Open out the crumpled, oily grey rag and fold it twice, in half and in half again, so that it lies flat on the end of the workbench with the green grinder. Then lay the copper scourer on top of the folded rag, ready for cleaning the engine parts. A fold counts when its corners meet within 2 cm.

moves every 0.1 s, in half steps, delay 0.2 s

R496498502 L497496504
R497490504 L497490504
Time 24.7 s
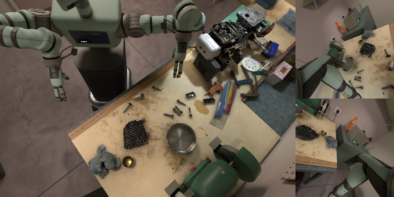C567 R425664325500600500504500400081t513490603i518589604m503590605e349616356 L541646350500600500495500600081t513510603i518411604m503410605e570650420

R498476505e502480508 L498478505e499478507
R498462505497500499500e503460514 L497462508497500499500e498458514
R497450508e503448519 L496450509e497442520
R497446506e503448519 L497444508e495436516
R496450502e504454516 L497448504e495438512
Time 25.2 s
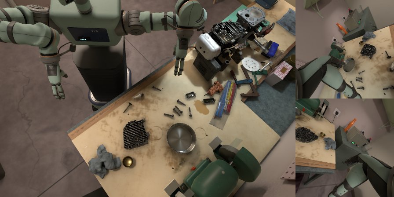C567 R425656326500600499504499400081t513490603i518589604m503590605e349608360 L541639351500600499495501600081t513510603i518411604m503410605e570641423

R497458499e504458512 L497456499e498444513
R499460498e504456512 L497458499e496446513
R498460501e504456512 L498458501e496446513
R497460504e504458512 L499460503e496446513
R498460501e504460512 L496460502e496446513
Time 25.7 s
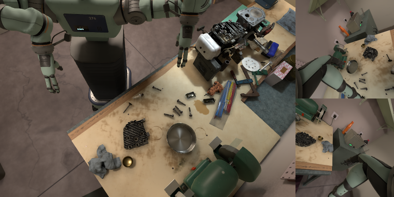C567 R425643326500600499504499400081t513490603i518589604m503590605e350595364 L541626351500600499495501600081t513510603i518411604m503410605e569625427

R497466499e504464507 L496464502e497450511
R497466499e504462507 L497466499e497450511
R497470499e504462507 L498468496500500500500e497450511
R497482499502500499500e505472504 L499480498e499462507
R497494499 L498492501500500500500e499484503
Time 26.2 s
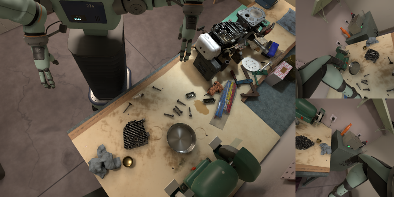C567 R425634326500600499504499400081t513490603i518589604m503590605e351583367 L541617350500600500495500600081t513510603i518411604m503410605e568611430

Le499498498
hold
L496494502500500500500
hold
hold
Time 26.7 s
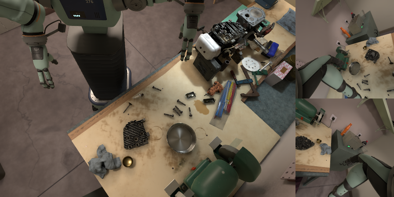C567 R425634325500600500504500400081t513490603i518589604m503590605e351582367 L541616349500600500495500600081t513510603i518411604m503410605e568609431

R498498505503502496500
R502504508509506491500
R504510512516512483500e495508496
R506516515525520475500e492508497
R510518519532528467500e488516495
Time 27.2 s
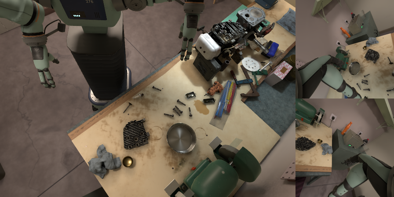C567 R427636327507599507500507400081t513490603i518589604m503590605e351583367 L541616350500600500495500600081t513510603i518411604m503410605e568609431

R517516523540536461500e484526490
R520512526550544453500e483532489 L496494502
R524508524559552449500e476532492
R525498521568560444500e474536493
R527486513576568442500e472540494
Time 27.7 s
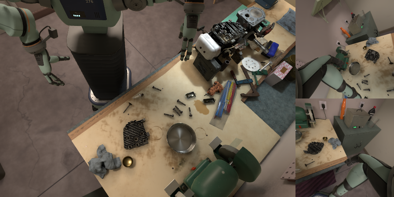C567 R434640333553578534475553419081t513490603i518589604m503590605e346590365 L541616350500600500495500600081t513510603i518411604m503410605e568609431

R527472500585576442500e472544494
R526458484595580439500e473544496
R524440465600580436500e476542497
R524420442600578432500e483544493
R525400422599576426500e496538488
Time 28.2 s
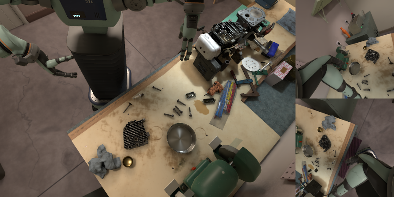C567 R443629330599506510493600506081t513490603i518589604m503590605e339601364 L541616350500600500495500600081t513510603i518411604m503410605e568609431

R521386401595574419500e506538481
R514378384589572415500e520534478 Le500498500
R500384376584570415500e530528475
R483408376584566420500
R469442385587562425500
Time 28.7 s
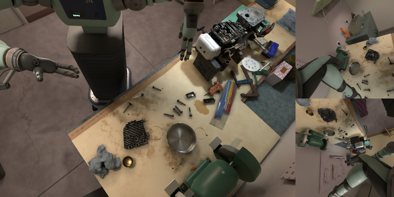C567 R447597298562466429578537551081t513490603i518589604m503590605e342609359 L541616350500600500495500600081t513510603i518411604m503410605e568609431

R461480401588558431500e544536472
R460516419591554441500e545538474
R465548442593546449500e542528480
R473566466592540456500e541526483
R482578487591534463500e540528486
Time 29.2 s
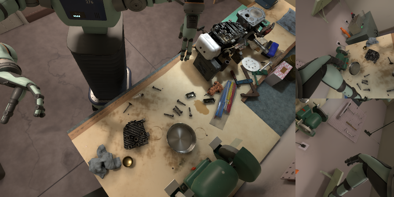C567 R436598271508525404590457496081t513490603i518589604m503590605e353616353 L541616349500600500495500600081t513510603i518411604m503410605e568609431

R489584506589528467500e536526488
R491580523584522472500e529526491
R492574531578516477500e526528493
R494564537569512480500e521522493
R495550539559510483500e516520496 L497496504
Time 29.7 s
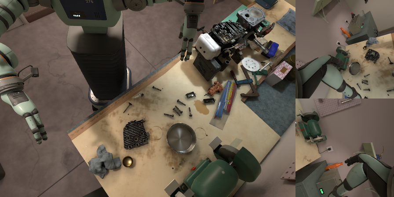C567 R433623274506588453568462438081t513490603i518589604m503590605e361624350 L541616350500600500495500600081t513510603i518411604m503410605e568609431

R495538534550506487500e514516497
R497526529538502491500e512512498
R496516522526502493500e508510498
R497506515516502496500e506504499
R497502508
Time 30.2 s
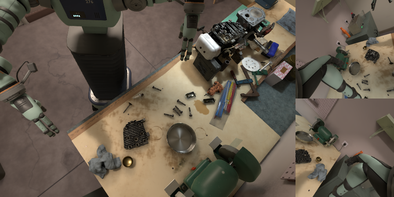C567 R433634283516598493561484422081t513490603i518589604m503590605e363628349 L541616350500600500495500600081t513510603i518411604m503410605e568609431

hold
hold
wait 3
R496494505
hold
hold
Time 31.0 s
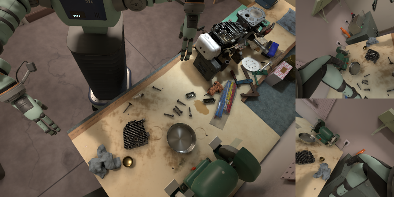C567 R432635284516599496560486421081t513490603i518589604m503590605e363628349 L541616350500600500495500600081t513510603i518411604m503410605e568609431

hold
L499498503
L504500498499496503500
L513504491497492508500e504512495
L523510483495488512500e507526487
L527520474495484516500e508534485
L529530465495482521500e508542476
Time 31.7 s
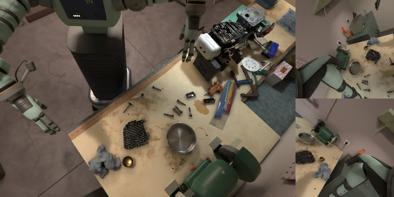C567 R432634284516599495560486421081t513490603i518589604m503590605e363628350 L543617348496600499491501600081t513510603i518411604m503410605e569613429

L524536451495480521500e507550465
L512544437496482522500e502550447
Re502500499 L493550422498484522500e495548435
L472550411500488518500e488542421
L447548403500492513500e479536407
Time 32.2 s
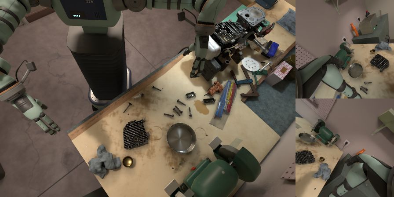C567 R432634284516599495560486421081t513490603i518589604m503590605e363628350 L549628333476597494474500597081t513510603i518411604m503410605e569625418

L422538399499496507500e468524400
L404528399500500500500e457508392
L392514405496502493500e448492396
L387504417495502487500e442478406
L391490430493504483500e438462415
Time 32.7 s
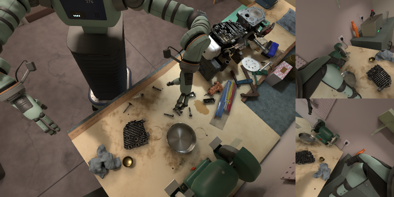C567 R432635284516599496560487421081t513490603i518589604m503590605e363628350 L530640305469595495470496595081t513510603i518411604m503410605e559629390

L401484444490504481500e441458430
L413478455487504480500e446458445
L430476465487504480500e449460454
L449476475489502483500e458466468
L466480486492500489500e472478481
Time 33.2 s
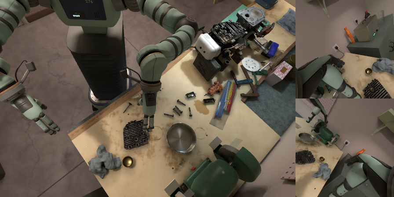C567 R432635284516599496560486421081t513490603i518589604m503590605e363628350 L503638288486598489474507596081t513510603i518411604m503410605e544617373

L482488496e482490487
hold
R499496503
hold
hold
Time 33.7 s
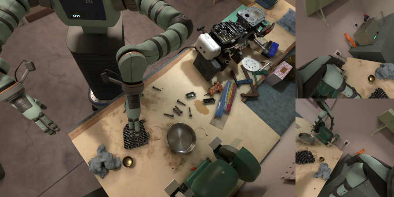C567 R432634284516599496560486421081t513490603i518589604m503590605e363628350 L497635284493599484475514596081t513510603i518411604m503410605e540614371

hold
hold
L498494505
L497492506
hold
hold
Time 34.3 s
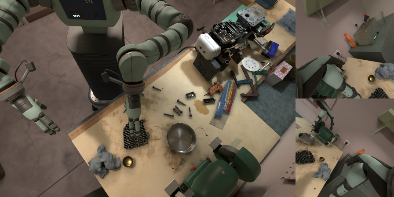C567 R432634284516599496560486421081t513490603i518589604m503590605e363628350 L497634285493598484475514596081t513510603i518411604m503410605e540613371

L499498503
hold
R499500503 L499500503
R499508503e503516496 L499508503e496518493
R498522501e501528493 L498522501e499534489
R497534499e499540489 L499534498502500499500e500546487
R499540498502500499500e496544488 L499540498e502550487
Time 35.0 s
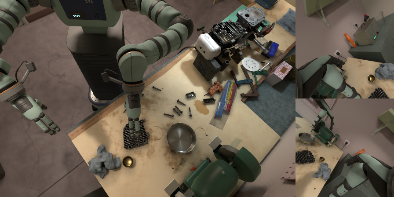C567 R432637284516599496560486421081t513490603i518589604m503590605e363631349 L497637285493598484475514596081t513510603i518411604m503410605e541617370

R498550501e494550488 L498552501e507556487
R499544503e494548488 L499544503e505550488
R500536504e495542487 L497534504e505544488
R498532505e495540487 L497532504e504544487
R497534504e495542487 L499534503e504546487
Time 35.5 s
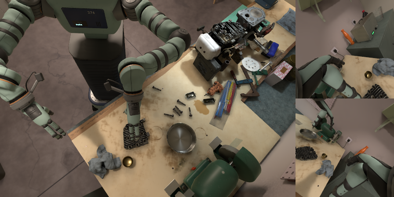C567 R432650283517599496560487421081t513490603i518589604m503590605e360644346 L497650284493599485474513596081t513510603i518411604m503410605e543631368

R498534501e497540486 L498534501e504544487
R498532501e496540484 L498532501e504542487
R499534503e496542484 L499534503e504546487
R499534503e496540484 L499532503e504546487
R499534503e494540485 L499532503e504542487
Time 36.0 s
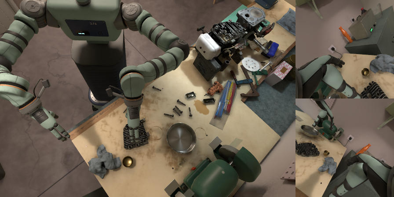C567 R432661283517599496560487421081t513490603i518589604m503590605e358655342 L497661284493599485475513596081t513510603i518411604m503410605e545643365

R500534504e495542482 L499534503e504544487
R497532504e495542482 L497534504e505548484
R499534503e495542482 L499534503e505548484
R499534503e493540483 L499534503e506546486
R497532504e493538483 L498530505e505544484
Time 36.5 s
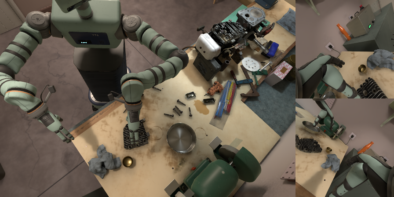C567 R432671283517599496560487421081t513490603i518589604m503590605e355667338 L497672284493599485475513596081t513510603i518411604m503410605e547655362

R498526505e493536483 L499526507e506542486
R499520507e495530482 L498520505e503540485
R498510505e494520485 L498510505e502530486
R498498505498500501500e498506492 L498496505
R498492505 L498492505497500499500
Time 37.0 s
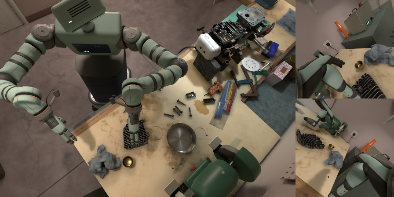C567 R432680284517599496560487421081t513490603i518589604m503590605e352675333 L497680284493599485475513596081t513510603i518411604m503410605e549665359

hold
hold
hold
R499504498
R498504501e501504502 L500502500e496502497
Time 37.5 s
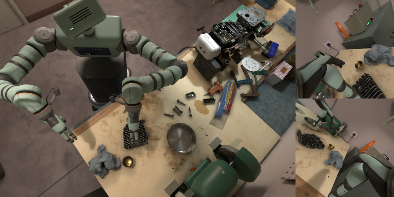C567 R432679285516599495560486421081t513490603i518589604m503590605e352674333 L497679285494598483475514596081t513510603i518411604m503410605e549665359

R499502503e501498506 Le496496502
R500498504e501494511 Le497488506
R500498504e502492512 Le497486506
R498498501e501492511 L499498503e496488505
R498500501e501496506 L498498501e495494503
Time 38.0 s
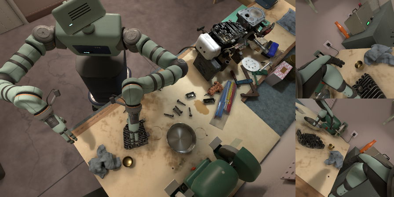C567 R432679284516599495560486421081t513490603i518589604m503590605e352671336 L497679285494598483475515596081t513510603i518411604m503410605e550662361

L497502499
hold
hold
hold
hold
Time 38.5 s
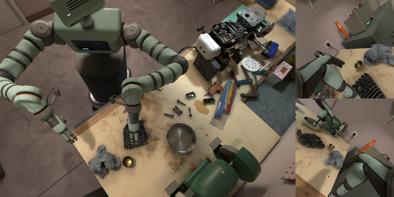C567 R432680284516599496560487421081t513490603i518589604m503590605e352670337 L497680285494598484475514596081t513510603i518411604m503410605e549660361

R503502494494502492500t500504501i500496501m500495500 L491500491504504498500t500496501i500504501m500504500
R507512483485506485500t500510501i500490501m500490500 L482506474505508497500t500490501i500510501m500510500
R510520472480510479500t500511501i500488501m500488500 L472512460507510496500t500489501i500512501m500512500
R513522468478510475500t500513500i500488500m500488500 L468512456508510494500t500487500i500512500m500512500
R513522468477512474500t500511500i500489500m500488500 L467512454508512494500t500489500i500511500m500512500
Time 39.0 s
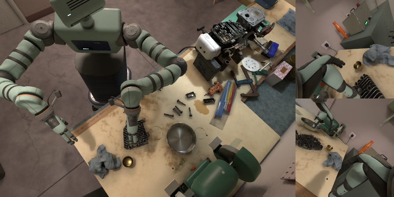C567 R434681281523596488556476421074t513496605i518582606m503583605e351677337 L495681281494599487479511597073t513504605i518418606m504417605e545662357

R514522470475512475500t500511500i500489500m500488500 L470514455506512495500t500489500i500511500m500512500
R516524474475512475500t500513500i500489500m500488500 L472514460506512495500t500487500i500511500m500512500
R517522476478512475500t500501500i500499500m500498500 L477516465506510495500t500499500i500501500m500502500
R517522477485506485500t500510499i500495499m500497499 L482516469503506496500t500490499i500505499m500503499
R517524477493502495500t500501500i500497500m500498500 L483518473t500499500i500503500m500502500
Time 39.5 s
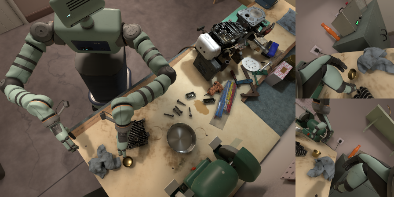C567 R438688271543583464538448424039t513513605i518565606m503565605e352694340 L487686268499600496490504599039t513487605i518435606m504435605e531664347

R521526480t500504500i500495500m500495500 L487520475t500496500i500505500m500505500
R524528481t500502500i500497500m500496500 L492524480t500498500i500503500m500504500
R520526483t501512497i500493498m500497499 L492522484t501490498i500507499
R517520489t500501500i500499500m500498500 L493518486t502477494i500514496m500506498
R509510495t500507499i500495500m500497500 L496510493500500500500t500498500i500502500m500501500
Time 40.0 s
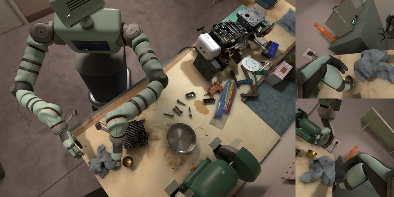C567 R444696264546579460535443426030t513518604i518560605m504561605e359699339 L483692261500600497492503600030t513482604i518440605m504439605e525668343

Rt501514497i500490498m500494499 Lt499507502i500495501
R499496503t500497500i500502500m500501500
hold
Rt499490502m500503501
Lt500501500
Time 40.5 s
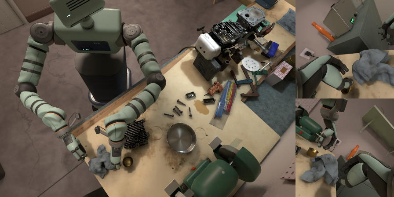C567 R446698263545579460535442426017t513527603i518554604m504558604e360700339 L482695259500600497492503600026t513479605i518441605m504441605e523668343

Rt500498501
hold
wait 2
R505504497498510496500 L502508499498492501500
R512514494497520495500 L502522495499484503500
R518522491495526494500 L505530493500480504500
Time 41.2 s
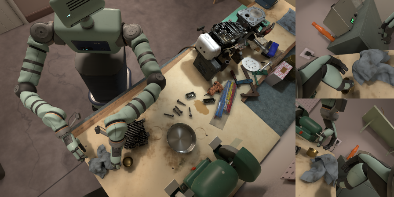C567 R446699262545579458532442425028t513519605i518560605m504559605e362701339 L482696258500600496490503599027t512481605i518441605m504440605e523669343

R519522488495526494500 L505534493498480505500
R515516490497518495500 L503530496499486503500
R511512492496510497500 L498524501500492500500
R507510492 L496522502
R506508490500500500500 L495522503
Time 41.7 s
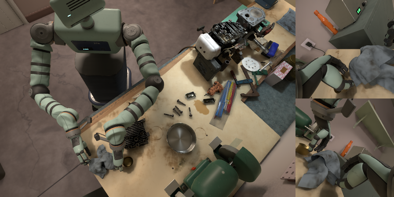C567 R451705259540575447515438423028t513519605i518560605m504559605e373710342 L483705256497600496475503597027t512481605i518441605m504440605e521673342

R505504488 L495518503
R504502487 L496514502
R504500487 L497510504
R504496487 L497506504
L497502504
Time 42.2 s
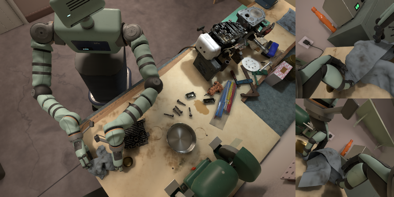C567 R452707254540575447515438423028t513519605i518560605m504559605e376708341 L482710256498600496475503597027t512481605i518441605m504440605e521676342

hold
hold
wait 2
Rt500505500i500497500m500496500 Lt500495500i500503501m500503501
R499498503t500506500i500496500m500495500 Lt500494500i500504500m500504500
Rt500506500m500495500 Li500505500m500505500
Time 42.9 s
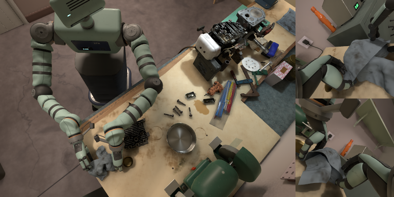C567 R453707253540575447515438423027t513520605i518559605m504559605e376708341 L482711256498600496475503597026t513480605i518441605m504441605e521676342

Rt500505500i500496500m500495500 Lt500495500i500507500m500505500
Rt500505500i500496500m500495500 L499498503t500495500i500506500m500505500
Rt500505500i500496500m500495500 Lt500495500i500506500m500505500
Rt500505500i500496500m500495500 Lt500495499i500507499m500505500
Rt500505500i500496500m500495500 Lt500495499i500507499m500505500
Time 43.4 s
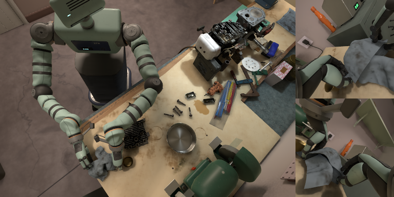C567 R453707253540575447515438423011t513528605i518553605m504551605e376708341 L482711256498600496475503597011t513472605i518449606m504449605e521676342

Rt500505500i500496500m500495500 Lt500495500i500506500m500505500
Rt500506500i500496500m500495500 Li500506500m500505500
Rt500506500i500495500m500494500 Lt501495500i500508499m500505500
Rt500506500i500495500m500494500 Lt501494500i500508498m500505500
Rt500507499i500494500m500494499 Lt501493500m500506500
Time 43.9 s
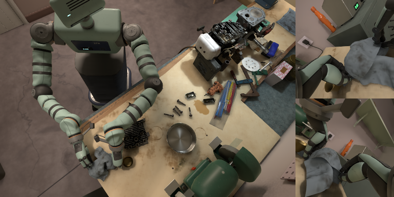C567 R453707253540575447515438423000t513534605i518548605m503544606e376708341 L482711256498600496475503597000t512468605i518455606m504456606e521676342

Ri500493499 Lt501496499i499505499
Ri500492498 Lt502487496i498508497m500505497
Rt500510497i499494498 Lt502478493i498512495m501508496
Rt501516495i498490496m500496498 Lt503474491i498515493m501509495
Rt502522492i498487495m501494497
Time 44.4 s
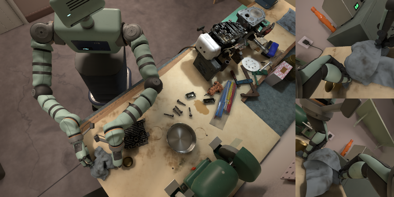C567 R453707253540575447515438423000t513535606i519545606m503539605e376708341 L482711256498600496475503597000t512469606i519459605m503458606e521676342

Rt503523491i499486494 Li496512494
R499498503i499487495 Li497514494
hold
hold
R500498504i496489495 Li497512494
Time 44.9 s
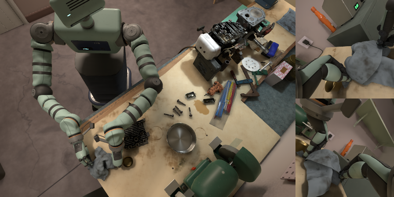C567 R453707254540575447515438423000t513537605i520542605m505537605e376708341 L482711256498600496475503597000t511468606i519460605m505457607e521676342

Ri495491496
hold
R498496501
hold
Ri496490496
L499502503
hold
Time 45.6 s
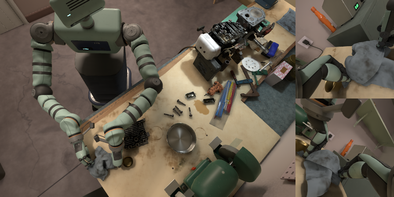C567 R453707254540575447515438423000t513538605i521541605m505537605e376708341 L482711256498600496475503597000t510468606i517460605m505457607e521676342

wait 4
R501498502
hold
hold
R497484504505498504500 L499486507498502501500
R495470507511496508500 L501472511
R495460512514496509500 L502458512498504501500
R493458513515494510500 L503452514498504501500
R493462513515494510500 L502456512498502501500
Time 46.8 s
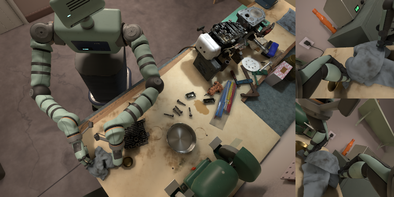C567 R452703255537580453519444419000t513538605i521541605m505537605e375703338 L482706258497600495477504597000t510468606i517460605m505457607e523674343

R496470509512496510500 L501466511498502501500
R496482505 L501480506
R497492504
Re499492498
hold
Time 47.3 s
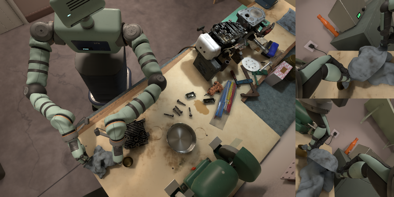C567 R451697257533586461525452416000t513539605i521541605m505537605e375697336 L483699259496600494478505597000t510468606i517460605m505457607e525671343

R499496503
hold
R497492504503500501500 L498492505498502501500
R494480505507498505500 L498478513496502502500
R489464506512496510500 L496462522494500501500
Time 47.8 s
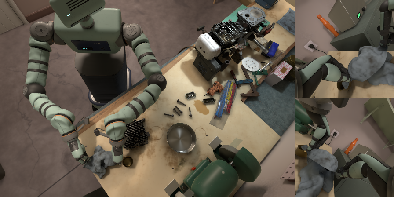C567 R451696257533586462526453415000t513539605i521541605m505537605e375695335 L483699259496600494479505598000t510468606i517460605m505457607e525671343

R484446508519494515500 L494442532490502503500
R480436513524494519500 L493430538488502502500e523470513
R475432517526494520500 L488428542488502502500
R471434522523492517500 L482434548490500503500
R469442527513488511500 L473440552494496501500
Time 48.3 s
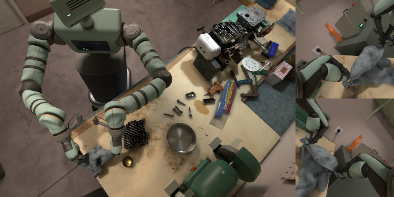C567 R446683259521596481535474410000t513539605i521541605m505538605e377679332 L481684267494598484480515597000t510468606i517460605m505457607e532664347

R467450528505484504500 L466446556497494499500
R466458529500482500500 L463454558499492498500
R467460531499482498500 L460458562499490498500
R468462533500484500500 L460460562500490500500
R466460534500484500500 L460460562500492500500
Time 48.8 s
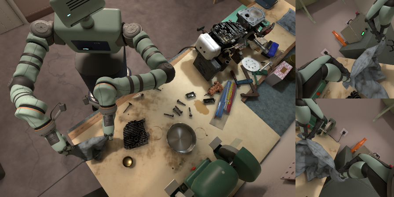C567 R438670267519598489549481415000t513539605i521541605m505538605e371673332 L472670283495598479474519595000t510468606i517460605m505457607e531654349

R464462535499482498500 L458460562499492498500
R464462535499482498500 L458462562499490498500
R466464534497484499500 L460464562500490500500
R470466529497486499500 L465466554500492500500
R475474522500490500500 L477474542500494500500
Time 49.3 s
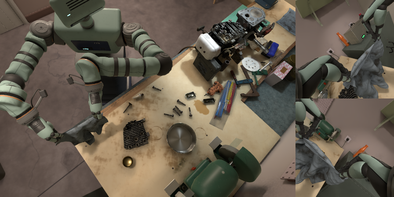C567 R429660277522597491562479425000t513539605i521541605m505538605e362670333 L461660299497597477465521592000t510468606i517460605m505457607e524639351

R484484513500494500500 L485482528
R493492504
hold
R496498497
hold
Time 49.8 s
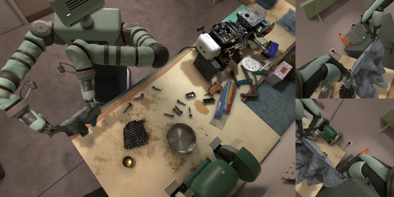C567 R426656280522597492567478429000t513539605i521542605m505538605e359669334 L457657305498597477463521590000t510468606i517459605m505457607e521632353

L503496505
hold
hold
hold
hold
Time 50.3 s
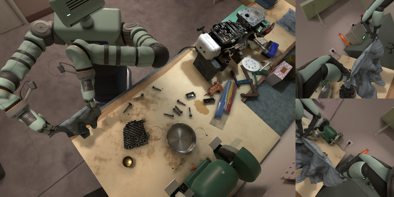C567 R426656280522597492567478429000t513539605i521542605m505538605e359669334 L457656305498597477463521590000t510468606i518459605m505457607e521632353

L504498503
hold
hold
hold
hold
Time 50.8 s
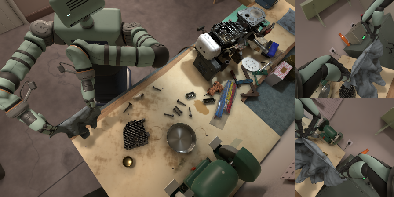C567 R426656280522597492567478429000t513539605i521542605m505538605e359669334 L457656305498597477463521590000t510468606i518459605m505457607e521632353

hold
hold
hold
hold
hold
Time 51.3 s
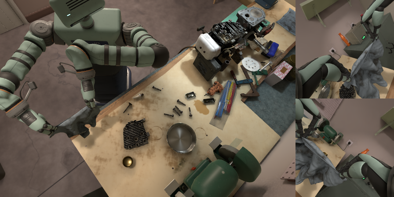C567 R426656280522597492567478429000t513539605i521542605m505538605e359669334 L457656305498597477463521590000t510468606i518459605m505457607e521632353

hold
hold
hold
hold
hold
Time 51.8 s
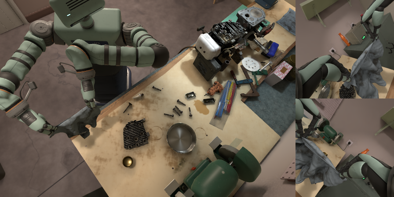C567 R426656280522597492567478429000t513539605i521542605m505538605e359669334 L457656305498597477463521590000t510468606i518459605m505457607e521632353

hold
hold
hold
hold
hold
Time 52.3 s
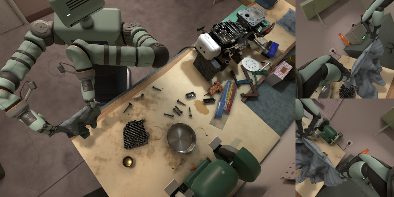C567 R426656280522597492567478429000t513539605i521542605m505538605e359669334 L457656305498597477463521590000t510468606i518459605m505457607e521632353

hold
hold
hold
hold
hold
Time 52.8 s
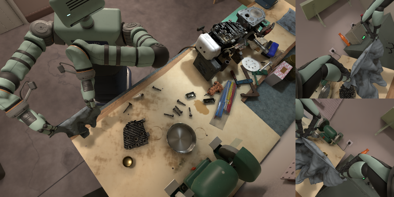C567 R426656280522597492567478429000t513539605i521542605m505538605e359669334 L457656305498597477463521590000t510468606i517459605m505457607e521632353

hold
hold
hold
hold
hold
hold
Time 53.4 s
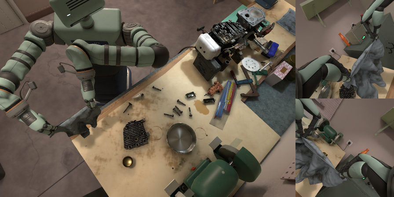C567 R426656280522597492567478429000t513539605i522542606m505538605e359669334 L457656305498597477463521590000t510468606i517459605m505457607e521632353

hold
hold
hold
hold
hold
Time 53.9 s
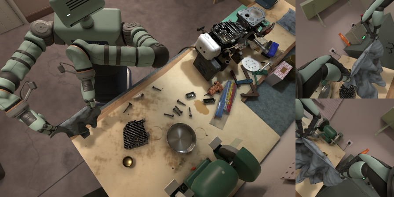C567 R426656280522597492567478429000t514539605i522542606m505538605e359669334 L457656305498597477463521590000t510468606i517459605m505457607e521632353

hold
hold
hold
hold
hold
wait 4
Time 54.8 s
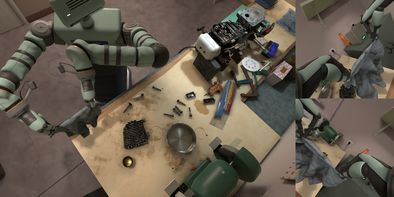C567 R426656280522597492567478429000t514539605i522542606m505538605e359669334 L457656305498597477463521590000t510468606i517459605m505457607e521632353

hold
hold
hold
hold
hold
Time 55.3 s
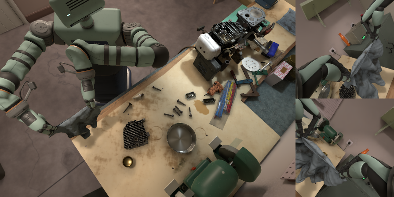C567 R426656280522597492567478429000t514539605i522542606m505538605e359669334 L457656305498597477463521590000t510468606i517459605m505457607e521632353

hold
hold
hold
hold
hold
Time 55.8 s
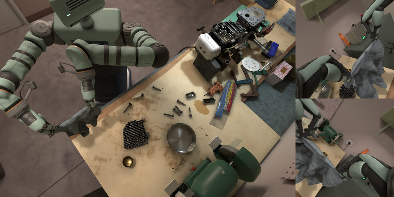C567 R426656280522597492567478429000t514539605i522542606m505538605e359669334 L457656305498597477463521590000t510468606i517459605m505457607e521632353

hold
hold
hold
R497502499 L504500503
R501516497498504501500 L504516500502498499500
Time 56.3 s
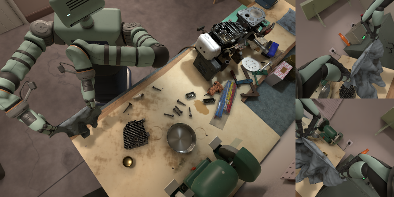C567 R426656280522597492567478429000t514539605i522543606m505538605e359669334 L457656305498597477463521590000t510468606i517459605m505457607e521632353

R504534495497506499500 L504534495502496499500
R509552491497508499500 L506550490501494497500
R515562485495510498500 L509560486501494497500e501540479
R521562480494508497500 L517560480502496499500
R525558475494506497500 L525558474500496500500
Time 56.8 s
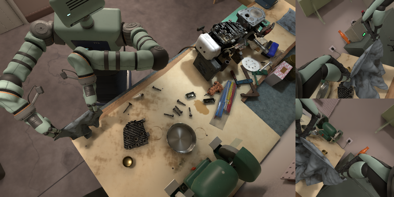C567 R428667278522597488563476426000t514540605i522543606m505537605e359677335 L458667303500597477459521589000t510468606i517460605m505457607e521637350

R530552471494502497500 L532552470
R531548468493500495500 L532550467
R532546465493500495500 L533548464
R532546465495502496500 L535546464
R532542465495502496500 L535544464
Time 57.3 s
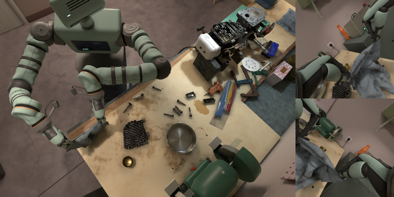C567 R436682269526595482560470426000t514540605i522542606m505537605e365688335 L466682294501597477457521588000t510468606i517460605m505457607e527650347

R532540465493500495500 L535542464499502498500
R532540465493500495500 L533542464
R530538466494500497500 L533540464497500499500
R529534469494500497500 L534538466
R527530470494502497500 L532534467497500499500
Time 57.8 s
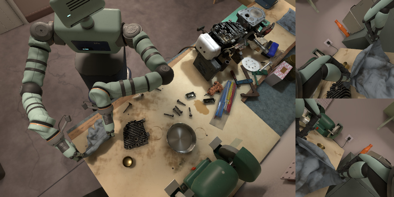C567 R445695258530593478559464428000t514540605i521542606m505537605e374693335 L475694283501597477458522588000t510468606i517460605m505457607e532661348

R527528470494502497500 L531530468
R525526471495500496500 L529528469
R523520475495500496500 L526524473496500497500
R518514482495500496500 L523518479
R509506491 L514510488
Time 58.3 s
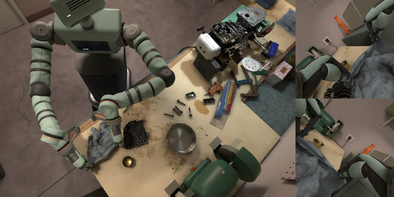C567 R453703249533591474557459429000t514540605i521542606m505537605e384692335 L483703274502597475458523588000t510468606i517460605m505457607e534667348

hold
hold
hold
Rt501518492i495489495
Rt500509496i496494497m498502499
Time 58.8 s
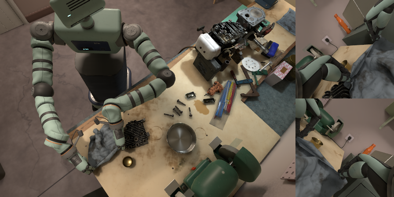C567 R455704247534590473557457430000t514540605i521542606m505537605e386691335 L484704272502597474458524588000t510468606i517460605m505457607e535669349

Rt499489501i498507500m499514501
Rt499479500i499518500m500521501
Rt501479500i499518499m500521501
Rt500482499i498514499m500515500
Rt500491500
Ri500502500
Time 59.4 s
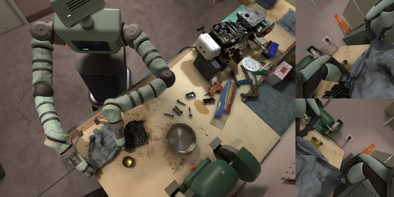C567 R454705247534590473557457430023t513522605i519559606m504557605e386691335 L484704272503597475458524588000t510468606i517460605m505457607e535669349

hold
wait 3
R498494505
R494480505504500503500
R489464506507498505500
R482456518514498509500 L499496503500504500500
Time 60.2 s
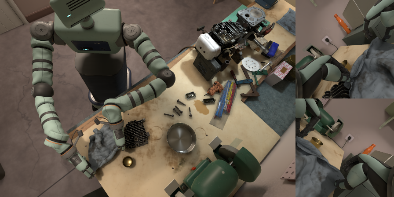C567 R454704247533590473557458429035t513516605i518563605m504563605e386690334 L484704272503597475458524588000t510468606i517460605m505457607e535669349

R476458535517496511500 L499496503501508502500
R472470558517494511500 L499496503501512502500
R468486578520496512500 L499496503501516502500
R468494585523496513500 L499496503503518501500
R468498586523494513500 L501496502503518501500
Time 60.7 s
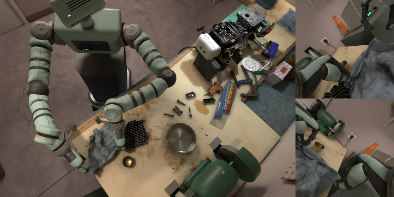C567 R448695257525596487563473427035t513516605i518563605m504563605e379688333 L484704272500597475465523591000t510468606i517460605m505457607e537669350

R473504582521494514500 L501496502501516502500
R482512577520494512500 L499496503501514502500
R497522567516496510500 L499496503501508502500
R506532555511498508500
R511534542508500507500
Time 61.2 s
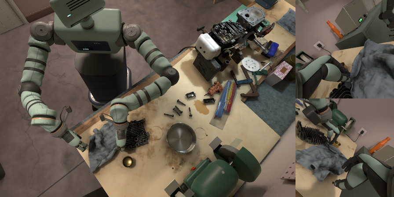C567 R442698279514599506567494426035t513516605i518563605m504563605e370692335 L484704272495597477478521595000t510468606i517460605m505457607e540669352

R509532527506500503500
R507530514
R504526507503500501500
R503524505
R504520503
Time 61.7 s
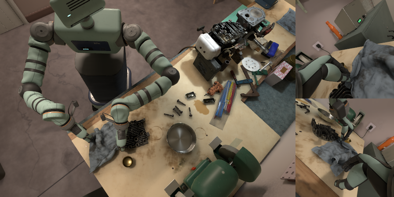C567 R444707287510599511568501426035t513516605i518563605m504563605e369697336 L484704272495597478478521595000t510468606i517460605m505457607e540670352

R501510502
hold
hold
Rm499500501
R499500503500500500500
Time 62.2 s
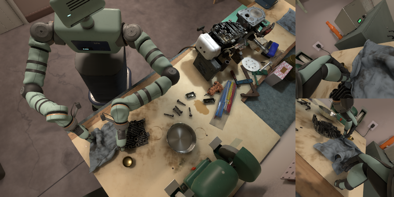C567 R445711287510599511568502426035t513516605i518563605m504563605e369698337 L484704272495597477478521595000t510468606i517460605m505457607e540669352

L498498501
R498500501
L498498501
hold
Rm500501501
hold
R497500504497500506500m500502501
R500502504488500515500
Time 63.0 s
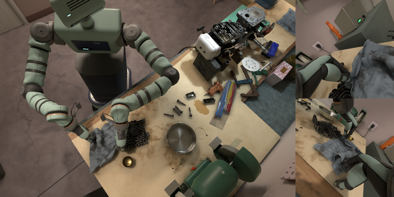C567 R445711287510599511568501426034t513516605i518563605m503562605e370698337 L484704272495597477478521595000t510468606i517460605m505457607e540670352

R499502503483500523500
R496502502484500522500 L501498502
R490502498490500515500 L502498499
R481502494i499500500 L504496498
R476502492m500501500 L504496498
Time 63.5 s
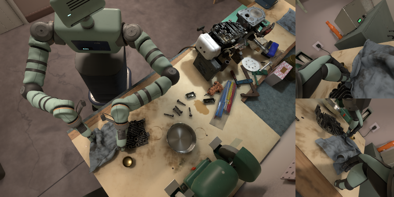C567 R444711287494600499568503426035t513516605i518563605m503563606e371696336 L485705272495597477478521595000t510468606i517460605m505457607e540670352

R473502492 L506496499
R473502492 L506496499
R473502492i500499501 L504498498
R473502492m500499499 L504498498
R473502492 L506496499
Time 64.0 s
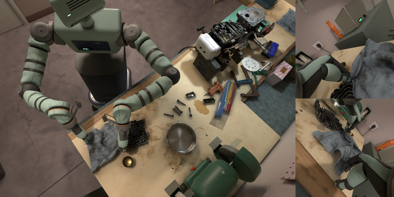C567 R438711285494600498568503426035t513516605i518563605m503564606e367696336 L487704271495597477478521595000t510468606i517460605m505457607e541670353

R475502491 L506496499
R476502492 L504498500
R481504494 L504498500
Ri499500499
hold
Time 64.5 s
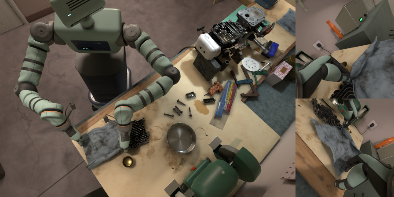C567 R433711282494600498568502427034t513516605i518562606m503563605e363696337 L488704271495597477478521595000t510468606i517460605m505457607e542670353

R496502500
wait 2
Ri500501501
hold
L497496499t504480493i499509496m499507496
L493494495t503495498i501496500m499495498
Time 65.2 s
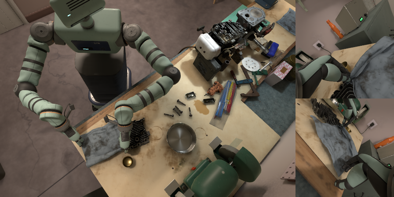C567 R432711282494600498568503426034t513516605i517562605m503563605e363696337 L488704271495597477478521595000t510468606i517460605m505457607e542670353

L492492493t503512499i501482501m499484499
Ri501502500 L492490493t503516499i501479501
L491476496503500501500t502519499i500480500m500486500
L493460499507500501500t501510499i500491499
L490454515511500499500
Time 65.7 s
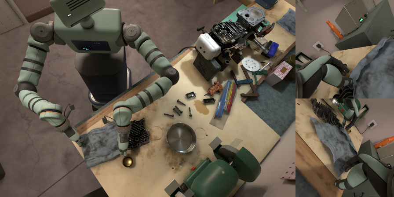C567 R432711282494600498568503426034t513516605i518562605m503563605e363696337 L487702269494597478478520596027t513480605i518440606m503441606e539669352

L483456532511498499500t500501500
Ri500502501 L475466551511496499500
L468482573511494499500
L467492583511494499500
L467494583512494501500
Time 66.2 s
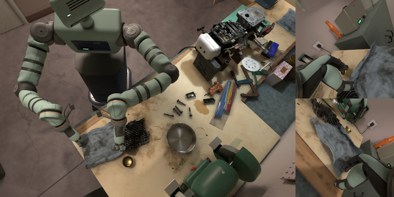C567 R432711282494600498568503426034t513516605i518562605m503563605e363696337 L481693280495599488476511596035t513485605i518437605m504438606e538661352

Ri500502500 L471502574512494501500
Ri500503500 L481514559508496498500
L488520542504498500500
L495526530
L499520516
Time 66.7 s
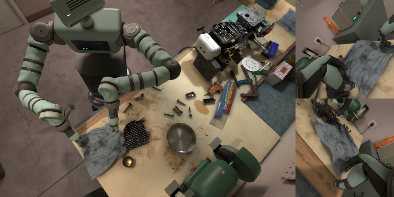C567 R432711282494600498568503426035t513516605i518562605m503563605e363696337 L475695298496600494472504596035t513485605i518437605m504438606e539657353

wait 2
L499498503
hold
R498500501 L500500500
R498492501501504497500i501503501 L500514496500496500500
R502482499503510492500 L500528496500492500500
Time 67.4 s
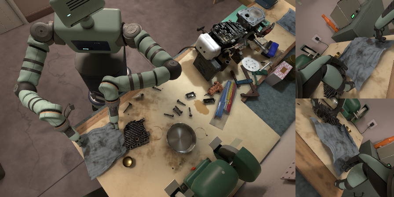C567 R432711282494600498568503426035t513516605i518562605m503563605e363696337 L475699300496600495472503596035t513485605i518437605m504438606e540658353

R511480499502516487500i500499500 L498532496500492500500
R520484499502520486500 L499530498
R523492497500522487500 L500526500500498500500
R521502496501520488500i500499500 L499524503
R512514498502512495500 L499522503
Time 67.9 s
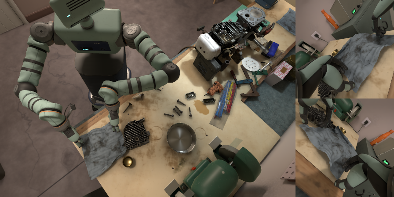C567 R436708281504600500557498418035t513516605i518564606m503563605e365696337 L475707298496600495467503594035t513485605i518437605m504438606e539662352

R504518500 L498516501
L498508501
R497500504 Lt500499500
hold
Rt500500499
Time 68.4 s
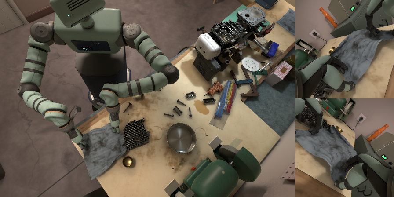C567 R438711281507600500551497414035t513516605i518563606m503563605e366698337 L475711298496600495467503594034t513484604i518437605m504437606e539664351

Rt500504500i500496500m500497501 Lt500497500i500502500m500504499
Rt500505500i500494500m500496501 Lt500495500i500504501m500506500
Ri500494500m500495500
Rt500505500i500493500m500494500 Lt500495500i500504500m500505500
Rt500505500i500493500m500494500 Lt500495500i500506500m500506500
Rt500505500i500493500m500495500 Li500506500
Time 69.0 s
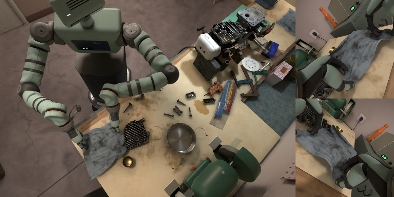C567 R438711281507600500551497414025t513521605i518557606m503559605e366698337 L475711298496600496467503594027t512482604i518441606m504443605e539665351

Rt500505500i500493500m500495500 Lt500495500i500505500m500505500
Rt500505500i500493500m500495500 Lt500495500i500506500m500505500
Rt500505500i500493500m500495500 Lt500495500i500506500m500505500
Rt500505500i500493499m500495500 Lt500495500i500506500m500505500
Rt500505500i500492498m500495500 Lt500494500i500507500m500506500
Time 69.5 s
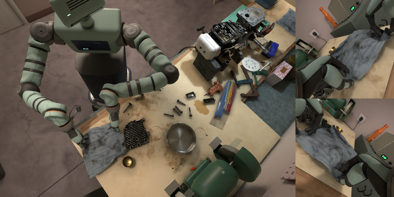C567 R438711281507600500551497414009t513528605i518547606m503551605e366698337 L475711298496600495467503594015t512477605i518449606m504450605e539665351

Rt500506500m500495500 Lt500494500i500507500m500505500
Rt500507499m500495500 Lt500494500i500507499m500505500
Rt500502499i499497499m500495500 Lt500493500i499507498m500505500
Rm500494500 Lt500493500m500505500
Rt500504499i499496499m500496500 Lt501493498i499505498m500502499
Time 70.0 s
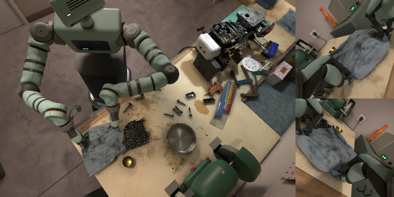C567 R438711281507600500551497414000t513530606i519542606m503544606e366698337 L475711298496600495467503594001t512471605i518458606m504458606e539665351

Rt500512497i499493498m500499499 Lt502485495i499510496m500505497
Rt501518495i498490496m500498498 Lt502479492i498513494m501507496
R498498501t502521492i498487494m501497497 L501500502
R497486499499498498500 L498488501497500499500
R497470499497498499500 L495474503
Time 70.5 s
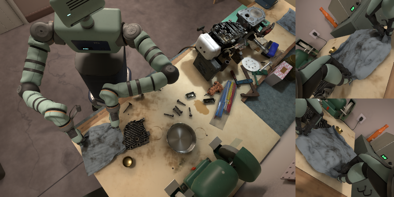C567 R438711281507600500551497414000t512530606i517542605m503542605e366698337 L475711298496600495467503594000t512471606i519460605m504459606e539664351

R494456501496498497500 L492458506496500500500
R493452504496498497500 L493450508496500500500
R495458503e507488496 L492458506496500500500
R496470500497500499500e508492498 L495470503
R499484498 L496484502
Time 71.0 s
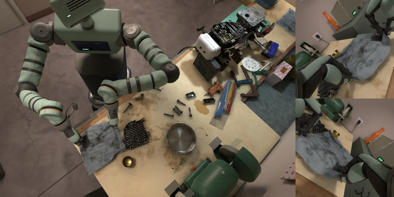C567 R437702280509600498552494415000t512530605i516542605m504542605e365693336 L474702299496600492467506594000t512470606i520460605m505459606e538659352

hold
hold
hold
R494482505499498498500 L495484507
R487466509499496498500 L488466511498502501500
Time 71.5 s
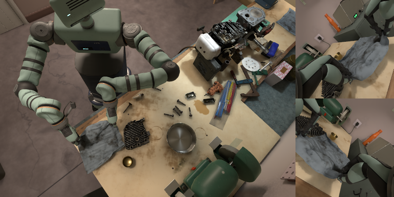C567 R437699279509600497552493415000t512530605i516542605m504542605e366692336 L473700299496600491467507594000t512470606i520460605m505459606e538658352

R481450512499496498500 L482448516496502500500
R475438513498494496500 L474436520496502500500
R472432515498494496500 L469432523497504499500
R471430513499494498500 L468432526498504501500
R469432514499492498500 L465432527498504501500
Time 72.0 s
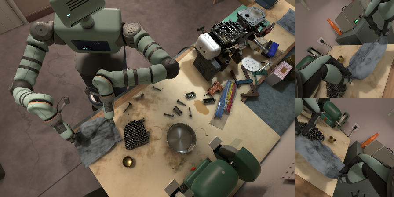C567 R432688282511599496555490417000t512530605i516542605m504542605e361685335 L469688302495599489468509594000t512470606i520460605m505459606e534649352

R467436515501490497500 L460434528498504501500
R465438516501490497500 L458438528
R464440514502490499500 L457440529499502503500
R464444514502490499500e489474501 L455444530499504503500
R467448515500490500500 L458448528
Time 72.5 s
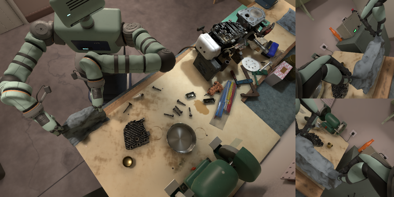C567 R423670285514599497562489422000t512530605i516542605m504542605e355675335 L458670309494599487471510595000t512470606i520460605m505459606e526636353

R474460511500492500500 L467460524500502500500
R483470507 L480472517
R491484505500498500500 L491486509
hold
L501498502
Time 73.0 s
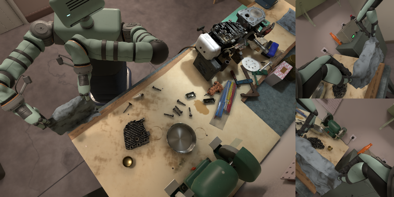C567 R416659288514599498567489427000t512530605i516542605m504542605e352670336 L449660315494599487473510596000t512470606i520460605m505459606e519628355

hold
hold
hold
L502496504
R502498504
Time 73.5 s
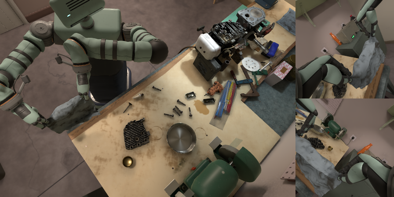C567 R416659288514599499567489427000t512530605i516542605m504542605e352670336 L449660315493599487473510596000t512470606i520460605m505459606e519628355

hold
hold
hold
hold
hold
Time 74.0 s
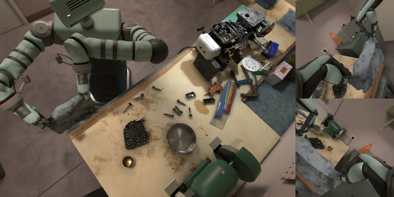C567 R416660288514599499567489427000t512530605i516542605m504542605e352670336 L449660315493599487473510596000t512470606i520460605m505459606e519628355

hold
hold
hold
hold
hold
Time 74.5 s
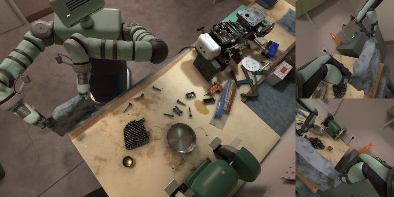C567 R416660288514599499567489427000t512530605i516542605m504542605e352670336 L449660315493599487473510596000t512470606i520460605m505459606e519628355

hold
hold
hold
hold
hold
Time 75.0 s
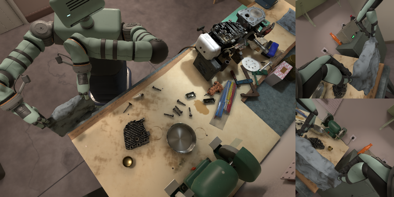C567 R416660288514599499567489427000t512530605i516542605m504542605e352670336 L449660315493599487473510596000t512470606i520460605m505459606e519628355

hold
hold
hold
hold
hold
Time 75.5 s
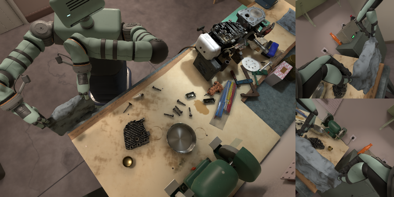C567 R416660288514599499567489427000t512530605i516542605m504542605e352670336 L449660315493599487473510596000t512470606i520460605m505459606e519628355

hold
hold
R501498502 L503500501
R505512497500502500500 L505514497
R510530493497504499500 L510528493
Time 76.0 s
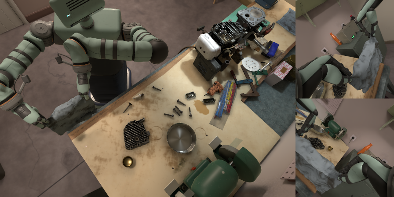C567 R416660288514599499567489427000t512530605i516542605m504542605e352670336 L449660315493599487473510596000t512470606i520460605m505459606e519628355

R516544487495506498500 L515542485
R519548481495506498500 L519550481501500497500
R522550477494504497500 L522550477e517550480
R524548476493504495500e524554499 L524548476497498499500
R527546474493502495500 L526546473495496498500
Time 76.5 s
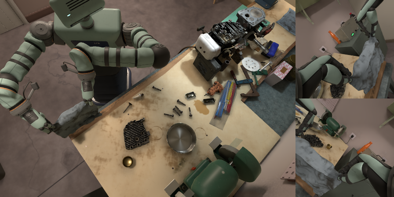C567 R420671283516599495564486424000t512530605i516542605m504542605e354680336 L453671311495599488473510596000t512470606i520460605m505459606e523637351

R528544472492500493500 L529542469496494497500
R530540471492500493500 L532540470497494499500
R529540469492500493500 L531538468496496500500
R529538469490500494500 L529534469496496500500
R529536469490500494500 L529532469497496499500
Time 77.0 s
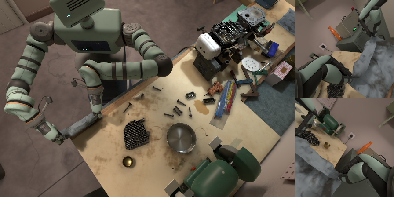C567 R428684275521597488562477425000t512530605i516542605m504542605e361692336 L461684302496599485469513594000t512470606i520460605m505459606e529648349

R529534469492500493500 L529530469496498497500
R530532471492500493500 L529526469496498497500
R529532469492502493500 L531524468497496499500
R531528468492502493500 L531522468496496500500
R529522469493500495500 L531516468
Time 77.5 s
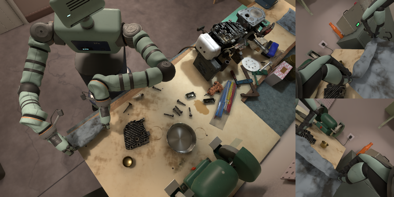C567 R436694265527594481561468427000t512530605i516542605m504542605e369698337 L469693292498598482466516593000t512470606i520460605m505459606e533656349

R528518472494500497500 L529512469497498499500
R526514473494500497500 L527510470496498497500
R525512471493500495500 L528510472496498497500
R528512472 L528508472497498499500
R528510472495500496500 L527506470497496499500
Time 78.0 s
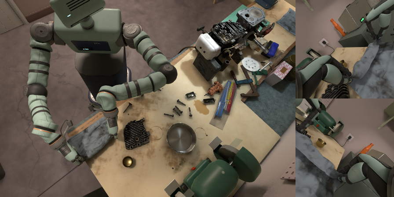C567 R445701255531592475559461429000t512530605i516542605m504542605e377698336 L478698283499598480465519592000t512470606i520460605m505459606e536661350

R523508475495500496500 L525504474
R518506479495502496500 L518502479497498499500
R511500490 L510498488
hold
L497496504
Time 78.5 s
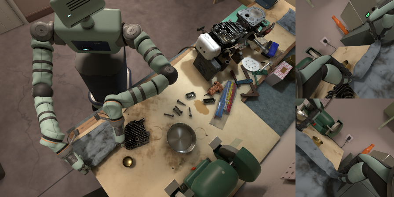C567 R452704247534590472557456431000t512530605i516542605m504542605e385694335 L484700275500598478462520590000t512470606i520460605m505459606e537664350

hold
hold
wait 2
R496496505 L496496502
hold
hold
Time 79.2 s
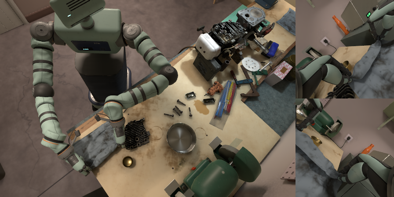C567 R452704247534590471557456431000t512530605i516542605m504542605e385694335 L484701275500597478462521590000t512470606i520460605m505459606e537664350

hold
R491482514505500504500 L492488511501500502500
R483466524509500509500 L484478522504500503500
R475458534513500511500 L474474532506500503500
R468462542515500512500 L467478540508500503500
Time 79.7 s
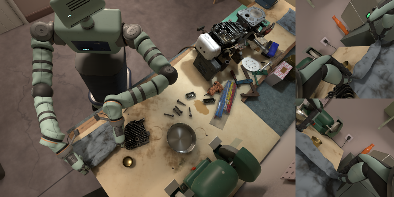C567 R450701249531592475558460429000t512530605i516542605m504542605e383693335 L483699277499598479462519591000t512470606i520460605m505459606e536662350

R462474547516500514500 L465484545508500503500
R460486548519498515500 L464494548508500503500
R462502547518498513500 L463506546508500503500
R463514546515500512500 L464516544506500503500
R466524543513500511500 L467524540505500502500
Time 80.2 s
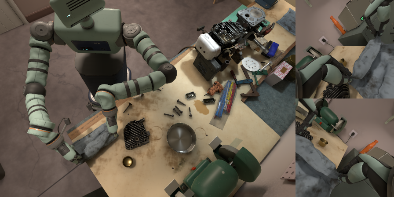C567 R440697262520597489562479425000t512530605i516542605m504542605e375692334 L473697289497599486462512592000t512470606i520460605m505459606e534658349

R472528537512500510500 L470528538505500502500
R477530530511500508500 L477528530
R483530523508498507500 L483530523503500501500
R490528515 L489528513503500501500
R495524507503500501500 L495524507
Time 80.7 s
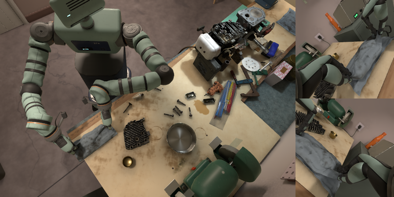C567 R432705271511599499564492423000t512530605i516542605m504542605e368697337 L466705298495599490461508592000t512470606i520460605m505459606e531660347

R498512505
L499500503
hold
hold
hold
hold
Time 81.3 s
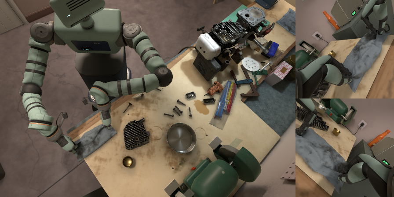C567 R432709272511599500564493423000t512530605i516542605m504542605e367699338 L465709298495599490461507592000t512470606i520460605m505459606e530662347

R500498500
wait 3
R498496505t502517494i500489496m500497498 L498498505t502483494i497508496m499504497
R497496506t501505498i501502500m499507500 Lt501495497i498497500m499494499
R495498507t501491499i501515501m499515500 L497496506t500509499i499484501m499486500
R495498507t500485499i500519500m500518500 L495496507t501514499i500483500m500483500
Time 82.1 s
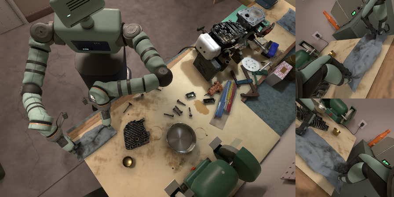C567 R431709272511599500564493423000t512531605i517542605m504543605e367700338 L465709299495599490462507592000t512470605i519459605m504459605e530662347

R495496507t500484500i500518500m500515500 L495498507t500516500i499482499m500486500
Rt500490500i500510499m500508500 L497498506t500509500i500489500m500489500
R496496505t500496500 L497496506m500494500
R495496507t500499500 L497496506
R495496507 L497498506
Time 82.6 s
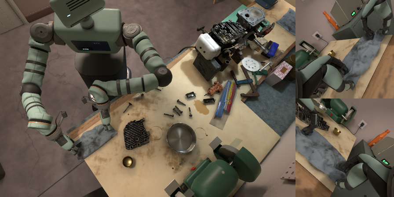C567 R430709273511599500564493423034t513516604i518562605m503563605e366700338 L464709300495599490462507592033t512484604i518438605m504439605e529661346

R495496507 L497496508
R495496507 L497494508
R497492506 L497492506
R496478505 L497480506
R494466505 L497466508
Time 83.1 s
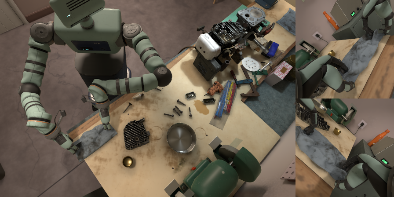C567 R429709274511599500564493423035t513516604i518563605m503563605e364701339 L464709301495599490462507592035t513485604i518437606m504437605e529661346

R490460503497498499500 L501458511500502500500
R483460498495496496500 L503456514
R471462492490488489500 L510456519500504500500
R465464489485480485500 L515456524500506500500
R467472488485482485500 L515460524500506500500
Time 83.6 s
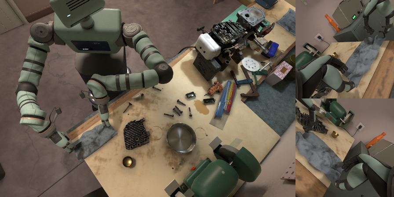C567 R426700274513599498566489425035t513516604i518563605m503563605e361697338 L464699303495599490463507593035t513485604i518437606m504437605e531654349

R472478490487486489500 L510470519500504500500
L506484511
R496496500
L501496502
hold
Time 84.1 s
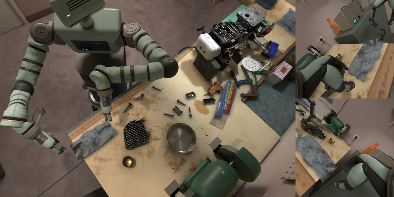C567 R419695271523597490573476436035t513516604i518563605m503563605e358698339 L467692308494599490466507594035t513485604i518437606m504437605e534650352

hold
hold
R507500505504500507500t500502500 L500502496505498502500t500504500i500495500m500495500
R517504507510500515500t500506499i500497500m500499500 L501508488511494503500
R526508507514500522500t500502500i500498500m500498500 L501514481516490505500t500504500
R533510507515500528500t500503500i500498500m500499500 L503516476522488507500
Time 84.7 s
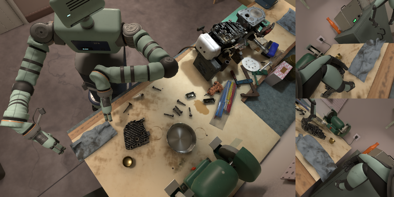C567 R420695271520598492573480435034t513516604i518563605m503563605e359696338 L467693307494600493465504594039t512486604i518435606m504435605e534651351

R534512509518500529500t501508498i500495499m500497499 L502518474522488507500
R532512510518500529500t500501500i500499500m500499500 L501518477522488507500
R529512508515500528500t500498500 L501518479522488507500
R522512507514500527500m500500501 L501518484519488506500
R515514508509500518500 L501518488511492503500
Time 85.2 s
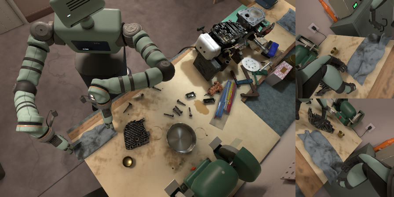C567 R428700273493599509575511434025t513522604i518559605m503560605e372685333 L467699300487598513455483588044t512489604i518432606m504432605e529654348

R511518508504500507500 L501520493505496502500
R507522505501500502500 L498522496
R502524504 L497524499
R499524503 L499524503
R499520503 L499520503
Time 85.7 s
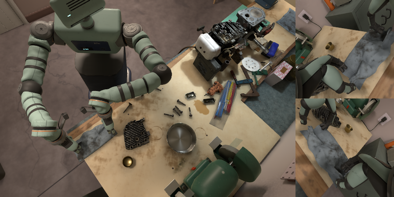C567 R432706274482597515573523436029t513519604i518560605m503560605e377685333 L467705297484597521451474583044t512489604i518432606m504432605e528658346

R499510503 L501510502
R497502504
L499498503
hold
R499496503
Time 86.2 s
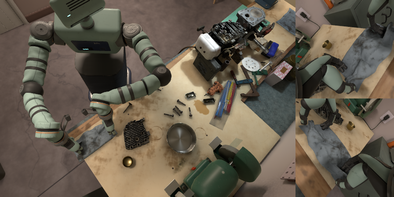C567 R432710274482597515573523435029t513519604i518560605m503560605e376687333 L467709297484597520451475583044t512489604i518432606m504433605e528659346

hold
R501498502t500504500i500496500m500495499 L501498502t500493500i500506500m500505500
R503498501496500497500m500495499 L502498499503500501500t500488500i500512500m500511500
R503498501490500489500i500496500m500495500 L504500495504500503500t500487500i500512500m500512500
R499500503482500478500t500503500i500496500m500496500e472544512 L504498495504500503500t500495500i500504499m500506500
R497502504480500474500t500503500 L503496496t501495499i499505499
R496500505482500478500t500501500i500499500m500501500 L501498497497500499500t501489497i499508498m500503499
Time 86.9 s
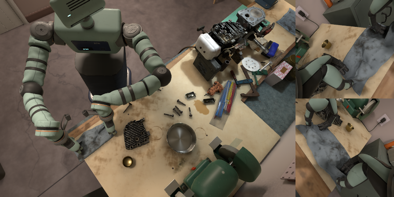C567 R432710273491599507574512434019t513523604i518555605m503555605e373692335 L468710296483596523451472583021t512477604i518444605m504444605e528660346

R497500504487500484500t500503500i500498500m500499500 L504500498494500497500t501486496i499511498m500504499
Rt501509498i500494498m500497499 L504500498487500493500i500508498
R501498502499500498500t501513496i500491497m500494498 L502500499484500490500t501493498i500505498m500503499
Rt501512496i500492497 L502500499484500490500t500495499i500504499m500503500
Rt500507498i500495499m500496499 L500500500489500492500
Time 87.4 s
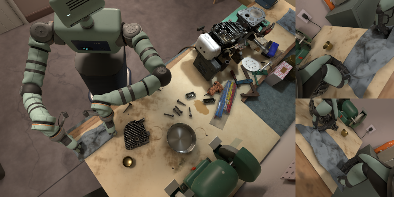C567 R433711273503600497575496434006t514531603i518548604m503551604e368699337 L469710295487598515450481585003t514466601i517453603m504448604e528660346

Rt500502500i500498500m500499500 L501498502t500495499i500505499m500502500
Rt500501500i500499500 Lt500497499
R499496503t500499501i500499500m500500501 L499498503498500501500t500499500i500503499
Rt500498501i500500501 Lt500501501i500502500
Rt499497501i500501501m500500501 Lt499503501i500501500m500499501
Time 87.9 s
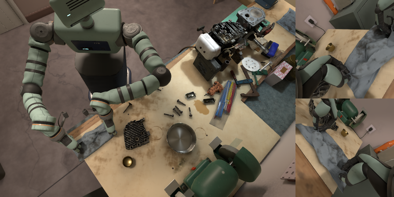C567 R433711273503600497575496434001t514534602i518547604m503548604e368699337 L469711294491599509450487585002t514466602i518453604m504450604e528660346

hold
R499498503t499498501 L499498503494500497500
R499500503t500498501 L500502504483500489500t500502501i500499501
R501502502t500498501 L498504505480500488500t500502501
Lt500503501
hold
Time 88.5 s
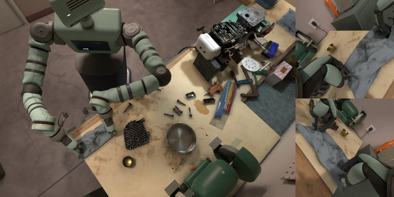C567 R432711273503600497575496434005t513531604i518547605m503548605e368699337 L469711294495600501449497586004t513468603i518453605m504451604e528660346

hold
R496500505t500497501i500502501m500501501 L498502505496500497500i500499500
R493498508t500491501i500509501m500508501 L496502509494500497500t500508501i500494500m500495501
R493498508t500483501i500517501m500515501 L493502513496500497500t499514501i500488500m500489501
R495500507t500480500i500520500m500518500 L491502514t499517502i500486500m500488501
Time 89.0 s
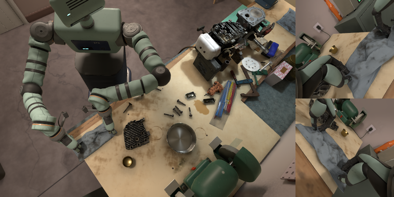C567 R432711274503600497575496434005t513531604i518548605m503549605e367699338 L469711295498600496449502586004t513468603i518452605m504450605e527659345

R499500503t500481500i500517500m500517500 L492502511t499515501m500489500
R502500499t500484500i500509500m500510500 L493502508t500513501m499491500
R503500496t500487500i500502500m500503500 Lt500513501m499493500
R504500495 Lt500512501
R504500495 L501502502m500498501
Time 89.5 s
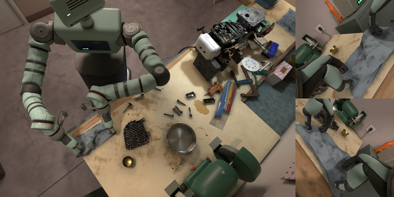C567 R432711274503600497575496434048t513510604i518570606m503570605e367699337 L468711297499600495449503586032t512481604i518437605m503436605e526659345

R503500496 L502502499t500509501m500501501
R503500496t500505500i500498500m500499500 Lt500498500i500502500m501500500
R503500496t500513500i500495500m500497500 Lt501489499i500505499m500502499
R502500499t500520499i500491499m500495499 Lt501483497i500509498m500503499
R502500499t500517499i500492499m500495499 Lt501483497m500504499
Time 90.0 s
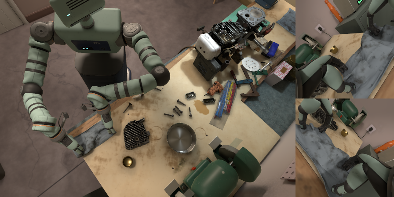C567 R433711272502600497575497434051t513505604i518568605m503569605e369698337 L468711296498600496449503586038t513487604i518438605m503434605e526659345

Rt500510499m500495499 Lt501491499i500504500
Ri500497500m500496500 Lt500499500m500502500
Rt500500501m500497500 Lt500503501i500500501m500502501
Li500499501
Rt500498500m500498500 Lt499504502
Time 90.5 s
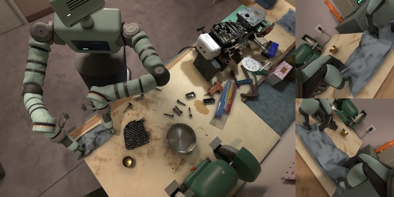C567 R434711272502600497575496434026t513522603i518559605m503562604e369698337 L468711296499600495449503586017t514471602i518445604m503438604e526659345

R499498503499500498500t500499500 Lt499503501
R497496504491502491500t500498500 L499498503496504497500t499504501i500499500
R497494506482504482500t500497501i500501501m500500501 L500498504491508496500t499507501i500497500
R495492507479504477500t500497501i500502501m500501501 L498496505489508497500t499508501i500495500
R496490509478504475500t500497501 L498494505489508497500t499508501e504516500
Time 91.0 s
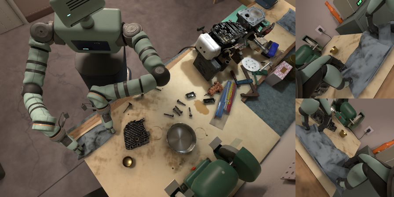C567 R434711272509599490573487433026t513521604i518559605m503560605e366702339 L468711296500600492452507587021t513475603i518443605m503439605e527659345

R497490508478504475500t500497500i500501500 L500494504490508494500t500507501
R497490506478504475500t500498500 L502496504490508494500t500505500
R497492506478504475500t500499500 L500494504489508497500t500504500
R497492506480504479500 L500494504489506497500
R498494505487504489500 L499496503495504498500
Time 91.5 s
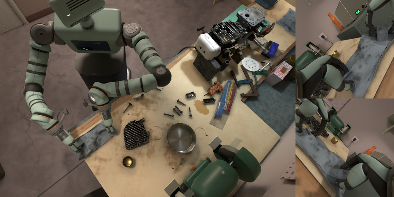C567 R433708273531590469564457437030t513518604i518560606m503560605e361715347 L468710297503598482459518590031t513483604i518439605m503439605e529661346

Lt500499500
L501498502
Lt500498500
hold
hold
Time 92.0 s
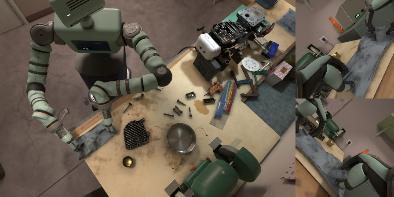C567 R433708273534587464561450438031t513517605i518561606m503560605e360718349 L468710297503598479461520590030t513482604i518439605m503439605e529661346

hold
L501498502
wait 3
R499494503494500492500t500496500i500505500m500505500 L501500502504496503500
R497492504485500485500 L501502502509494504500
R496490505482500482500t500496500 L500502500512492505500
R497490504481500481500m500502500 L502504499512492505500
R497494504484500482500 L502506499513490507500
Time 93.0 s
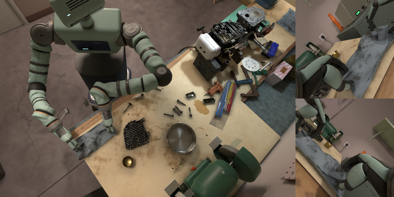C567 R433706273542580456556440443038t512514605i518565606m503565605e360722353 L468710297501599485457514589029t513481604i518439605m503439605e529661346

R497496504485500485500 L503508496514490509500t500501501
R499498503491500491500 L501506497509494504500
Lt501502501
Lt502502501
L501506502
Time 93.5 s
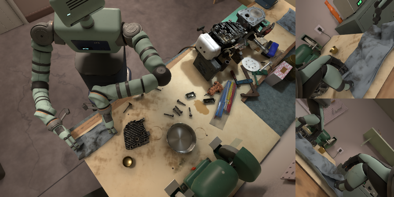C567 R433706274550570448549428450040t512513605i518565606m503566605e359727357 L469711296497600495451503587029t511481604i518439605m503440605e528660346

Lt503505500i500497500m500497500
L500506504t503512500i500492500m500491500
L498506505t503520500i500487500m500487500
L497506506t503522500m500488500
L496506509t502521499m500492500
L496506509t502516498m500497500
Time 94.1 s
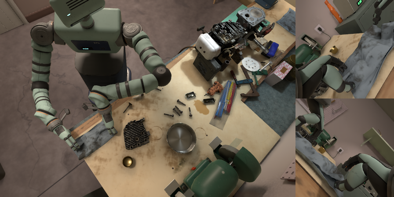C567 R433706273550570448549428450040t512513605i518565606m503566605e359727357 L468711297497600495451503587050t513491605i518428605m503428605e528660346

L496506509t501511498
L496506509t499496500i500503500m500502500
L497504508t499483501i500508500m500504500
L497504508t499473500i500514499m500507499
L498504505t500471499i500514499m500508499
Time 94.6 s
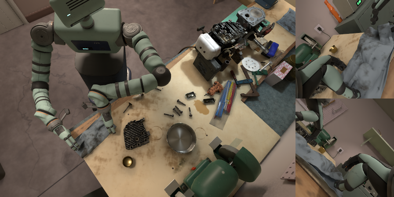C567 R433706273550570448549428450040t512513605i518565606m503566605e359727357 L467711298497600495451503587061t515502604i518429605m503427605e528660346

Lt500481499i500509499
Lt500491499i500505500m500506500
L501506502m500506501
Lt499501500
L501504502m500504500
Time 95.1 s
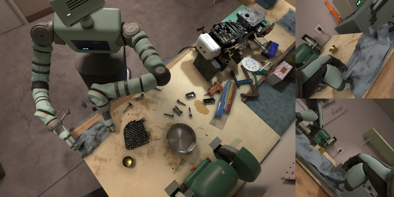C567 R433706273550570448549428450040t512513605i518565606m503566605e359727357 L467711299497600495451503587026t514478603i518443604m503437604e527659346

Rt500504500i500497500m500497500 L503502501t499502501
Rt500506500i500494500m500495500 L501494502t499502501
Rm500495500 L501486502t499503501m500501500
Rt500505500i500494500m500495500 L501480502i500500501
R501496502t500505500i500494500m500495500 L500474504
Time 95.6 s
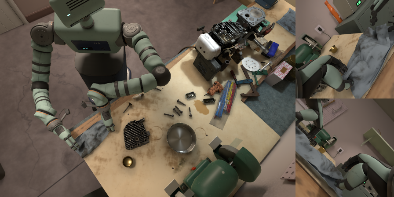C567 R433706273550570449549428450031t512518605i518561606m503561605e359727357 L467710299497600495451503587025t513480604i518444604m503440605e527659346

Ri500494500m500495500 L498474505497502499500
R501498502t500505500i500494500m500495500 L498476505495504498500
R501500502t500505500i500494500m500495500 L498476505492504497500
R503500501t500505500i500494500m500495500 L498478505489504497500t500505501i500492500m500495501
Rt500505500i500493500m500494500 L497478506489504497500t500510501i500486500m500489501
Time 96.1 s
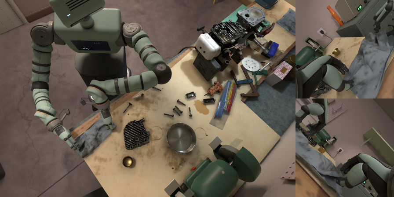C567 R433706273550570448549428450017t513524605i518552606m503554606e360727357 L467704299498600491453507588026t513481604i518443605m503441605e528655347

R503498501t500505500i500493500m500494500 L497480506492504497500t500514500i500485500m500488501
Rt500505500i500493500m500494500 L498486505496504497500i500489500m500490500
Rt500505500i500492498m500494500 L499494503
Rt500505500m500494500
Rt500506500m500494500
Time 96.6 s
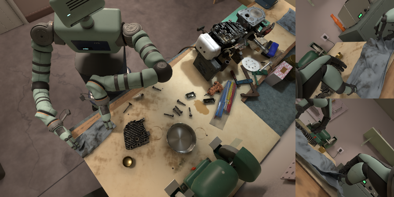C567 R433706273550570448549428450001t513531605i518542606m503545606e360727357 L466700300500599485456514589055t513495604i518427606m503427606e528653347

R499496503t500508499m500494499
Rt501509499
Rt501510497i499494498
R499494503t502516494i498491496m501496497 L497498504496502500500t500495500i500503500m500504500
R498480501502500504500t502521493i498489495m501493497 L487500509489508497500t500494500i500504500m500505500
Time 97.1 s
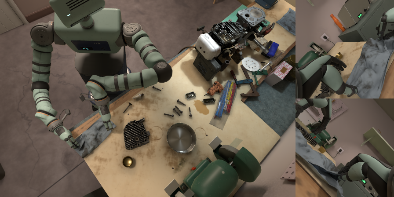C567 R433706273550570448549428450000t512532606i518540605m503540606e360727357 L466701300500599485456514589057t513496604i518426606m503426606e528653347

R496468502506500508500e504478478 L475502513484516495500m500505500
R495464503509500509500 L467502515479520495500t500499500i500500499m500501500
R496462502509500509500 L468504517478520493500t500495500i500502500m500502500
R496464502509500509500 L472504515478518493500t500499500i500502500m500501500
R496470502508500507500 L475502513482514496500t500496500i500503500m500502499
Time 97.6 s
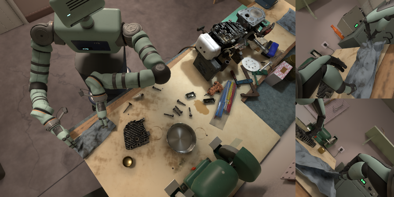C567 R432699273545575453553434446000t511534606i515541605m504540606e360721352 L460702302502595469470530591047t513490604i518429605m503431606e526656345

R496482502 L486500507492508497500t500501500m500500499
hold
Lm500499500
hold
hold
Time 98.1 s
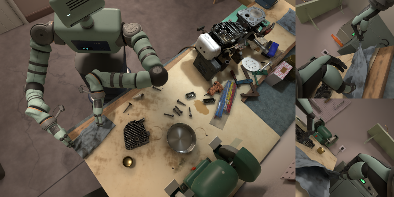C567 R432696273543579456555438444000t511534606i515541605m504539606e359717349 L457702303501593462477537590045t513489604i518432605m503432605e524658344

R491504505496496497500 L509494504503500501500
R481512507495494494500 L516490505505500502500
R477514508494494492500 L518488504506500503500
R474518507492494493500 L517488507508500503500
R476522506492494493500 L519490506508500503500
R480524506493494490500 L516490505508500503500
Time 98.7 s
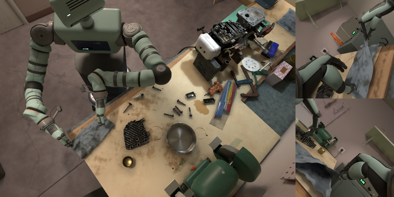C567 R427700274549574454554433450000t511534606i515541605m504539606e354721354 L460701304500594467476532592045t513489604i518432605m503432605e529656347

R482528505493496490500 L516490505507500501500
R484528504491496491500 L515490503507500501500
R488524502492494493500 L513492504505500502500
R490518503495496494500 L512492505505500502500
R495510503497498495500
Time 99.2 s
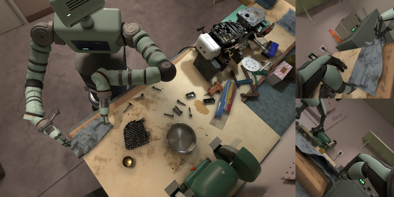C567 R422707274557566451551425458000t511534606i515541605m504539606e350726361 L465699305498596473476525594045t513489604i518432605m503432605e534655350

hold
R499498503
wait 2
Rt503517494i501490496m500496497
Rt502501499i502503501m499511501
Rt502479501i502529503m499527502
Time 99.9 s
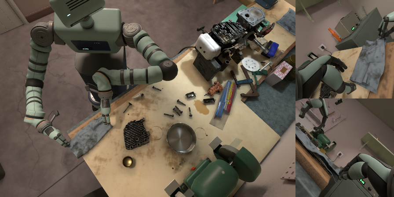C567 R421709275559564451549423459000t511534606i515541605m504539606e350727362 L465699305498597475476524594045t513489604i518432605m503432605e535655351

Rt502468499i502536501m500534500
Rt502470498i501530499
Rt500481497i501517497m501514497
Rm500508499
hold
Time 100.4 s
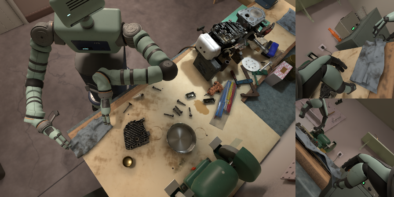C567 R421709275559564451549423459055t513505605i517573607m503572606e350727362 L465699305498597475476524594045t513489604i518432605m503432605e535655351

R499496503t500499500
R496494505500498500500
R491494505500496500500
R491494505500496500500m500500499
R490494503500494500500
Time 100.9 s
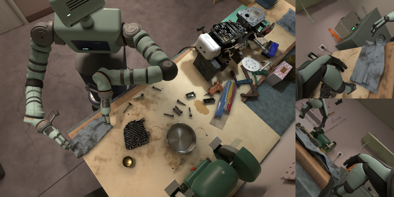C567 R421709275560564452550423460066t513500604i518578606m503578606e349727362 L465699305498597475476524594045t513489604i518432605m503432605e535655351

R487496498499490498500
R485498492499486498500
R482498487498480496500
R483502484497476495500
R489506483496472493500 L501498502
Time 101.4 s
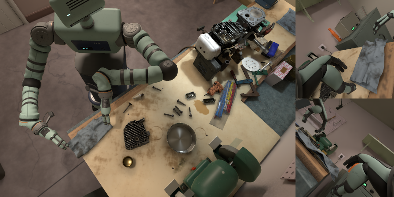C567 R417709274565563457553423465066t513500604i518578606m503578605e348724360 L465699305498597475476524594045t513489604i518432605m503432605e535655351

R494508485496470493500
R502510487497472495500
R511510490497474495500
R512510494497476495500
R509508495498482496500
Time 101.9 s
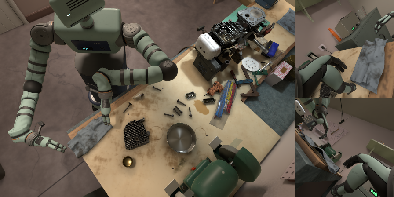C567 R416712269578558475555418482066t513500604i518578606m503578605e357719351 L466699305498597475476524594045t513489604i518432605m503432605e535655351

R506502499
hold
hold
L499496503
hold
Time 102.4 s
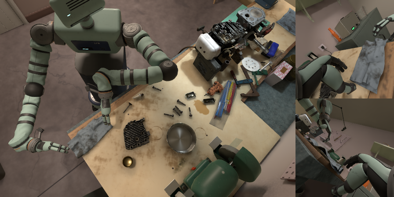C567 R418713268581555483554417489066t513500604i518578606m503578605e360716348 L466699305498597475476524594045t513489604i518432605m503432605e535655351

hold
R515496508
R530496514
R541498517
R543498518
R540498515
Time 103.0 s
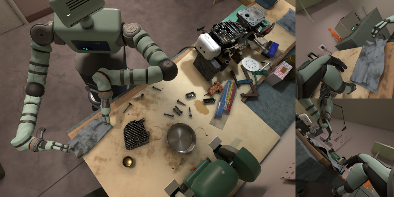C567 R422714270581556483554417489066t513500604i518578606m503578605e362718349 L465699305498597475476524594045t513489604i518432605m503432605e535655351

R532498513
R518498509
hold
hold
hold
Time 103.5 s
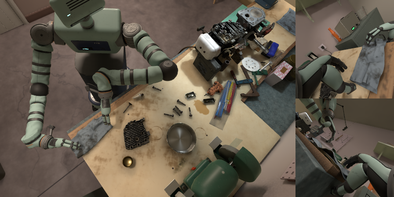C567 R430714273581556483555417489066t513500604i518578606m503578605e365720350 L466699305498597475476524594045t513489604i518432605m503432605e535655351

R497494504t500506500i500497499m500495500
hold
R497494504t500506500i500496500m500495500
R496492502t500506500i500494500m500495500
R496492502t500505500i500494500m500495500
R497494504t500505500i500495500m500495500
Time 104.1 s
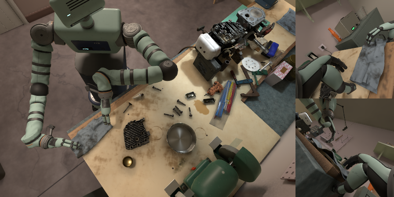C567 R430714273581556483554417489055t513506604i518574605m503573605e364720350 L466699305498597475476524594045t513489604i518432605m503432605e535655351

R496494505t500505500i500495500m500495500
Ri500495500m500495500
R497494504t500504500i500495500m500495500
R496492502t500504500i500495500m500495500
R496492502t500504500i500495500m500495500
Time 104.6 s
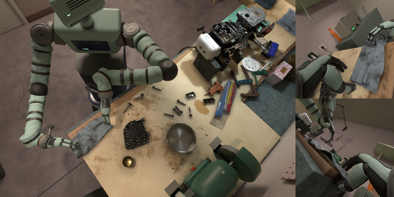C567 R429713273581556483554417489040t513513604i518566605m503565605e363720350 L466699305498597475476524594045t513489604i518432605m503432605e535655351

R497494504t500504500i500495500m500496500
R497494504t500504500i500496500m500495500
R497494504t500504500i500496500m500496500
R497494504t500504500i500496500m500496500
R496494505t500504500i500496500m500495500
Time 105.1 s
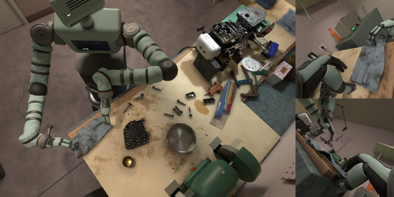C567 R428712273581556483554417489028t513518604i518559605m503558605e363720350 L466699305498597475476524594045t513489604i518432605m503432605e535655351

R496494505t500504500i500496500
R496494502t500504500i500496500m500495500
R496494502t500504500i500496500m500495500
R497494504t500504500i500495500m500495500
R497494504t500504500i500495500m500495500
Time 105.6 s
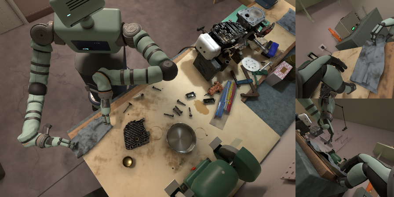C567 R427711273581556483554417489016t513524604i518553605m503551605e362720350 L466699305498597475476524594045t513489604i518432605m503432605e535655351

R497494504t500504500i500495500m500495500
R496494505t500504500i500495500m500495500
Rt500505500i500495500m500495500
Rt500505500i500495500m500495500
R499496503t500505500i500494499m500495500
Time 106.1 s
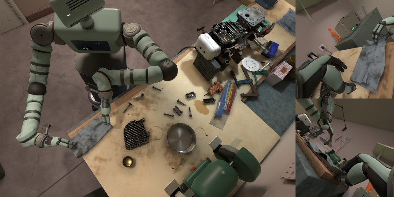C567 R426710273581556483554417489003t513529604i518546606m503544605e361720350 L466699305498597475476524594045t513489604i518432605m503432605e535655351

Rt499505500i500494498m500496500
Rt500507499
Rt500506498m501497498
Rt501510497i499493498m501495498
R501494502499500503500t501514495i498491496m501494497 L503494505
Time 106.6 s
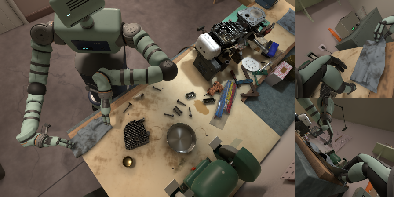C567 R426710274581556483554417489000t513531606i519542606m503540607e361720350 L466699305498597475476524594045t513489604i518432605m503432605e535655351

R503486505495500507500t501515495i498490496 L515486510
R507476510488500511500 L530476518503500501500
R512468514482500516500 L542466528507500501500
R515462519479500520500 L547462530507502501500
R518464522478500523500 L543466527504502500500
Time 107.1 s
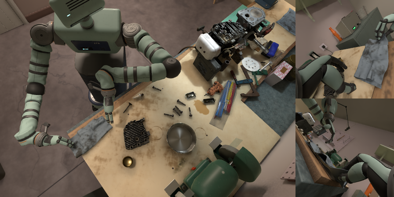C567 R428707275576561478562421496000t512531606i518541605m504540607e359718350 L471694308497597477476521595045t513489604i518432605m503432605e541652356

R521466523476498524500 L537470523504500500500
R522468525475498525500 L531474520504500500500
R524470528475500525500 L528476519504500500500
R525470530475500525500 L528476519504500500500
R527472531475500525500 L528474519504502500500
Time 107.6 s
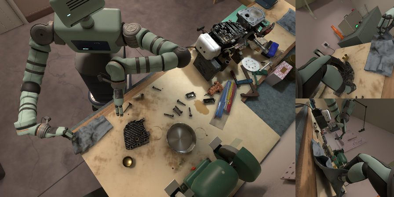C567 R433698280561570463578439512000t512531606i518541605m504540606e355713348 L482687315496598481477517596045t513489604i518432605m503432605e550648367

R529476530475500526500 L527476517504502500500
R530480532475500526500 L524478517
R529488534475500525500m500494497 L524480515503500501500
R529496534475498525500 L521480514504500500500
R532500535474498527500 L518482513
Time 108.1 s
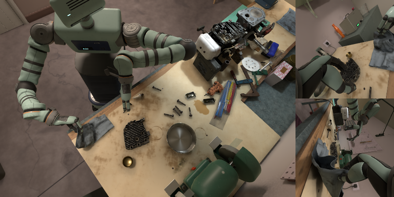C567 R441694288542572445591465524000t512531606i518541605m503540606e354707344 L489681319496599485478514597045t513489604i518432605m503432605e556646376

R533506537474500527500 L515484512502500499500
R532510535475500525500 L515486512
R530512532478500523500 L513486511503500501500
R526514529481500519500 L511488508
R524518528483500516500 L508490507
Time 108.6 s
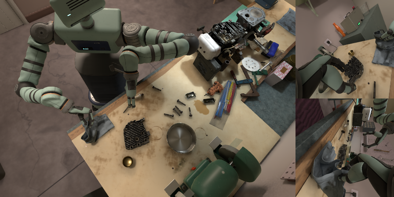C567 R449696296525565428596495529000t512531606i518541605m502539606e358703341 L494678322496599487478511597045t513489604i518432605m503432605e559645382

R521524527485500515500 L505490506
R520526526487500514500 L504492507
R519524524489500513500 L503494505502500499500
R515520519489500510500 L502494504
R508510511494500505500
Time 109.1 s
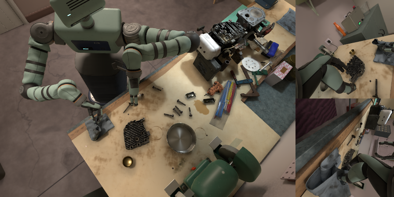C567 R456703303516557419595513528000t512531606i518541605m502539606e364706341 L496676323496599488478511597045t513489604i518432605m503432605e560645385

L499496503
hold
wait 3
R496498502 L496496502
hold
hold
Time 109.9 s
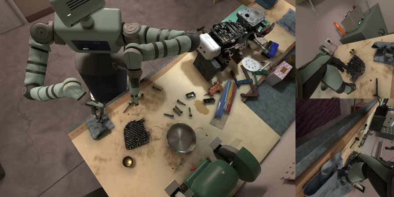C567 R457704304515555418595516528000t512531606i518541605m502539606e365706341 L497676323496599488478510597045t513489604i518432605m503432605e560645385

R496494502
R492482497504498495500
R486468491511498490500
R480454483513500486500
R475448479516500483500
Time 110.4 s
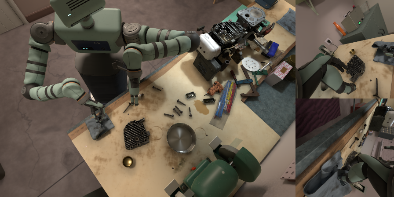C567 R456702303517557419595513529000t512531606i518541605m502539606e363705341 L497676323496599488478510597045t513489604i518432605m503432605e560645385

R474448475518500482500
R470450473519500481500
R467456472521500480500
R464462469522500477500
R462466466524500476500e488506506
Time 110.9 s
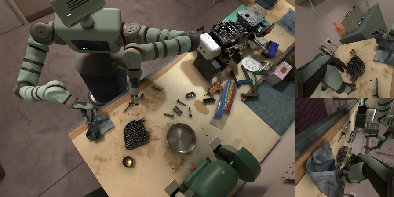C567 R449690296527566430595492530000t512531606i518541605m502539606e357699340 L497676323496599488478510597045t513489604i518432605m503432605e560645385

R462472466522502477500
R469478471517502480500
R475482479513500486500 L497496504
R485488490507500492500
hold
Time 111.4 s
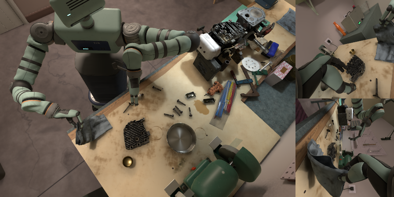C567 R440683288541571443591467525000t512531606i518540605m502539606e354699341 L497676323496599489478510597045t513489604i518432605m503432605e560645385

hold
hold
hold
R499510503493500508500
R497522504484500517500
R499528507479500520500
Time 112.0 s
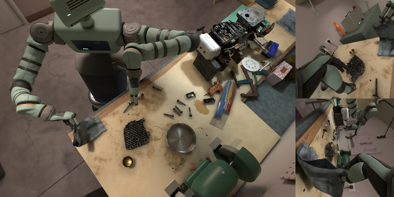C567 R439682287542571444591466525000t512531606i518540605m502539606e354699341 L496676323496599488478510597045t513489604i518432605m503432605e560645385

R504532512478500523500
R509534518476500524500
R514530522476500524500
R517524523480500522500
R515520519484500517500
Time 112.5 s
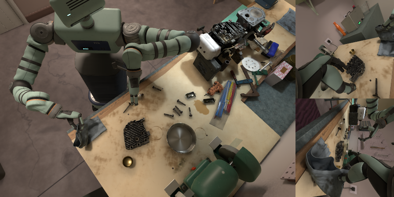C567 R440692289528566430595491529000t512531606i518541605m502539606e353701342 L496676323496599489478510597045t513489604i518432605m503432605e560645385

R506510512491500509500
L498496501
hold
hold
R489496492505500493500
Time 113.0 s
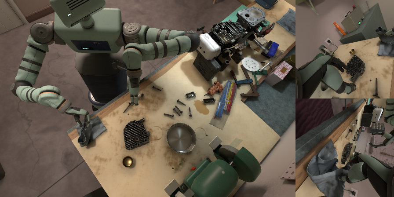C567 R443695292521561424596504529000t512531605i518541605m502539606e354701342 L496676323496599489478510597045t513489604i518432605m503432605e560645385

R479494482513500486500
R471492475519500481500
R465490471522500477500
R465496471522500477500
R468502474522500477500
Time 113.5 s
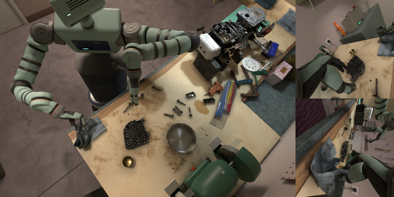C567 R437695286530568433595487529000t512531606i518541605m502539606e351702343 L496676323496599488478510597045t513489604i518432605m503432605e560645385

R469508476522500477500
R470514477522500477500
R472518476522500477500
R473520478520500478500
R477518483518502482500
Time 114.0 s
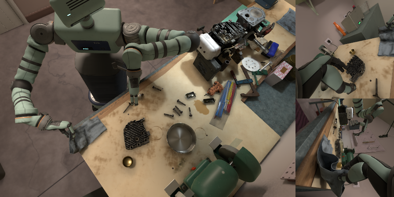C567 R429698280546572448589460523000t512531606i518540605m502539606e350707346 L496676323496599488478510597045t513489604i518432605m503432605e560645385

R483514489515502485500
R490506494507500492500
hold
hold
hold
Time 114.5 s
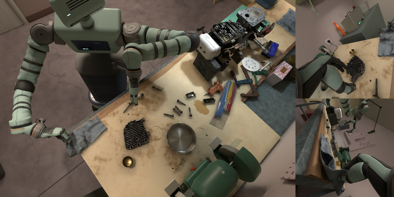C567 R426702276554572456584448518000t512531606i518540605m502539606e350710348 L496676323496599488478510597045t513489604i518432605m503432605e560645385

hold
L484506495
L466516486502496499500
R497498499502500499500 L446526474503492501500
R496498500 L430534466503492501500
R496498502 L422540464504492500500
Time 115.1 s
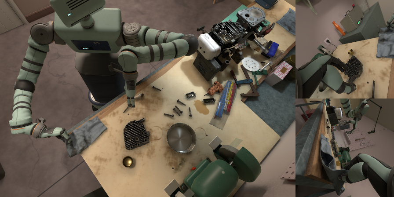C567 R425702276554572456584448518000t512531606i518540605m502539606e350710348 L490680320496599490475509596045t513489604i518432605m503432605e555645375

R496498502 L421540465504490500500
R496496502501500497500 L421540465503490501500
R496496502 L421540465504490503500
L422540464504490503500
R498498501 L428540466503490501500
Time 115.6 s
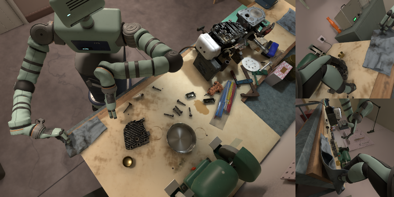C567 R425702276555572456583447517000t512531606i518540605m502539606e350710348 L468692309497600494466504594045t513489604i518432605m503432605e534646353

R498498501502500499500 L443536473501492502500
L459530481501494502500
R499496503 L477528490503496501500
L488526495503496501500
L495526498501496502500
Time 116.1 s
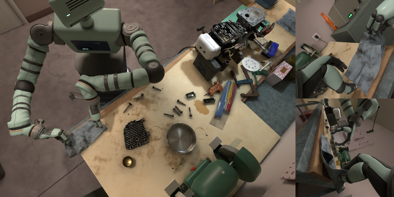C567 R424703276555572457583447517000t512531606i518540605m502539606e350710348 L453703302497600497459501591045t513489604i518432605m503432605e518651343

R498498501 L497526499501496502500
R498498501502500499500 L498526501502496499500
L498522501502496499500
L498512501
R501496502
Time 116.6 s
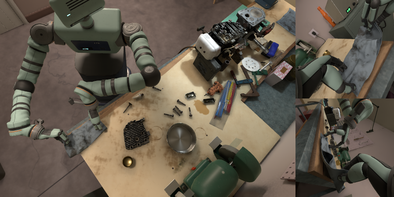C567 R424703276555572458583446516000t512531606i518540605m502539606e350710348 L452711301497600499455499590045t513489604i518432605m503432605e515655342

Lm500500501
hold
Li500499500
hold
hold
R504496503
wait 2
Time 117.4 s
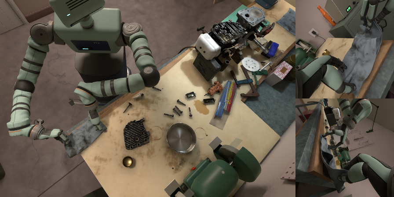C567 R424703276555572458583446516000t512531606i518540605m502539606e350710348 L452711301497600499455500589045t513489604i518432605m503432605e515655341

hold
R504496498 L505498497509498504500m501499501
R508498494 L511496490515496508500
R516498487 L518498482510496506500
R520496483498500501500 L522500477504494503500
R522496482 L526500477501494502500
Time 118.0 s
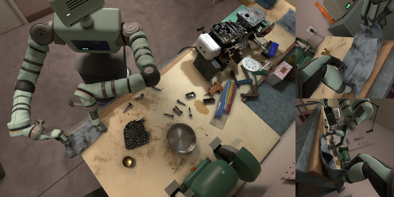C567 R425703274555572458583446516000t512531606i518540605m502539606e352709346 L453710300494600505454493588044t513489604i518432605m504433605e516656342

R523496479498500501500 L526500477500494500500i500500501m499496501
R525496478 L527500474500494500500
R523496479498500501500 L527500474500494500500
R524498481 L527500474500494500500i500499500m499496501
R523496479499502503500 L525502475498494501500
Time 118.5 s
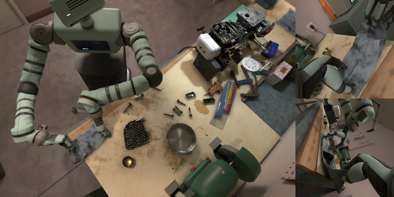C567 R431703268555572457583447517000t512531606i518540605m502539606e360706342 L460710292493600505449492586044t513489604i518433606m504433605e519657342

R523496479 L525502475498492501500m500496501
R523498479496500502500 L528500476500492500500
R522496482 L525500478500494500500i500498499
R517494484 L519502481500496500500
R510496493 L512502489m500496501
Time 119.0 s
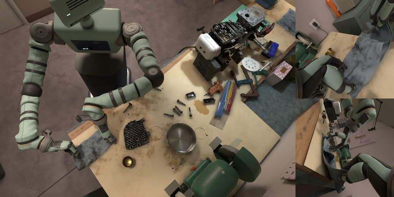C567 R437703261554572456584448518000t512531606i518540605m502539606e368701338 L466710285493600504443493582044t513489604i518433606m503432605e520659343

Li500500501
Li500501500m500495501
Li500501500
R501498502498502501500
R502496504493500508500
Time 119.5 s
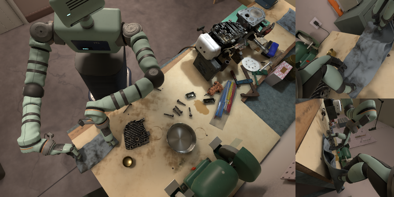C567 R439703260554572456584448518000t512531606i518540605m502539606e370700338 L468711283494600503442494581045t513489604i518432605m504432605e520659342

R504492507486500516500
R505490509479500520500
R505492509477500521500
R506492511478500523500 Lm500495501
R508492511478500523500
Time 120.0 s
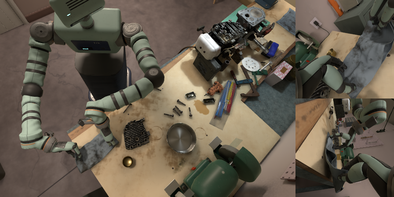C567 R440702260543572445590464524000t512531606i518540605m502539606e368699338 L468711283494600503442494581045t513489604i518432605m504432605e520659342

R511494512476500524500
R512494514476500524500
R513496516478500523500 Lm499495502
R514496518478500523500
R516496517479500520500
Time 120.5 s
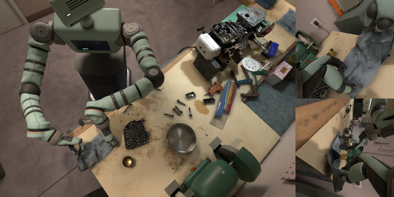C567 R442701263527566430595491529000t512531605i518540605m502539606e366698338 L468711283494600503442494581045t513489604i518432605m504432605e520659342

R514498513483500516500
R507498510491498509500 Lm500495501
hold
hold
hold
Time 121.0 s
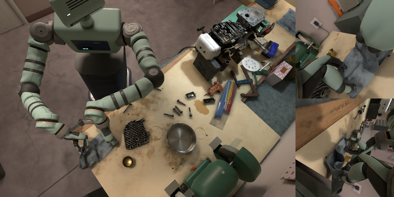C567 R444700266520559422595507530000t512532605i518540605m502539606e366698337 L468710283494600503442494581045t513489604i518432605m503432606e520659342

R504492503496502505500 L505486509498502501500
R508486507491502509500 L507468517497506499500
R512480514487500514500 L509450522496510500500m500500499
R512480519483500516500 L513440529493512499500m500504499
R516484521485500515500 L520442539492512497500
R521490523487500514500 L527444547494514497500
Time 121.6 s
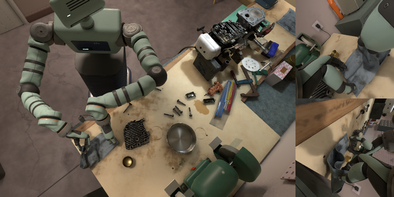C567 R446698267515555418594517528000t512532605i518540605m502539606e366696336 L470703286494600501447496585047t513489604i518432605m503428606e526654346

R525494525489500513500 L534450552495516498500e553486536
R526498529489500513500 L539454557493516499500e561494543
R528500528488500511500 L540456560492516497500
R528502528489500510500 L540458560494516497500
R527508531494500505500 L535462558496514497500
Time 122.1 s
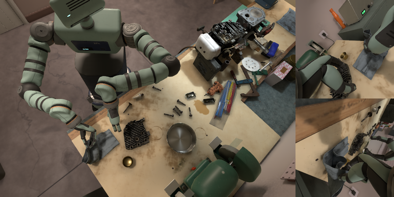C567 R452696273508545411591532525000t512532605i518540605m502539606e370695335 L479689299495600493460505591045t513489604i518432605m503431606e542648358

R529514534 L531468556497512499500
R530516532 L531474554499510498500
R530518532 L531476551499510498500
R525516525 L525480543499508498500
R517510520 L517484532499506498500
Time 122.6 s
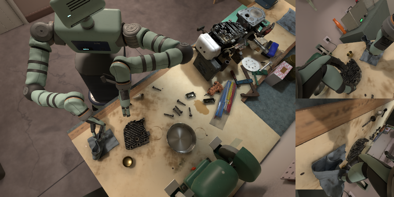C567 R461700281507542410590536524000t512532605i518540605m502539606e375698336 L489681314496599489471510595045t513489604i518432605m503431606e554646373

R506504512 L507490517
hold
R498498501 L498496501
hold
R499496503498500501500
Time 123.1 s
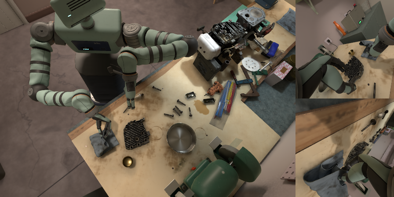C567 R464702284507542410590536524000t512532605i518540605m502539606e377699336 L493679320496599488475511596045t513489604i518432605m503431606e557645378

hold
R501498506499492503500
R506500511494480505500
R509500513490472507500
R513502516490470507500t502515495
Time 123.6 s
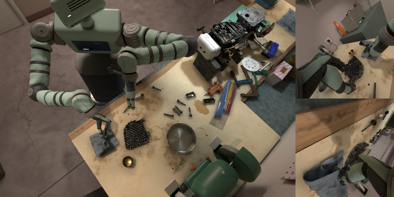C567 R465703285510541409588538527000t512532605i518540605m502539606e376699336 L493678320496599488475510596045t513489604i518432605m503431606e557645378

R512506514489470506500
R509508513489470506500
R505506509493478504500
R500502504496490502500
hold
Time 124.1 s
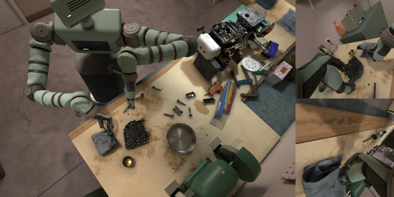C567 R470704288533534412575547546000t512532605i518540605m502539606e374699336 L493679320496599488475510596045t513489604i518432605m503431606e557645378

hold
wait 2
R496498502
R495498503
hold
hold
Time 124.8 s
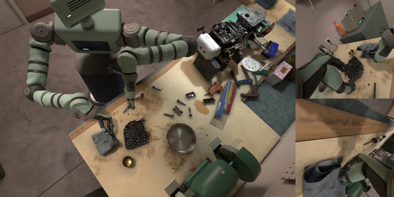C567 R469705288535533412574548547000t512532605i518540605m502539606e373699337 L493679320496599488475510596045t513489604i518432605m503431606e557645378

hold
Rt502513496i499494498m501498498
Rt501502498i500504501m500508500
Rt501491499i500515502m500516500
Rt501486499i500519500m500519499
Rt500486500i499517499m501515499
Ri500509499
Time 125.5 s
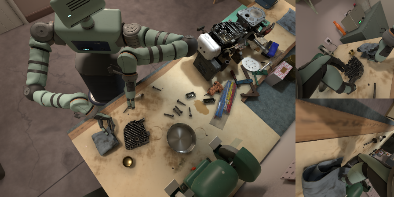C567 R469705288535533412574548547014t513526604i518552606m502552606e373699337 L493679320496599488475510596045t513489604i518432605m503431606e557645378

Rt500497500
hold
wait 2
R499496503502500499500
R503494505
R504494507502500499500
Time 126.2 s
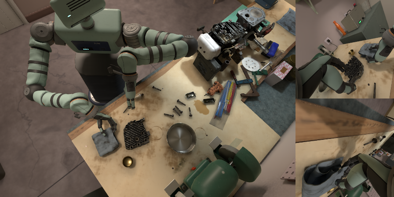C567 R469705288535533412574548547030t513518604i518561605m503561605e373699337 L493679320496599488475510596045t513489604i518432605m503431606e557645378

R504494507
R504494507502500499500
R504494507
R504494507502500499500
R504494507
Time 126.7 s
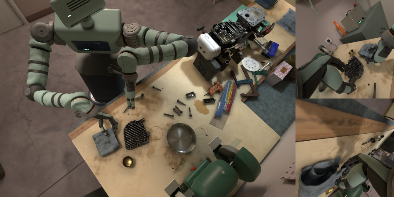C567 R471704290535535413574546548030t513518604i518561605m503561605e374699336 L493679320496599488475510596045t513489604i518432605m503431606e557645378

R506494511505500497500
R508494516511504494500
R513492520514508493500
R517490523518510491500e522508507
R516488521520512487500
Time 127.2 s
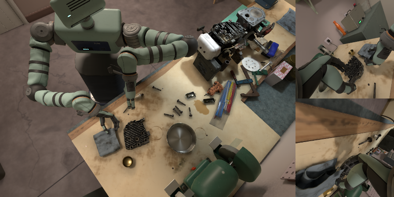C567 R473704292534539415577541549030t513518604i518561605m503561605e377698336 L493679320496599488475510596045t513489604i518432605m503431606e557645378

R512486519524514485500
R505486513526516484500 L497498504
R499480507524516485500
R496476505523518488500
R494474501522522491500
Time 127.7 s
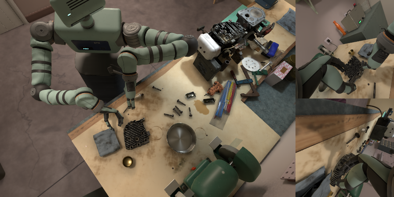C567 R477701297529553420587520545030t513518604i518561605m503561605e381699337 L493679320496599488475510596045t513489604i518432605m503431606e557645378

R491472500522524491500
R488472499525524491500
R488472499525524491500
R489470497523524492500
R487472498523524492500
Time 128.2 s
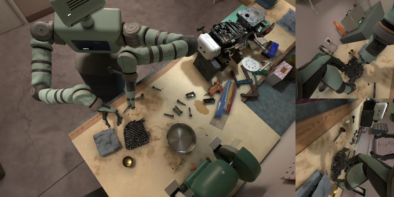C567 R474695297518568429596503528030t513518604i518561605m503561605e382695336 L493679320496599488475510596045t513489604i518432605m503431606e557645378

R487474498523524492500
R487478496523524492500
R487484493523524492500
R486490491523524492500
R484492490523524492500
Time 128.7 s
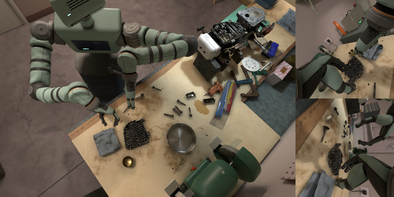C567 R471690296509582444600491504030t513518604i518561605m503561605e383690334 L493679320496599488475510596045t513489604i518432605m503431606e557645378

R484492490525524491500
R484492490525524491500
R485494488523524492500
R483494489523524492500
R484494490523526492500
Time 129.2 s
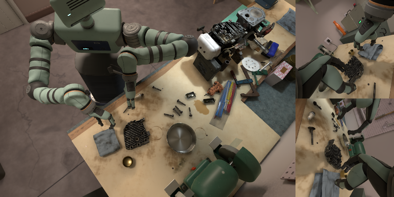C567 R467689293505593463596486477030t513518604i518561605m503561605e383687333 L493679320496599488475510596045t513489604i518432605m503431606e557645378

R484494490523526492500
R483494489523524492500
R484494490523522492500
R486494491520520492500
R488496495515516494500
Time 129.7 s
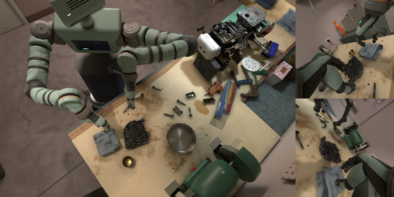C567 R463689290506599484587487452030t513518604i518561605m503561605e382684333 L493679320496599488475510596045t513489604i518432605m503431606e557645378

R492496497508510498500
hold
hold
hold
R490512503500502500500
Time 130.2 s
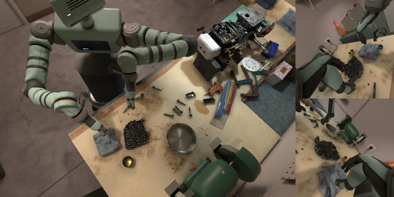C567 R462688289508599494581490442030t513518604i518561605m503561605e382683333 L493679320496599488475510596045t513489604i518432605m503431606e557645379

R480530501504506503500e490528503
R472542503505508504500
R470548502503508505500
R475542500502506504500
R484534499
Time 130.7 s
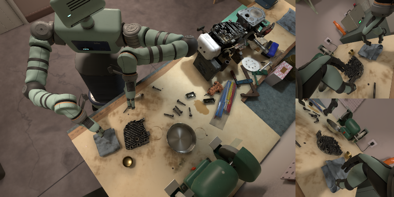C567 R457698289505600495578493438030t513518604i518561605m503561605e377689334 L493679320496599488475510596045t513489604i518432605m503431606e557645378

R487524498
R487518498
R487512498
R487506496
R487502493
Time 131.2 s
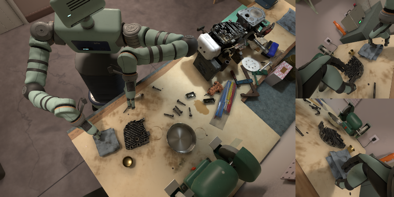C567 R453705288504600496577494437030t513518604i518561605m503561605e374694335 L493679320496599488475510596045t513489604i518432605m503431606e557645378

R487502493
R487502496
R487502498
R493500499
hold
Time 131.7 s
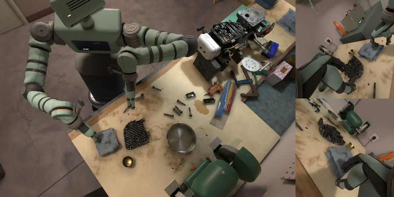C567 R450707286504600496577494437030t513518604i518561605m503561605e372695335 L493679320496599488475510596045t513489604i518432605m503431606e557645378

R498496501
hold
L496498500t500498500i500502500m500503499
R499496503500496500500 L490506494496502500500t500496500i500503500m500502499
R498496501500490500500 L481516485490504498500t500498500i500502500m500502500
R497496499500486500500 L471528475484506495500t500496500i500502500m500501500
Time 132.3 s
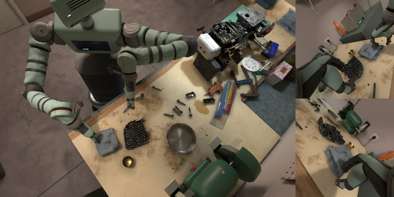C567 R450707285504600496578494438030t513518604i518561605m503561605e372695335 L492680319496599487476512596042t513488604i518433605m503433605e557646378

R497498499500482500500 L463538468478506493500t500492499i500505500m500503500
R497498499500478500500 L459542465478508493500t499500500i500500501m500501500
R499496498500478500500 L460544467479508495500t500503500i500499500
R500494500500484500500 L467538472482506496500
R498496501500492500500 L474534480485504497500
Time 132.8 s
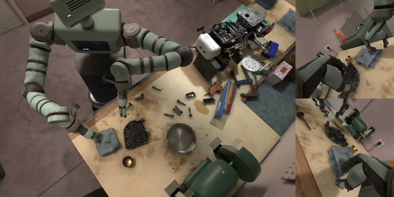C567 R450707284505600497588495453030t513518604i518561605m503561605e373694335 L483691309500595470483530594037t513485604i518435606m503435605e551653365

R498496501500496500500 L477532483487504496500
R498496501500496500500 L477532483487504498500
R498496501500496500500 L479532482487504498500
R498496501500496500500 L480532483489504497500
R499496503500496500500 L482528487490504498500
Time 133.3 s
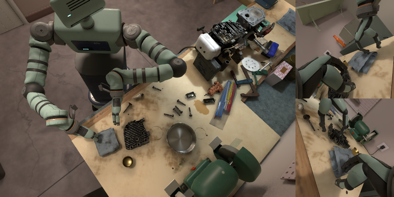C567 R450707284505600498591495458030t513518604i518561605m503561605e374694335 L477701303502591458487542590040t513487604i518435605m503435605e546663358

L486522491492504497500
L493510495
L496500500
hold
hold
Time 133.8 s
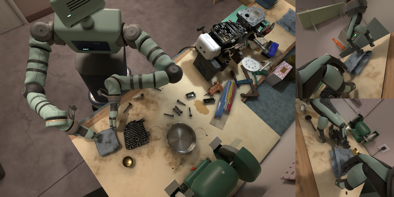C567 R450706284505600498591495460030t513518604i518561605m503561605e374694335 L474706300502588453490547588040t513487604i518435605m503435605e544668355

L496496497488498499500
L492496493476496497500
L490498489472496494500e481524485
L490498489470498495500e482524487
L489496492471498497500
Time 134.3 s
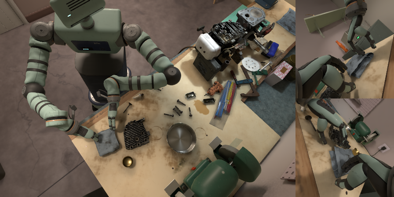C567 R450707284505600498591495460030t513518604i518561605m503561605e374694335 L473706298505581441490559580040t513487604i518435605m503435605e541672353

L492498493476498497500
R498496501 L494498497486498498500
hold
L499496503
hold
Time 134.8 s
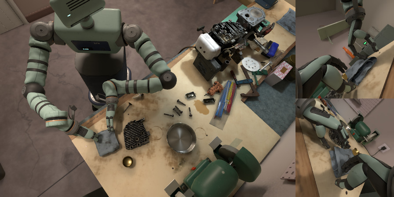C567 R450707284505600498591495460030t513518604i518561605m503561605e374694335 L471706295507569428489572569040t513487604i518435605m503435605e538677351

hold
hold
L499498494
L502498486
L503498485
L502498486
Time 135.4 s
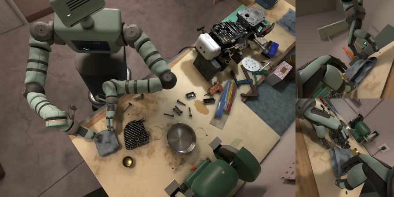C567 R450707284505600498591495460030t513518604i518561605m503561605e374694335 L471706294507570429490572569040t513487604i518435605m503435605e538677351

L503498485
L503496485e496488497
L504496487e496486497
L502496487
L502496495
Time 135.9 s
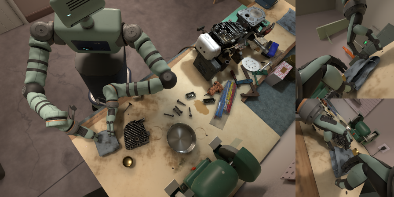C567 R450707284505600498591495460030t513518604i518561605m503561605e374694335 L472706289507570428489572569040t513487604i518435605m503435605e538674351

hold
hold
L498492501
L498486501
L498484501
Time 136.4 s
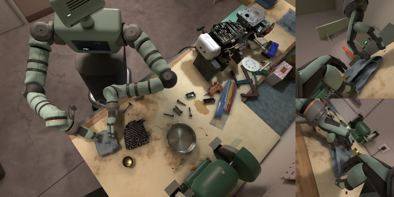C567 R450707284505600498591495460030t513518604i518561605m503561605e374694335 L473705287507570429490572569040t513487604i518435605m503435605e538674351

L500486500
L500490500
hold
hold
hold
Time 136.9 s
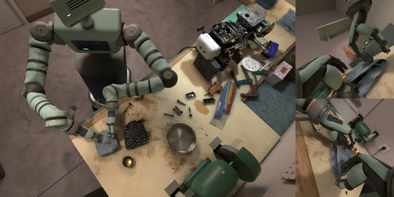C567 R450707284505600498591495460030t513518604i518561605m503561605e374694335 L473703287507570428490572569040t513487604i518435605m503435605e539673351

L499498503t500495500i500505500m500505500
L499500503
L498502501m500505500
L498502501t500496500i500504500m500505500
L498502501i500504500m500505500
L498502501t500497500i500504500m500505500
L499502503t500497500i500504500m500505500
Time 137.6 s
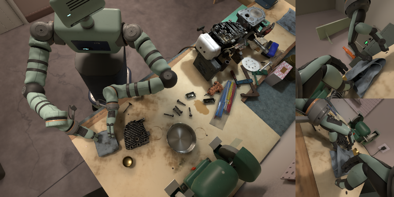C567 R450707284505600498591495460030t513518604i518561605m503561605e374694335 L473705287507570428490572569027t513481604i518441605m503442605e538674351

L499502503t500496500i500504500m500505500
Li500504500m500505500
Lt500496500i500504500m500505500
Lt499496500i500505500m500505500
Lt499496500i500505500m500505500
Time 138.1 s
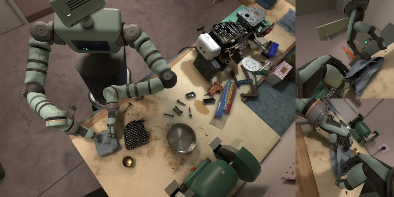C567 R450707284505600498591495460030t513518604i518561605m503561605e374694335 L473706287507570428490572569016t513477604i518447605m503450605e538674351

Lt500496500i500505500m500505500
Lt500496500i500505500m500505500
Lt500496500i500505500m500505500
Lt500496500i500505500m500505500
Lt500495500i500505499m500505500
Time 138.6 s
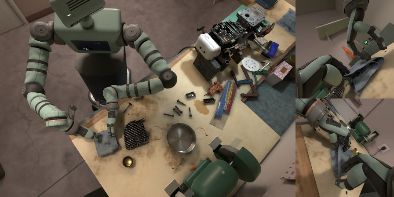C567 R450707284505600498591495460030t513518604i518561605m503561605e374694335 L473706287507570428490572569003t513471604i518455606m503457605e538674351

Lt500495500i500506499
Lt500494499
Lt500496499i500502500
Lt500493498i499504499m501504498
L497494504t501488496i499507497m501506497
L495488507t501482494i498510496m501507496
R496496502 L490486512
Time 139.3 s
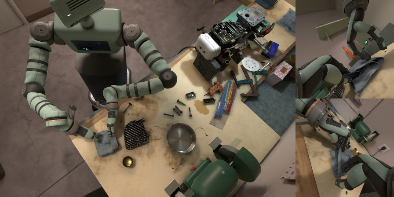C567 R450707284505600498591495460030t513518604i518561605m503561605e374694335 L473705287507570429490572569000t513470605i518458605m503460607e538674351

R496496500 L489490513499500498500
L489496513
R496496500 L487498514
L486498512e489502492
R496498500 L486500512
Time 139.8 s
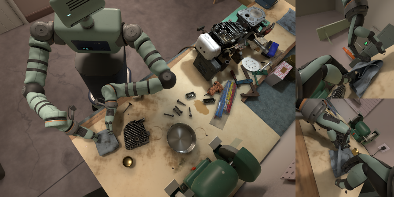C567 R449707284505600498591495460030t513518604i518561605m503561605e374693335 L470704289508569428490572569000t512469605i515458605m504460606e537675350

L489500510
hold
L499496503
hold
R499496503
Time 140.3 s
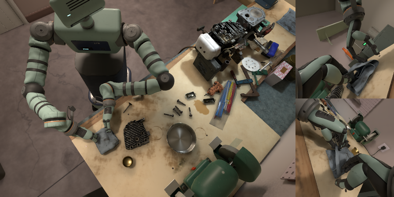C567 R449707283505600498591495460030t513518604i518561605m503561605e374694335 L468704291508569428490572569000t512469605i515458605m504460606e535676349

R495490507
R490480515
R481480528501502502500
R471488544502506504500
R465500554504508507500
R463508562505510509500
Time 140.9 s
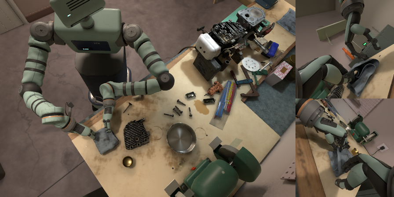C567 R445704289503600498590496458030t513518604i518561605m503561605e368693336 L468704291508569428490572569000t512469605i515458605m504460606e535676349

R464510561505510509500e459510512
R465512559505510509500e464508512
R471510549506508508500
R479506533505506506500
R488502520
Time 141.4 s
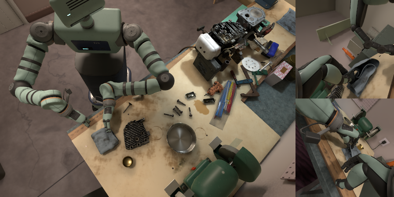C567 R435707305496600502586505449030t513518604i518561605m503561605e356695339 L468704291508569428490572569000t512469605i515458605m504460606e535676349

hold
hold
hold
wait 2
R501496502500502500500
hold
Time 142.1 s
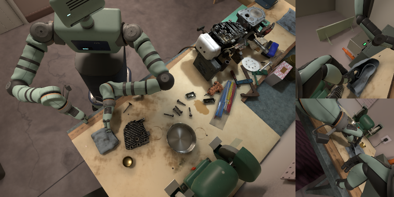C567 R434708307494600503585507448030t513518604i518561605m503561605e354694339 L468704291508569428490572569000t512469605i515458605m504460606e535676349

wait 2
Rt505502500i500505500m500501501
Rt526515497i501517500m500512503
Rt541532486i503541491m500530502
Rt538547472i504549481m500556488
Rt515553463i503540478m500553480
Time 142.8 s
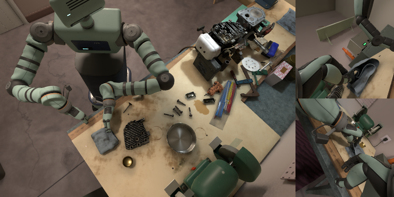C567 R434708307494600503585507448032t528525604i519572606m503567607e354694339 L468704291508569428490572569000t512469605i515458605m504460606e535676349

Rt492543468i502520484m500531484
Rt487526481i501508492
Rt492510492i500504496m500507494
Rt496503499
R507500501498500501500m500504495
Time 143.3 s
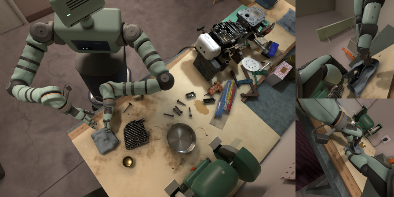C567 R434708307494600503585507448022t550586562i523619583m503623591e354694339 L468704291508569428490572569000t512469605i515458605m504460606e535676349

R518504500496500502500
R527506500495500503500m500502498
R529508499493502504500t501500500m500502497
R523508497t499500500
R517508498t501500500
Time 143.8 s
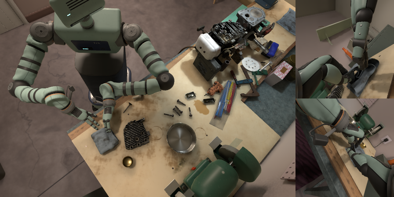C567 R438709306492600500585507447025t547587562i522621582m503628587e359695338 L468704291508569428490572569000t512469605i515458605m504460606e535676349

R512508498498500501500t498501500
R509508495t496502500
R505506497t497501500
hold
Rt501499500
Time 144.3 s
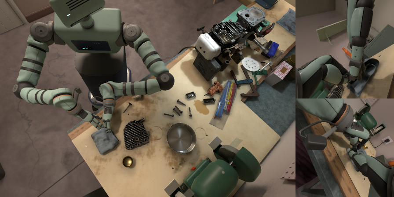C567 R442712304491600499584507446023t545588562i522621582m503627588e362696337 L468704291508569428490572569000t512469605i515458605m504460606e535676349

Rt502499500
hold
R499500503
R501502502
R503502501 L497496504
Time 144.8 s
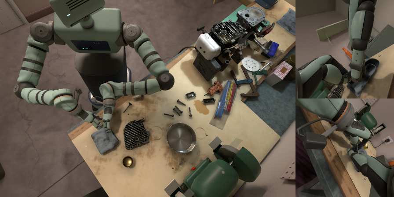C567 R443713304491600499584507446024t546587562i522621582m503627588e362696338 L468704291508569428490572569000t512469605i515458605m504460606e535676349

R504500498
R505498497 L497498504
R505496497 L495498503
R504496495 L495496503
R504496495 L496496505
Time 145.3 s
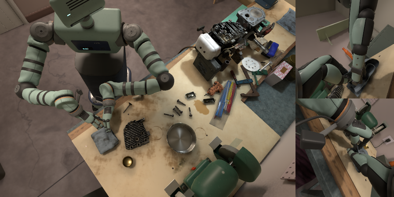C567 R444714304491600499584507446024t546587562i522621582m503627588e364697337 L468705291508569428490572569000t512469605i515458605m504460606e535676349

R504496498
hold
hold
hold
R495490507
R488484511
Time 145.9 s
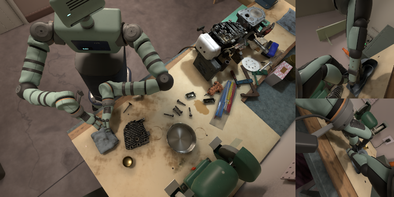C567 R445714302491600499584507446024t546587562i522621582m503627588e365696337 L467704292508569428490572569000t512469605i515458605m504460606e535677349

R487490514
R487500514
R491508509
R497512504e503520505
hold
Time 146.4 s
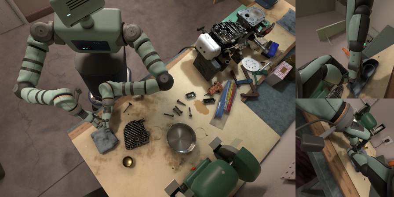C567 R442713305491600498584507446024t546587562i522621582m503627588e362696338 L467704292508569428490572569000t512469605i515458605m504460606e535677349

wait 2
Rm501502497
hold
R501500497 L500496500
R503500494m501502496 L499496498
R503498494m500502496 L498498496
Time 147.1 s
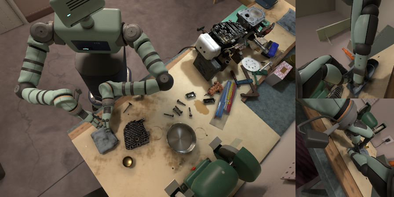C567 R442714305491600498584506446025t546587562i522621582m504628587e362698338 L467704292508569428490572569000t512469605i515458605m504460606e535677349

R503498494m500502496 L498498496
R503498494m500502495 L499496498
R503498494m500502494 L499496498
R505496493m499503493 L499496498
R505496493m499499501 L499496498
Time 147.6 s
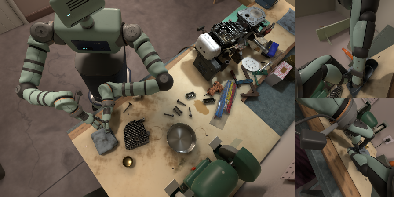C567 R443715302491600499584507446026t546587562i522621582m504630584e364698338 L467704290508569428490572569000t512469605i515458605m504460606e534676348

R503496494m500501500
R503496496m500498505 L499498498
R502496499m500499502
R500498500m500498503
hold
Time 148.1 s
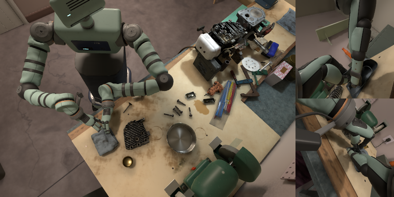C567 R444715300491600499584507447026t546587562i522621582m504631583e366698337 L467704289508569428490572569000t512469605i515458605m504460606e534676348

hold
R496488505
R488482506
R479482511 L500498504
R474486518
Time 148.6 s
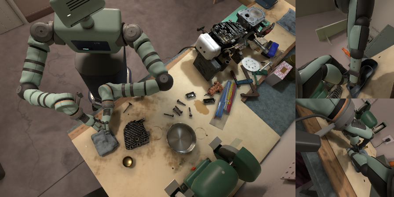C567 R443713301491600499584507446025t546587562i522621582m504629585e364697337 L467704289508569428490572569000t512469605i515458605m504460606e534676348

R466488522 L499500503
R462490522 L499502503
R465486519502500499500 L500502504
R468482517504502495500 L500502504
R474478511506506490500 L502504504
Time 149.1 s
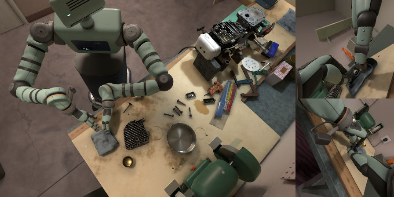C567 R434710306492600499584506446025t546587562i522621582m504629585e355695339 L467706290508569428490572569000t512469605i515458605m504460606e534677348

R479474504507506487500 L500508504
R483474502507506487500 L500508504e496500497
R488478502507506487500 L502506504
R492486502
L499498503
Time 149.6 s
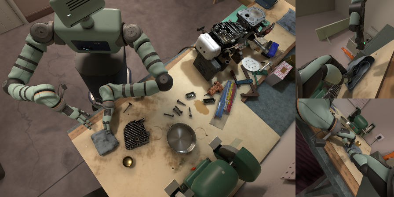C567 R429705307503600505582500442025t546587562i522621582m504629585e348695341 L468708290508569428490572569000t512469605i515458605m504460606e534678348

hold
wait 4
L502498504
hold
L501496502
hold
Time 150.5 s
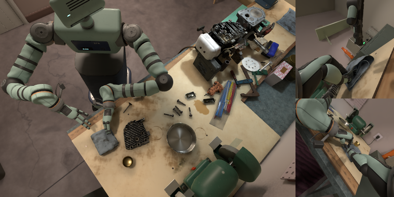C567 R429704307504600505581500442025t546587562i522621582m504629585e348695342 L468708290508569428490572569000t512469605i515458605m504460606e535678349

hold
R509496491495502496500e516518501
R522496477493504490500
R535498464488506486500
R544500454484508483500
R547504448482508482500
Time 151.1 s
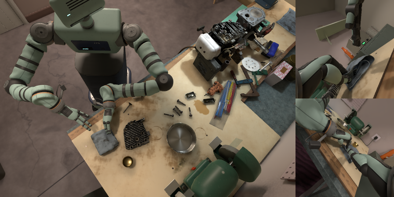C567 R433704303509600501580494440025t546587562i522621582m504629585e353699341 L468708290508569428490572569000t512469605i515458605m504460606e534678349

R549510447481506481500
R547520451482502482500
R541530454483500484500
R532530463486500487500
R523528475490500489500
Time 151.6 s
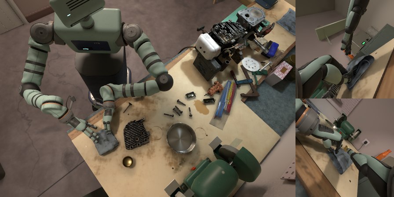C567 R446708288524596486575472440025t546587562i522621582m504629585e364708342 L468708290508569428490572569000t512469605i515458605m504460606e534678349

R513526486 L500496504
R506524495
R503524501 L500498504
R501524502 L500498504
R499524503 L501496506
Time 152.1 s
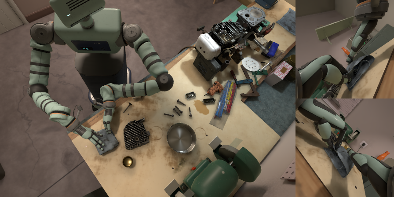C567 R451716282530593481573464441025t546587562i522621582m504629585e368714345 L468708290508569428490572569000t512469605i515458605m504460606e535678349

R499520503
hold
R499500503
hold
hold
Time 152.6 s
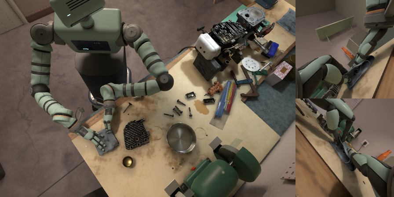C567 R451722282530593480573464441025t546587562i522621582m504629585e368716346 L468708291508569428490572569000t512469605i515458605m504460606e535678349

L501496502t502483494
L502492504t501489496i502505498m499502498
L500490504t501499498i502493501m499491500
L500490504t500507499i502488500m500486499
L500492504t500508499i501485500m500486499
L500492504t500508500
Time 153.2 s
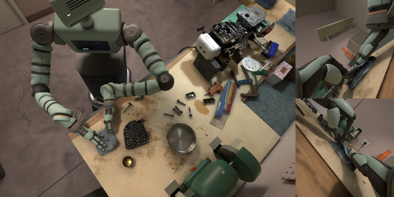C567 R451722282530593480573464441025t546587562i522621582m504629585e367716346 L469707291508569428490572569004t513470604i517454606m503453606e536677349

L501492506t500504500i500494499
L500492509i500499500
L499492512
L498494514
L498494514
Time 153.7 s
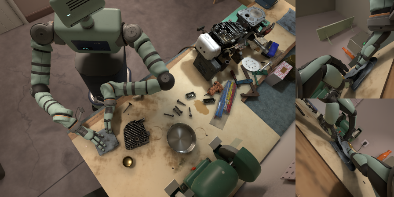C567 R451722282530593480573464441025t546587562i522621582m504629585e367716346 L469706293508569428490572569021t513477604i518444605m503444605e536677350

L498494513
hold
hold
hold
L500500509
L500502518
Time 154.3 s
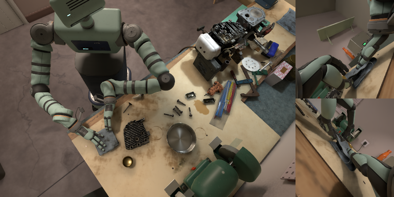C567 R451722282530593480573464441025t546587562i522621582m504629585e368716346 L469705295508569428490572569021t513478604i518445605m503444605e536678350

L501504520e501504502
L501504520e501502502
L501504520
L500504518
L499500512
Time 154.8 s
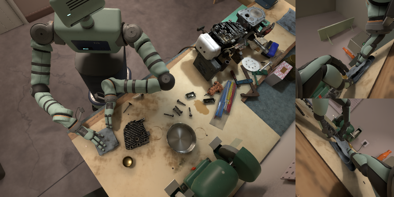C567 R451722282530593480573464441025t546587562i522621582m504629585e368716347 L469707299508569428490572569021t513478604i518445605m503444605e537680351

hold
R498496501
hold
hold
L494496505t500496500i500505500m500504500
L489494510t500495500
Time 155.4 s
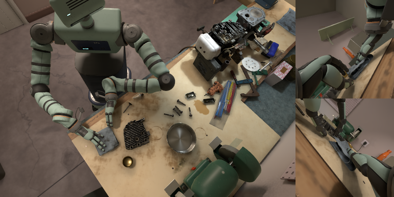C567 R451722282530593480573464441025t546587562i522621582m504629585e367716346 L469708301508569428490572569021t513478604i518445605m503444605e537681351

L488494511i500506500m500505500
L487494509t500496500i500506500m500505500
L487496505t500497500i500506500m500505500
L489500501t500497500i500506500m500505500
L492504497t500496500i500506499m500505500
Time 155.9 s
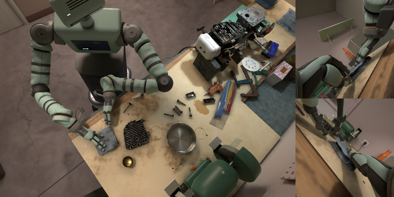C567 R451722282530593480573464441025t546587562i522621582m504629585e367716346 L466707302508569428490572569007t513472604i518453606m503451605e535684350

L493506495t500496500m500505500
L495504494t500496500m500504500
L495504494t500496500i500501500
Lt500496500
Lt500495500i500504499m500505500e497492495
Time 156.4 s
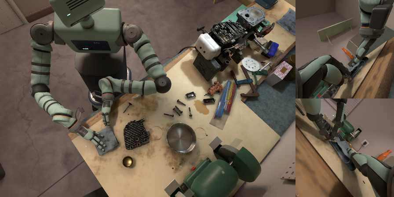C567 R451722282530593480573464441025t546587562i522621582m504629585e367716346 L465709300508569428490572569000t513467605i518458605m503458605e533685349

Lt500495500
Lt500494500
Lt500494498i499503499
Lt501489497i498506498m501503498
Lt500496499i499500500m500498499
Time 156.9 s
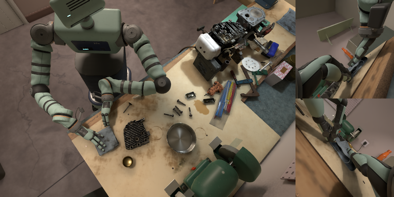C567 R451722282530593480573464441025t546587562i522621582m504629585e367716346 L465709300508569428490572569000t513465606i519458606m503461606e533684348

Lt500498499m500497499
hold
hold
Lt501497499i499503499m500501500
Lt501489497i499510496m501506499
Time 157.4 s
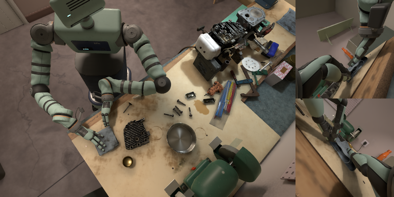C567 R451722282530593480573464441025t546587562i522621582m504629585e367716346 L465709300508569428490572569000t512465605i518457606m503458605e533684348

Lt502484495i499513495m501508498
Lt502482494i498513494m501508497
hold
Li495508496
Lt500503500i497496502m499497500
Lt499503500
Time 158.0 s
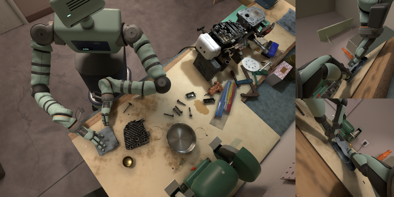C567 R451722282530593480573464441025t546587562i522621582m504629585e367716346 L465709300508569428490572569000t513460605i521462604m504461606e533684348

Li498498501
Lt500502500
Lt502492498i500507498m500506499
Lt502487496i499511496m500508498
Lt503485495i497511495m501508497
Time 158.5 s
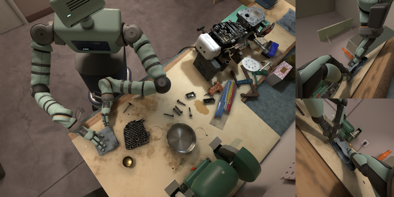C567 R451722282530593480573464441025t546587562i522621582m504629585e367716346 L465709300508569428490572569000t511462604i519459605m503459606e533684348

Lt503486495
hold
Lt500502500i499495501m500497499
Lt500504500i500495502
Lm500498500
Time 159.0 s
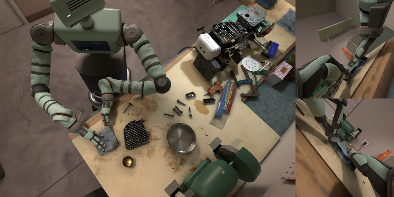C567 R451722282530593480573464441025t546587562i522621582m504629585e367716346 L465709300508569428490572569000t511460604i519462604m503460606e533684348

Lt501495498i499506498m500506499
Lt502490497i499509496m501508498
L498498501t502487496i498509496m501508497
L501498497
L503500494t502488495
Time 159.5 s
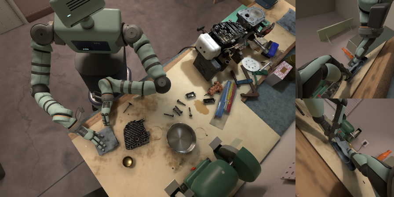C567 R451722282530593480573464441025t546587562i522621582m504629585e367716346 L465709300508569428490572569000t512458604i520464604m502461606e533684348

L504500491
L505496493m502505497
L505492493
L504490495
L501488497
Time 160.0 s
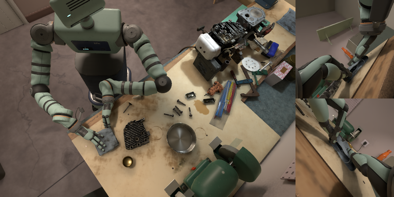C567 R451722282530593480573464441025t546587562i522621582m504629585e367716346 L466710297508569428490572569000t512456603i521463604m503462605e534682349

L501486497
L502486499
L502486499
L502486499
L502488499
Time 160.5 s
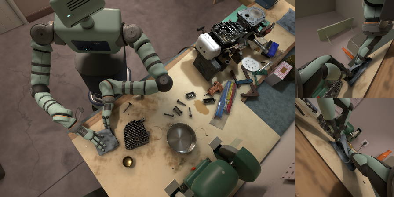C567 R451722282530593480573464441025t546587562i522621582m504629585e367716346 L467707296508569428490572569000t513456603i521463604m504462605e535680349

hold
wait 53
L501496502t501492497i496506497m500503498
L502496499t501502500i497499500m500496500
L502498499t500514502i498489502m500490501
L502498499t501516501i499487501m500488500e500490500
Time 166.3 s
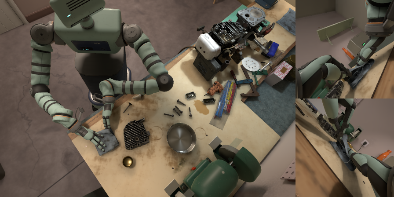C567 R451722282530593480573464441025t546587562i522621582m504629585e367716346 L467706296508569428490572569000t512456603i520462604m503462605e535679349

L503500496t501518502i500488501
L504500495t501518504m500490501
L506502495i500493501m500493501
L505500493i499497500
L505500493i499499500
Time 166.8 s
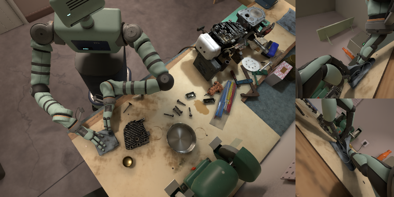C567 R451722282530593480573464441025t546587562i522621582m504629585e367716346 L468706294508569428490572569009t513471604i519449605m503450605e536678349

L505498493t500501500m500499500
L503498494
L503498494
L503496492
L503496492
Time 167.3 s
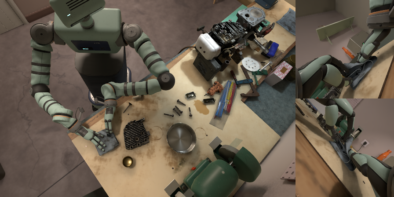C567 R451722282530593480573464441025t546587562i522621582m504629585e367716346 L470707291508569428490572569015t513474605i518447605m503447605e537677350

hold
hold
hold
R499498503 Lt500494500i500505500m500505500
L500496500
R499500503 L500498500t500494500i500506500m500505500
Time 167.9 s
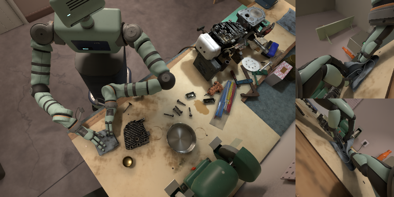C567 R451722282530593480573464441025t546587562i522621582m504629585e367716346 L470707290508569428490572569013t513473605i518448606m503448605e537676350

L500498500t500494500i500506500m500505500
R499500503 Lt500495500i500506500m500505500
R499500503 L500496500t500494500i500507499m500505500
Lt500493499i500507498m500505500
Lm500506500
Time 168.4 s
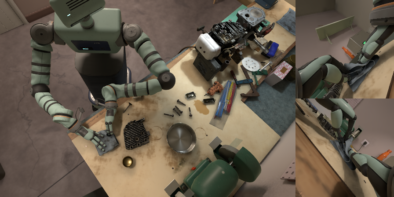C567 R451723282530593480573464441025t546587562i522621581m504629585e367716347 L471707289508569428490572569000t513466605i518455606m503456605e537676350

L495498507i499504499m500501500
L492498511t501490497i498507497m501502498
L490498512t501484495i498511496m501504497
L491498514t502481493i498512495m501505497e493500495
L491498514
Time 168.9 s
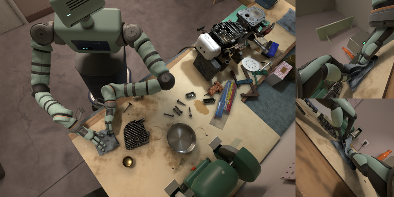C567 R451723282530593480573464441025t546587562i522621581m504629585e367717347 L469707291508569428490572569000t512466606i518458605m504458606e536678350

L490496512
L492496511
L493498513
hold
hold
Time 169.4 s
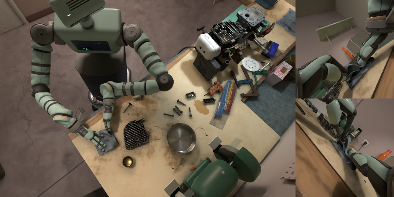C567 R451723282530593480573464442025t546587562i522621581m504629585e367717347 L467707294508569428490572569000t510465605i515457606m504458606e535679349

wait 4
L497498506
L494498510
L494500510
L496500509
L497500511
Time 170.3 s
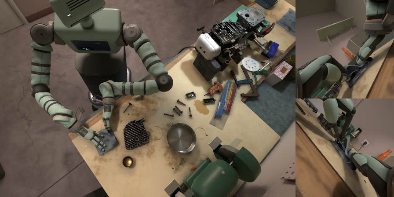C567 R451723282530593480573464442025t546587562i522621581m504629585e367717347 L467708295508569428490572569000t510465605i515457606m504458606e534680349

L497500511
L497498506
hold
hold
hold
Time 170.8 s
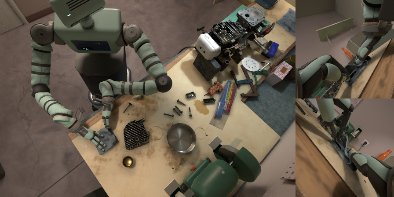C567 R451723282530593480573464441025t546587562i522621582m504629585e367717347 L466708296508569428490572569000t510465605i515458605m504458606e534681349

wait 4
L500494504t504483494
L502494504t504490497i502506498m500500499
L502494504t503502499i502496500m500494500
L501494506t503508499i502488501m500491500
L499494512t502509499i501486501m500491500
L497496520t502508499i501492499e497502499
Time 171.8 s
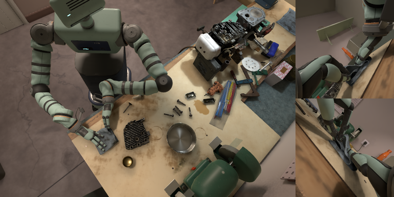C567 R451723282530593480573464441025t546587562i522621582m504629585e367717347 L466708297508569428490572569001t512467605i517454606m504453605e534681349

L494496523t500504500i500499499m500498500
L495496525t500501500
L495498525
L493498526
L494498523
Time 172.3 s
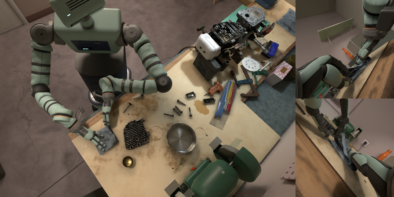C567 R451723282530593480573464441025t546587562i522621582m504629585e367717347 L465708303507569428490572569014t513474604i517447605m504448605e534684349

L495498521
L496496513
hold
hold
hold
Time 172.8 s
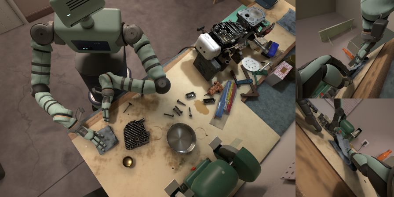C567 R451723282530593480573464441025t546587562i522621582m504629585e367717347 L465708306508569428490572569014t513474604i517448605m504448605e533688350

R501500502498500496500 L502480504507500501500t500506500i500494500m500494500
R501502502496500493500 L503464505515498503500t500512500i500488500m500488500
R501502502495500491500 L505458506520498503500t500516500i500484500m500485500
R499502503496500488500 L510456506520498503500t500518500i500482500m500483500
R500502504 L518456509521496505500m500487500
R502500504498500496500 L524458512523496506500t500508500
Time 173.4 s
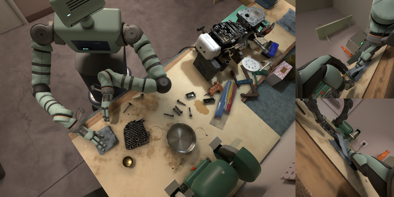C567 R451724282535591478571459443025t546587562i522621582m504629585e367720349 L466701307507578437488563577039t513486604i517434605m504435605e535684350

L541456519526496507500e539446523
L556452525531496508500
L563450530534494509500
R499498503 L563450530534494509500
L560452528534496509500
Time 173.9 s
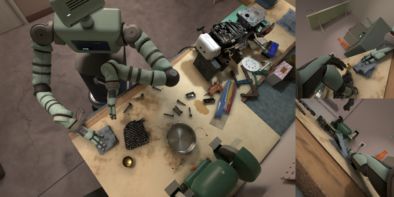C567 R452724282538590477569456443025t546587562i522621582m504629585e367720350 L477690312503591460481540590060t513497605i517425605m504425605e547669358

L557456527531496508500
L545466522524496508500
L528476515516496505500
L513486507
L502492504502500499500
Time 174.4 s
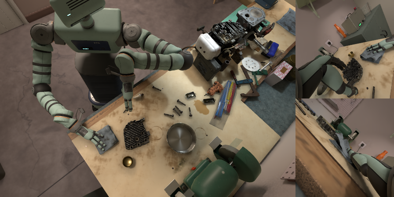C567 R452724282538590477569456443025t546587562i522621582m504629585e367720350 L492679320496599486476513596060t513497605i517425605m504424605e557658371

L498496501
hold
hold
R499498503
R499502503
hold
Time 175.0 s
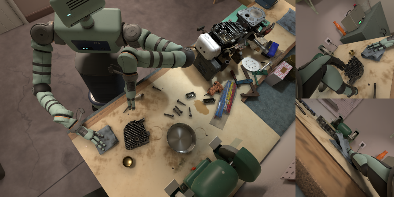C567 R452724282538590477569456443025t546587562i522621582m504629585e367720350 L493678320496599488475511596060t513497605i517425605m504424605e557658372

R498502501
hold
Ri500500499m500499501
Ri500500499
Rt501500501i500500499
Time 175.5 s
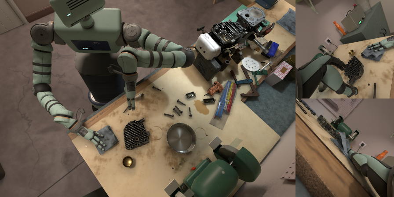C567 R452725282538590477569456443025t546587562i522621581m504629585e367721350 L493678320496599488475511596060t513497605i517425605m504424605e557658372

R499498503i500500499m499499502
R499490503i500500498
R502474504i501500498
R507462510500502500500i501500498
R514458518501504502500i500499500m500501499
R523466526500506504500e524498494
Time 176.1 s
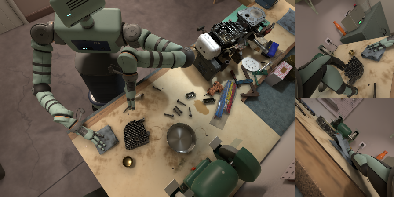C567 R452722282538590477569456443024t547587563i522619584m503628587e367719349 L493679320496599488475511596060t513497605i517425605m504424605e557658372

R532482535498510505500i500499500m500501498
R530498532498512505500i500504495m500501498
R518510522
R508520511m500501498
R503524505m500501499
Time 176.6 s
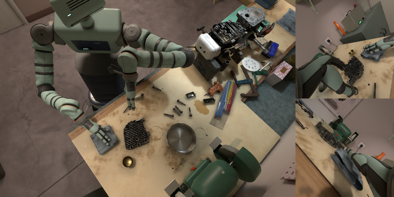C567 R460718289533591474566458438023t547587563i522617586m503628587e374721349 L493678320496599488475511596060t513497605i517425605m504424605e557658372

R502522504i500499500
R501520502i500502497m500502497
R501512497
R503502492m500502498
R504500487i500500499
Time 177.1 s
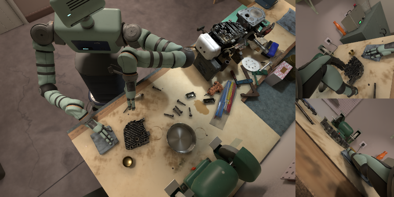C567 R461724290533591474566458438024t547587563i522618585m503629586e374724352 L493678320496599488475511596060t513497605i517425605m504424605e557658372

R505500484i501500499
R506498486i501501498m500501497
R504498487i500501497
R502498490i500501497m500501497
Ri500501496m500501497
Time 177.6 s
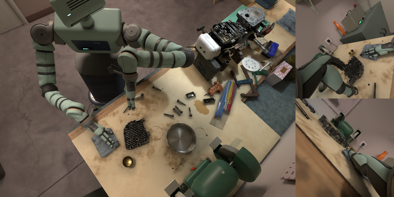C567 R462724286533591474566458438025t547587563i523619584m504630585e376722350 L493678320496599488475511596060t513497605i517425605m504424605e557658372

Ri500501495m500501496
Ri500503493
Ri500501497m500499502
Ri500500501m500500501
Ri500499503m500499502
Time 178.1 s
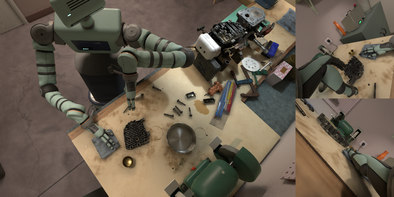C567 R463725285532591474566458438026t547587563i523621578m504630582e376721349 L493678320496599488475511596060t513497605i517425605m504424605e557658372

Rm500499502
R496496502i500499503m500499502
hold
Ri500500501
hold
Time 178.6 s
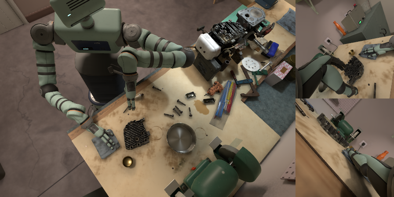C567 R462724285532591474566458438026t547587563i523621581m504630585e376721349 L493678320496599488475511596060t513497605i517425605m504424605e557658372

R499494503m500499501
R499480503
R499464503
R505452504502502504500
R510450506503502510500
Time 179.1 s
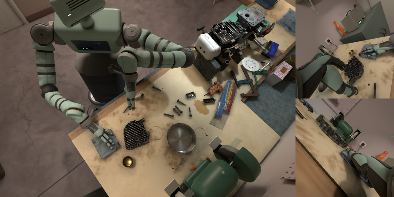C567 R463721285532591474566459438025t547587563i523621581m504629586e377720348 L493678320496599488475511596060t513497605i517425605m504424605e557658372

R515456508505502513500
R517466507506502511500
R510480506504500507500
hold
hold
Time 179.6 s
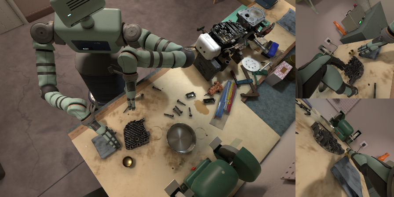C567 R466712286523595477569468435025t547587563i523621581m504629586e382712343 L493678320496599488475511596060t513497605i517425605m504424605e557658372

hold
R505506502498502496500
R510516502496502493500
R512522501495500491500
R509520500496500493500
R503518501498502496500
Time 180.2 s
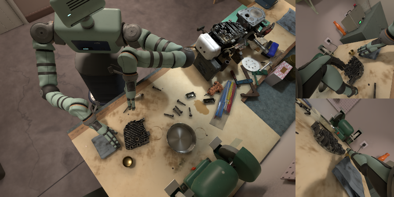C567 R468714286526593476567464435025t547587563i523621581m504629586e383714345 L493678320496599488475511596060t513497605i517425605m504424605e557658372

R497516504
R491516505
R490514503
R492512502
R493512504
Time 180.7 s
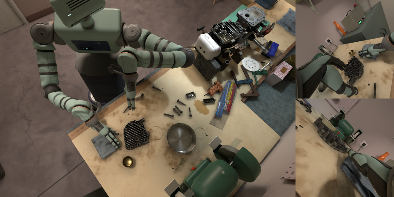C567 R468720286528592474566462435025t547587563i523621581m504629586e382718347 L493678320496599488475511596060t513497605i517425605m504424605e557658372

R493512504
R495510503
hold
R498500501
hold
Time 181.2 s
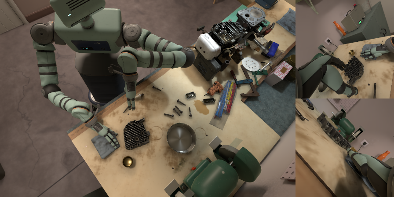C567 R467724287528592474566462435026t547587563i523621581m504629586e381720348 L493678320496599488475511596060t513497605i517425605m504424605e557658372

R499498503
R499494503500500500500i500499501
R498482501
R496468502
R490458503
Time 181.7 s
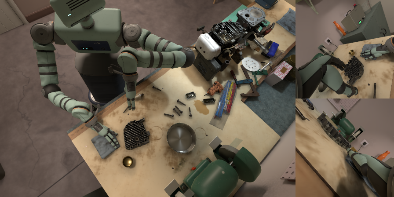C567 R467723286528592474566462435025t547587563i523620582m504629586e381719348 L493679320496599488475511596060t513497605i517425605m504424605e557658372

R479456502500498500500
R455464501502496499500
R434474499502496499500
R422480498502496499500
R419482500502496499500
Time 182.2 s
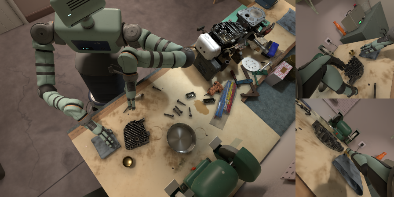C567 R458714286529592475567462436025t547587563i523620582m504629586e374716346 L493678320496599488475511596060t513497605i517425605m504424605e557658372

R421482501502494499500
R428482500
R443484498502498499500
R462490500502498499500
R480494501502498499500
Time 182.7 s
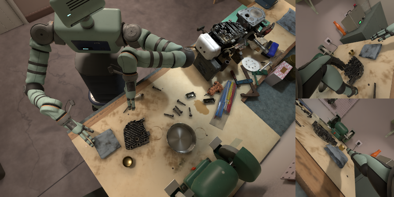C567 R438710286531592478569462438025t547587563i523620582m504629586e358715348 L493678320496599488475511596060t513497605i517425605m504424605e557658372

hold
hold
hold
hold
R497496504 L516494505502498499500t500501500i500499500m500499500
R496492505 L535492507504496498500
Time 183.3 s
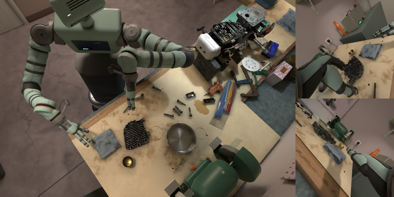C567 R436709286532592479569462439025t547587563i523620582m504629586e356714348 L493678320496599488475511596060t513497605i517425605m504424605e557658372

R492488506 L559488510506492495500e522500538
R490486507 L578484511508490494500
R489486508 L590482512510488493500
R489486510 L597480513510486493500
R489486510 L597480513510486493500
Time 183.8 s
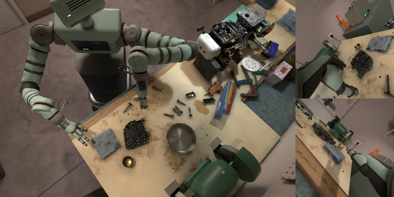C567 R434707287532592479569462439025t547587563i523620582m504629586e354713348 L511676322501600494468506595062t512498605i517424605m504424605e564656386

R489484508 L597482513509488491500
R488484506 L597482513509488491500
R487486509 L599480512511486492500
R487486509 L597482513511486492500
R486486507 L596486515509488491500
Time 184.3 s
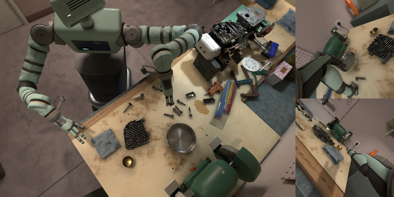C567 R431704289532592478569462439025t547587563i523620582m504629586e351712348 L539671325507600505457499590062t512498605i517424605m504424605e566649404

R487486509 L596492520509488491500
R488486511 L595498522510486493500
R485484510 L594504525510486493500
R481482510 L594510530510486493500
R480482513e489496506 L592516533510488493500
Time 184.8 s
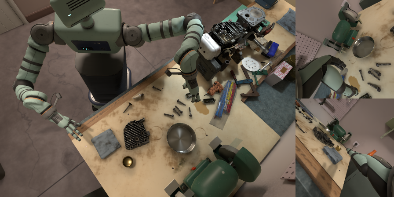C567 R427700291531592479569462439025t547587563i523620582m504629586e347710349 L567670330513598515446494584062t512498605i517424605m504424605e565643414

R478482514e489496506 L587522538508488494500
R478482514e487494505 L587526540509486495500
R478484514 L584528540509488495500
R479486511 L579528538509490495500
R481486510 L570526535508490494500
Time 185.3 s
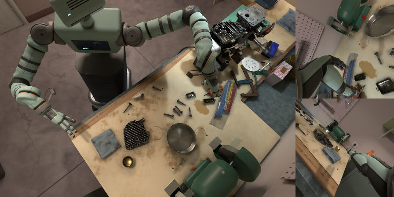C567 R422696294532592478569462439025t547587563i523620582m504629586e343708351 L593677340514596526436489576062t512498605i518424605m504424605e563639421

R486488507 L551518525504492495500
R489492506 L532510517504494498500
L515504510
hold
hold
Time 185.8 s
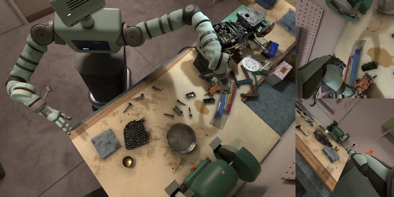C567 R419694296532592479569462439025t547587563i523620582m504629586e340707352 L606682346515594531431487571062t512498605i518424605m504424605e562639421

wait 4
L496494502
R497496504
hold
hold
L500512509
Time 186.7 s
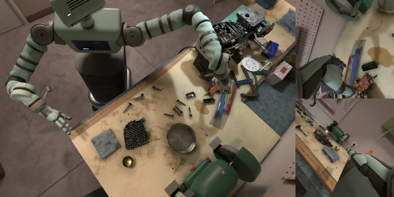C567 R419694296532592479569462439025t547587563i523620582m504629586e340707352 L606682346515594531431487571062t512498605i518424605m504424605e562639421

L503530514499498498500
L506542520497496499500
L508550523497496499500
L508554523
L508554523497498499500
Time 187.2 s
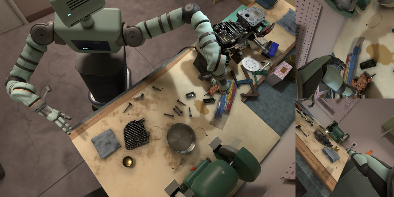C567 R419694296532592479569462439025t547587563i523620582m504629586e340707352 L607690349515594530429489570062t512498605i518424605m504424605e561638423

L508554523497496499500e504508503
L508550523497496499500
L507542519
L506530515499498498500
L500514509
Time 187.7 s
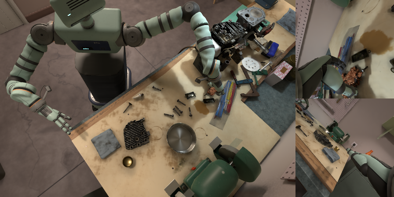C567 R419694296532592479569462439025t547587563i523620582m504629586e340707351 L610706355515595529427491568062t512498605i517424605m504424605e561638425

hold
hold
Lt500497500i500503500m500503500
Lt500495500i500505500m500505500
Li500505500
Lt500495500i500505500m500505500
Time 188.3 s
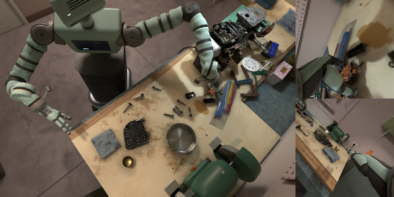C567 R419694296532592479569462439025t547587563i523620582m504629586e340707351 L610709356515595529427491567059t513497605i517425605m504425605e561638424

Lt500496500i500505500m500505500
Lt500496500i500505500m500505500
Lt500496500i500505500m500505500
Lt500496500i500505500m500505500
Lt500496500i500505500m500505500
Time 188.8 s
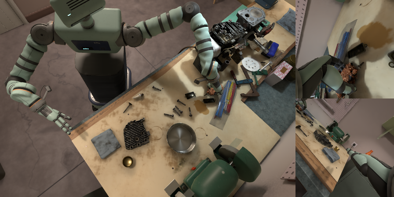C567 R419694296532592479569462439025t547587563i523620582m504629586e340707351 L610709356515595529427491567045t513490605i517433605m504433605e561638424

Lt500496500i500505500m500505500
Lt500496500i500505500m500505500
Lt500496500i500505500m500506500
Lt500495500i500505500m500506500
Lt500495500i500505500m500506500
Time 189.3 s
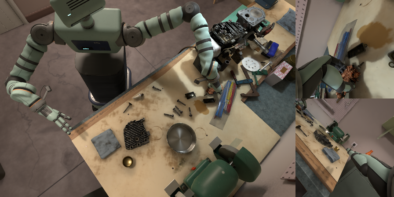C567 R419694296532592479569462439025t547587563i523620582m504629586e340707351 L610709356515595529427491567033t513486605i517440605m504440606e561638424

Lt500494500i500505500m500506500
Lt500494500i500506500m500507499
Lt500493500i500506500m500507499
Lt500492499i500507499m500507499
Lt500492499i500508499m500507499
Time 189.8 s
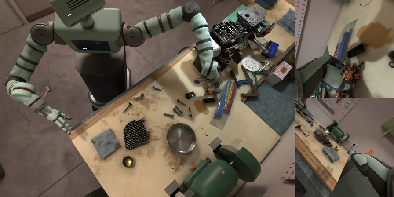C567 R419694296532592479569462439025t547587563i523620582m504629586e340707351 L610709356515595529427491567023t513482605i517446606m504447606e561638424

Lt500497499i500507499m500507499
Li500507499m500507499
Li500507499m500507499
Li500507499m500507499
Li500507499m500508499
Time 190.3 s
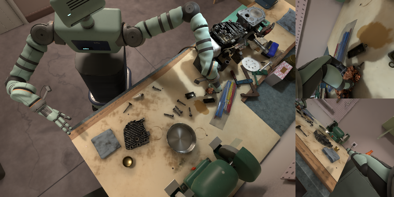C567 R419694296532592479569462439025t547587563i523620582m504629586e340707351 L610709356515595529427491567017t513482605i518452606m504453606e561638424

Li500507498
Lt500494499m500505498
Lt500489498m500504497
Lt500484497i499506498m500505497
L498494501t501482496i499508497m501506497
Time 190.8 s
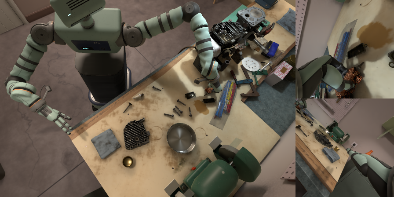C567 R419694296532592479569462439025t547587563i523620582m504629586e340707351 L610709356515595529427491567013t513483605i518458605m503458607e561638424

L496478497
L493460490
L490440485
L488424481
L482420478t500485497
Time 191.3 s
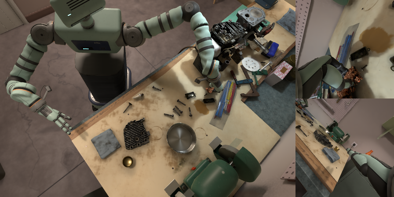C567 R419694296531592479569462439025t547587563i523620582m504629586e340707351 L609702353515595529427491567008t514479605i519459605m504459606e561638425

L478420475i498508497
L467424472498502501500m500506497
L455432470498506501500t500485496m500507496e509512486
L434444465497514499500i499509496
L416454460496520500500t500484496m500507497
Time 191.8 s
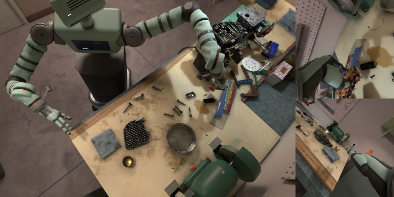C567 R419694296531592479569462439025t547587563i523620582m504629586e340707351 L601681346515595528428491569008t514479605i517459605m504459606e561638423

L406464459496520502500
L404470458496520502500
L404476458496522502500
L404480458495522503500
L401486457495520503500
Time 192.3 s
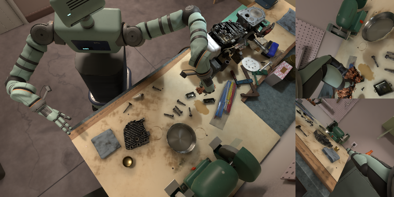C567 R419694296531592479569462439025t547587563i523620582m504629586e340707351 L577672334520596521443494582007t514479605i518459605m504460607e563640417

L401490457496520502500
L401494457498522501500e512558410
L400498455497522499500
L400502455497522499500
L401506457497522499500
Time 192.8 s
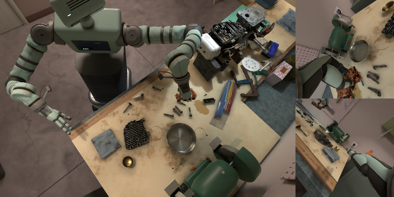C567 R419694296531593479569462439025t547587563i523620582m504629586e340707351 L549670321523596514461496592007t514479605i518459605m504460607e566653397

L402506459497522499500
L401506457497522499500
L403508456497522499500
L403508456496522500500
L404508458496522500500e448528421
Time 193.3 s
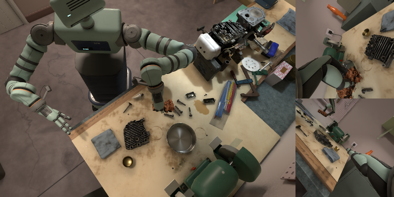C567 R419694296531592479569462439025t547587563i523620582m504629586e340707351 L522673308526596507481498598007t514479605i518459605m504460607e558659373

L404510458497522499500e443530426
L404512458497522499500e436530430
L406514459496520500500e435534437
L412520460496516500500e435534444
L416524460498512501500e431534450
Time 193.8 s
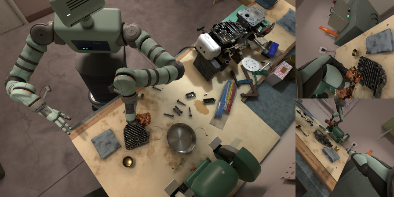C567 R418694296531592479569462439025t547587563i523620582m504629586e340707352 L495677295528596498501501600007t514479605i518459605m504460607e542665354

L419526461498512501500
L421526462496512502500
L424528463496510502500
L428528466498508501500
L444522475498508501500
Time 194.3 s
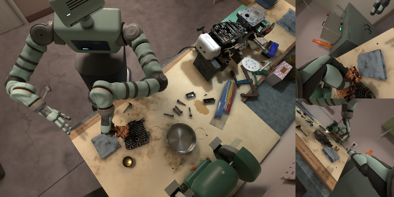C567 R418694296532592479569462439025t547587563i523620582m504629586e340707352 L472684284527596494512502599007t514479605i518459605m504460607e523673342

L464512483
L485504492498502501500
hold
hold
L504498503
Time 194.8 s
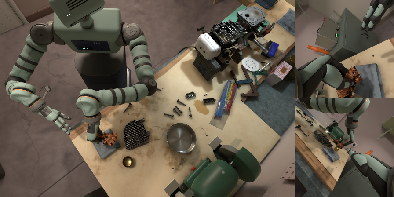C567 R418694296532592479569462439025t547587563i523620582m504629586e340707352 L462688279527596493516503599007t514479605i518459605m504460607e514675340

hold
hold
L502496504
L505496504
L505498504
hold
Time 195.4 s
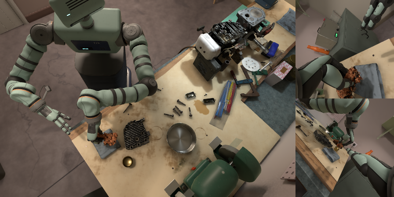C567 R418694296532592479569462439025t547587563i523620582m504629586e340707352 L463688279527596493516503599007t514479605i518459605m504460607e515675340

hold
hold
L495510498498500496500
L490526494495500491500
L488536490495500487500
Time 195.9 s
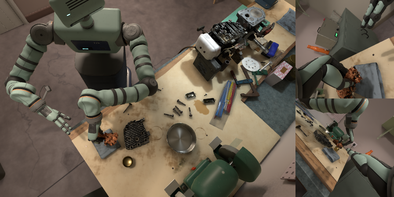C567 R418694296532592479569462439025t547587563i523620582m504629586e340707352 L463690279528596492516503599007t514479605i518459605m504460607e514676340

L488542490495500487500
L490538494
L495530498498500496500
L498526501
L502522504
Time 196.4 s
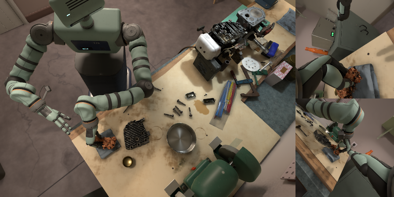C567 R418694296532592479569462439025t547587563i523620582m504629586e340707352 L460701276536593489517505598007t514479605i518459605m504460607e511681339

L502510504
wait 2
Lt500485496i499508497
Lt500492498i500498500m499496499
Lt499507500i500480502m499483501
Lt499517500i500470501m499470501
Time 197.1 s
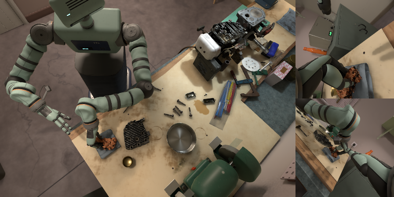C567 R418694296532592479569462439025t547587563i523620582m504629586e340707352 L460704276537592489517505598009t514479605i518458605m504458607e511683340

Lt499518499i499471498m500471498
Lt500514499i499479497m501480497
Lt500506499i500491498
Lt500501500i500498500m500497499
hold
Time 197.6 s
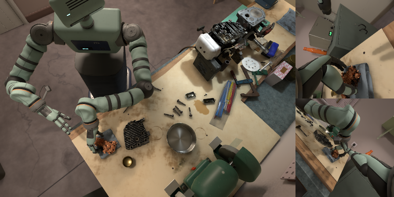C567 R418694296532592479569462439025t547587563i523620582m504629586e340707352 L460704276537592489517505598061t513498604i517424605m504424605e511683340

L501482502
L502464504
R501496502 L500450504
L501442506
L507440517499498503500
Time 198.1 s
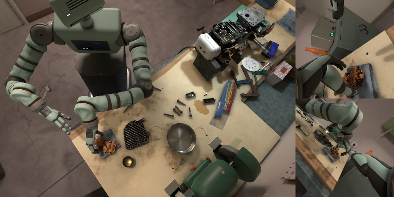C567 R418694296532592479569462439025t547587563i523620582m504629586e340707352 L460698276537592489517505598061t513497605i518424606m503424605e510679339

L511444530500496504500
L518448552500494509500
L527452569498490514500
L531456581499488516500
L531458585499488516500
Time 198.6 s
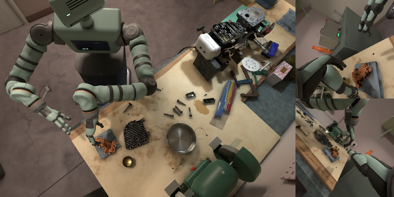C567 R418694296532592479569462439025t547587563i523620582m504629586e340707352 L464683287530595490512507599061t513497605i518424606m503424605e517672341

L532460587499490516500
L531462585502490517500
L529464582501488515500
L527466574502490512500e542456537
L520474555503492510500e530474527
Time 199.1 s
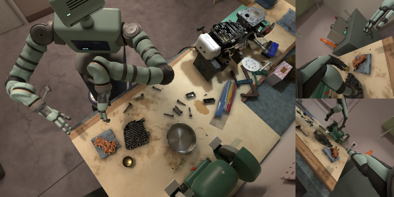C567 R418694296532592479569462439025t547587563i523620582m504629586e340707352 L472673309516598490500510600061t513497605i518424606m503424605e535656350

L512482536502494508500
L505490518
L501494506
hold
hold
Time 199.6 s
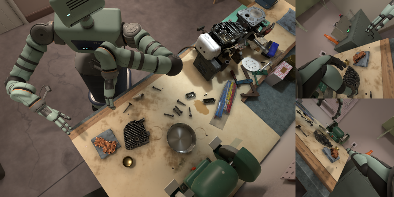C567 R418694296532592479569462439025t547587563i523620582m504629586e340707352 L475670318511599492496509600061t513497605i518424606m503424605e540651355

hold
hold
L499498503
hold
hold
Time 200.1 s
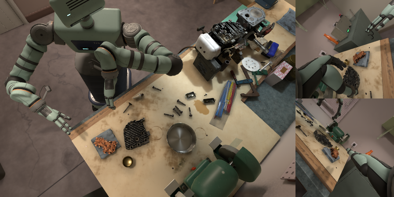C567 R418694296532592479569462439025t547587563i523620582m504629586e340707352 L475670318511599492496509600061t513497605i518424606m503424605e540651355

L499496503
hold
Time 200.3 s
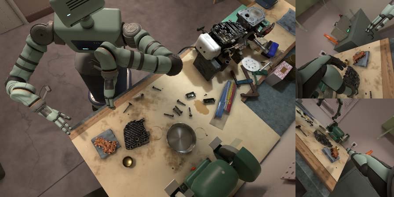C567 R418694296532592479569462439025t547587563i523620582m504629586e340707352 L475670318511599492496509600061t513497605i518424606m503424605e540651355

hold
hold
hold
hold
hold
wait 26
done
